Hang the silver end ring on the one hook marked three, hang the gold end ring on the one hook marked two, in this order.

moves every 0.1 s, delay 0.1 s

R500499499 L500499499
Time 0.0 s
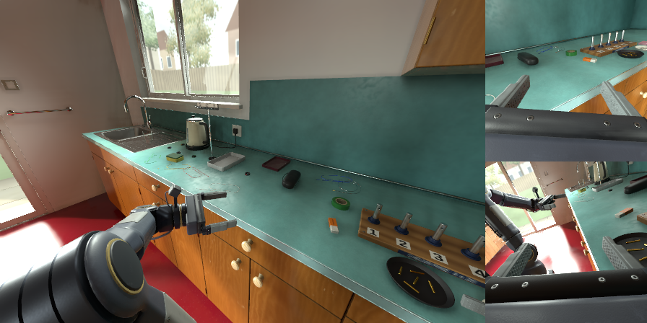C523 R588581281422507562562525575110e585547191 L488582354595507532531515406110e458541271

R500498499 L500498499
R499495499e500495500 L499495499e500495500
R499490499e500490500 L499490500e500490501
R499486500e500485500 L499486500e500485501
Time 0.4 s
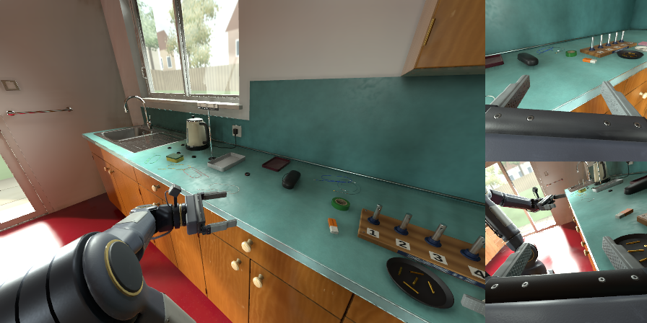C523 R588581281422507562562525575110e585547191 L488581354595507532531515406110e458541270

R500482500e500482500 L500482499e500482501
R500478499e500480500 L500478499e500480499
R500474499e499479499 L500474499e500480497
R499475499e499479499 L499475499e500480498
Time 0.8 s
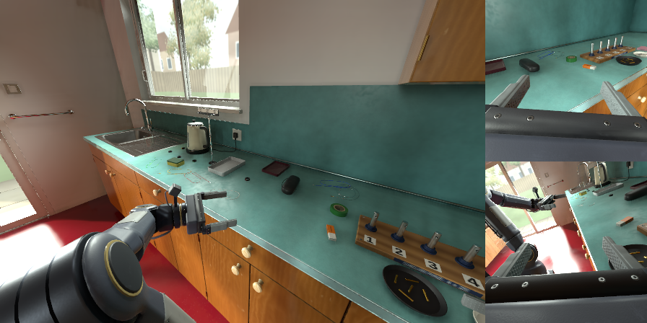C523 R588580281422507562562525575110e585547190 L488580354595507532531515406110e458541270

R499477499e499479500 L499476499e500479499
R500479499e500479500 L500478500e500479500
R500478500e500479500 L500479500e499479500
R500480500e501480500 L500481499e500479501
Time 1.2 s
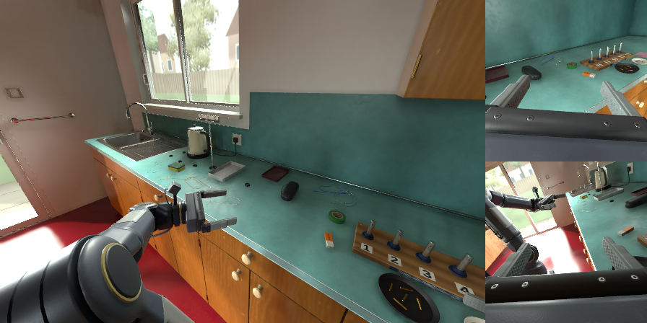C523 R588580281422507562562525575110e585548190 L488580354594507532531515406110e458542269

R499480499e500479500 L499480499e500479501
R499478499e499479500 L499478499e500479500
R499479499e500479500 L499479499e500480500
R500478499e500479500 L500478499e500479500
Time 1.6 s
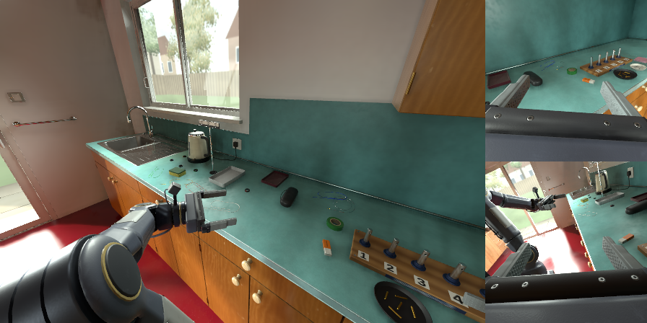C523 R588579281422507562562525575110e585547190 L488580353595507532531515406110e458541269

R500479499e501479500 L500478500e500478501
R500479500e500479500 L500478500e500479500
R500480500e500479501 L500480499e500479500
R499479499e500479500 L499480499e500479500
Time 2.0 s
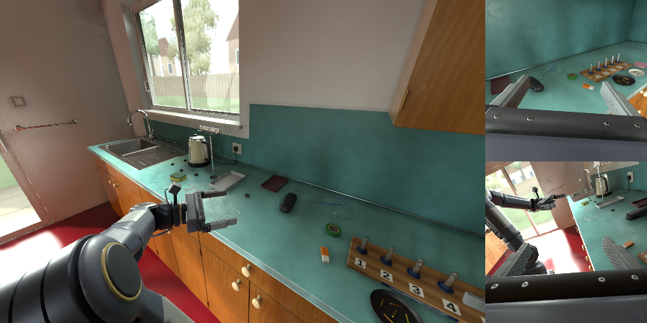C523 R588580281422507562562525575110e585548190 L488580354595507532531515406110e458542269

R499478499e500479499 L499478499e500479500
R499478499e500479500 L499478499e500480500
R500479499e500479500 L500479499e500479500
R500478499e500478500 L500478499e500478500
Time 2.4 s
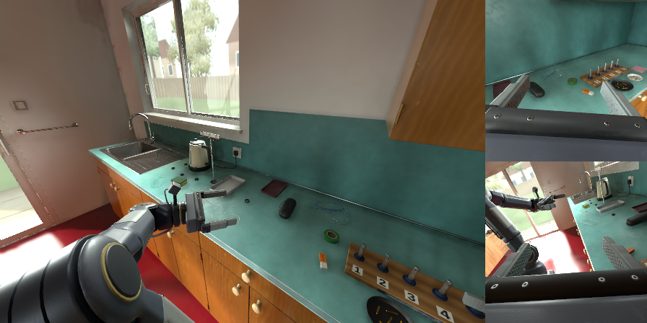C523 R588580281422507562562525575110e585547190 L488580354595507532531515406110e458541269

R500478499e500478500 L500478499e500478500
R499478499e500479500 L499478499e500479500
R499479500e500479500 L499479499e500479501
R499479500e500479500 L499479500e500479501
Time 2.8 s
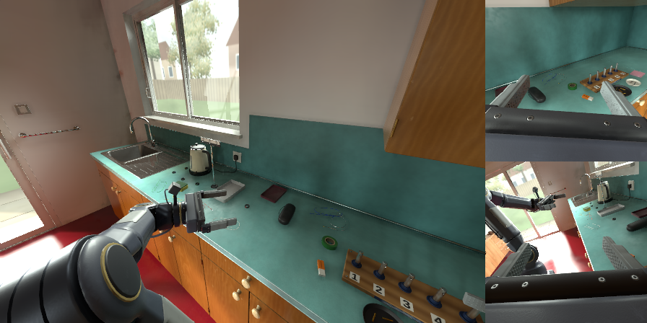C523 R588580281422507562562525575110e585547190 L488580353595507532531515406110e458541269

R500480499e501479500 L500480500e500479501
R500483499e501480501 L500483499e500478503
R499489499e502484501 L500489499e501483504
R499494499e501491500 L499493499e500491502
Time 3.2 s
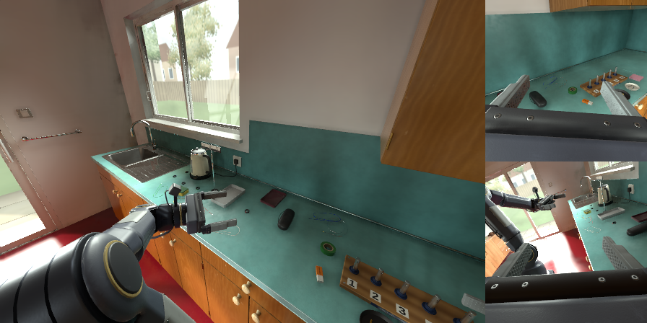C523 R588581281422507562562525575110e585548191 L488581354595507532531515406110e458542270

hold
L499498499
hold
hold
B501500497
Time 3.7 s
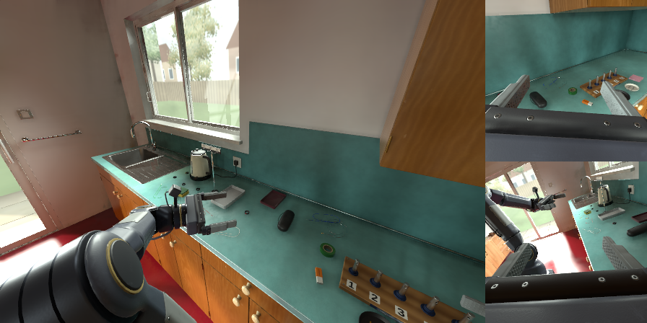C523 R588582281422507562562525575110e585548191 L488582354595507532531515406110e458541271

B503500486
B506501470
B509501453
B512501442
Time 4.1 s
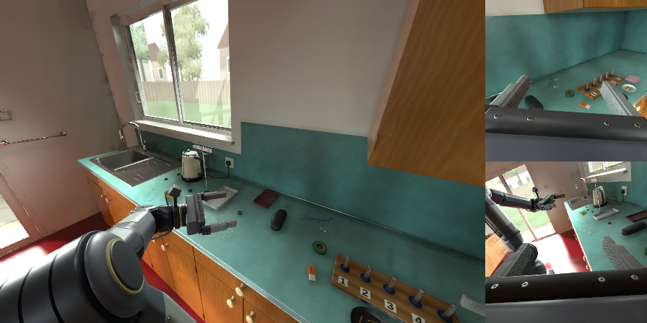C523 R588582281422507562562525575110e586547191 L488582354595507532531515406110e458541271

B514501435
B513501436
B512500442
B510500453
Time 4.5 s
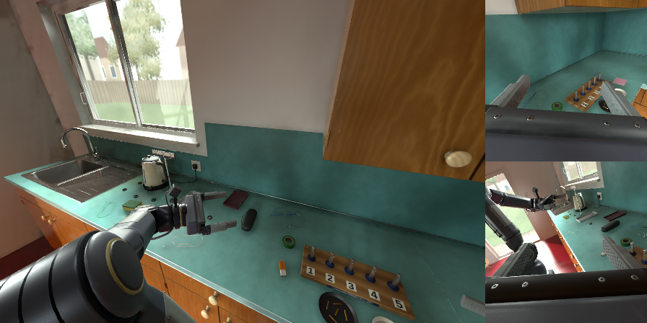C523 R588582281422507562562525575110e585547190 L488582354595507532531515406110e458541270

B506501468
B502501486
hold
hold
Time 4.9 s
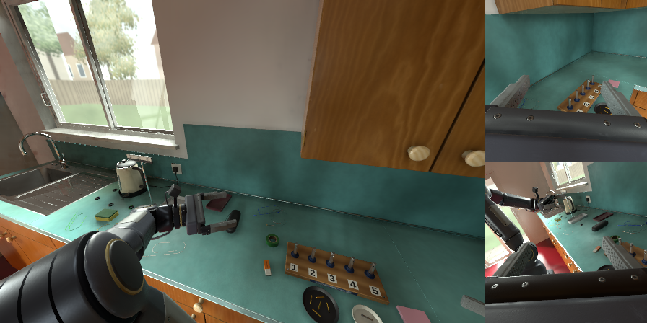C523 R588582281422507562562525575110e585547190 L488582353595507532531515406110e458541270

hold
hold
hold
hold
L509512514496495503490
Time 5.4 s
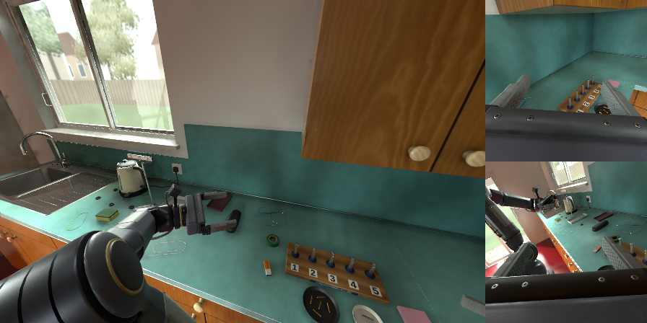C523 R588582281422507562562525575110e585547191 L488582354595507532531515406110e458541271

L520526530492491506480
L524531536491489507500
L523531536491489508470
L522531535491488508500
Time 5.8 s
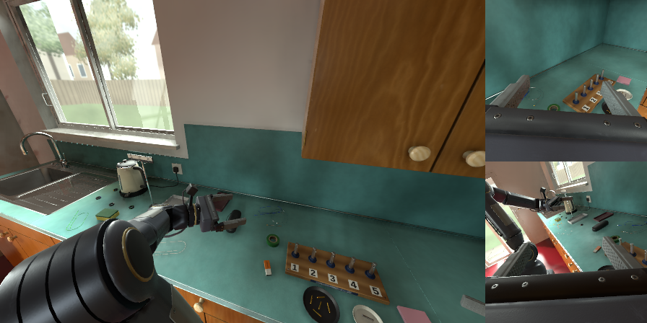C523 R588582281422507562562525575110e585547190 L496592366589519542541508409106e459540277

L523531535491488507471
L523531534491488507500
L522531535491488508489
L522531535491488508500
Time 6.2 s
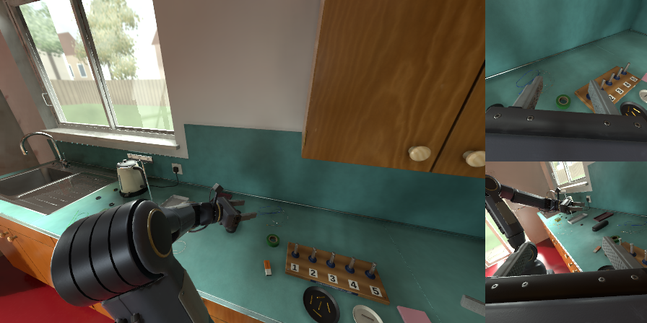C523 R588582281422507562562525575110e585547190 L505604379579532551554502416070e461540285

L523531535491488508490
L522530534491488507500
L521530533491488507490
L521531533491489508500
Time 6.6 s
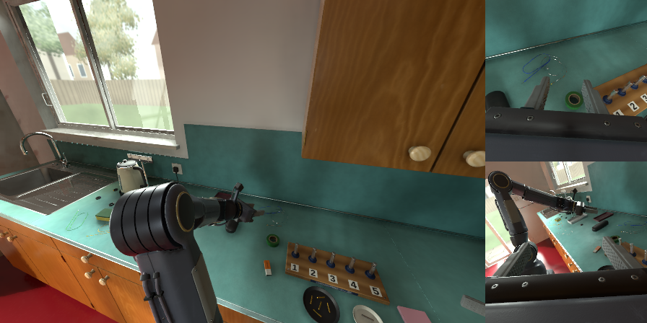C523 R588582281422507562562525575110e585547190 L515618395566548558567498426049e465541299

L522531534491489508490
L522531534491488508500
L523530534491488507491
L522529534491488507500
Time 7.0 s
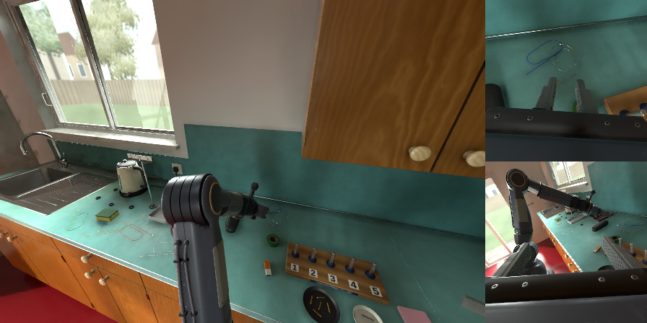C523 R588582281422507562562525574110e585547190 L526633411547565560580497440023e480548319

L522529533491488507491
L522529532492489508500
L519527529493491507500
L514525523496494504500
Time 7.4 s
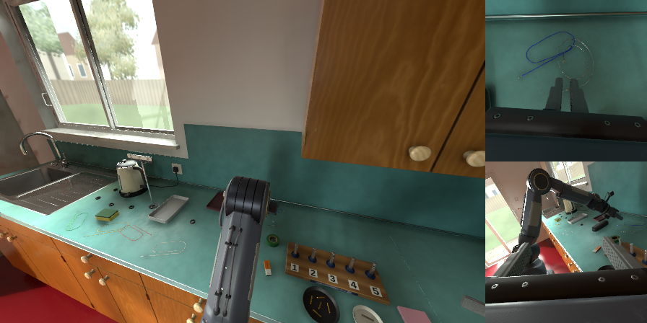C523 R587582281422507562562525574110e585547190 L535646425530577556589499454011e509559329

L509522517
L503513510
hold
L500499499
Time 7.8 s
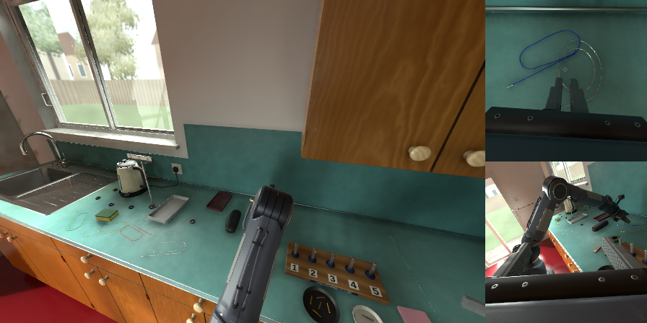C523 R587582280422507562562525575110e585547190 L539654432526579555591500457011e515566333

hold
hold
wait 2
L499498498
hold
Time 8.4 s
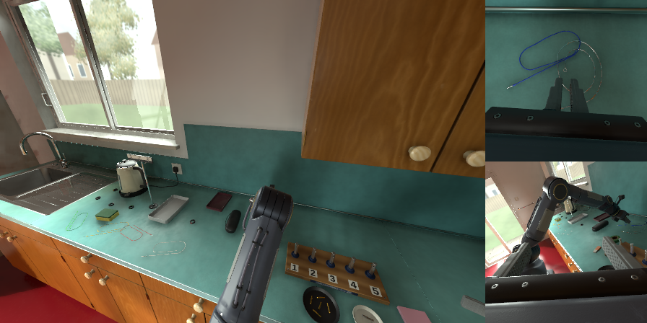C523 R587582281422507562562525575110e585547190 L539654432526579556590500457011e515566333

hold
L500499499
hold
L501502503
L504508511500499500500
L507512516500498500500
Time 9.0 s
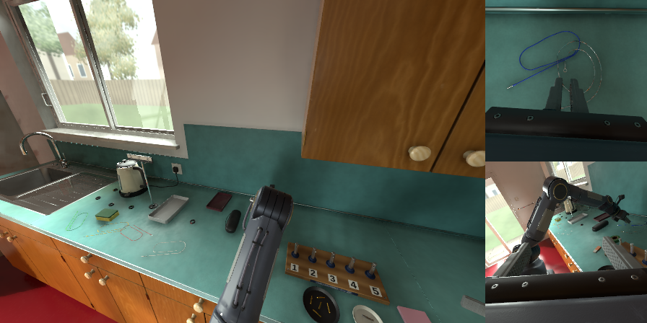C523 R587582281422507562562525575110e585547190 L539655433526579556591500458011e516568335

L507513518500498500500
L506512517501498500500
L505512516501498500500
L505510512
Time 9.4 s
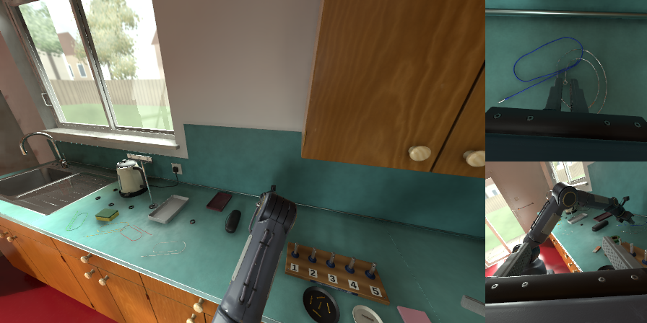C523 R587582281422507562562525575110e585547190 L542660440524579556592500460011e520576338

L503509508
L501505503
hold
L500499499
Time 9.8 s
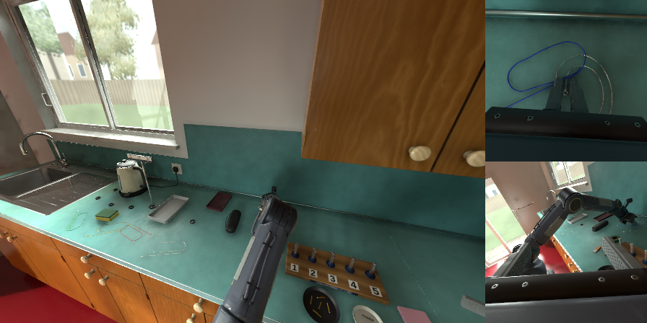C523 R587582280422507562562525575110e585547190 L544664444524579557592500461011e521582341

hold
hold
L499502499500500500497
L500504499
L500505499
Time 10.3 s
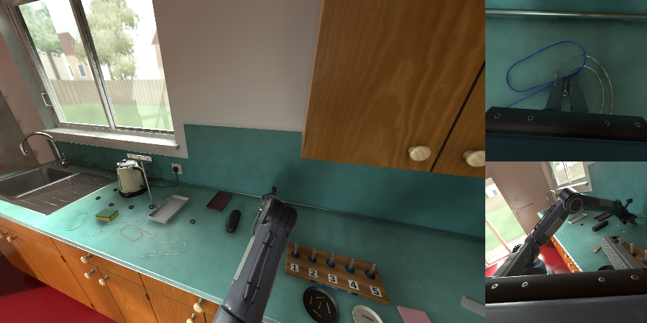C523 R587582281422507562562525575110e585547190 L544665444524579557592500461011e521582342

L500505499
L500504499
L500502499
hold
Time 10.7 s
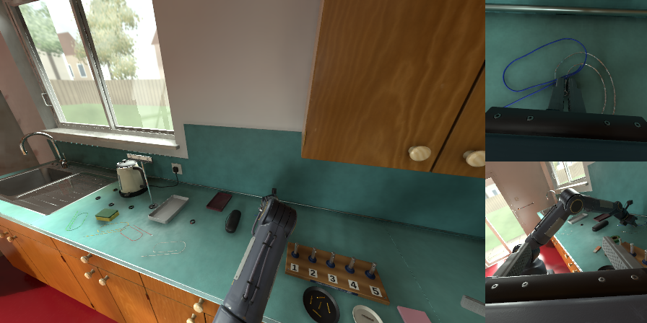C523 R587582281422507562562525575110e585547190 L544667444524579557592500461006e522583343

hold
L500501499499500500497
hold
hold
hold
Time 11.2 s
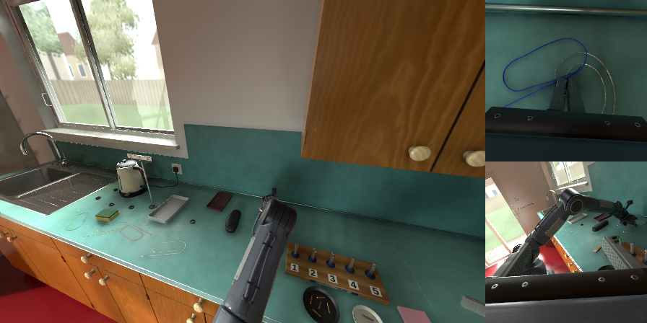C523 R587582281422507562562525575110e585547190 L544667444524579556592500461001e522583343

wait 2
L499493498
L498484495
L498477492
L498476489
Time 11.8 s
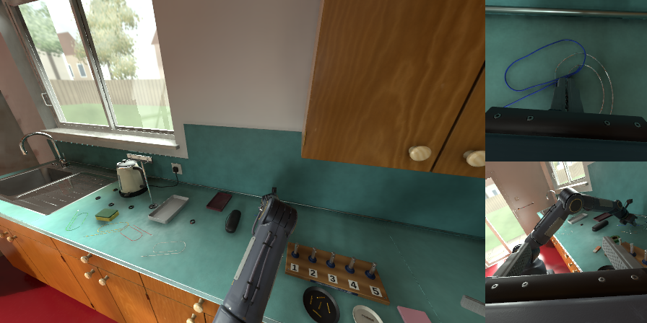C523 R587582281422507562562525575110e585547190 L544664443524579556592500461001e521581341

L498477488
L498476487
L498477487
L498477487
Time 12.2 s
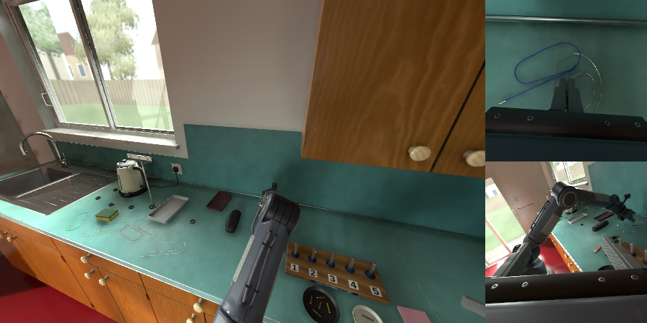C523 R587582281422507562562525575110e585547190 L543653438524579556592500461001e520571334

L498477487
L498478487
L498486491
hold
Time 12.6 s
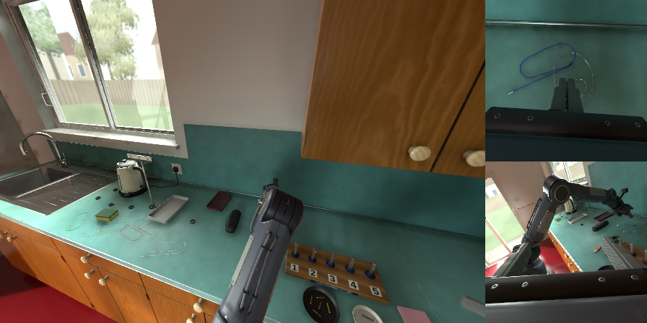C523 R587582281422507562562525575110e585547190 L543645434524579556592500461001e519565330

hold
L500499500
hold
hold
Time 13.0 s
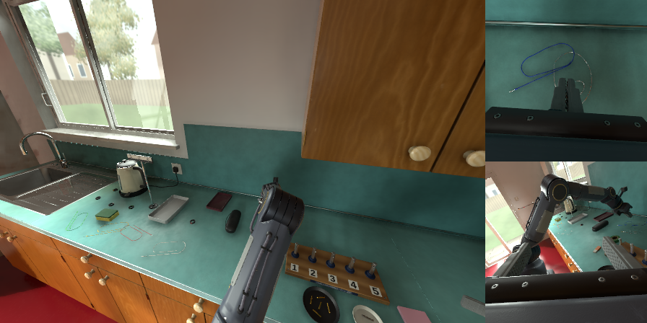C523 R587582281422507562562525575110e585547190 L543644433524579556592500461001e519565329

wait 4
L496484494502502498500
L491468489504504496500
L489460486505505495500
L489462487504506496500
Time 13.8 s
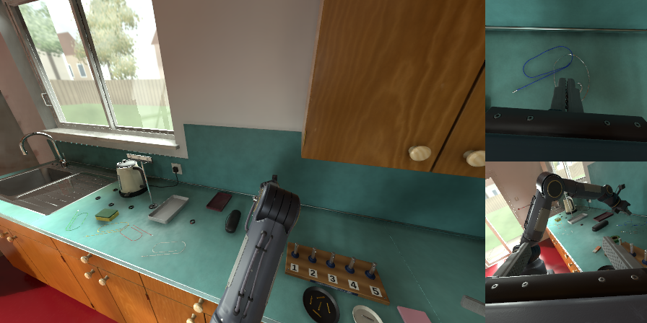C523 R587582280422507562562525575110e584547190 L541637431528577558591498458001e514560326

L490463487504506496500
L490462487504505496500
L490461487504505496500
L489462487504506496500
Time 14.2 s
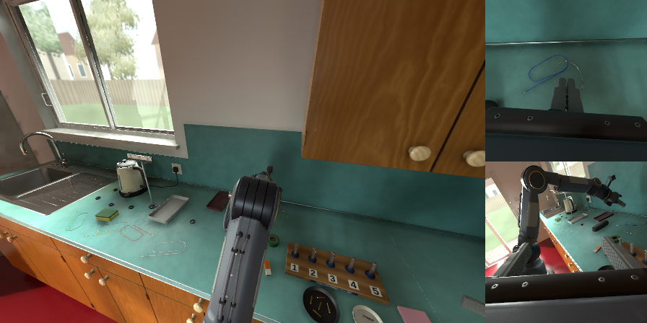C523 R587582281422507562562525575110e585547190 L537621426537571560587496451001e501550319

L489463487504506496500
L490462487504505496500
L490462487504505495500
L490462486505506495500
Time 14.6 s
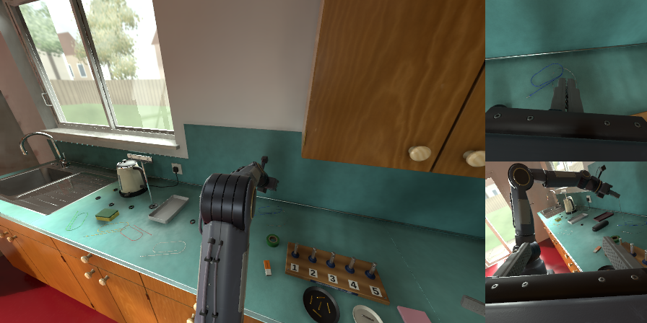C523 R587582281422507562562525575110e585547190 L532603420547564561582494443001e486543310

L489461485505506496500
L490462485504506496500
L490462485504505496500
L490462484504505495500
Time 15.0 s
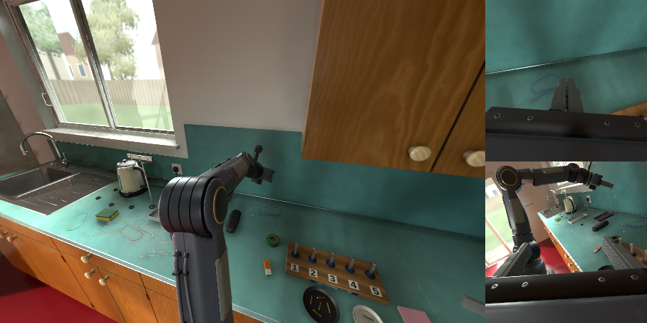C523 R588582281422507562562525575110e585547190 L528587414557556560576493435001e472541303

L489459481505507495500
L487454477506508494500
L486452475506508494500
L487453474506508494500
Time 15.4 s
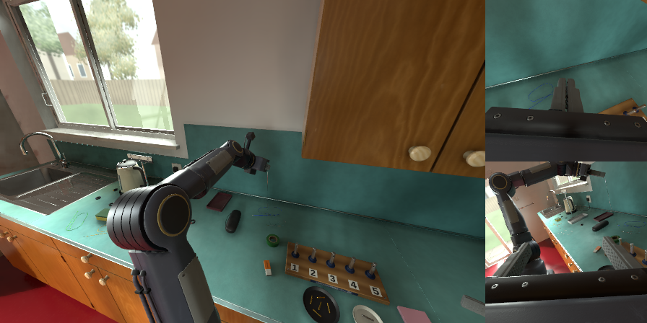C523 R588582281422507562562525575110e585547190 L523571407565548559570492429001e459543298

L487453473506508494500
L487453472506508494500
L487452471506508494500
L487453472506508494500e479510494
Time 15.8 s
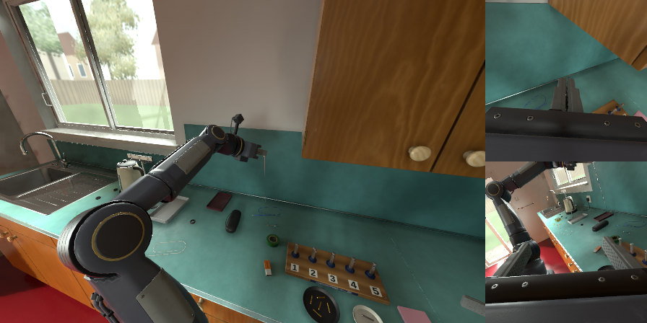C523 R588582281422507562562525575110e585547190 L518551396576537554560493420001e446547293

L486453472506508494500
L486453472506508494500
L487452471506508493500
L488452472506508494500
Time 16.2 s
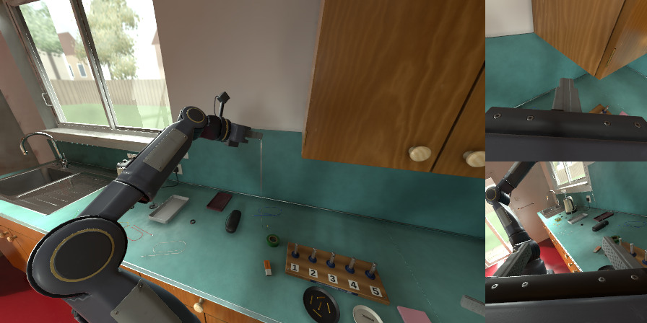C523 R588582281422507562562525575110e585548190 L512531384584525548550496414000e439551290

L490455478505507495500
L493457484504506496500
L495457489503504496500
L497462492502503497500
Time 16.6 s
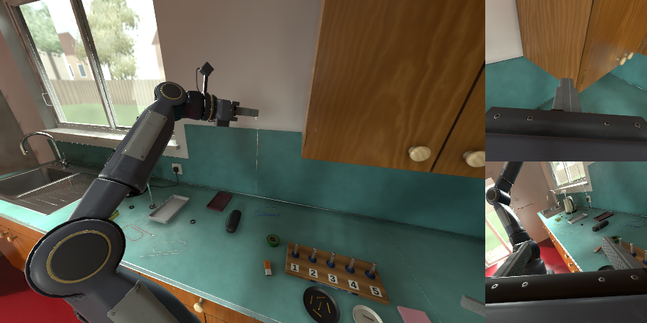C523 R588582281422507562562525575110e585548191 L507511375590515540541499409000e439550292

L498476495
L499490497501501499500
hold
hold
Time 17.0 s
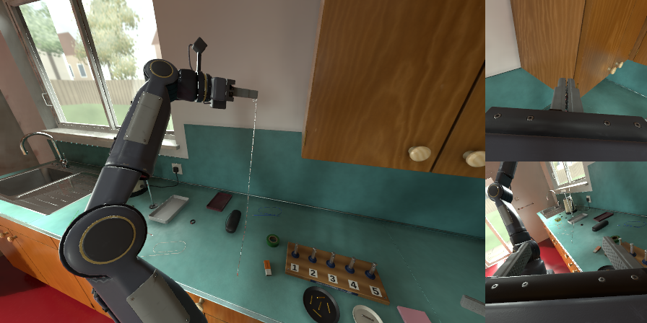C523 R588582281422507562562525575110e585547190 L507501373592512538538500408001e445548295

hold
L500500498
hold
hold
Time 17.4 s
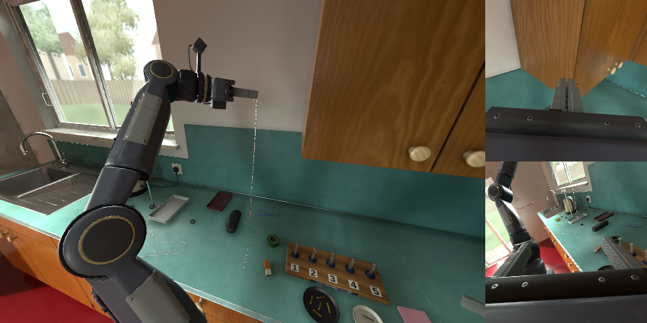C523 R588582281422507562562525575110e585547190 L507501373592512538538500408001e444548295

hold
hold
hold
hold
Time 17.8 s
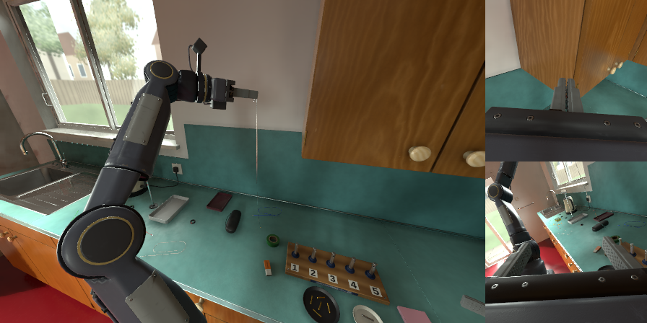C523 R588582281422507562562525575110e585547190 L507501373592512538538500408001e444548295

hold
hold
hold
hold
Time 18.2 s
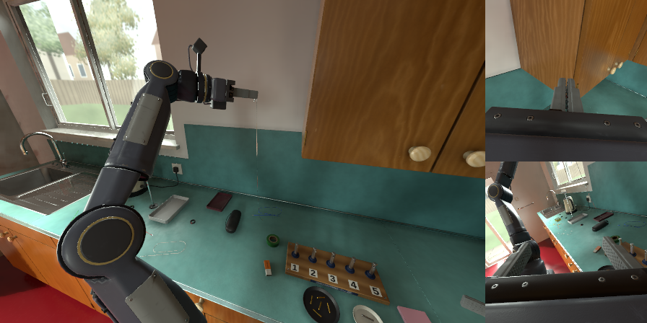C523 R588582281422507562562525575110e585547191 L507501373592512538538500408001e444548295

hold
hold
hold
hold
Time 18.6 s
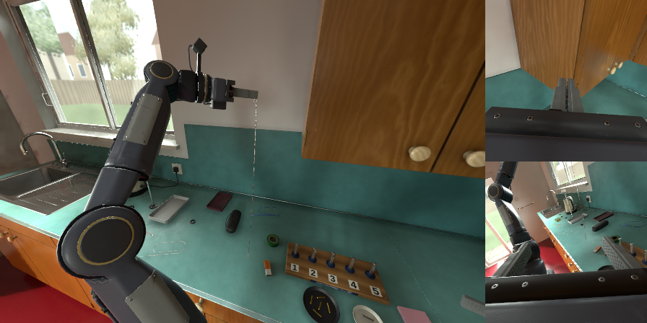C523 R588582281422507562562525575110e585547191 L507501373592512538538500408001e444548295

hold
hold
hold
hold
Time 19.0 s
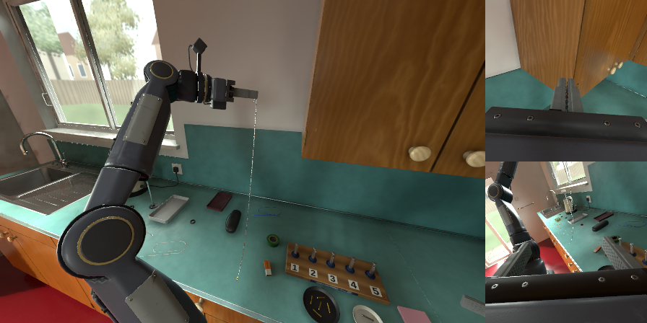C523 R588582281422507562562525575110e585547191 L507501373592512538538500408001e444548295

hold
hold
hold
hold
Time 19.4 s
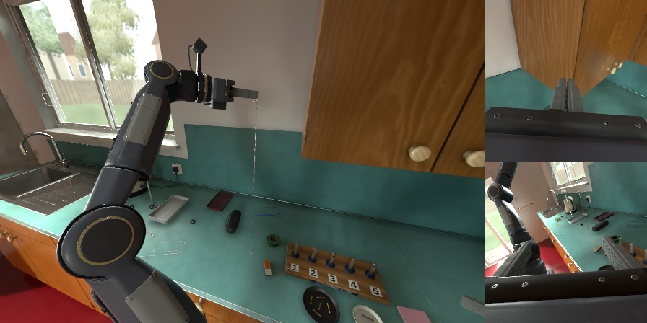C523 R588582281422507562562525575110e585547191 L507501373592512538538500408001e444548295

hold
hold
hold
hold
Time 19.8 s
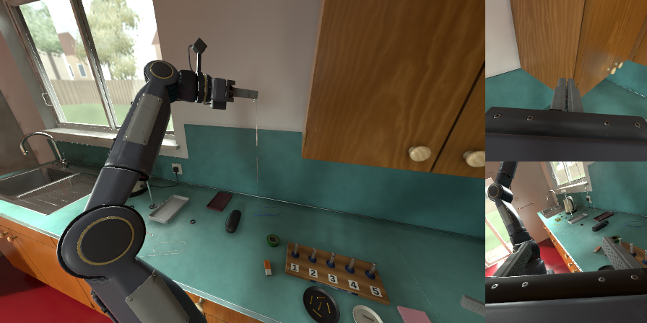C523 R588582281422507562562525575110e585547191 L507501373592512538538500408001e444548295

hold
hold
hold
hold
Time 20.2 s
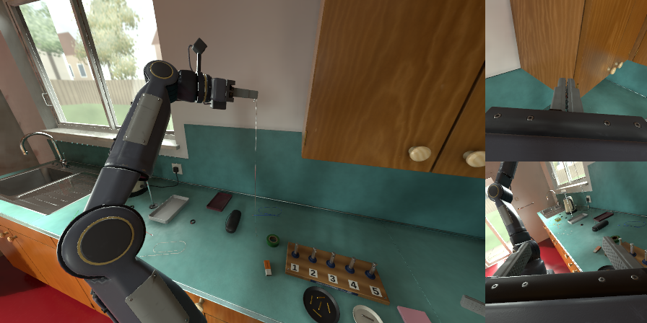C523 R588582281422507562562525575110e585547191 L507501373592512538538500408001e444548295

hold
hold
hold
hold
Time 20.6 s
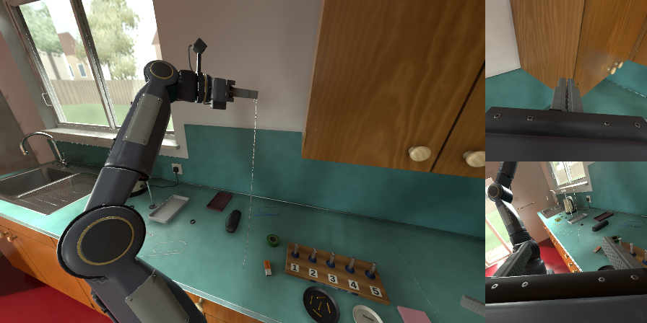C523 R588582281422507562562525575110e585547190 L507501373592512538538500408001e444548295

hold
hold
hold
hold
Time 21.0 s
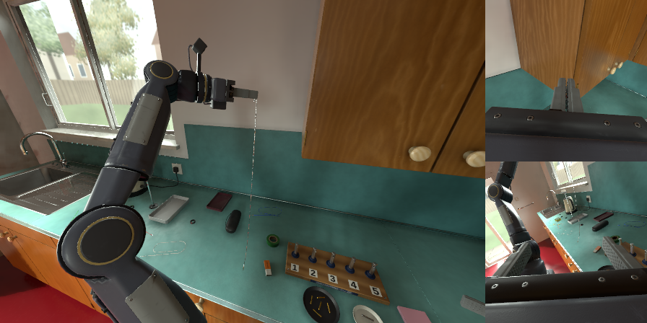C523 R588582281422507562562525575110e585547191 L507501373592512538538500408001e444548295

hold
hold
hold
hold
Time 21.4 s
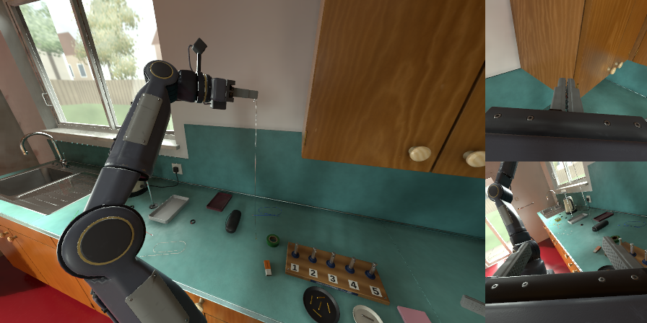C523 R588582281422507562562525575110e585547191 L507501373592512538538500408001e444548295

hold
hold
hold
hold
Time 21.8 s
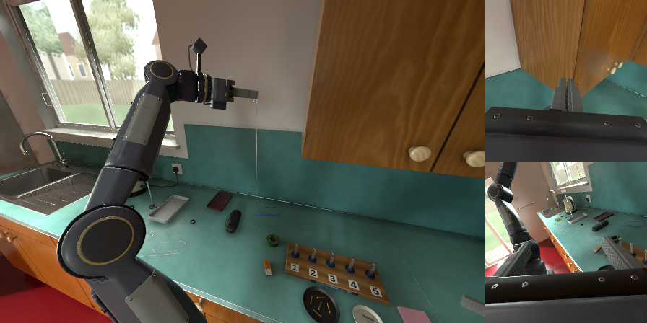C523 R588582281422507562562525575110e585547191 L507501373592512538538500408001e444548295

hold
hold
hold
hold
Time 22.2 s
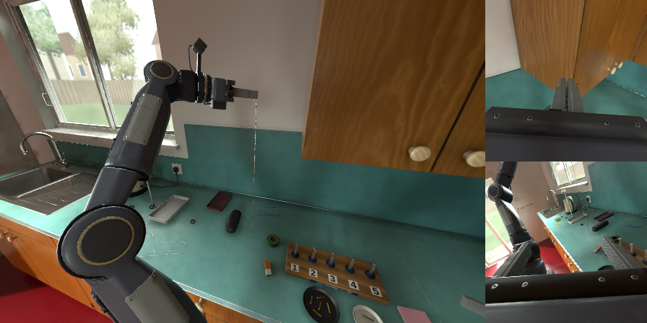C523 R588582281422507562562525575110e585547191 L507501373592512538538500408001e444548295

hold
hold
hold
hold
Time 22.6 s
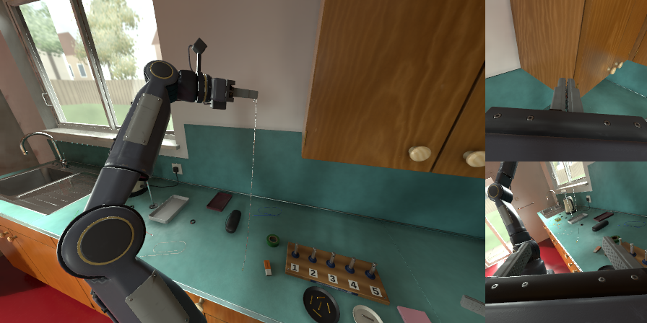C523 R588582281422507562562525575110e585547191 L507501373592512538538500408001e444548295

hold
hold
hold
hold
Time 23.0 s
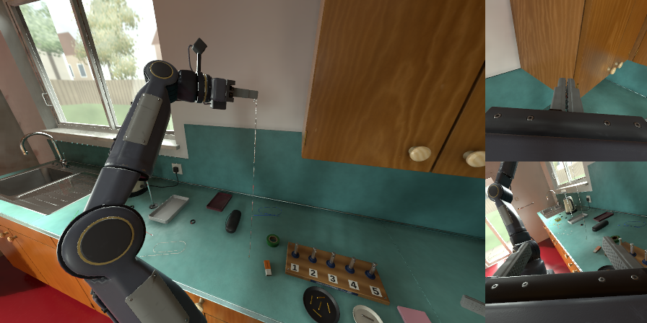C523 R588582281422507562562525575110e585547191 L507501373592512538538500408001e444548295

hold
hold
hold
hold
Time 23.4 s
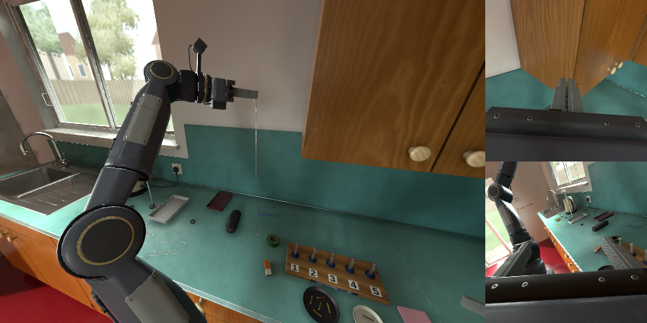C523 R588582281422507562562525575110e585547190 L507501373592512538538500408001e444548295

hold
hold
hold
hold
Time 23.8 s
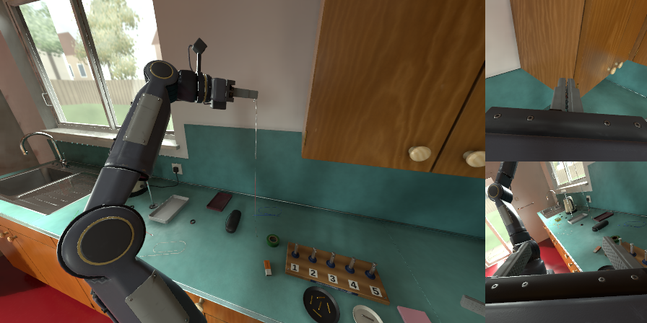C523 R588582281422507562562525575110e585547191 L507501373592512538538500408001e444548295

hold
hold
hold
hold
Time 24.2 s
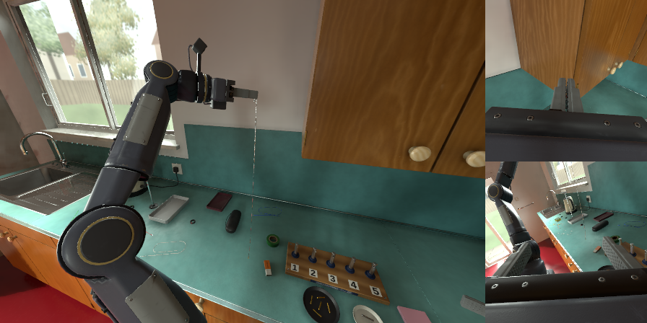C523 R588582281422507562562525575110e585547191 L507501373592512538538500408001e444548295

hold
hold
hold
hold
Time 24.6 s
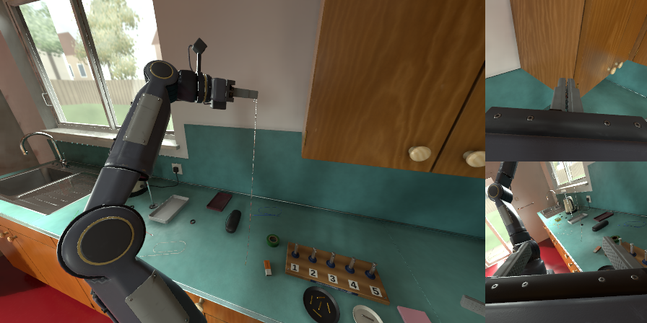C523 R588582281422507562562525575110e585547191 L507501373592512538538500408001e444548295

hold
hold
hold
hold
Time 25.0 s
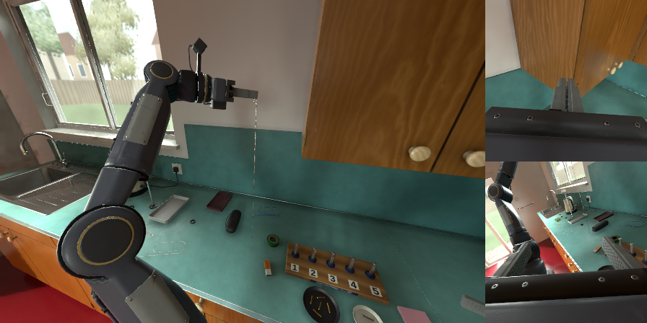C523 R588582281422507562562525575110e585547191 L507501373592512538538500408001e444548295

hold
hold
hold
hold
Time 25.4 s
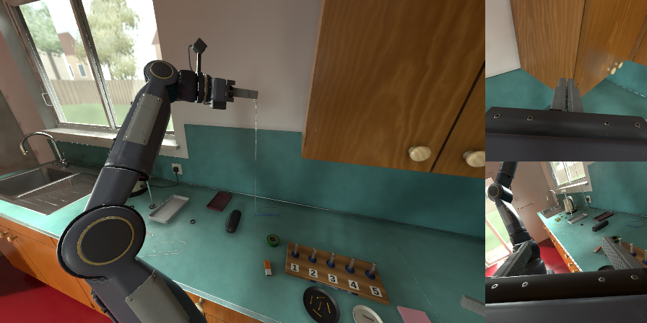C523 R588582281422507562562525575110e585547191 L507501373592512538538500408001e444548295

hold
hold
hold
hold
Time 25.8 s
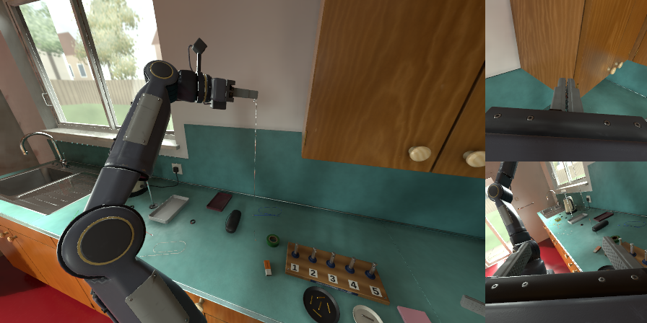C523 R588582281422507562562525575110e585547191 L507501373592512538538500408001e444548295

hold
hold
hold
hold
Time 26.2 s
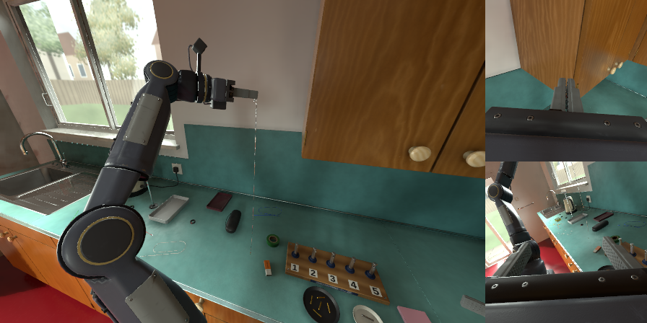C523 R588582281422507562562525575110e585547191 L507501373592512538538500408001e444548295

hold
hold
hold
hold
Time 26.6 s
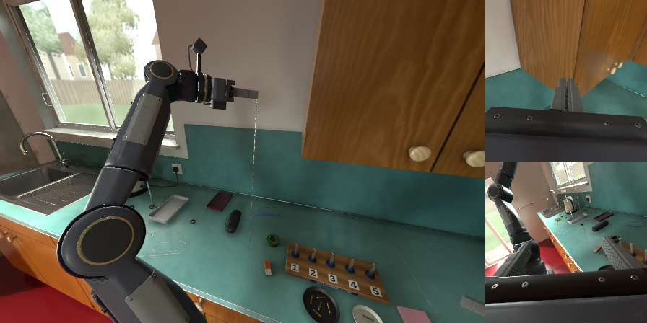C523 R588582281422507562562525575110e585547190 L507501373592512538538500408001e444548295

hold
hold
hold
hold
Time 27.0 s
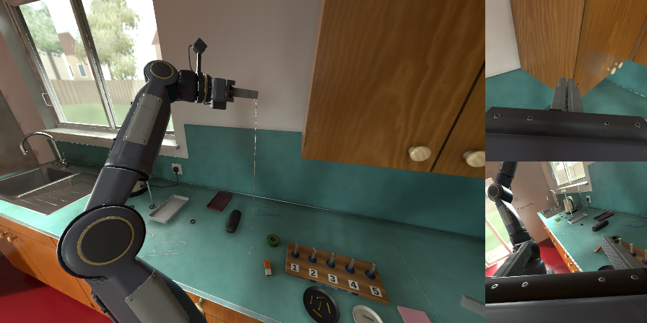C523 R588582281422507562562525575110e585547191 L507501373592512538538500408001e444548295

hold
hold
hold
hold
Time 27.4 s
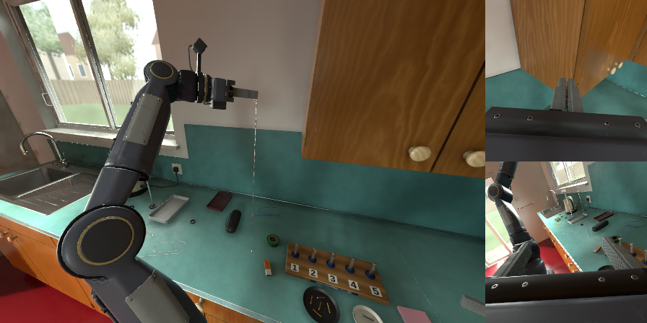C523 R588582281422507562562525575110e585547191 L507501373592512538538500408001e444548295

hold
hold
hold
hold
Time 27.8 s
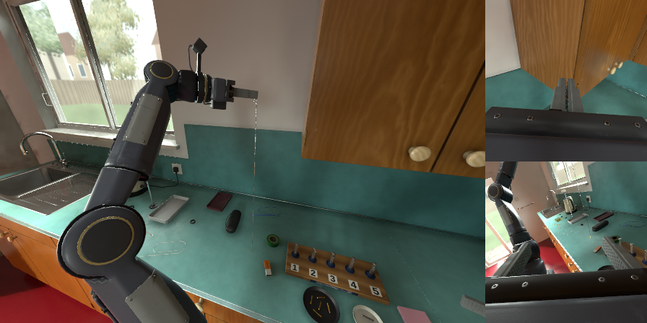C523 R588582281422507562562525575110e585547191 L507501373592512538538500408001e444548295

hold
hold
B498501500
B494505500
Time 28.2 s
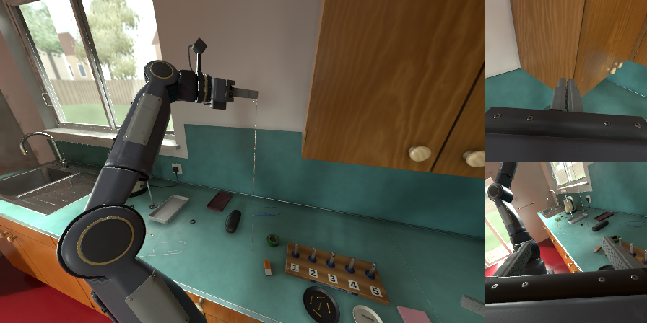C523 R588582281422507562562525575110e585547190 L507501373592512538538500408001e444548295

B489511500
L496499499500500500500 B483516501
B478521501
B473526501
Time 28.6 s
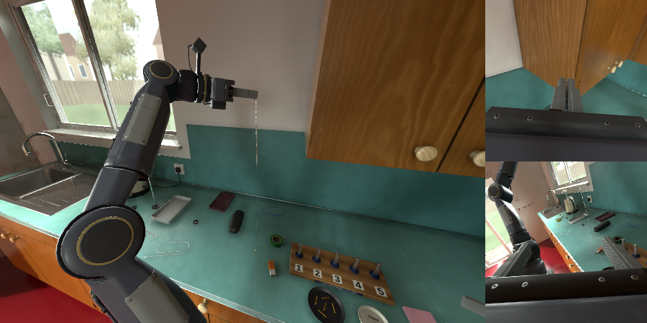C523 R587582281422507562562525575110e583547190 L506501373592512538538500408001e442548295

B468531501
B462535502
B459538502
B455542502
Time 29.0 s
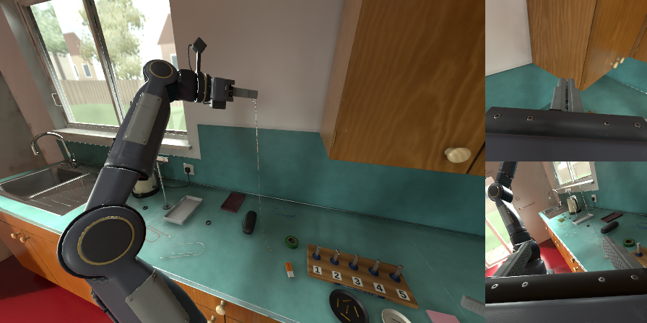C523 R587582281422507562562525575110e581547191 L506501373592512538538500408001e440548295

L497500500 B454544502
B451547502
B448549502
B447550502
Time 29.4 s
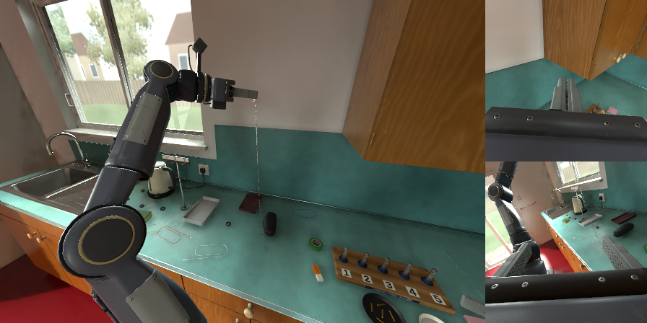C523 R587582281422507562562525575110e581547191 L507501373592512538538500408001e440548295

B448549502
B448549502
B449548502
B449548502
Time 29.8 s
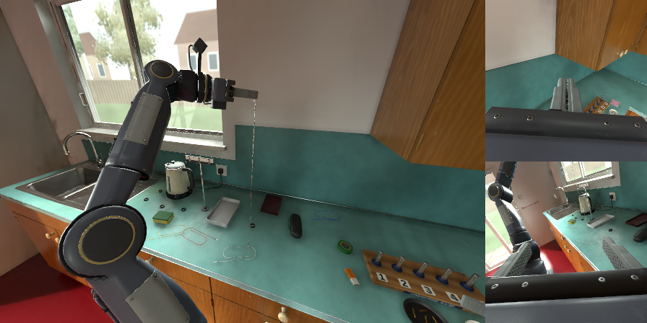C523 R588582281422507562562525575110e586547190 L507501373592512538538500408001e445548295

B452545502
B455543503
B458539502
B462535502
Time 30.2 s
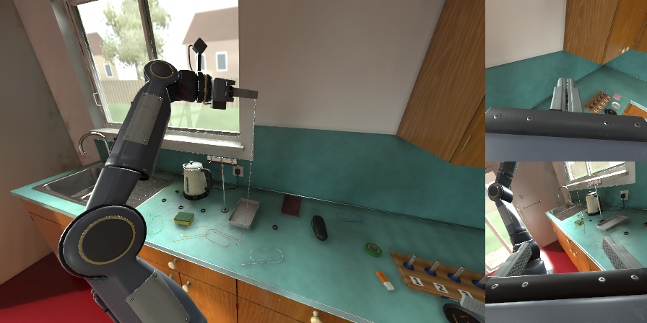C523 R588582281422507562562525575110e583547191 L507501373592512538538500408001e442548295

B466532501
B472527501
B476523501
B482517501
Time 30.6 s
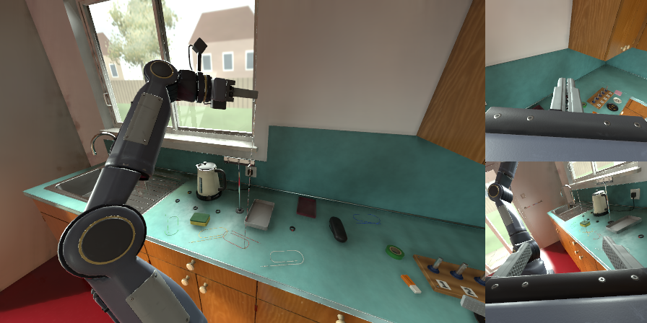C523 R588582281422507562562525575110e586547190 L507501373592512538538500408001e445548295

B487512501
B493507500
hold
hold
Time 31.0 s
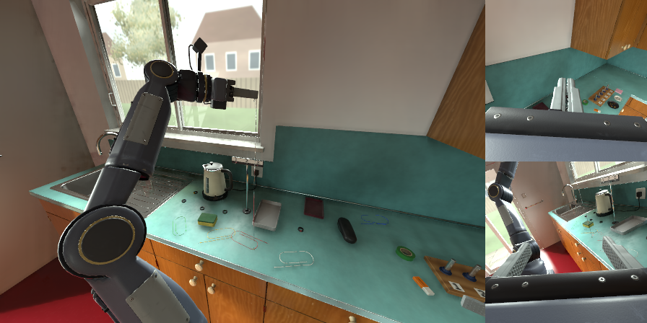C523 R588582281422507562562525575110e586547190 L507501373592512538538500408001e445548295

hold
hold
hold
hold
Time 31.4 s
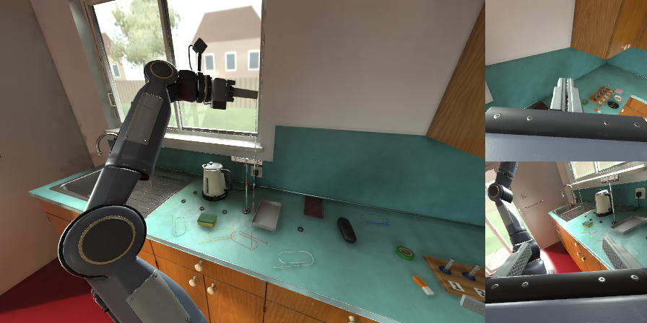C523 R588582281422507562562525575110e585547191 L507501373592512538538500408001e445548295

hold
hold
hold
hold
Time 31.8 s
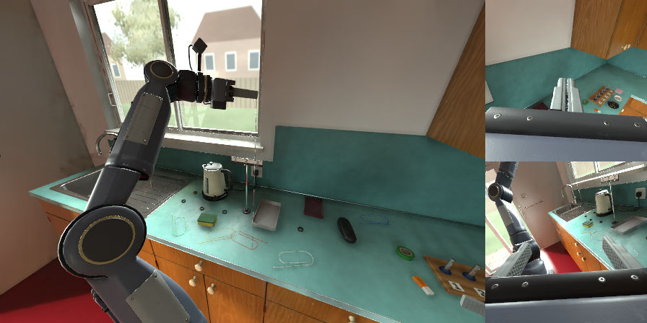C523 R588582281422507562562525575110e585547190 L507501373592512538538500408001e445548295

hold
hold
hold
hold
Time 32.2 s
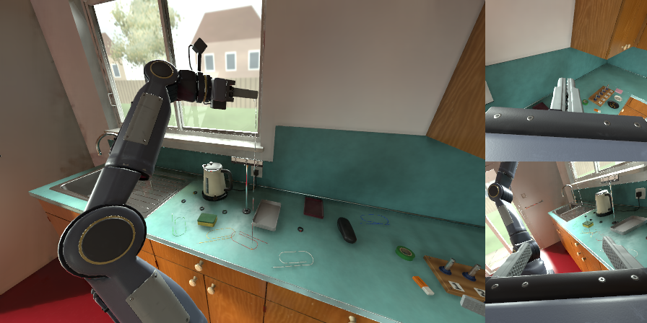C523 R588582281422507562562525575110e585547191 L507501373592512538538500408001e445548295

hold
hold
hold
hold
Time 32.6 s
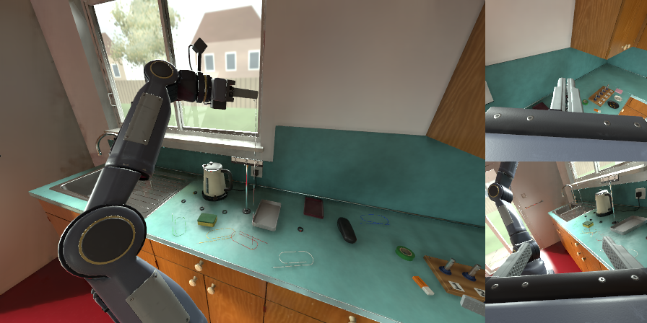C523 R588582281422507562562525575110e585547190 L507501373592512538538500408001e445548295

hold
hold
hold
hold
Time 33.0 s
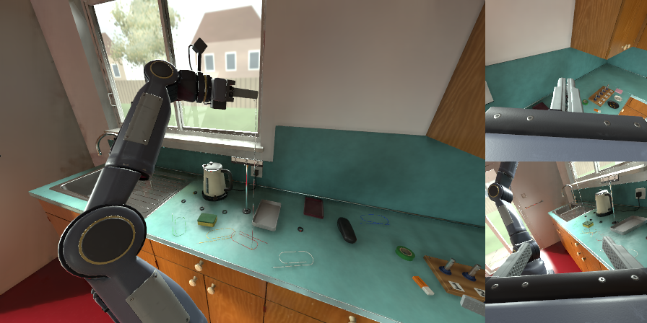C523 R588582281422507562562525575110e585547190 L507501373592512538538500408001e445548295

hold
hold
hold
hold
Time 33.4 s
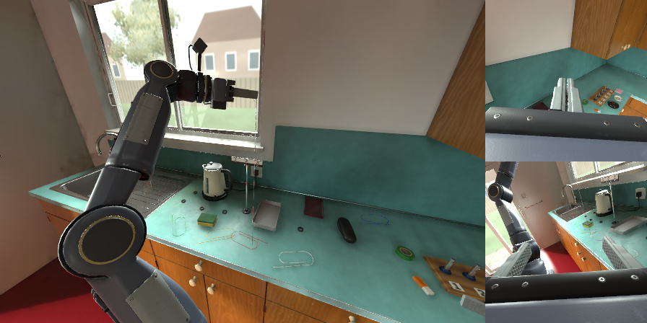C523 R588582281422507562562525575110e585547190 L507501373592512538538500408001e445548295

hold
hold
L503500496
L506500494
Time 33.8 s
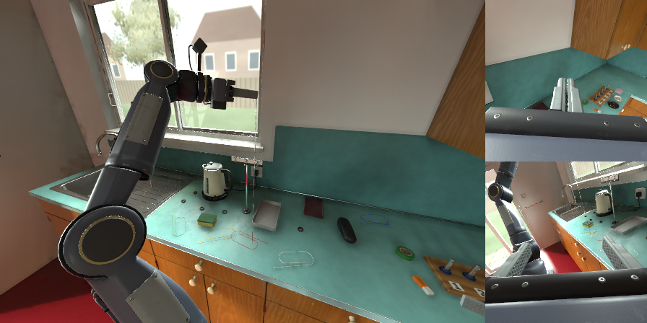C523 R588582281422507562562525575110e585547190 L507501373592512538538500408001e445548295

L507500493
L507500493
L507500493
L507500494
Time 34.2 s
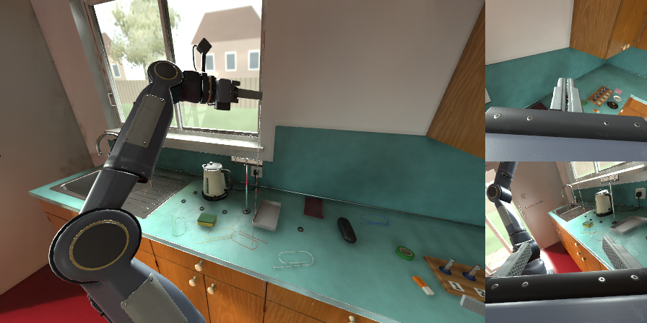C523 R588582281422507562562525575110e585547191 L510501371592512538538500408001e443548294

L507500493
L507500493
L506500493
L507500493
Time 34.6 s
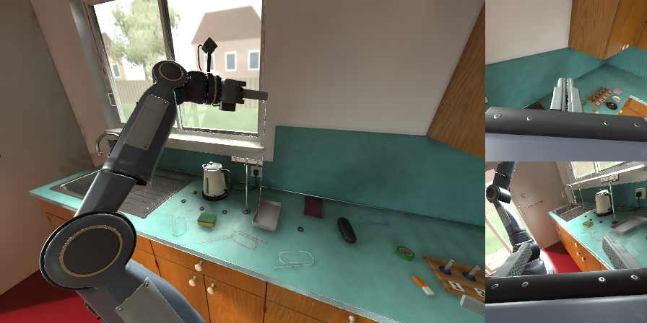C523 R588582281422507562562525575110e585547191 L514502369592512538538500408001e442549292

L507500493
L507502495
L505507499
L503512505
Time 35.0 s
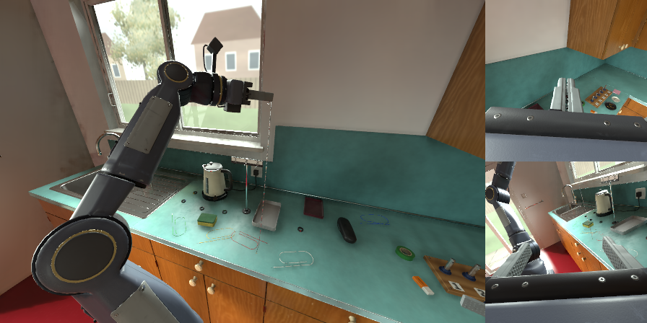C523 R588582281422507562562525575110e585548191 L517503367592512538538500408001e441549291

L501517509
L500519512
L500520512
L500519513
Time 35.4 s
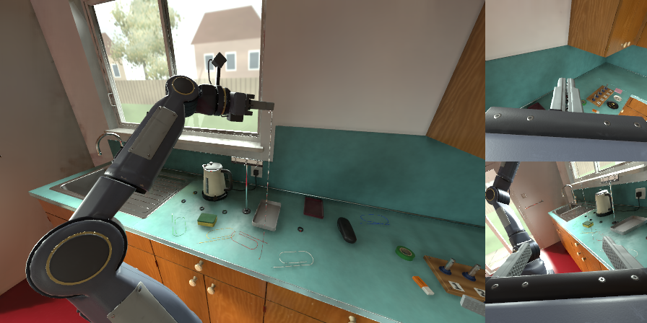C523 R588582281422507562562525575110e585547191 L518510371592512538538500408001e439550291

L500516515
L500513516
L500511517
L500511518
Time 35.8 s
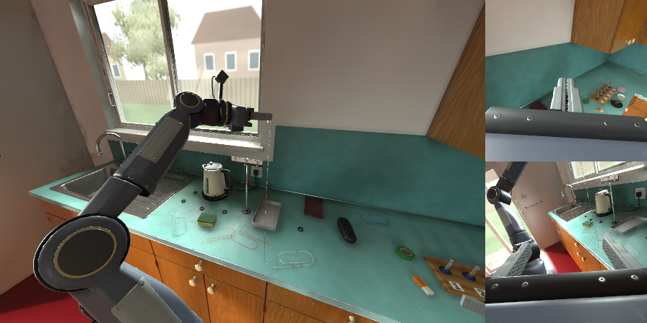C523 R588582281422507562562525575110e585547190 L518517377592512538538500408001e440550293

L501513520500499501500
L502516522501498502500e507499510
L503522526502495504500
L503529529502493506500
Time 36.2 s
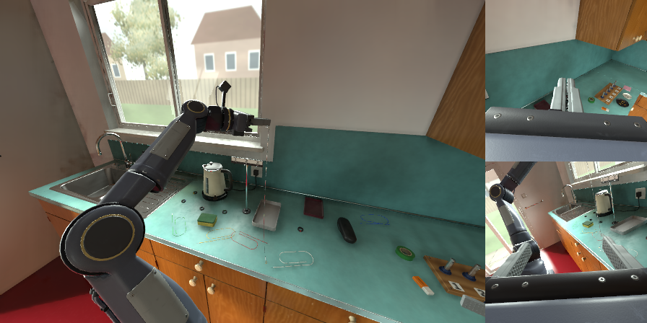C523 R588582281422507562562525575110e585547190 L519524388591514540540502408001e444549298

L501535529503491507500
L498540529503490508500
L491544527503489508500
L488547526504489509500
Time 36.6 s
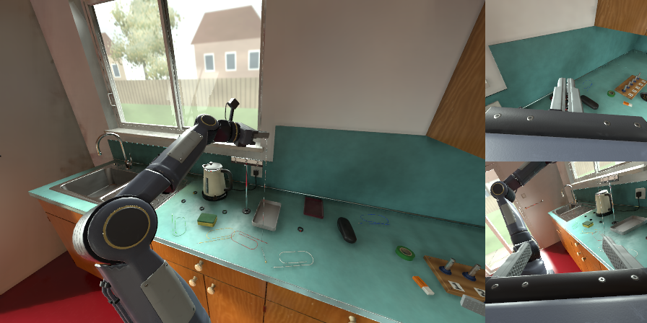C523 R588582281422507562562525575110e585547190 L520538400584520550549509414001e447548299

L486548525504489509500e500500502
L483560531504487511500e503500505
L477580542506482515500e506499508
L472601552506478519500e509499513
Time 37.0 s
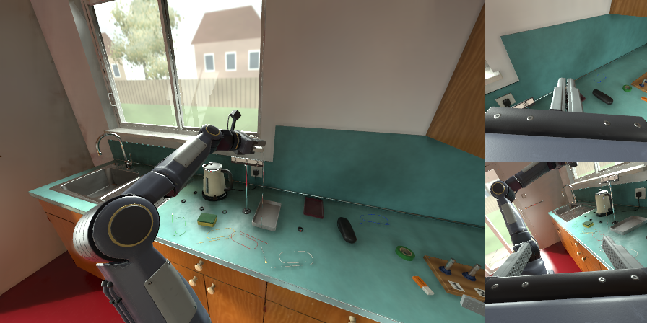C523 R588582281422507562562525575110e585547190 L518546405580523556554514417001e447547299

L499499499500500500500
hold
L499499498
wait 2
L499501498
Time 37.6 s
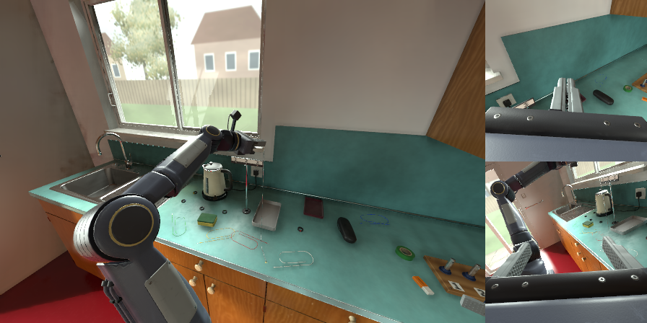C523 R588582281422507562562525575110e585547191 L518546405580522556554514417001e447547299

L497509503500499501500
L495519508500498502500e500501503
L493530513500497504500
L491540517500496505500
L489550522500495506500
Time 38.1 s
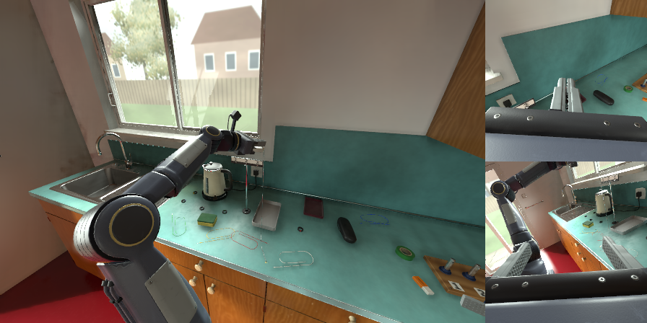C523 R588582281422507562562525575110e585547191 L518546405580521556555514417001e448547299

L486561526500494507500
L484571532500493509500
L499500500500500500500e500500500
hold
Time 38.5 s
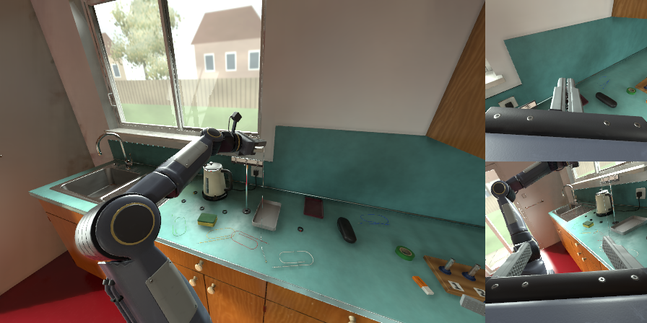C523 R588582281422507562562525575110e585547191 L519546407579519558556516418001e448548300

L499500499
hold
hold
L499502500
L498505501
L497507502
L497510503
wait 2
R499497500 L497508502
R499495500 L498505501
R499492500 L498502500
R499490500 L499500499
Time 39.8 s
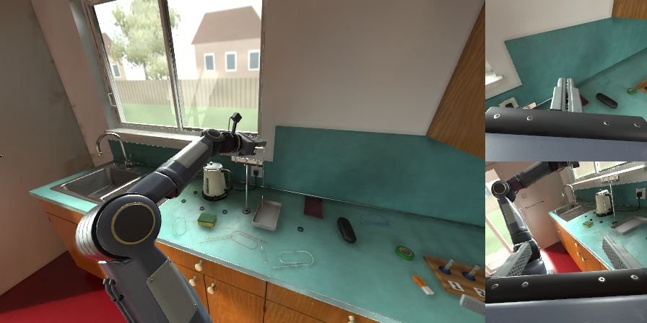C523 R588581281422507562562526575110e585547191 L519546407580519558555516418001e448548300

L499499498
hold
hold
hold
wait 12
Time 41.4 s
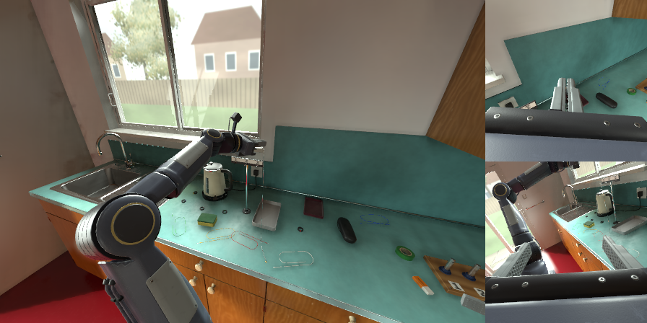C523 R587581281422507562561527575110e585547191 L519546407579519558555516418001e448548300

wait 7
L499497499
L499495499
L499493499
L499491499
L499489499
L499487499
L499485499
L499484499
hold
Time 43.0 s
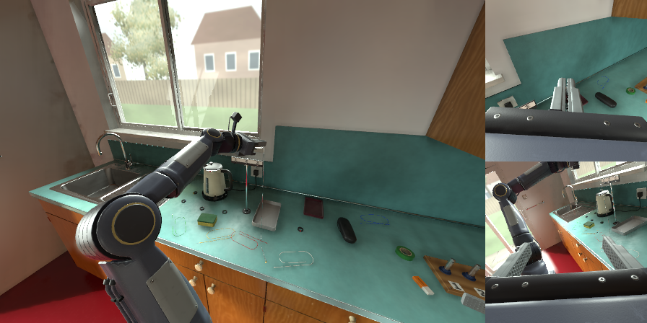C523 R587580281422507562561526575110e585547191 L519546406580520557555515418001e448547300

hold
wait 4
L499484500
hold
hold
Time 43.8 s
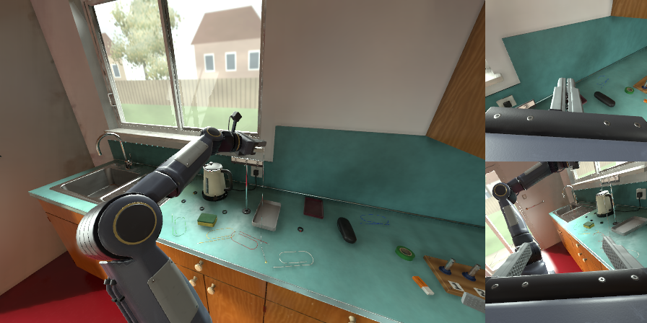C523 R587580281422507562561526575110e585547190 L519546406580521557555514418001e448547299

hold
hold
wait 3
R499499499500500500500 L499499499500500500500
hold
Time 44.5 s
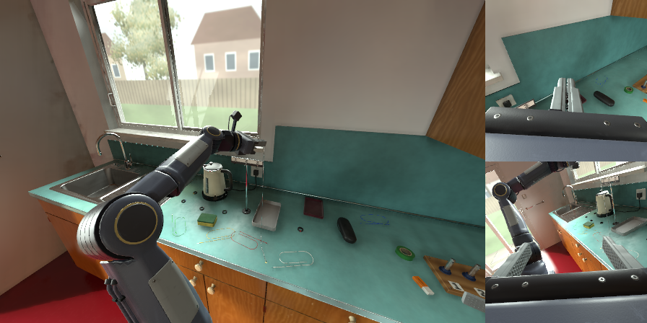C523 R587579281422507562561526575110e585547190 L519546406580521556555514417001e449547299

hold
hold
hold
hold
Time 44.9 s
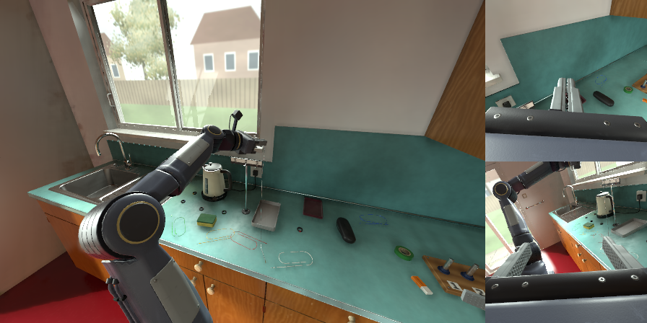C523 R587578281422507562561524575110e584547190 L519545406580522556554514417001e450547299

hold
hold
hold
hold
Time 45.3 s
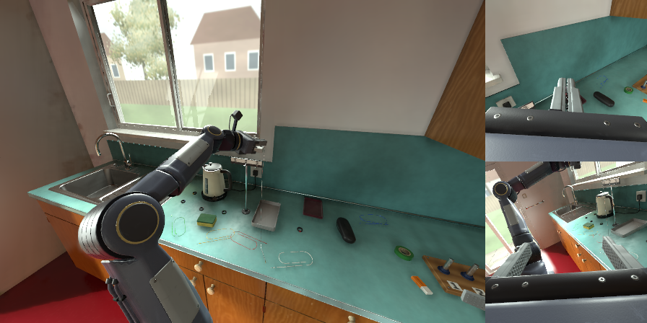C523 R587578281422507562561524575110e584547190 L519545406580521556555515417001e449547299

hold
hold
hold
hold
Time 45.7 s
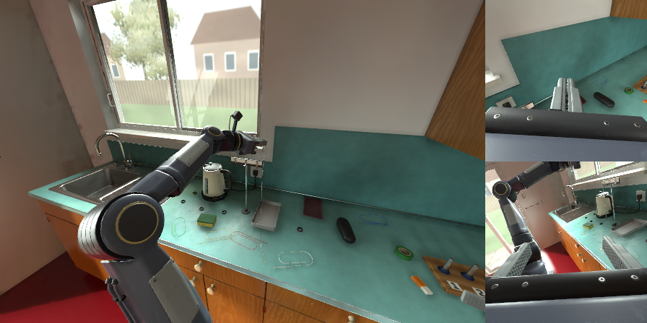C523 R587579281422507562561524575110e584547190 L519545406580521557555515418001e449547299

hold
R501502499
hold
L497500499
hold
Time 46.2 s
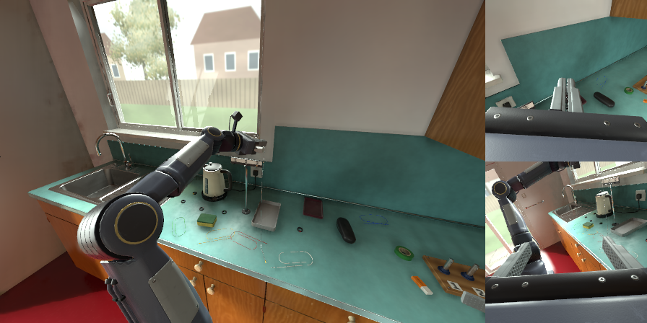C523 R587579281422507562562524575110e584547190 L519546406580520557555515418001e449547299

L497498499
hold
L497497499
L497496499
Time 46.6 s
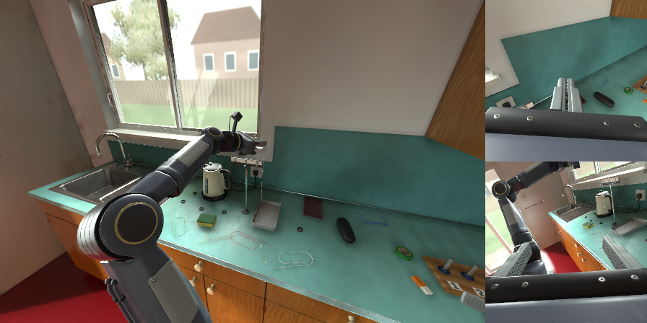C523 R587580281422507562562524575110e584547190 L519546406580521556555515417001e449547299

L497494500
L497493500
L498492500
L498491500
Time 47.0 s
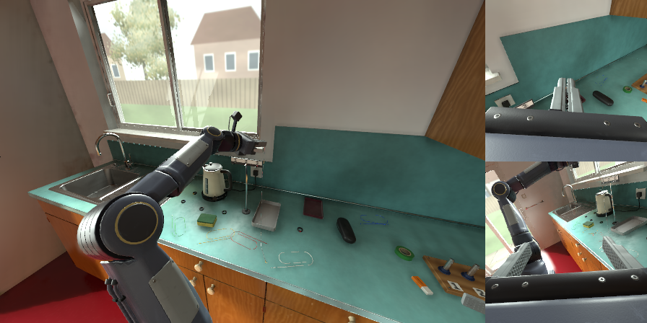C523 R588581281422507562562527574110e585547191 L518545406580522557555514418001e450547299

hold
hold
hold
hold
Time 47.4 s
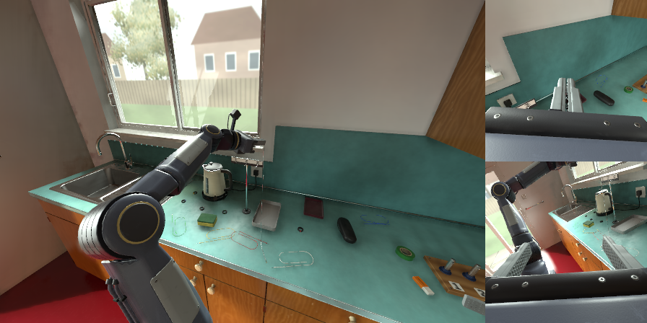C523 R588581281422507562562527574110e585547191 L518545406580522556555513417001e450547299

hold
L502493498
L497499499
L498498498
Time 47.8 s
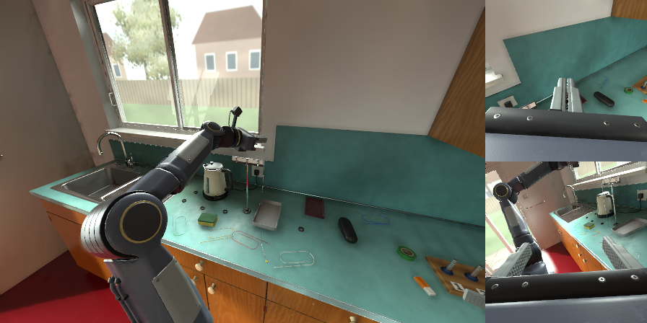C523 R587578281422507562561526575110e584547190 L519542406580521556555514417001e451546299

L499498498
L499499498
L499499497
L499499497
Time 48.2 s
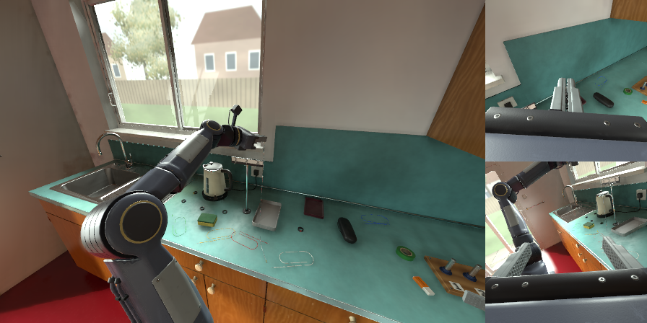C523 R587579281422507562561526575110e584547190 L519541406580521556555514417001e451546299

L499499498
L499499498
L500499498
L499498498
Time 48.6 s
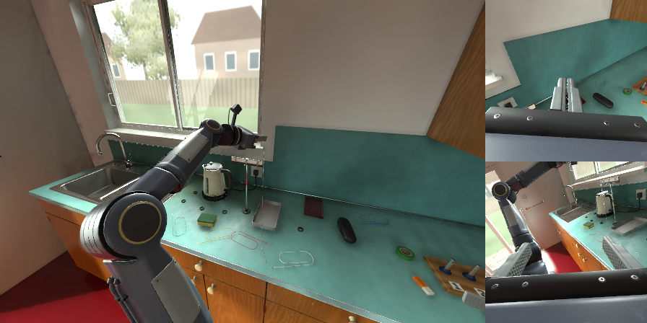C523 R587579281422507562561526575110e584547190 L519540405580521556555514417001e451546299

L499498498
L499498497
L499498497
L499497498
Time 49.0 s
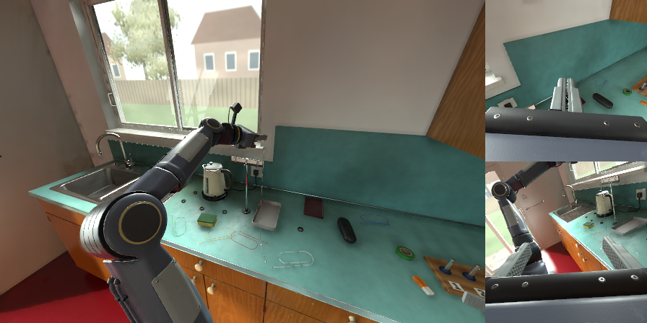C523 R587579281422507562561526575110e584547190 L519539405580521556555514417001e451546299

L500497498
L501498497
L500497497
L499497497
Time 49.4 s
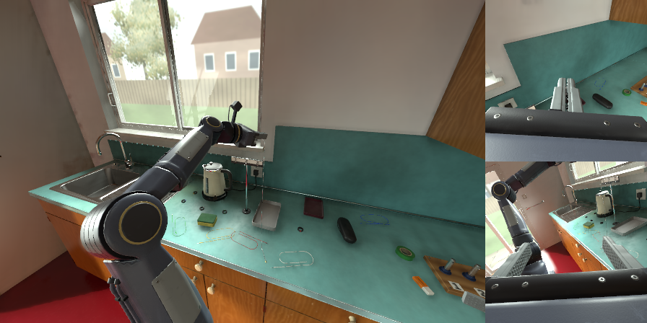C523 R587579281422507562561526575110e584547190 L519538404580521556555514417001e451546298

L499497498
L499497498
L500497498
hold
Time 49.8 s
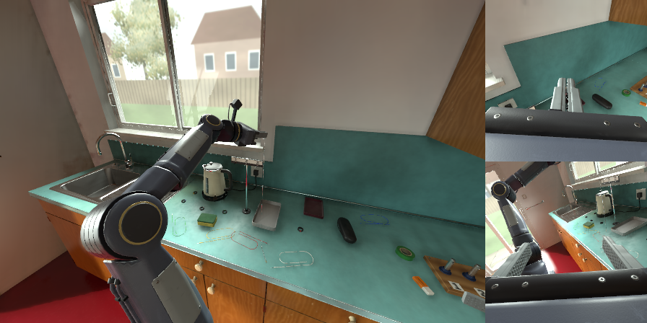C523 R587579281422507562561526575110e585547190 L519537404580521556555514417001e451546298

L499498498
L499499498
hold
hold
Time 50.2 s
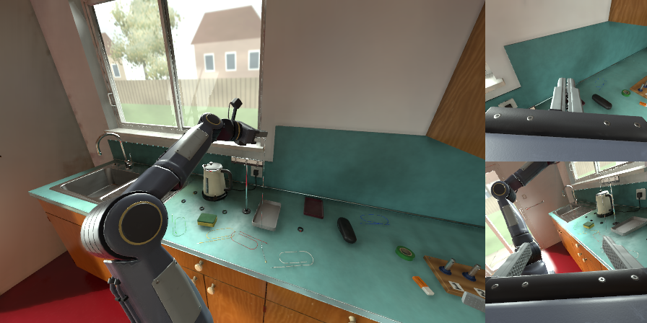C523 R587579281422507562561526575110e585547190 L519536404580521556555514417001e451546298

hold
hold
L499500498
hold
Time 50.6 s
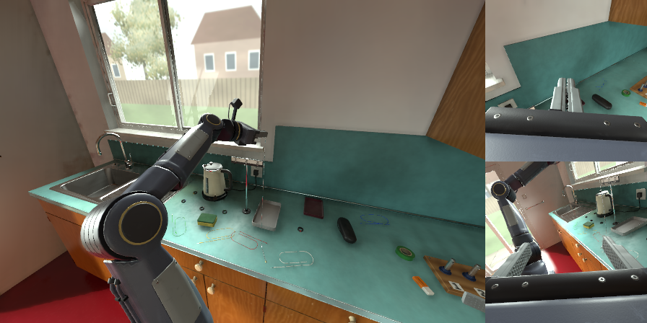C523 R587579281422507562561526575110e585547190 L519537404580521556555514417001e451546298

hold
hold
L499499498
hold
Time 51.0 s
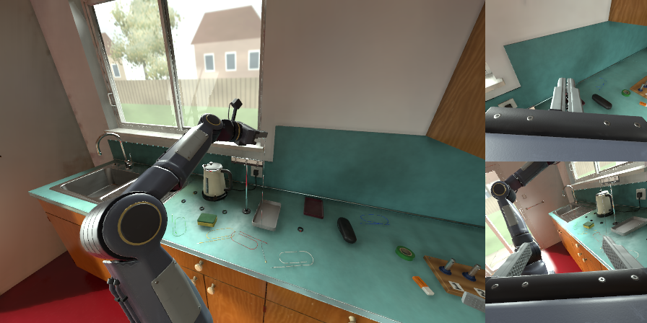C523 R587579281422507562561526575110e585547190 L519537404580521556555514417001e451546298

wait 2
R488512513497503497491
R476525526494506493482
R470529531493507492500
R471529531493507492478
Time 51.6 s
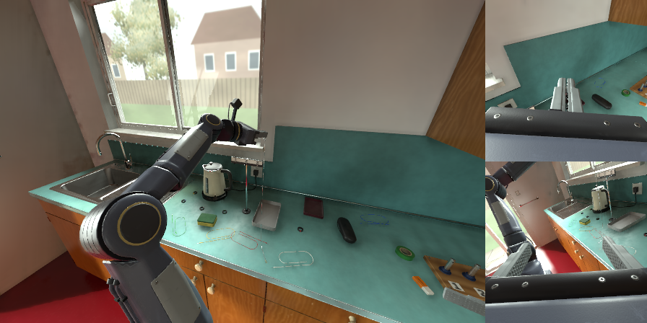C523 R581586289426515565567526570098e583546192 L519537404580521556555514417001e451546298

R472530532492507492500
R472531532492507492491
R472530531493507491500
R472530531493508491491
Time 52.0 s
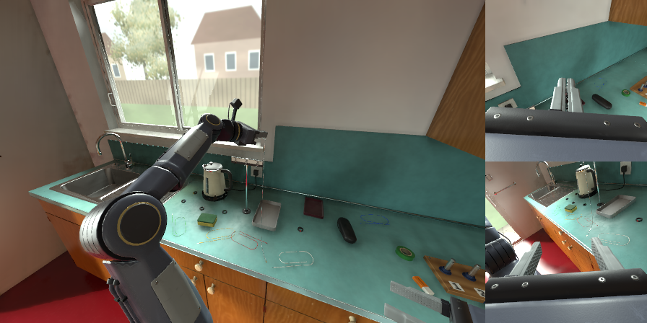C523 R571598301434529569575526561074e582546196 L519537404580521556555514417001e451546298

R472530531492508492500
R471530531492508492491
R472529530493508492500
R472529530493507491491
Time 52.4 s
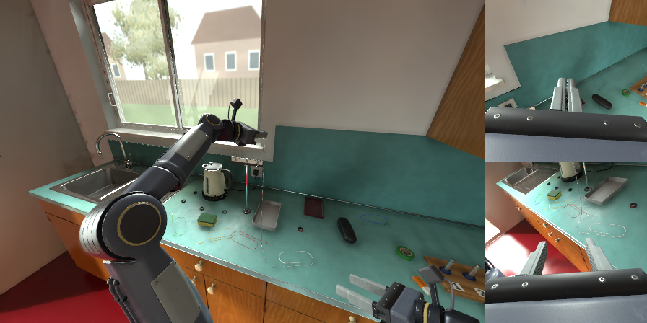C523 R559611315446544572584522550055e582546206 L519537404580521556555514417001e451546298

R472529531492507491500
R473528531493508492491
R472529531493508492500
R473529530493508492490
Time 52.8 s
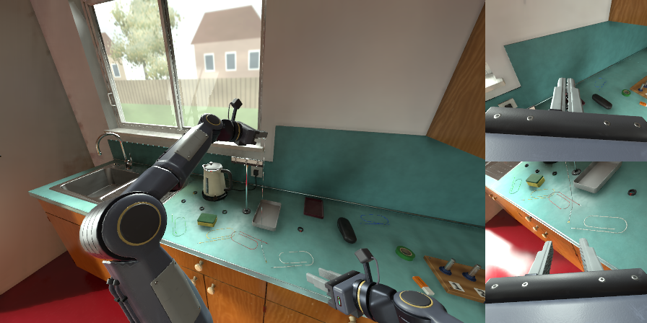C523 R548623329459557571591517539037e576547222 L519537404580521556555514417001e451546298

R473528529493507492500
R473529530493507491491
R473528530493508491500
R474527529493508492493
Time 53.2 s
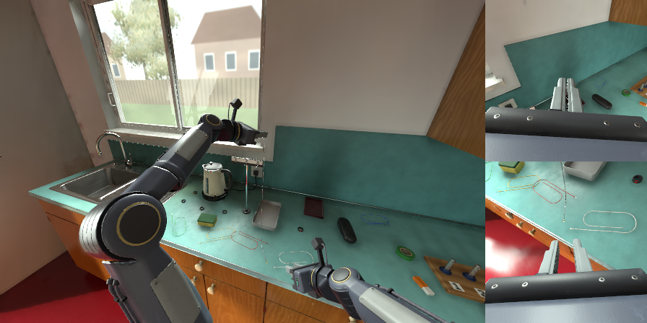C523 R535638344476571567596508526018e548551244 L519537403580521556555514417001e451546298

R474528529493507492500
R478527528494506493500
R485526524497504496500
R493522518
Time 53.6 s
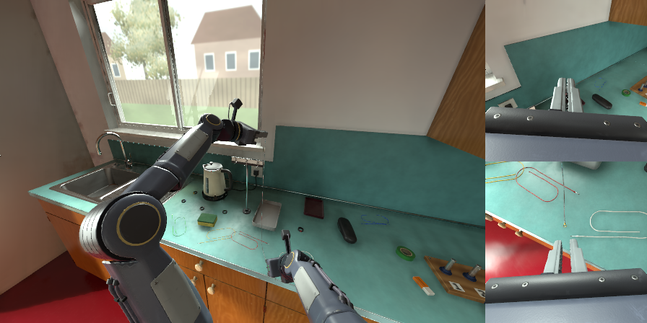C523 R525650357489579561599501517011e524564256 L519537403580521556555514417001e451546298

R498513509
hold
hold
hold
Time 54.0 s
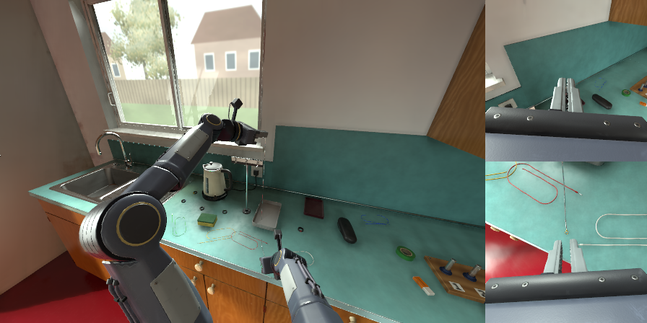C523 R524655361490579561599500516011e523567258 L519537403580521556555514417001e451546298

R500499499
hold
hold
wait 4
R498507509500501500500
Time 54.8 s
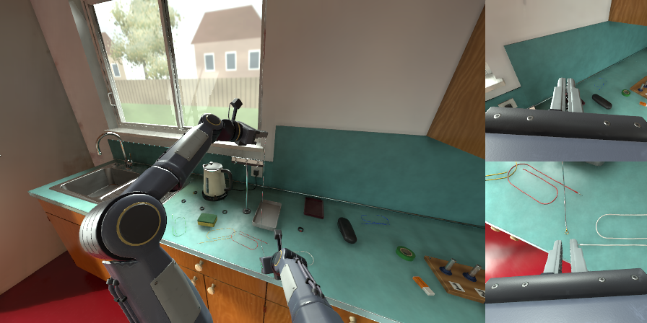C523 R524655361490579561599500516011e523567258 L519537403580521556555514417001e451546298

R497515520
R496519525500502499500
R496517523
R496514515501501500500
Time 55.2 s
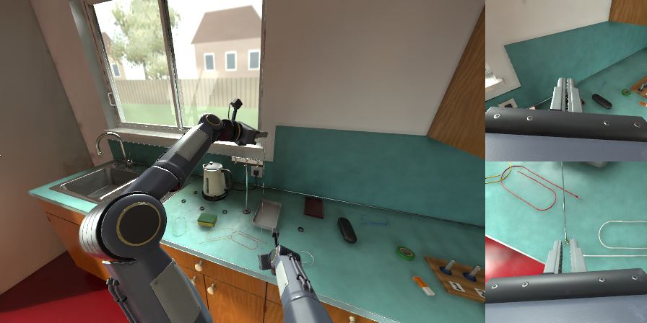C523 R523661369492579561599500514011e520579266 L519537403580521556555514417001e451546298

R499510508
R500505503
hold
hold
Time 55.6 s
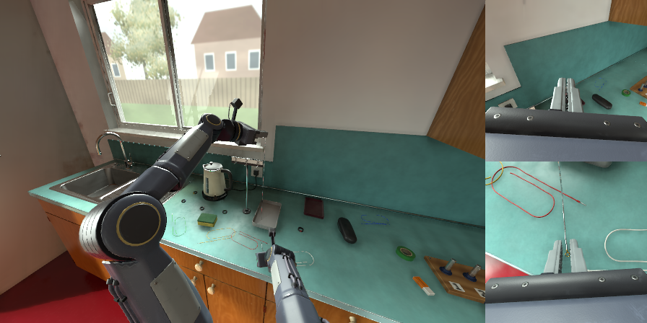C523 R522665373492579561599500513011e520583268 L519537403580521556555514417001e451546298

hold
hold
hold
R500498498
hold
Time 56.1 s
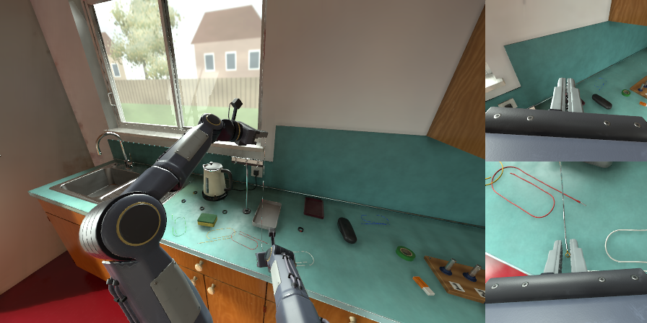C523 R522665373492579561599500513011e520582268 L519537403580521556555514417001e451546298

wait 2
R500499498
R500501498500500500497
R500504499
R501506500499500500500
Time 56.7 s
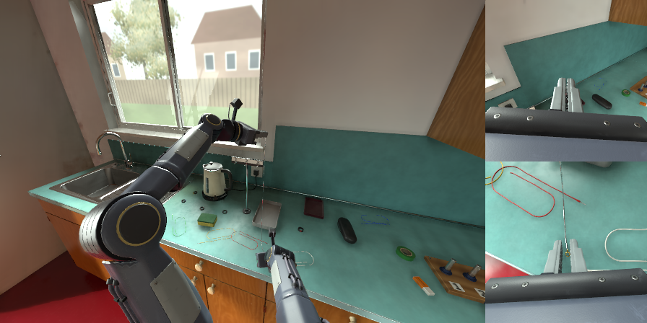C523 R522666373492579561599500513011e520583268 L519537403580521556555514417001e451546298

R500504499
R500502499
hold
hold
R500501498500500500497
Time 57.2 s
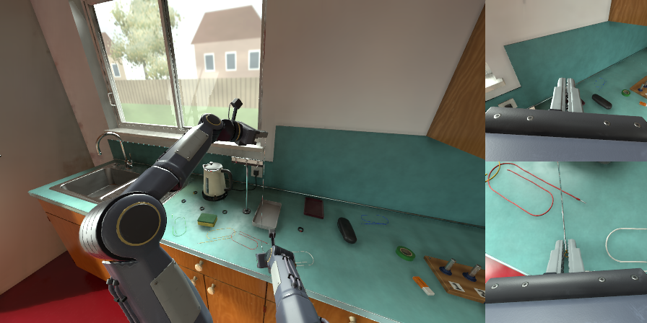C523 R522667374492579561599500513006e520584269 L519537403580521556555514417001e451546298

hold
hold
hold
R500489499
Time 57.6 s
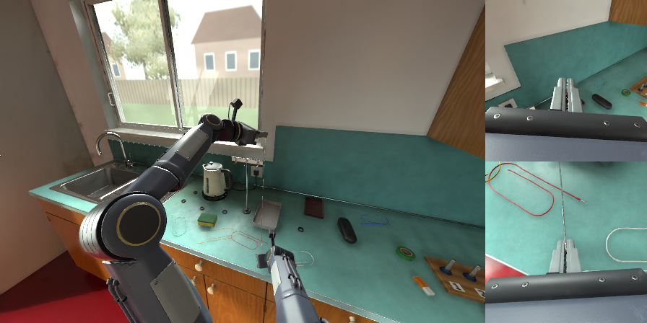C523 R522667373492579561599500513001e520583269 L519537403580521556555514417001e451546298

R500476499
R500468499
R503468497501501500500
R506464497504503502500
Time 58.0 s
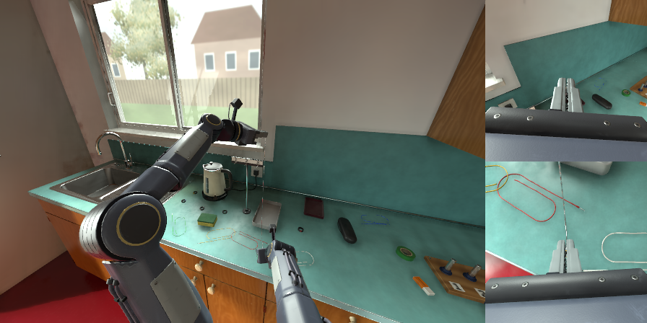C523 R523657373492579561599500513001e519578265 L519537403580521556555514417001e451546298

R511459497508505504500
R516455497512507505500
R519454496514508505500 L500501498
R520453495514509506500 L497511503500499501500
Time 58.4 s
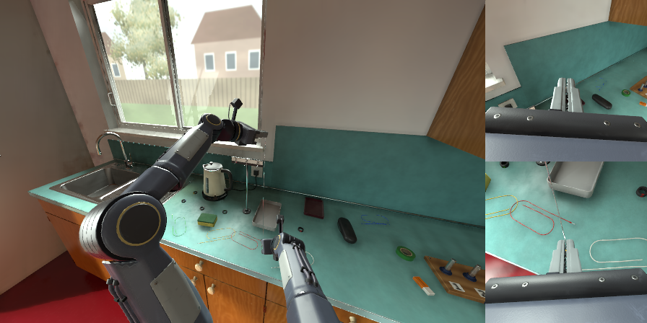C523 R528640372493569572600505505001e524566257 L519537403580521556555514417001e451546298

R520454495514509506500 L495522508501498502500
R521453495515509506500 L495528510501497503500
R522453495514509506500 L495528510501497503500
R522453494514509506500 L495528510501498503500e500502505
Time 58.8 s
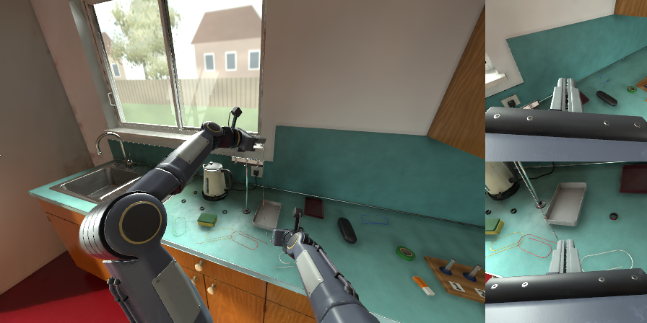C523 R536622371498554584599513495001e531557251 L518545407578523559556516419001e451546298

R521452494515509506500 L495528511500498503500e500502507
R521452494515509506500 L495528511500497503500e501502507
R522452494514509506500 L495528510501497503500e501502506
R522453493514509506500 L494528510501497503500e499503508
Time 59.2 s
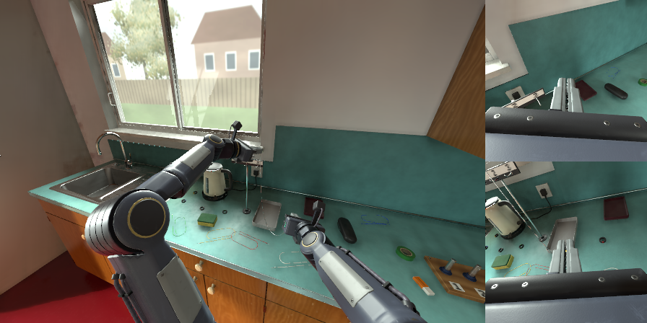C523 R545602369506535593596524485001e543550242 L516558413575526561558519421001e451547301

R522451493515509506500 L494528511500497503500
R521452493515509506500e513494488 L494528510500497503500
R520457493514508506500e506496490 L495528510501498503500
R511473495509505503500e503498495 L494528510501498502500
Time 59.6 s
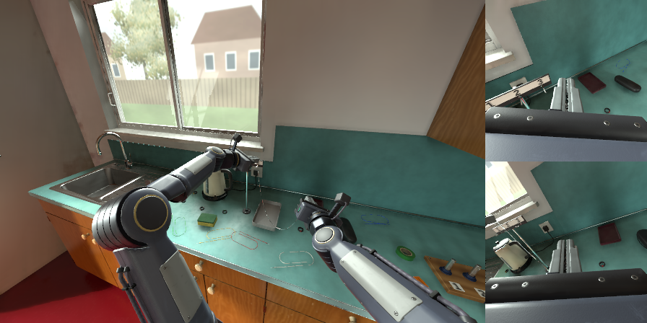C523 R555582367517516597591536479001e551546235 L514570418571529564561522424001e450549305

R504489498503502501500e501500499 L494527510501497503500
R500498499 L494527511500497503500
L495526509500497503500
L497516505
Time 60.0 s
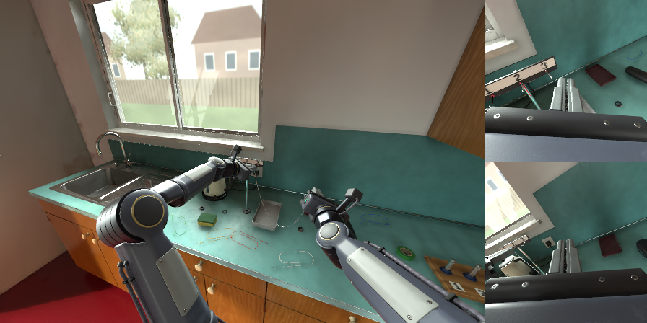C523 R558574366521509597589541478001e552545234 L511583423568531567562525426001e445553311

L499504500
hold
hold
hold
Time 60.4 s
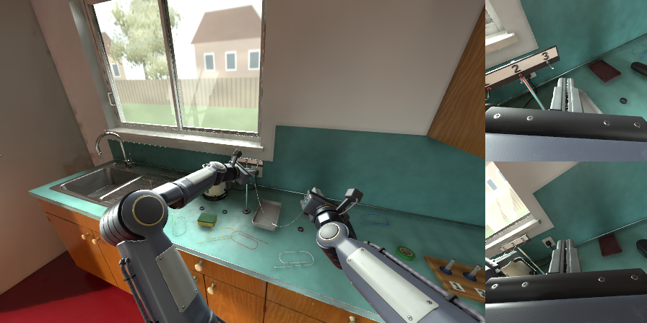C523 R558574366521509597589540478001e552545234 L511587425566531568563526427001e444555313

hold
hold
L500497498
hold
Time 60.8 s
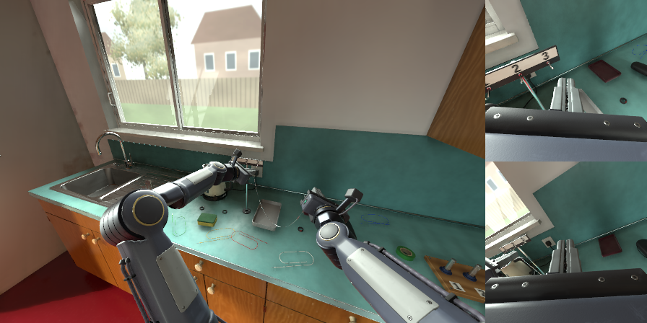C523 R558574366521509597589540478001e552545234 L511587425566532568563526427001e444555312

hold
L499499498
hold
hold
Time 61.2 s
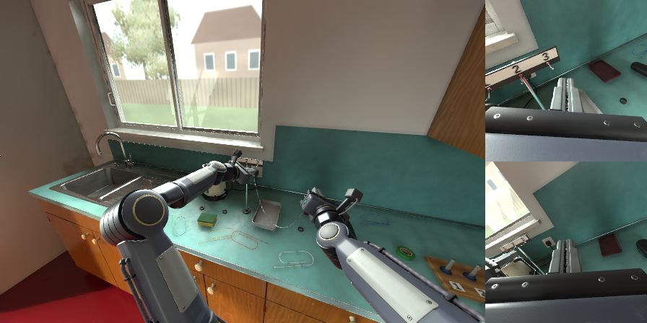C523 R558574366521509597589540478001e552545234 L511587425566532568563526427001e445555312

hold
hold
hold
hold
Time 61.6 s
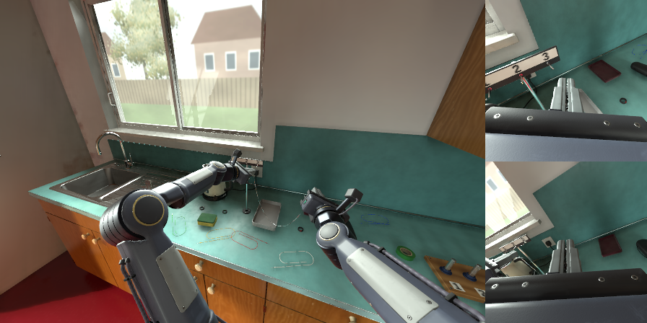C523 R558574366521509597589540478001e552545234 L511587425566532568563526427001e444555312

hold
hold
hold
hold
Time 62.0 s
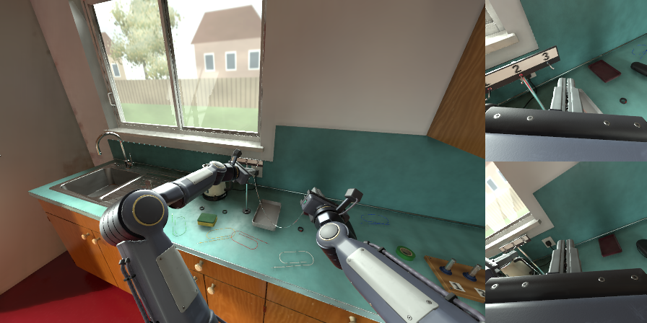C523 R558574366521509597589540478001e552545234 L511587425566532568563526427001e444555312

hold
hold
L501498500503504506500
L503497501506508511500
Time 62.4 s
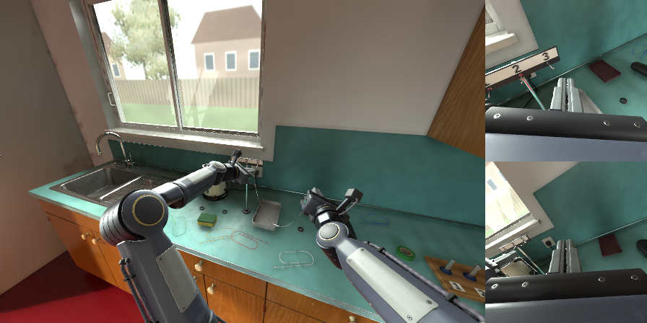C523 R558574366521509597589540478001e552545234 L511587425566532568563526427001e444555312

L505497501508510513500
L504497501508510514500
L503497501507510514500
L503497501507509514500
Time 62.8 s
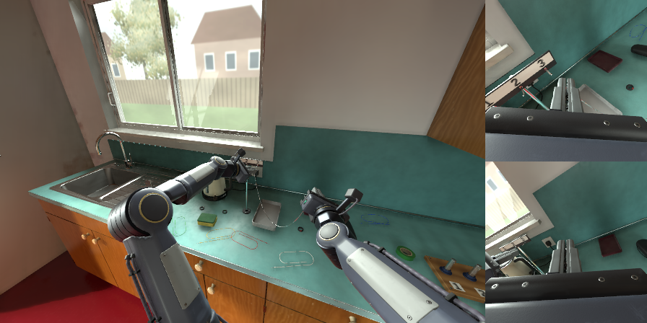C523 R558575366521509597589540478001e552545234 L512586426568537563546544423001e446556316

L503498502507509514500
L503497502507510514500
L503497502508510513500
L503497501508509514500
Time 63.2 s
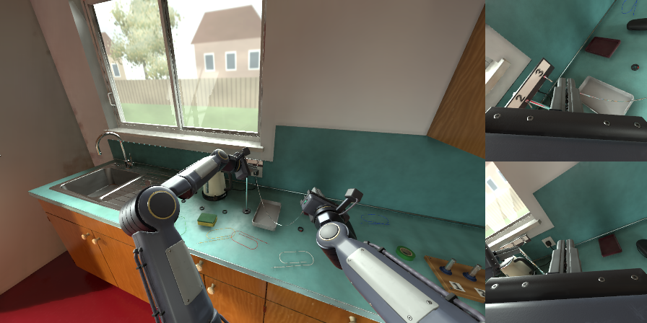C523 R558574366521509597589540478001e552545234 L514585428568546556521562424001e448558321

L503497501507509514500
L503497502507510514500
L502498502508510514500
L502497502508510514500
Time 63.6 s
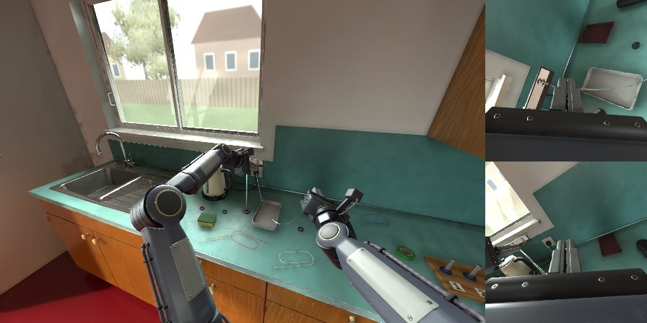C523 R558574366521509597589540478001e552545234 L515585429566553553500571429001e450559324

L503497502507509514500
L503498502507509513500
L503498502507509513500
L502499502506508512500
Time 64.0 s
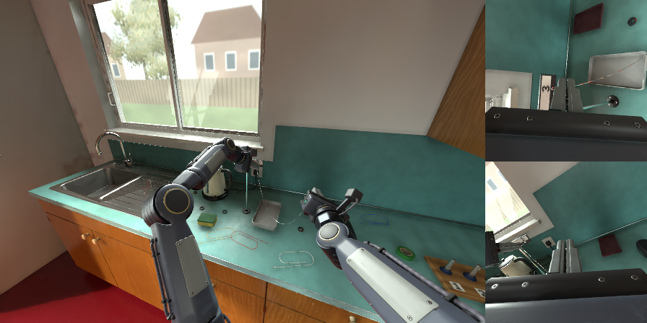C523 R558575366521509597589540478001e551545234 L516584431561561550472576441001e454562329

L502500503504505507500
L502501503
L501501502
hold
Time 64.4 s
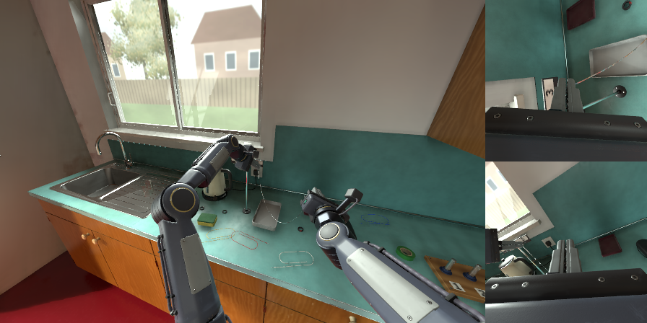C523 R558574366521509597589540478001e551545234 L517585433559564549462575446001e456563332

hold
hold
hold
hold
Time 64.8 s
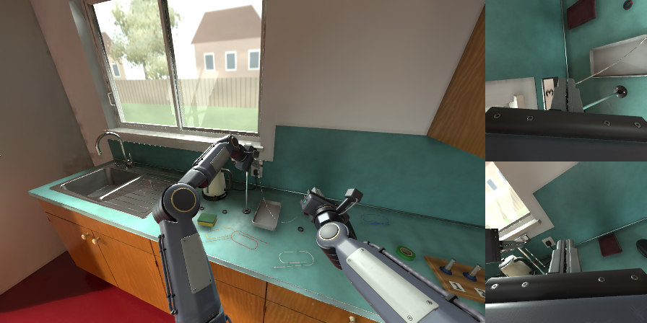C523 R558574366521509597589540478001e552545234 L517585433559564549462575446001e456563332

hold
hold
hold
hold
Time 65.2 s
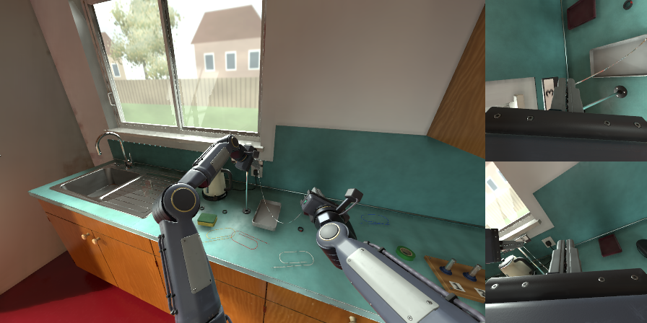C523 R558574366521509597589540478001e552545234 L517585433559564549462575446001e456563332

hold
hold
L499500498
L499501499
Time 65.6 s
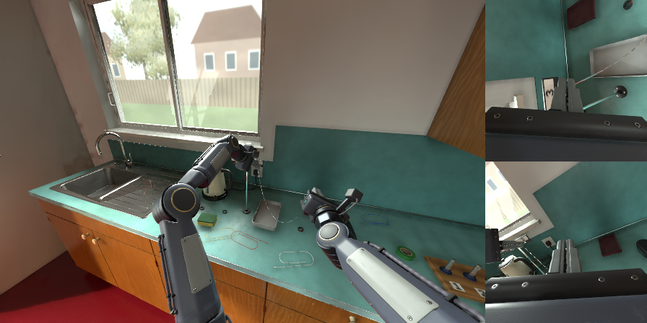C523 R558574366521509597589540478001e552545234 L517585433559564549462575446001e456563332

L499501500
L500501500
L500501500
L501501500
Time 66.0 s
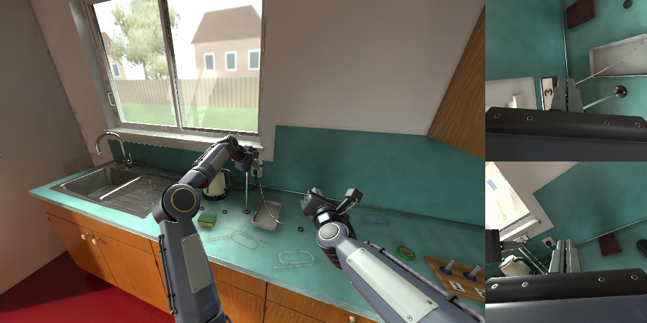C523 R558574366521509597589540478001e552545234 L517586434559564549462575446001e456564333

L501501501
L501501501
L501502501
L501501501
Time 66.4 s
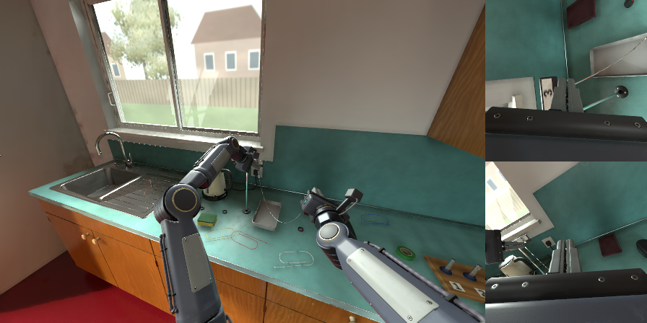C523 R558574366521509597589540478001e552545234 L518587435559564549462575446001e456565334

L500500500
hold
hold
hold
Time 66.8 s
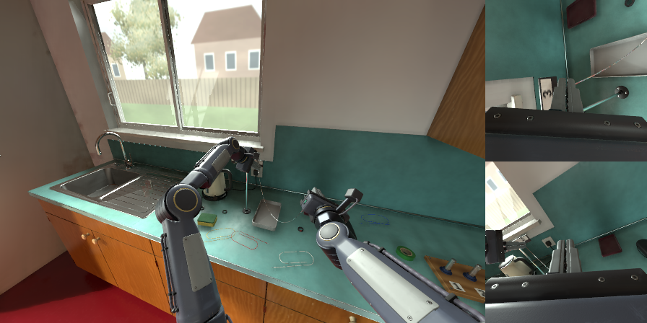C523 R558574366521509597589540478001e552545234 L518588435559564549462575446001e456565334

hold
hold
L500499498501500500511
hold
hold
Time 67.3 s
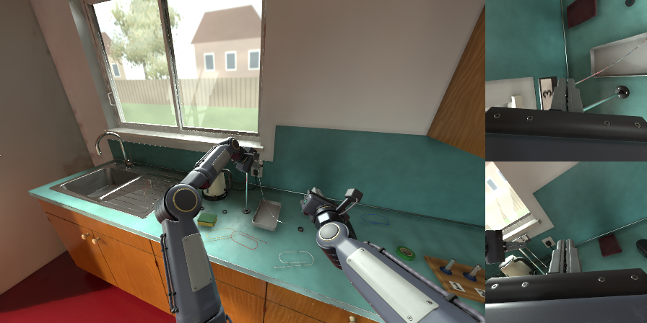C523 R558574366521509597589540478001e552545234 L518588435559564549462576447001e456565334

hold
hold
hold
hold
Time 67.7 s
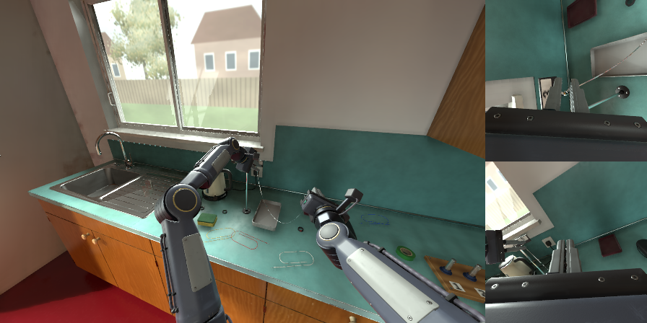C523 R558574366521509597589540478001e552545234 L518588435559564549462576447012e456565334

hold
hold
hold
hold
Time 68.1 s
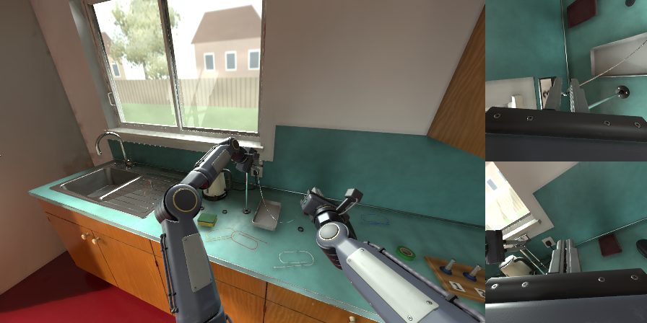C523 R558574366521509597589540478001e552545234 L518588435559564549462576447012e456565334

hold
hold
hold
hold
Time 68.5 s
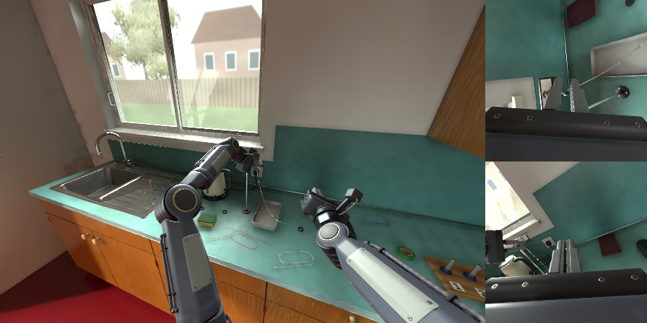C523 R558574366521509597589540478001e552545234 L518588435559564549462576447012e456565334

hold
hold
hold
hold
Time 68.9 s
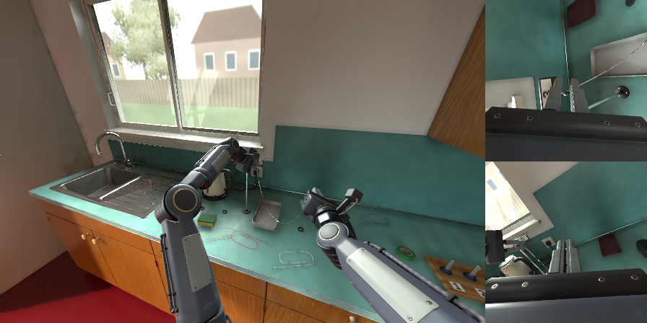C523 R558574366521509597589540478001e552545234 L518588435559564549462576447012e456565334

hold
hold
hold
hold
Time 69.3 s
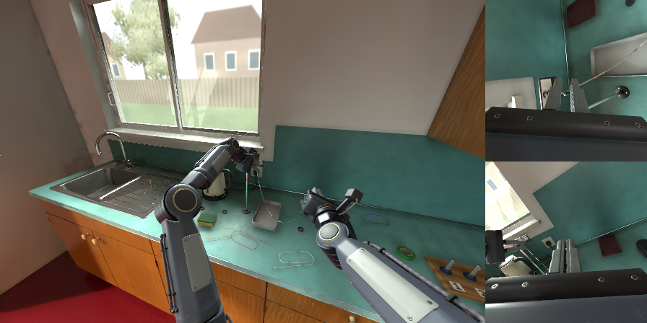C523 R558574366521509597589540478001e552545234 L518588435559564549462576447012e456565334

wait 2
L499498497
L497494491
L495489484
L493487481
L492487481499500500500
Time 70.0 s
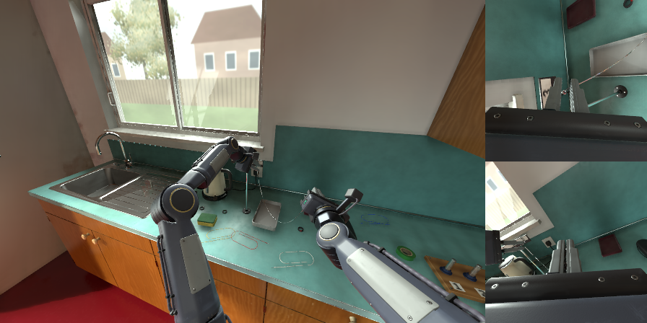C523 R558575366521509597589540478001e552545233 L517586432559564549462576447012e455563331

L488489481498497499500e498485481
L483491481496494497500e498483476
L477494481493490495500
L472497481491487494500
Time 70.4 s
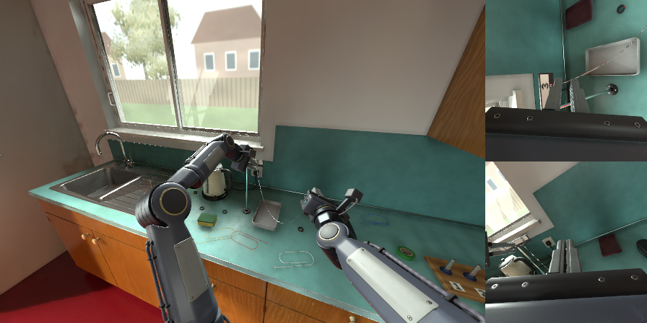C523 R558575366521509597589540478001e552545234 L512582425558564550466575443012e453556322

L470499482491486494500
L470499482491486494500
L470499482491486494500
L469498482491486493500
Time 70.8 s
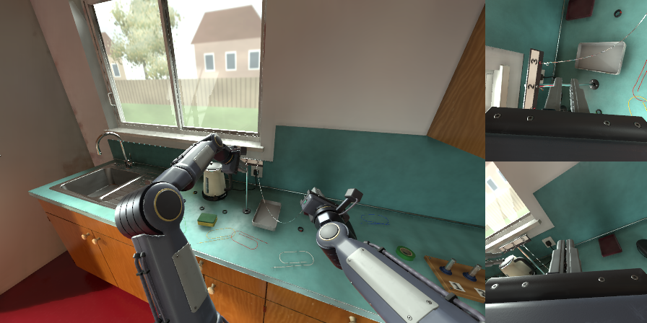C523 R558574366521509597589540478001e552545234 L499581418553566553486569429012e455549310

L469498482491486493500
L469499481490486494500
L470499481490486494500
L472499483491487494500
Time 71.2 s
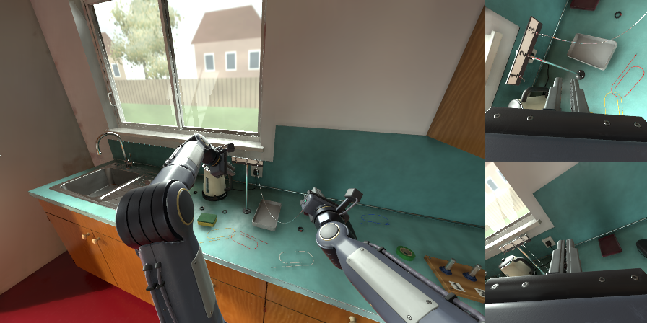C523 R558575366521509597589540478001e552545234 L486581411548569554509558419012e465542301

L483499488495492496500
L494499494
hold
hold
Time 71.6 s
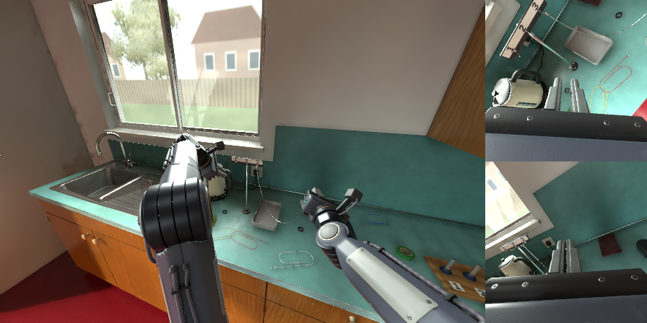C523 R558575366521509597589540478001e552545234 L478581407546570554522550416012e472540299

hold
hold
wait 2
B500504502
B500512505
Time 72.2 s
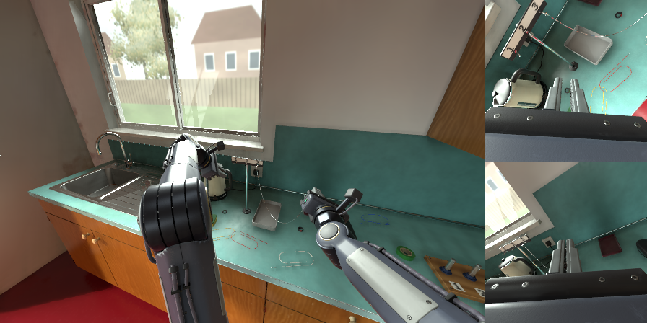C523 R558575366521509597589540478001e552545234 L478581407546570554522550416012e472540299

B501523510
B501533515
B501542518
B501550521
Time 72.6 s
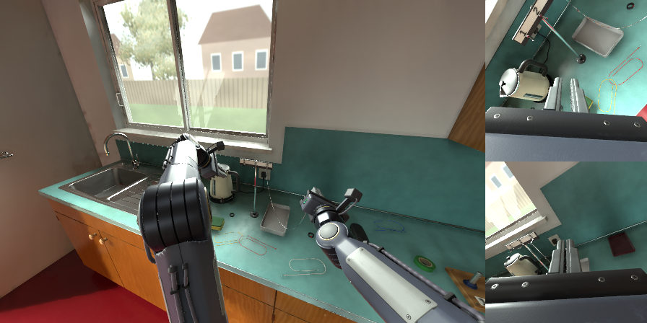C523 R558575366520509597589541478001e552545232 L478581407546570554522550416012e473540298

B500557525
B500562528
B500567530
B501569530
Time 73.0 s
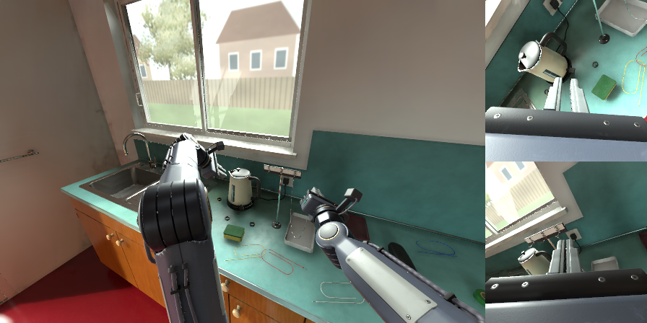C523 R558574366520509597589540478001e553545231 L478581407546570554522550416012e475540297

B501568530
B500566529
B500564528
B501558526
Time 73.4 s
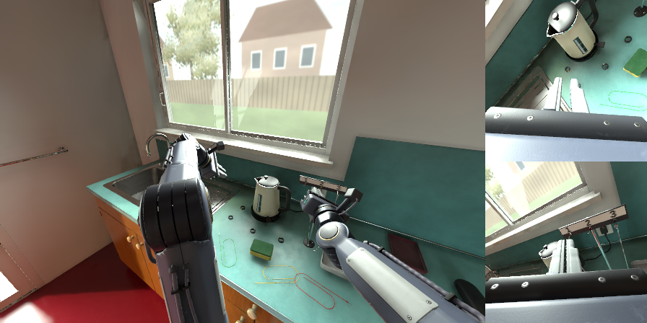C523 R558575366521509597589540478001e554545230 L478581407546570554522550416012e475540296

B501552523
B501545520
B500536516
B500526511
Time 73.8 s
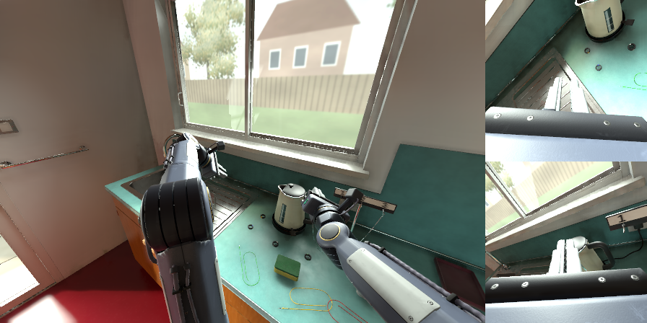C523 R558575365521509597589540478001e552545233 L479581406546570554522550416012e473540298

B500515506
hold
hold
hold
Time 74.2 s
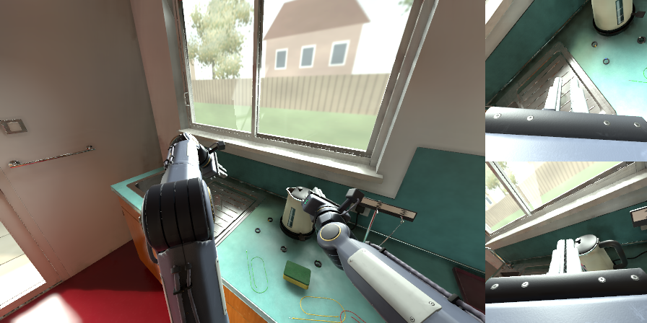C523 R558574365521509597589541478001e552545233 L479581406546570554522550416012e473540299

hold
L498500500
hold
hold
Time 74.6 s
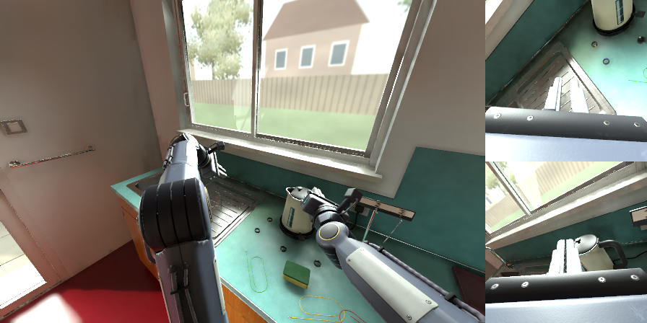C523 R558575366521509597589540478001e552545234 L478581407546570554522550416012e472540299

R500499498
hold
hold
hold
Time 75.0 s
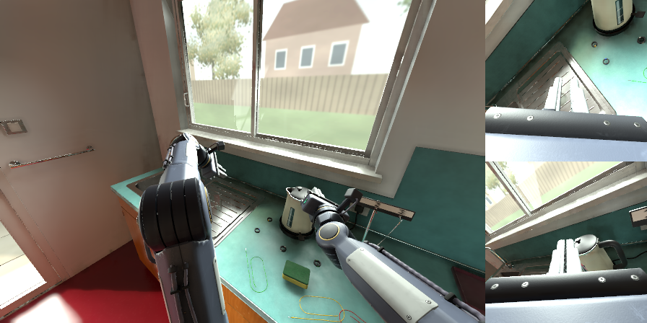C523 R558575366521509597589540478001e552545234 L478581407546570554522550416012e472540299

hold
hold
hold
R511501491498505501500
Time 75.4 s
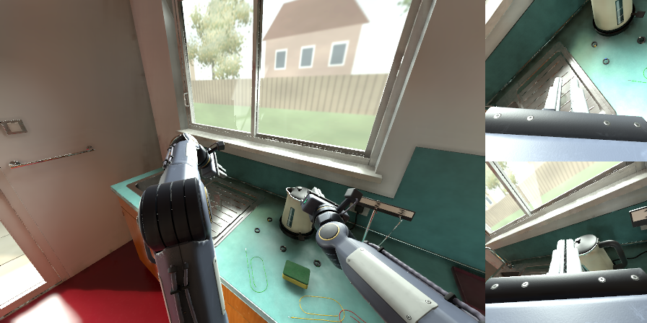C523 R558575366521509597589540478001e552545234 L478581407546570554522550416012e472540299

R522503484497510502500
R525504481496512502500
R526504482496512502500
R526505482496513503500
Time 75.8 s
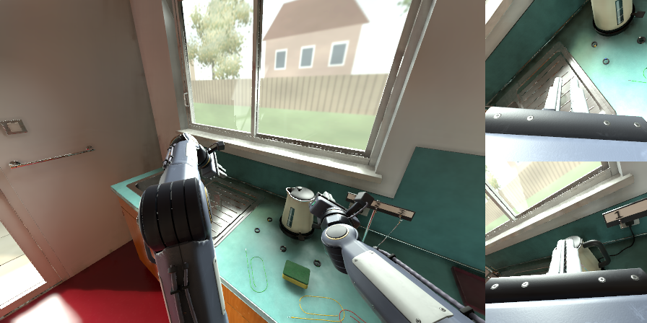C523 R566576360533514593584541464001e548544231 L478581407546570554522550416012e472540299

R526505482496513503500e491498495
R525504481495512502500
R525504481495512502500
R525505481496512502500
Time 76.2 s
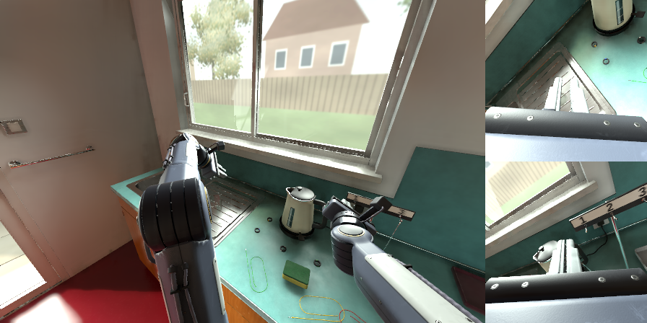C523 R578578353549522584574541447001e545543229 L478581407546570554522550416012e472540299

R525505481496512502500
R525505481496513503500
R524504481496513503500
R524504480496512502500
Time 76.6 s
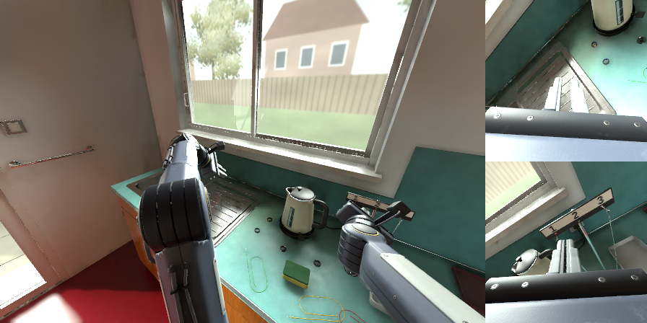C523 R590581344564530571559540430001e547542227 L478581407546570554522550416012e472540299

R523504481496511502500
R515503488497507502500
R505500495499503501500
hold
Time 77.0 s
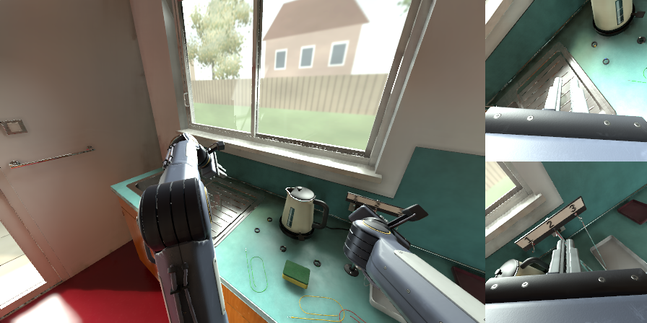C523 R596583340570534562550538422001e549542227 L478581407546570554522550416012e472540299

hold
hold
hold
hold
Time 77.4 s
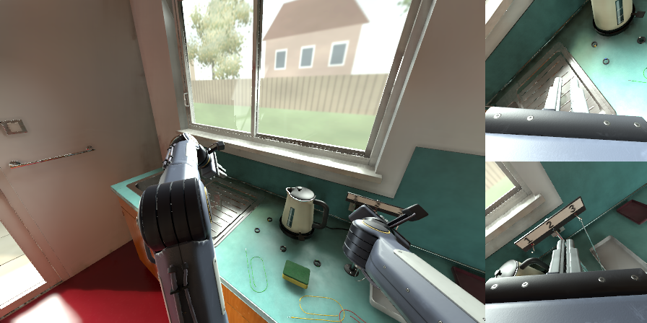C523 R596583340571534562550538422001e549542227 L478581407546570554522550416012e472540299

hold
hold
hold
hold
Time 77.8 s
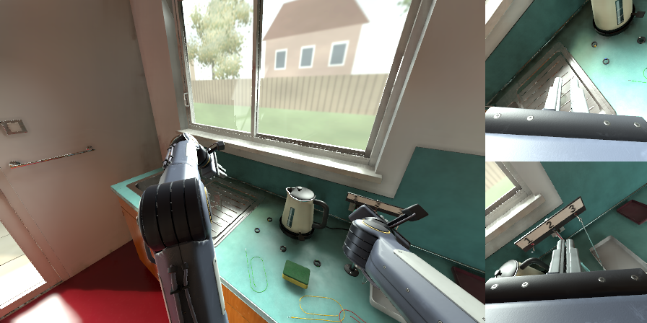C523 R596583340571534562550538422001e549542227 L478581407546570554522550416012e472540299

hold
hold
hold
hold
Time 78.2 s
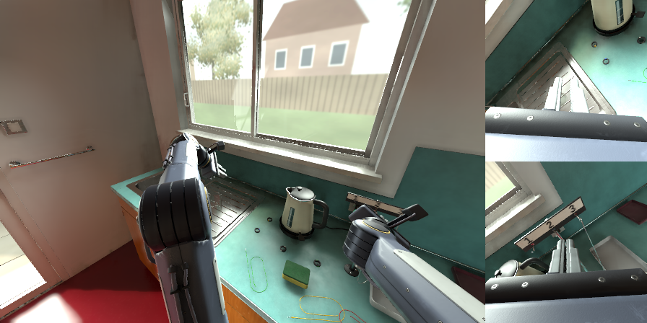C523 R596583340571534562550538422001e549542227 L478581407546570554522550416012e472540299

hold
hold
hold
hold
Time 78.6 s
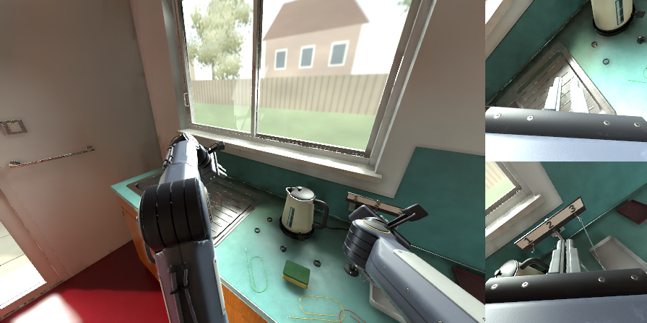C523 R596583340571534562550538422001e549542227 L478581407546570554522550416012e472540299

hold
hold
hold
hold
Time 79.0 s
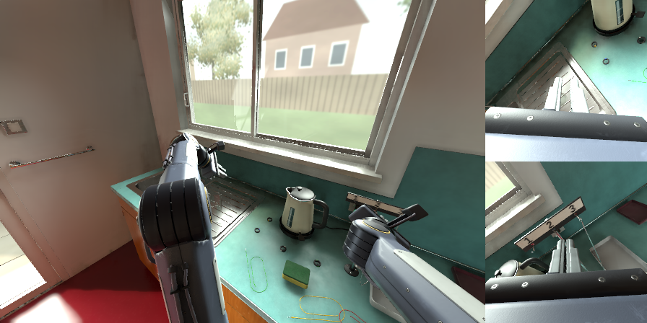C523 R596583340571534562550538422001e549542227 L478581407546570554522550416012e472540299

hold
hold
hold
hold
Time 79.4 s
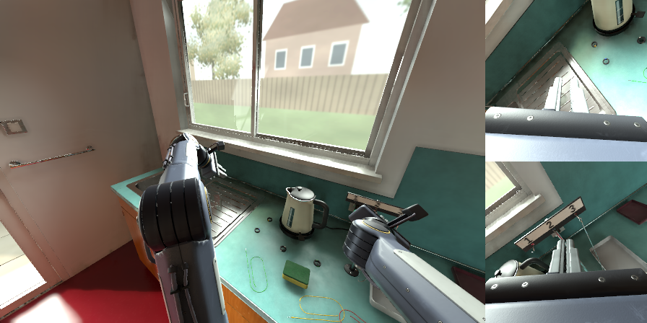C523 R596583340571534562550538422001e549542227 L478581407546570554522550416012e472540299

hold
hold
hold
hold
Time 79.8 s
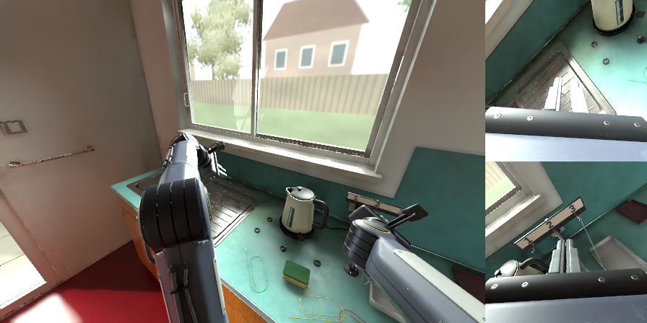C523 R596583340571534562550538422001e549542227 L478581407546570554522550416012e472540299

hold
hold
hold
hold
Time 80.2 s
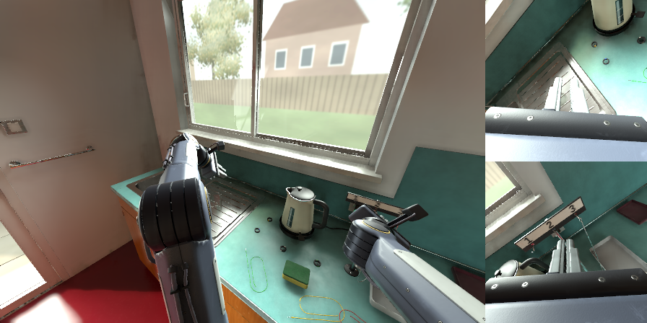C523 R596583340571534562550538422001e549542227 L478581407546570554522550416012e472540299

hold
hold
hold
hold
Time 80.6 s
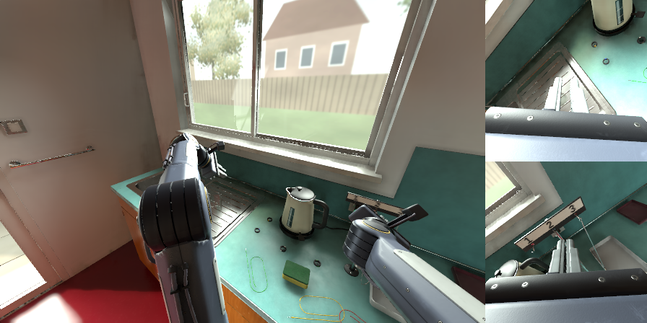C523 R596583340571534562550538422001e549542227 L478581407546570554522550416012e472540299

hold
hold
hold
hold
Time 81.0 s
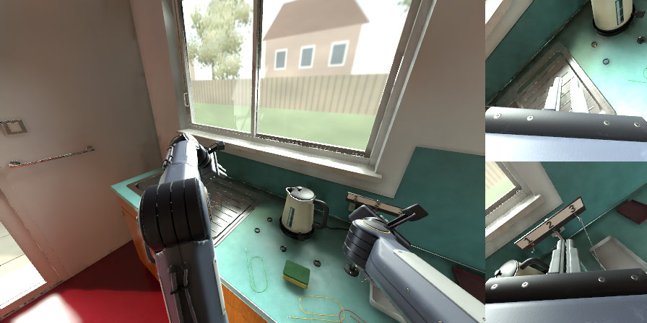C523 R596583340571534562550538422001e549542227 L478581407546570554522550416012e472540299

hold
hold
hold
hold
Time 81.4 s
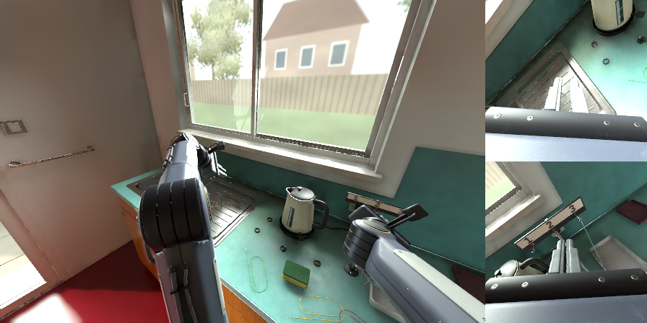C523 R596583340571534562550538422001e549542227 L478581407546570554522550416012e472540299

hold
hold
hold
hold
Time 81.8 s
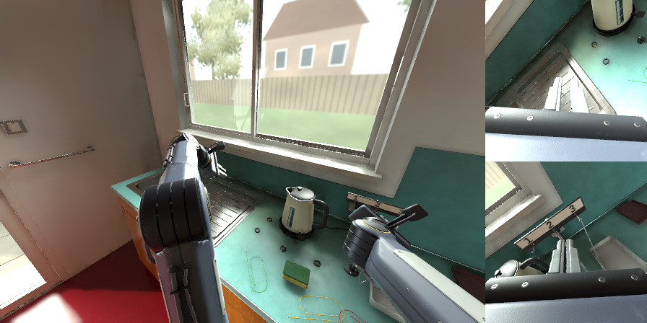C523 R596583340571534562550538422001e549542227 L478581407546570554522550416012e472540299

hold
hold
hold
hold
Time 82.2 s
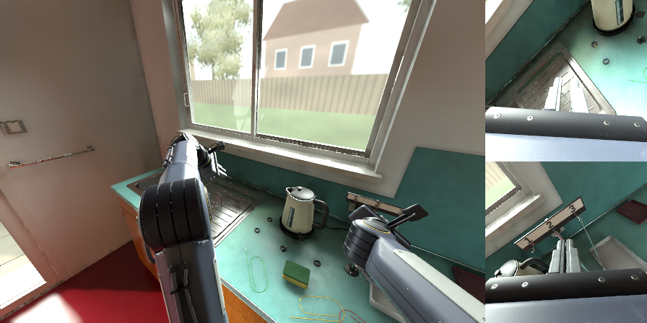C523 R596583340571534562550538422001e549542227 L478581407546570554522550416012e472540299

hold
hold
hold
hold
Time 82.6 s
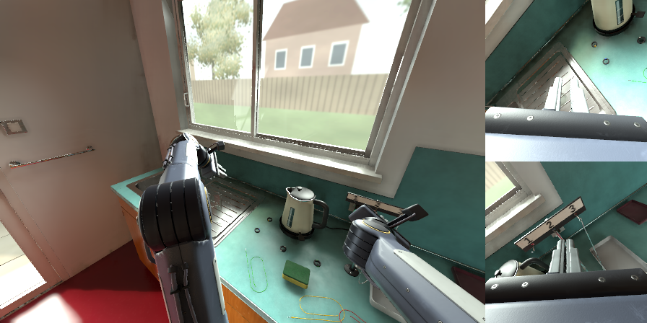C523 R596583340571534562550538422001e549542227 L478581407546570554522550416012e472540299

hold
hold
hold
hold
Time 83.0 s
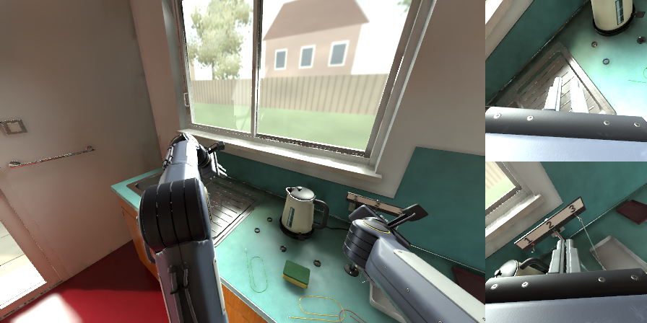C523 R596583340571534562550538422001e549542227 L478581407546570554522550416012e472540299

hold
hold
hold
hold
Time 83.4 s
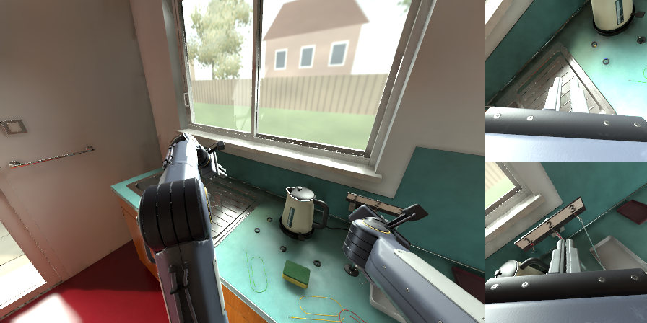C523 R596583340571534562550538422001e549542227 L478581407546570554522550416012e472540299

hold
hold
hold
hold
hold
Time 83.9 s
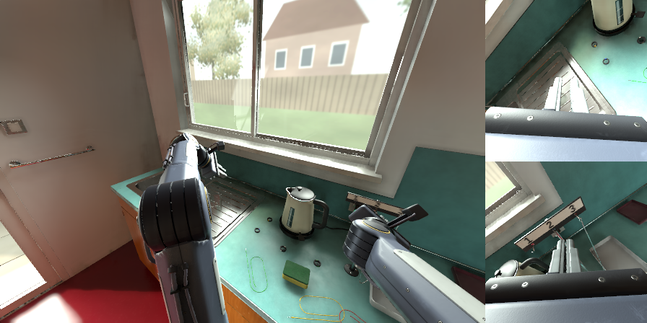C523 R596583340571534562550538422001e549542227 L478581407546570554522550416012e472540299

hold
hold
R502499500504505504500
R504500502507510509500
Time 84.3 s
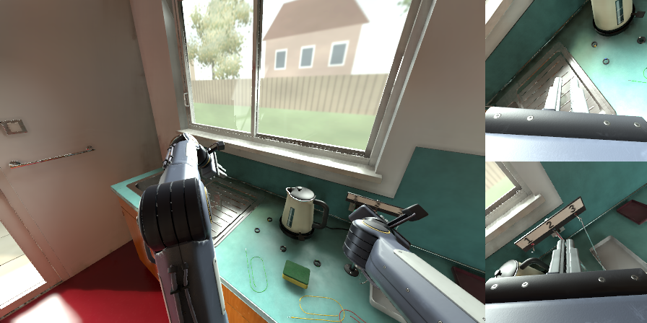C523 R596583340571534562549539422001e549542227 L478581407546570554522550416012e472540299

R504500502508512512500
R504500502508512512500
R503500501509512511500
R503500501509512511500
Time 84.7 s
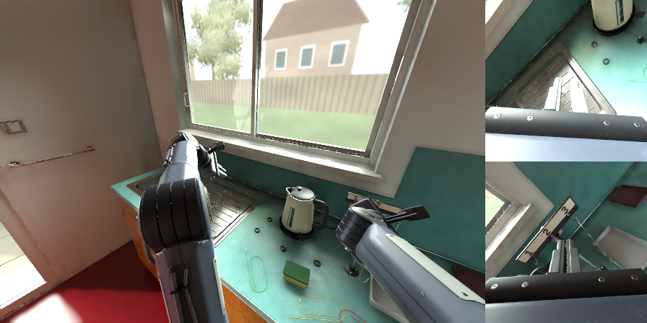C523 R598583341575540553525557422001e548545234 L478581407546570554522550416012e472540299

R504500502508512511500e497506513
R504500502508511511500e498507513
R503500502508511511500
R504500502508512511500
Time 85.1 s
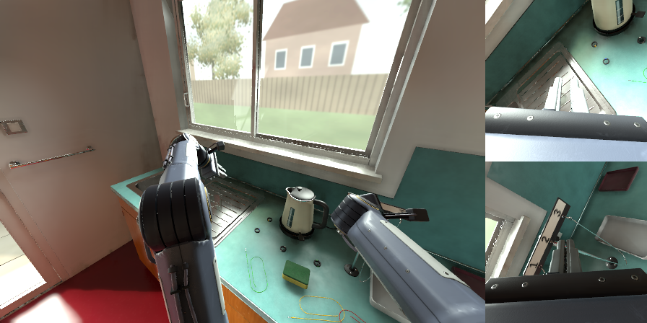C523 R600583343576546546503568426001e548547238 L478581407546570554522550416012e472540299

R504500502509512511500
R503500502509511511500
R503500502508512511500
R503500502508512511500
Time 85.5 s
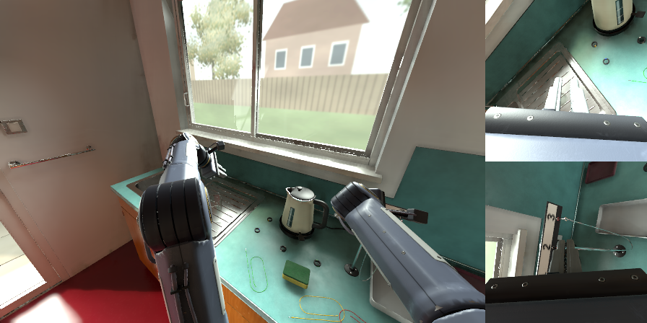C523 R601583344576553538479575437001e549550243 L478581407546570554522550416012e472540299

R503501502509511511500
R503501502509511511500
R503500502507511510500
R503501502506510509500
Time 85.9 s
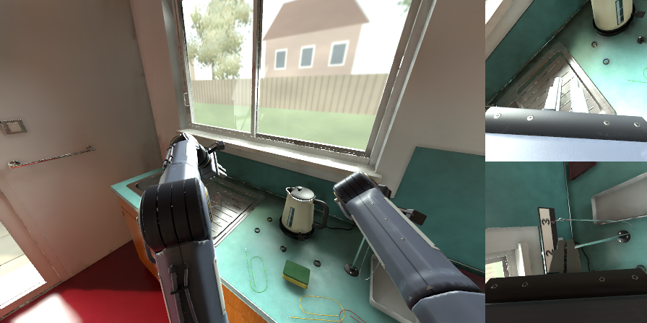C523 R603584346572561533457576452001e551554248 L478581407546570554522550416012e472540299

R503502503504506506500
R503503503
R502502501
hold
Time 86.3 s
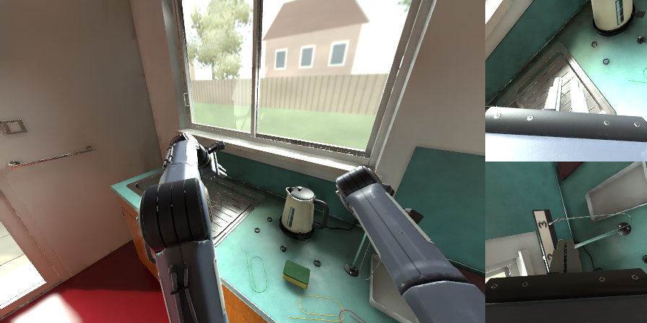C523 R604585348570565530448575459001e553558253 L478581407546570554522550416012e472540299

hold
hold
hold
hold
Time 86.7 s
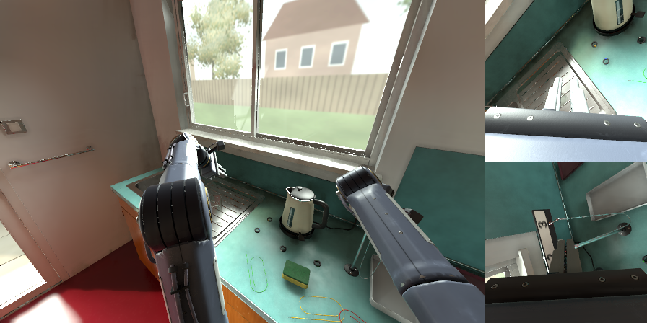C523 R604585348570565530448575459001e553558253 L478581407546570554522550416012e472540299

hold
hold
hold
hold
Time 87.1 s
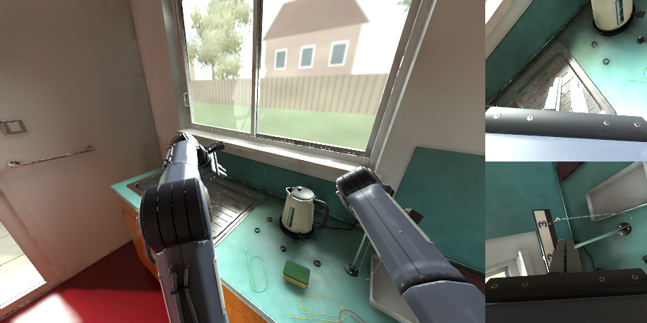C523 R604585348570565530448575459001e553558253 L478581407546570554522550416012e472540299

hold
hold
hold
hold
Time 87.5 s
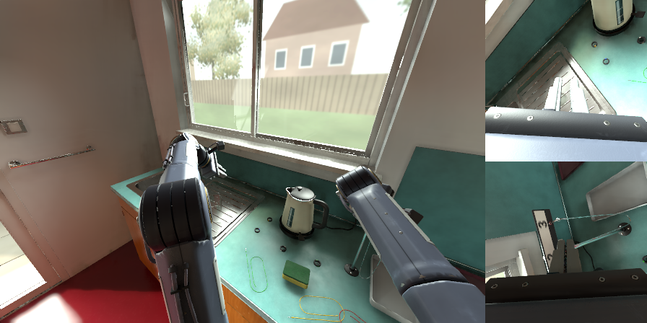C523 R604585348570565530448575459001e553558253 L478581407546570554522550416012e472540299

hold
hold
hold
hold
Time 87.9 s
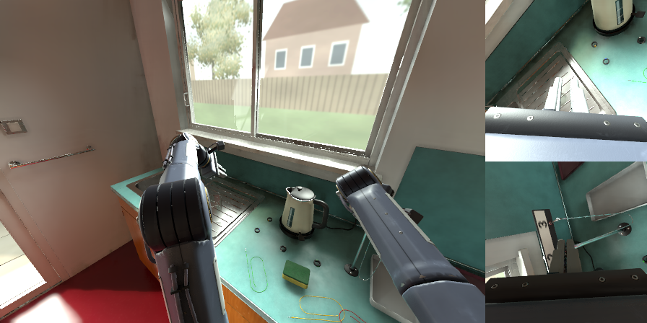C523 R604585348570565530448575459001e553558253 L478581407546570554522550416012e472540299

R500499499
R500499500
R500500500
R500501500
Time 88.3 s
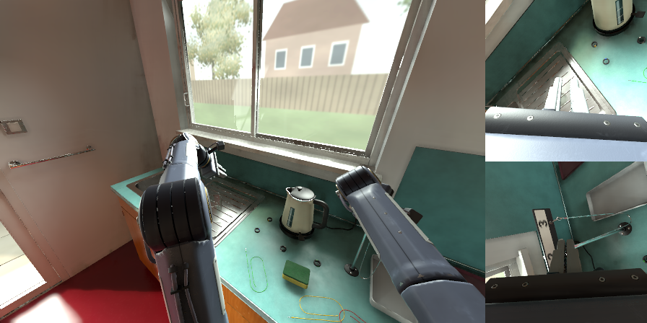C523 R604586348570565530448575459001e553559254 L478581407546570554522550416012e472540299

R501501500
R502501500
R502501500
R501502500
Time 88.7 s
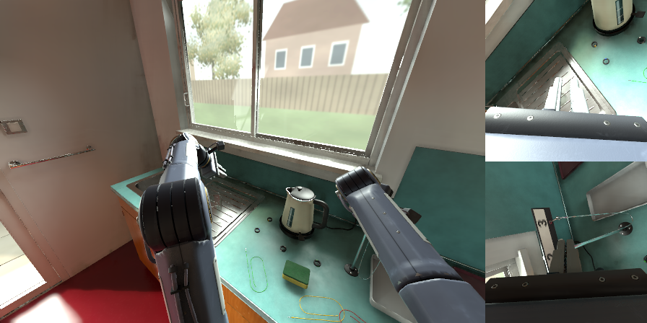C523 R605586349570565530448575459001e553559254 L478581407546570554522550416012e472540299

R501502500
R502501500
hold
hold
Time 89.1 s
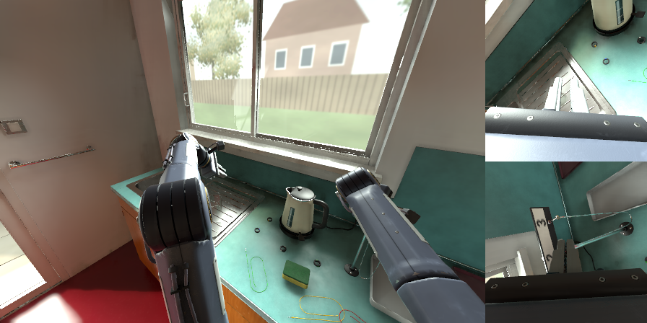C523 R606587350570565530448575459001e554560255 L478581407546570554522550416012e472540299

R499499498
hold
hold
hold
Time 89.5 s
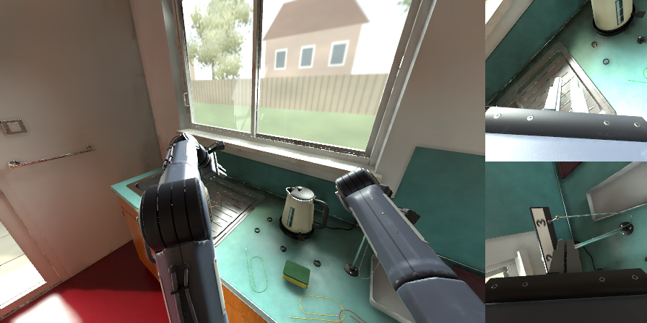C523 R605587350570565530448575459001e554560255 L478581407546570554522550416012e472540299

hold
hold
R500499498501500500510
hold
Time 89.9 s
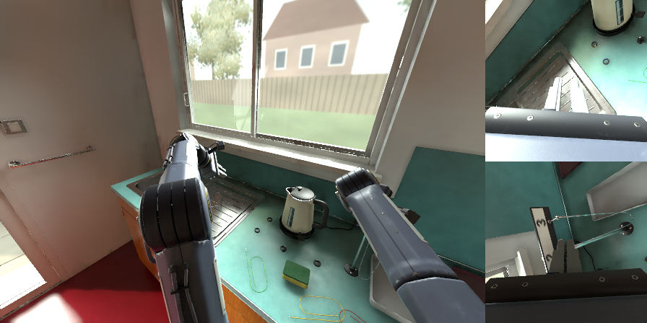C523 R605587350570565530448575459001e554560255 L478581407546570554522550416012e472540299

hold
hold
hold
hold
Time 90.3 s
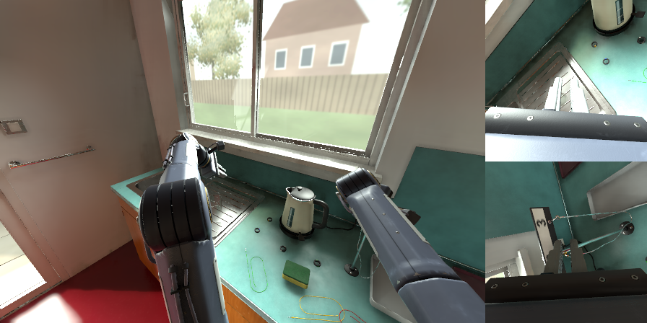C523 R605587350570564531448575460011e554560255 L478581407546570554522550416012e472540299

hold
hold
hold
hold
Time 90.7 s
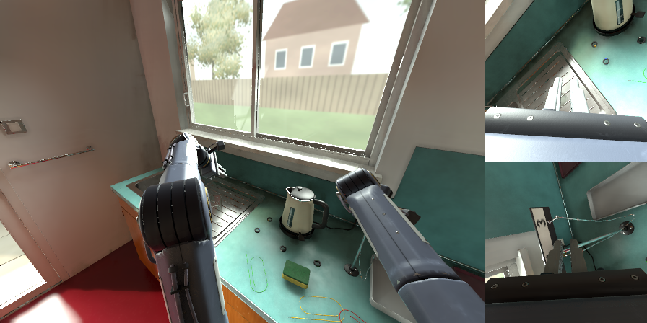C523 R605587350570564531448575460011e554560255 L478581407546570554522550416012e472540299

hold
hold
hold
hold
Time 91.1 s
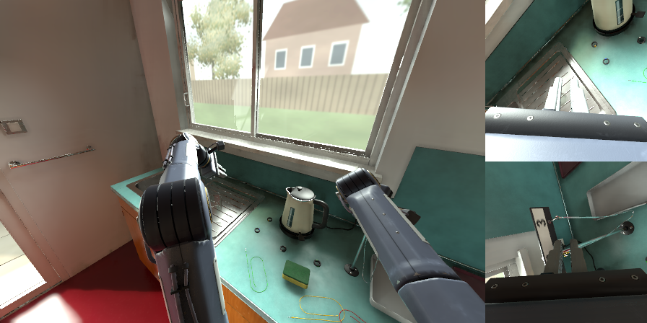C523 R605587350570564531448575460011e554560255 L478581407546570554522550416012e472540299

hold
hold
hold
hold
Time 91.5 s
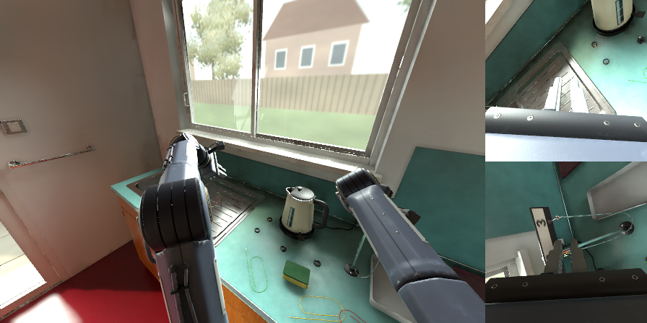C523 R605587350570564531448575460011e554560255 L478581407546570554522550416012e472540299

hold
hold
hold
hold
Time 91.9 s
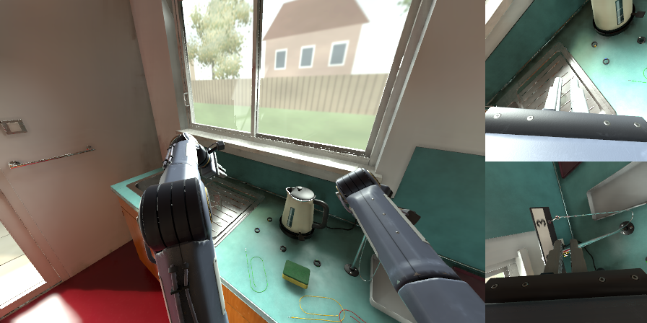C523 R605587350570564531448575460011e554560255 L478581407546570554522550416012e472540299

hold
hold
hold
hold
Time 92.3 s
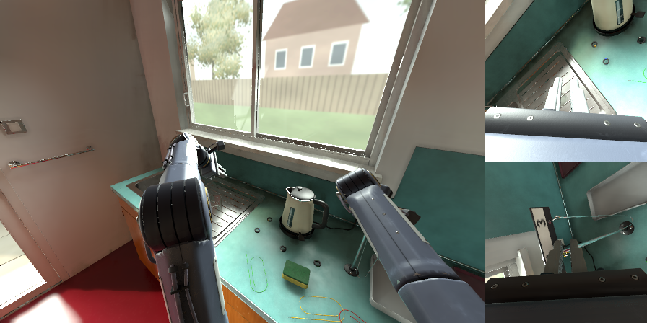C523 R605587350570564531448575460011e554560255 L478581407546570554522550416012e472540299

hold
hold
hold
hold
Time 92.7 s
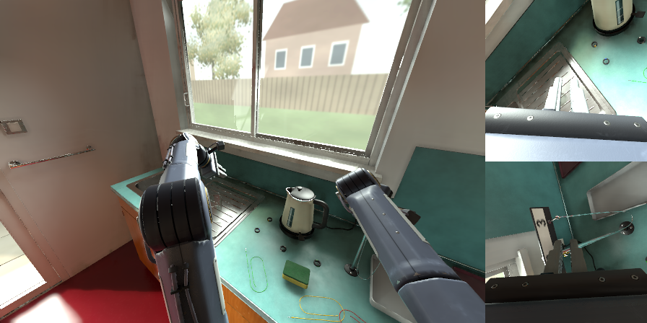C523 R605587350570564531448575460011e554560255 L478581407546570554522550416012e472540299

hold
hold
hold
hold
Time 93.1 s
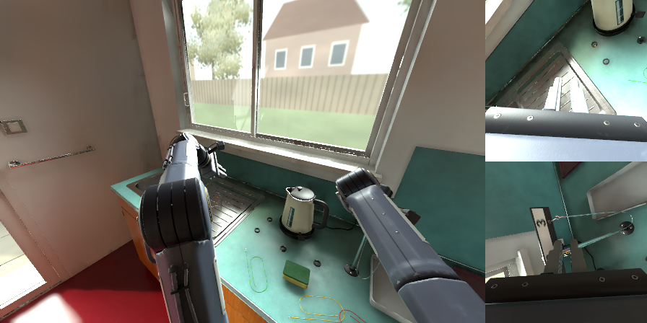C523 R605587350570564531448575460011e554560255 L478581407546570554522550416012e472540299

hold
hold
hold
R495495492
R491490486
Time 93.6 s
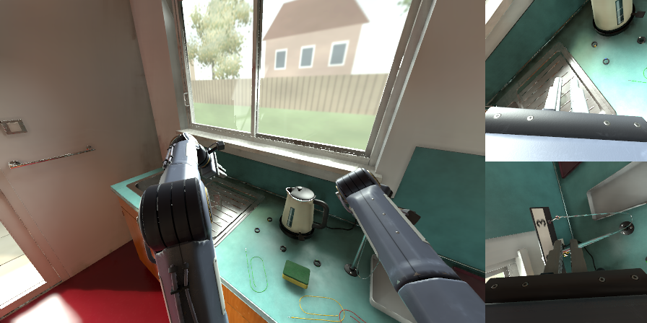C523 R605587350570565530448575459011e553559254 L478581407546570554522550416012e472540299

R489487483
R489488483
R489491483498498498500
R489494484496495496500
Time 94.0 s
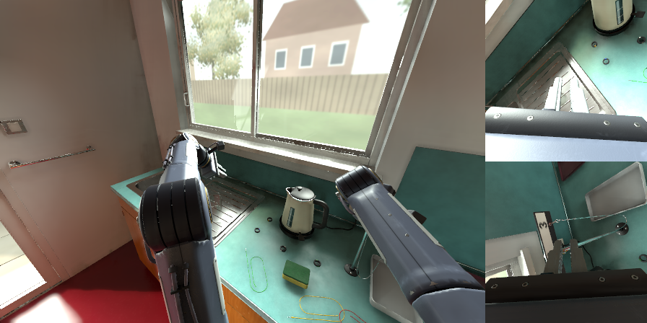C523 R601583344570564531448576460011e552554249 L478581407546570554522550416012e472540299

R489497484494491493500e491486480
R490499485493489491500e491486479
R490501485492488491500e493487479
R490502485491488491500
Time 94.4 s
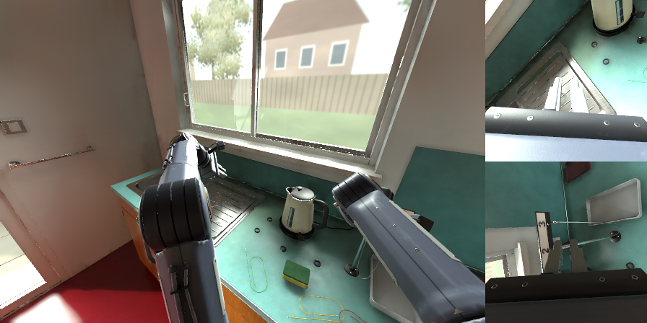C523 R596582337573559535464576446011e548547237 L478581407546570554522550416012e472540299

R490502485491487490500
R490501485492488490500
R489502485492488490500
R489502485491488490500
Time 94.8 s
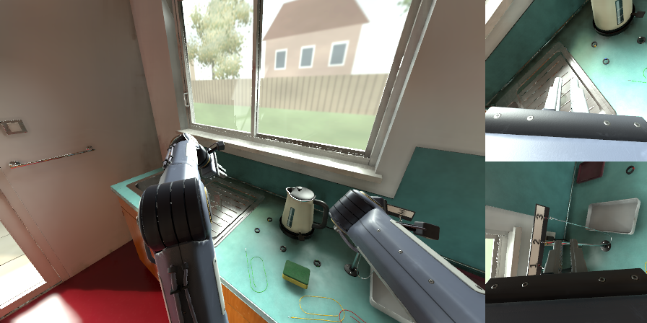C523 R592583332574554540483572433011e547543231 L478581407546570554522550416012e472540299

R490502485491488491500
R489502485492487491500
R489502485492488490500
R489502486492488491500
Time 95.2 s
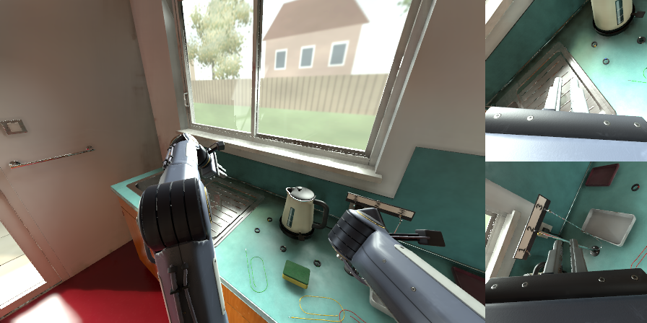C523 R587584326573549549510562423011e547540220 L478581407546570554522550416012e472540299

R493501491495493495500
hold
R500500498500500500500
hold
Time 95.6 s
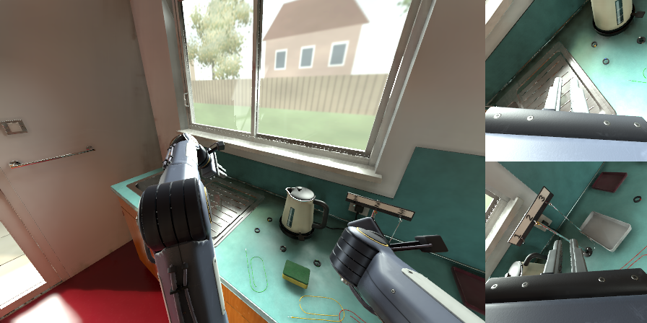C523 R585585323572547552521557420011e547539217 L478581407546570554522550416012e472540299

R500499498
hold
hold
hold
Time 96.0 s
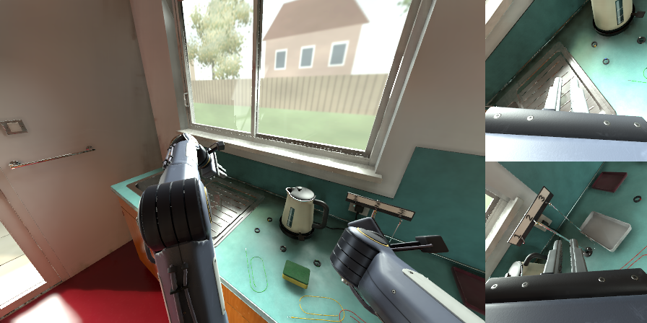C523 R585585323572547552521557420011e547539217 L478581407546570554522550416012e472540299

hold
hold
hold
hold
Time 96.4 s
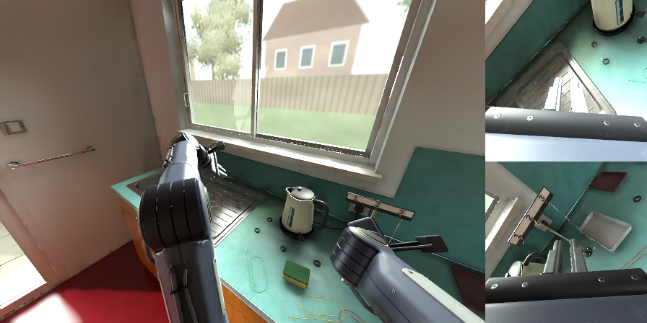C523 R585585323572547552521557420011e547539217 L478581407546570554522550416012e472540299

done
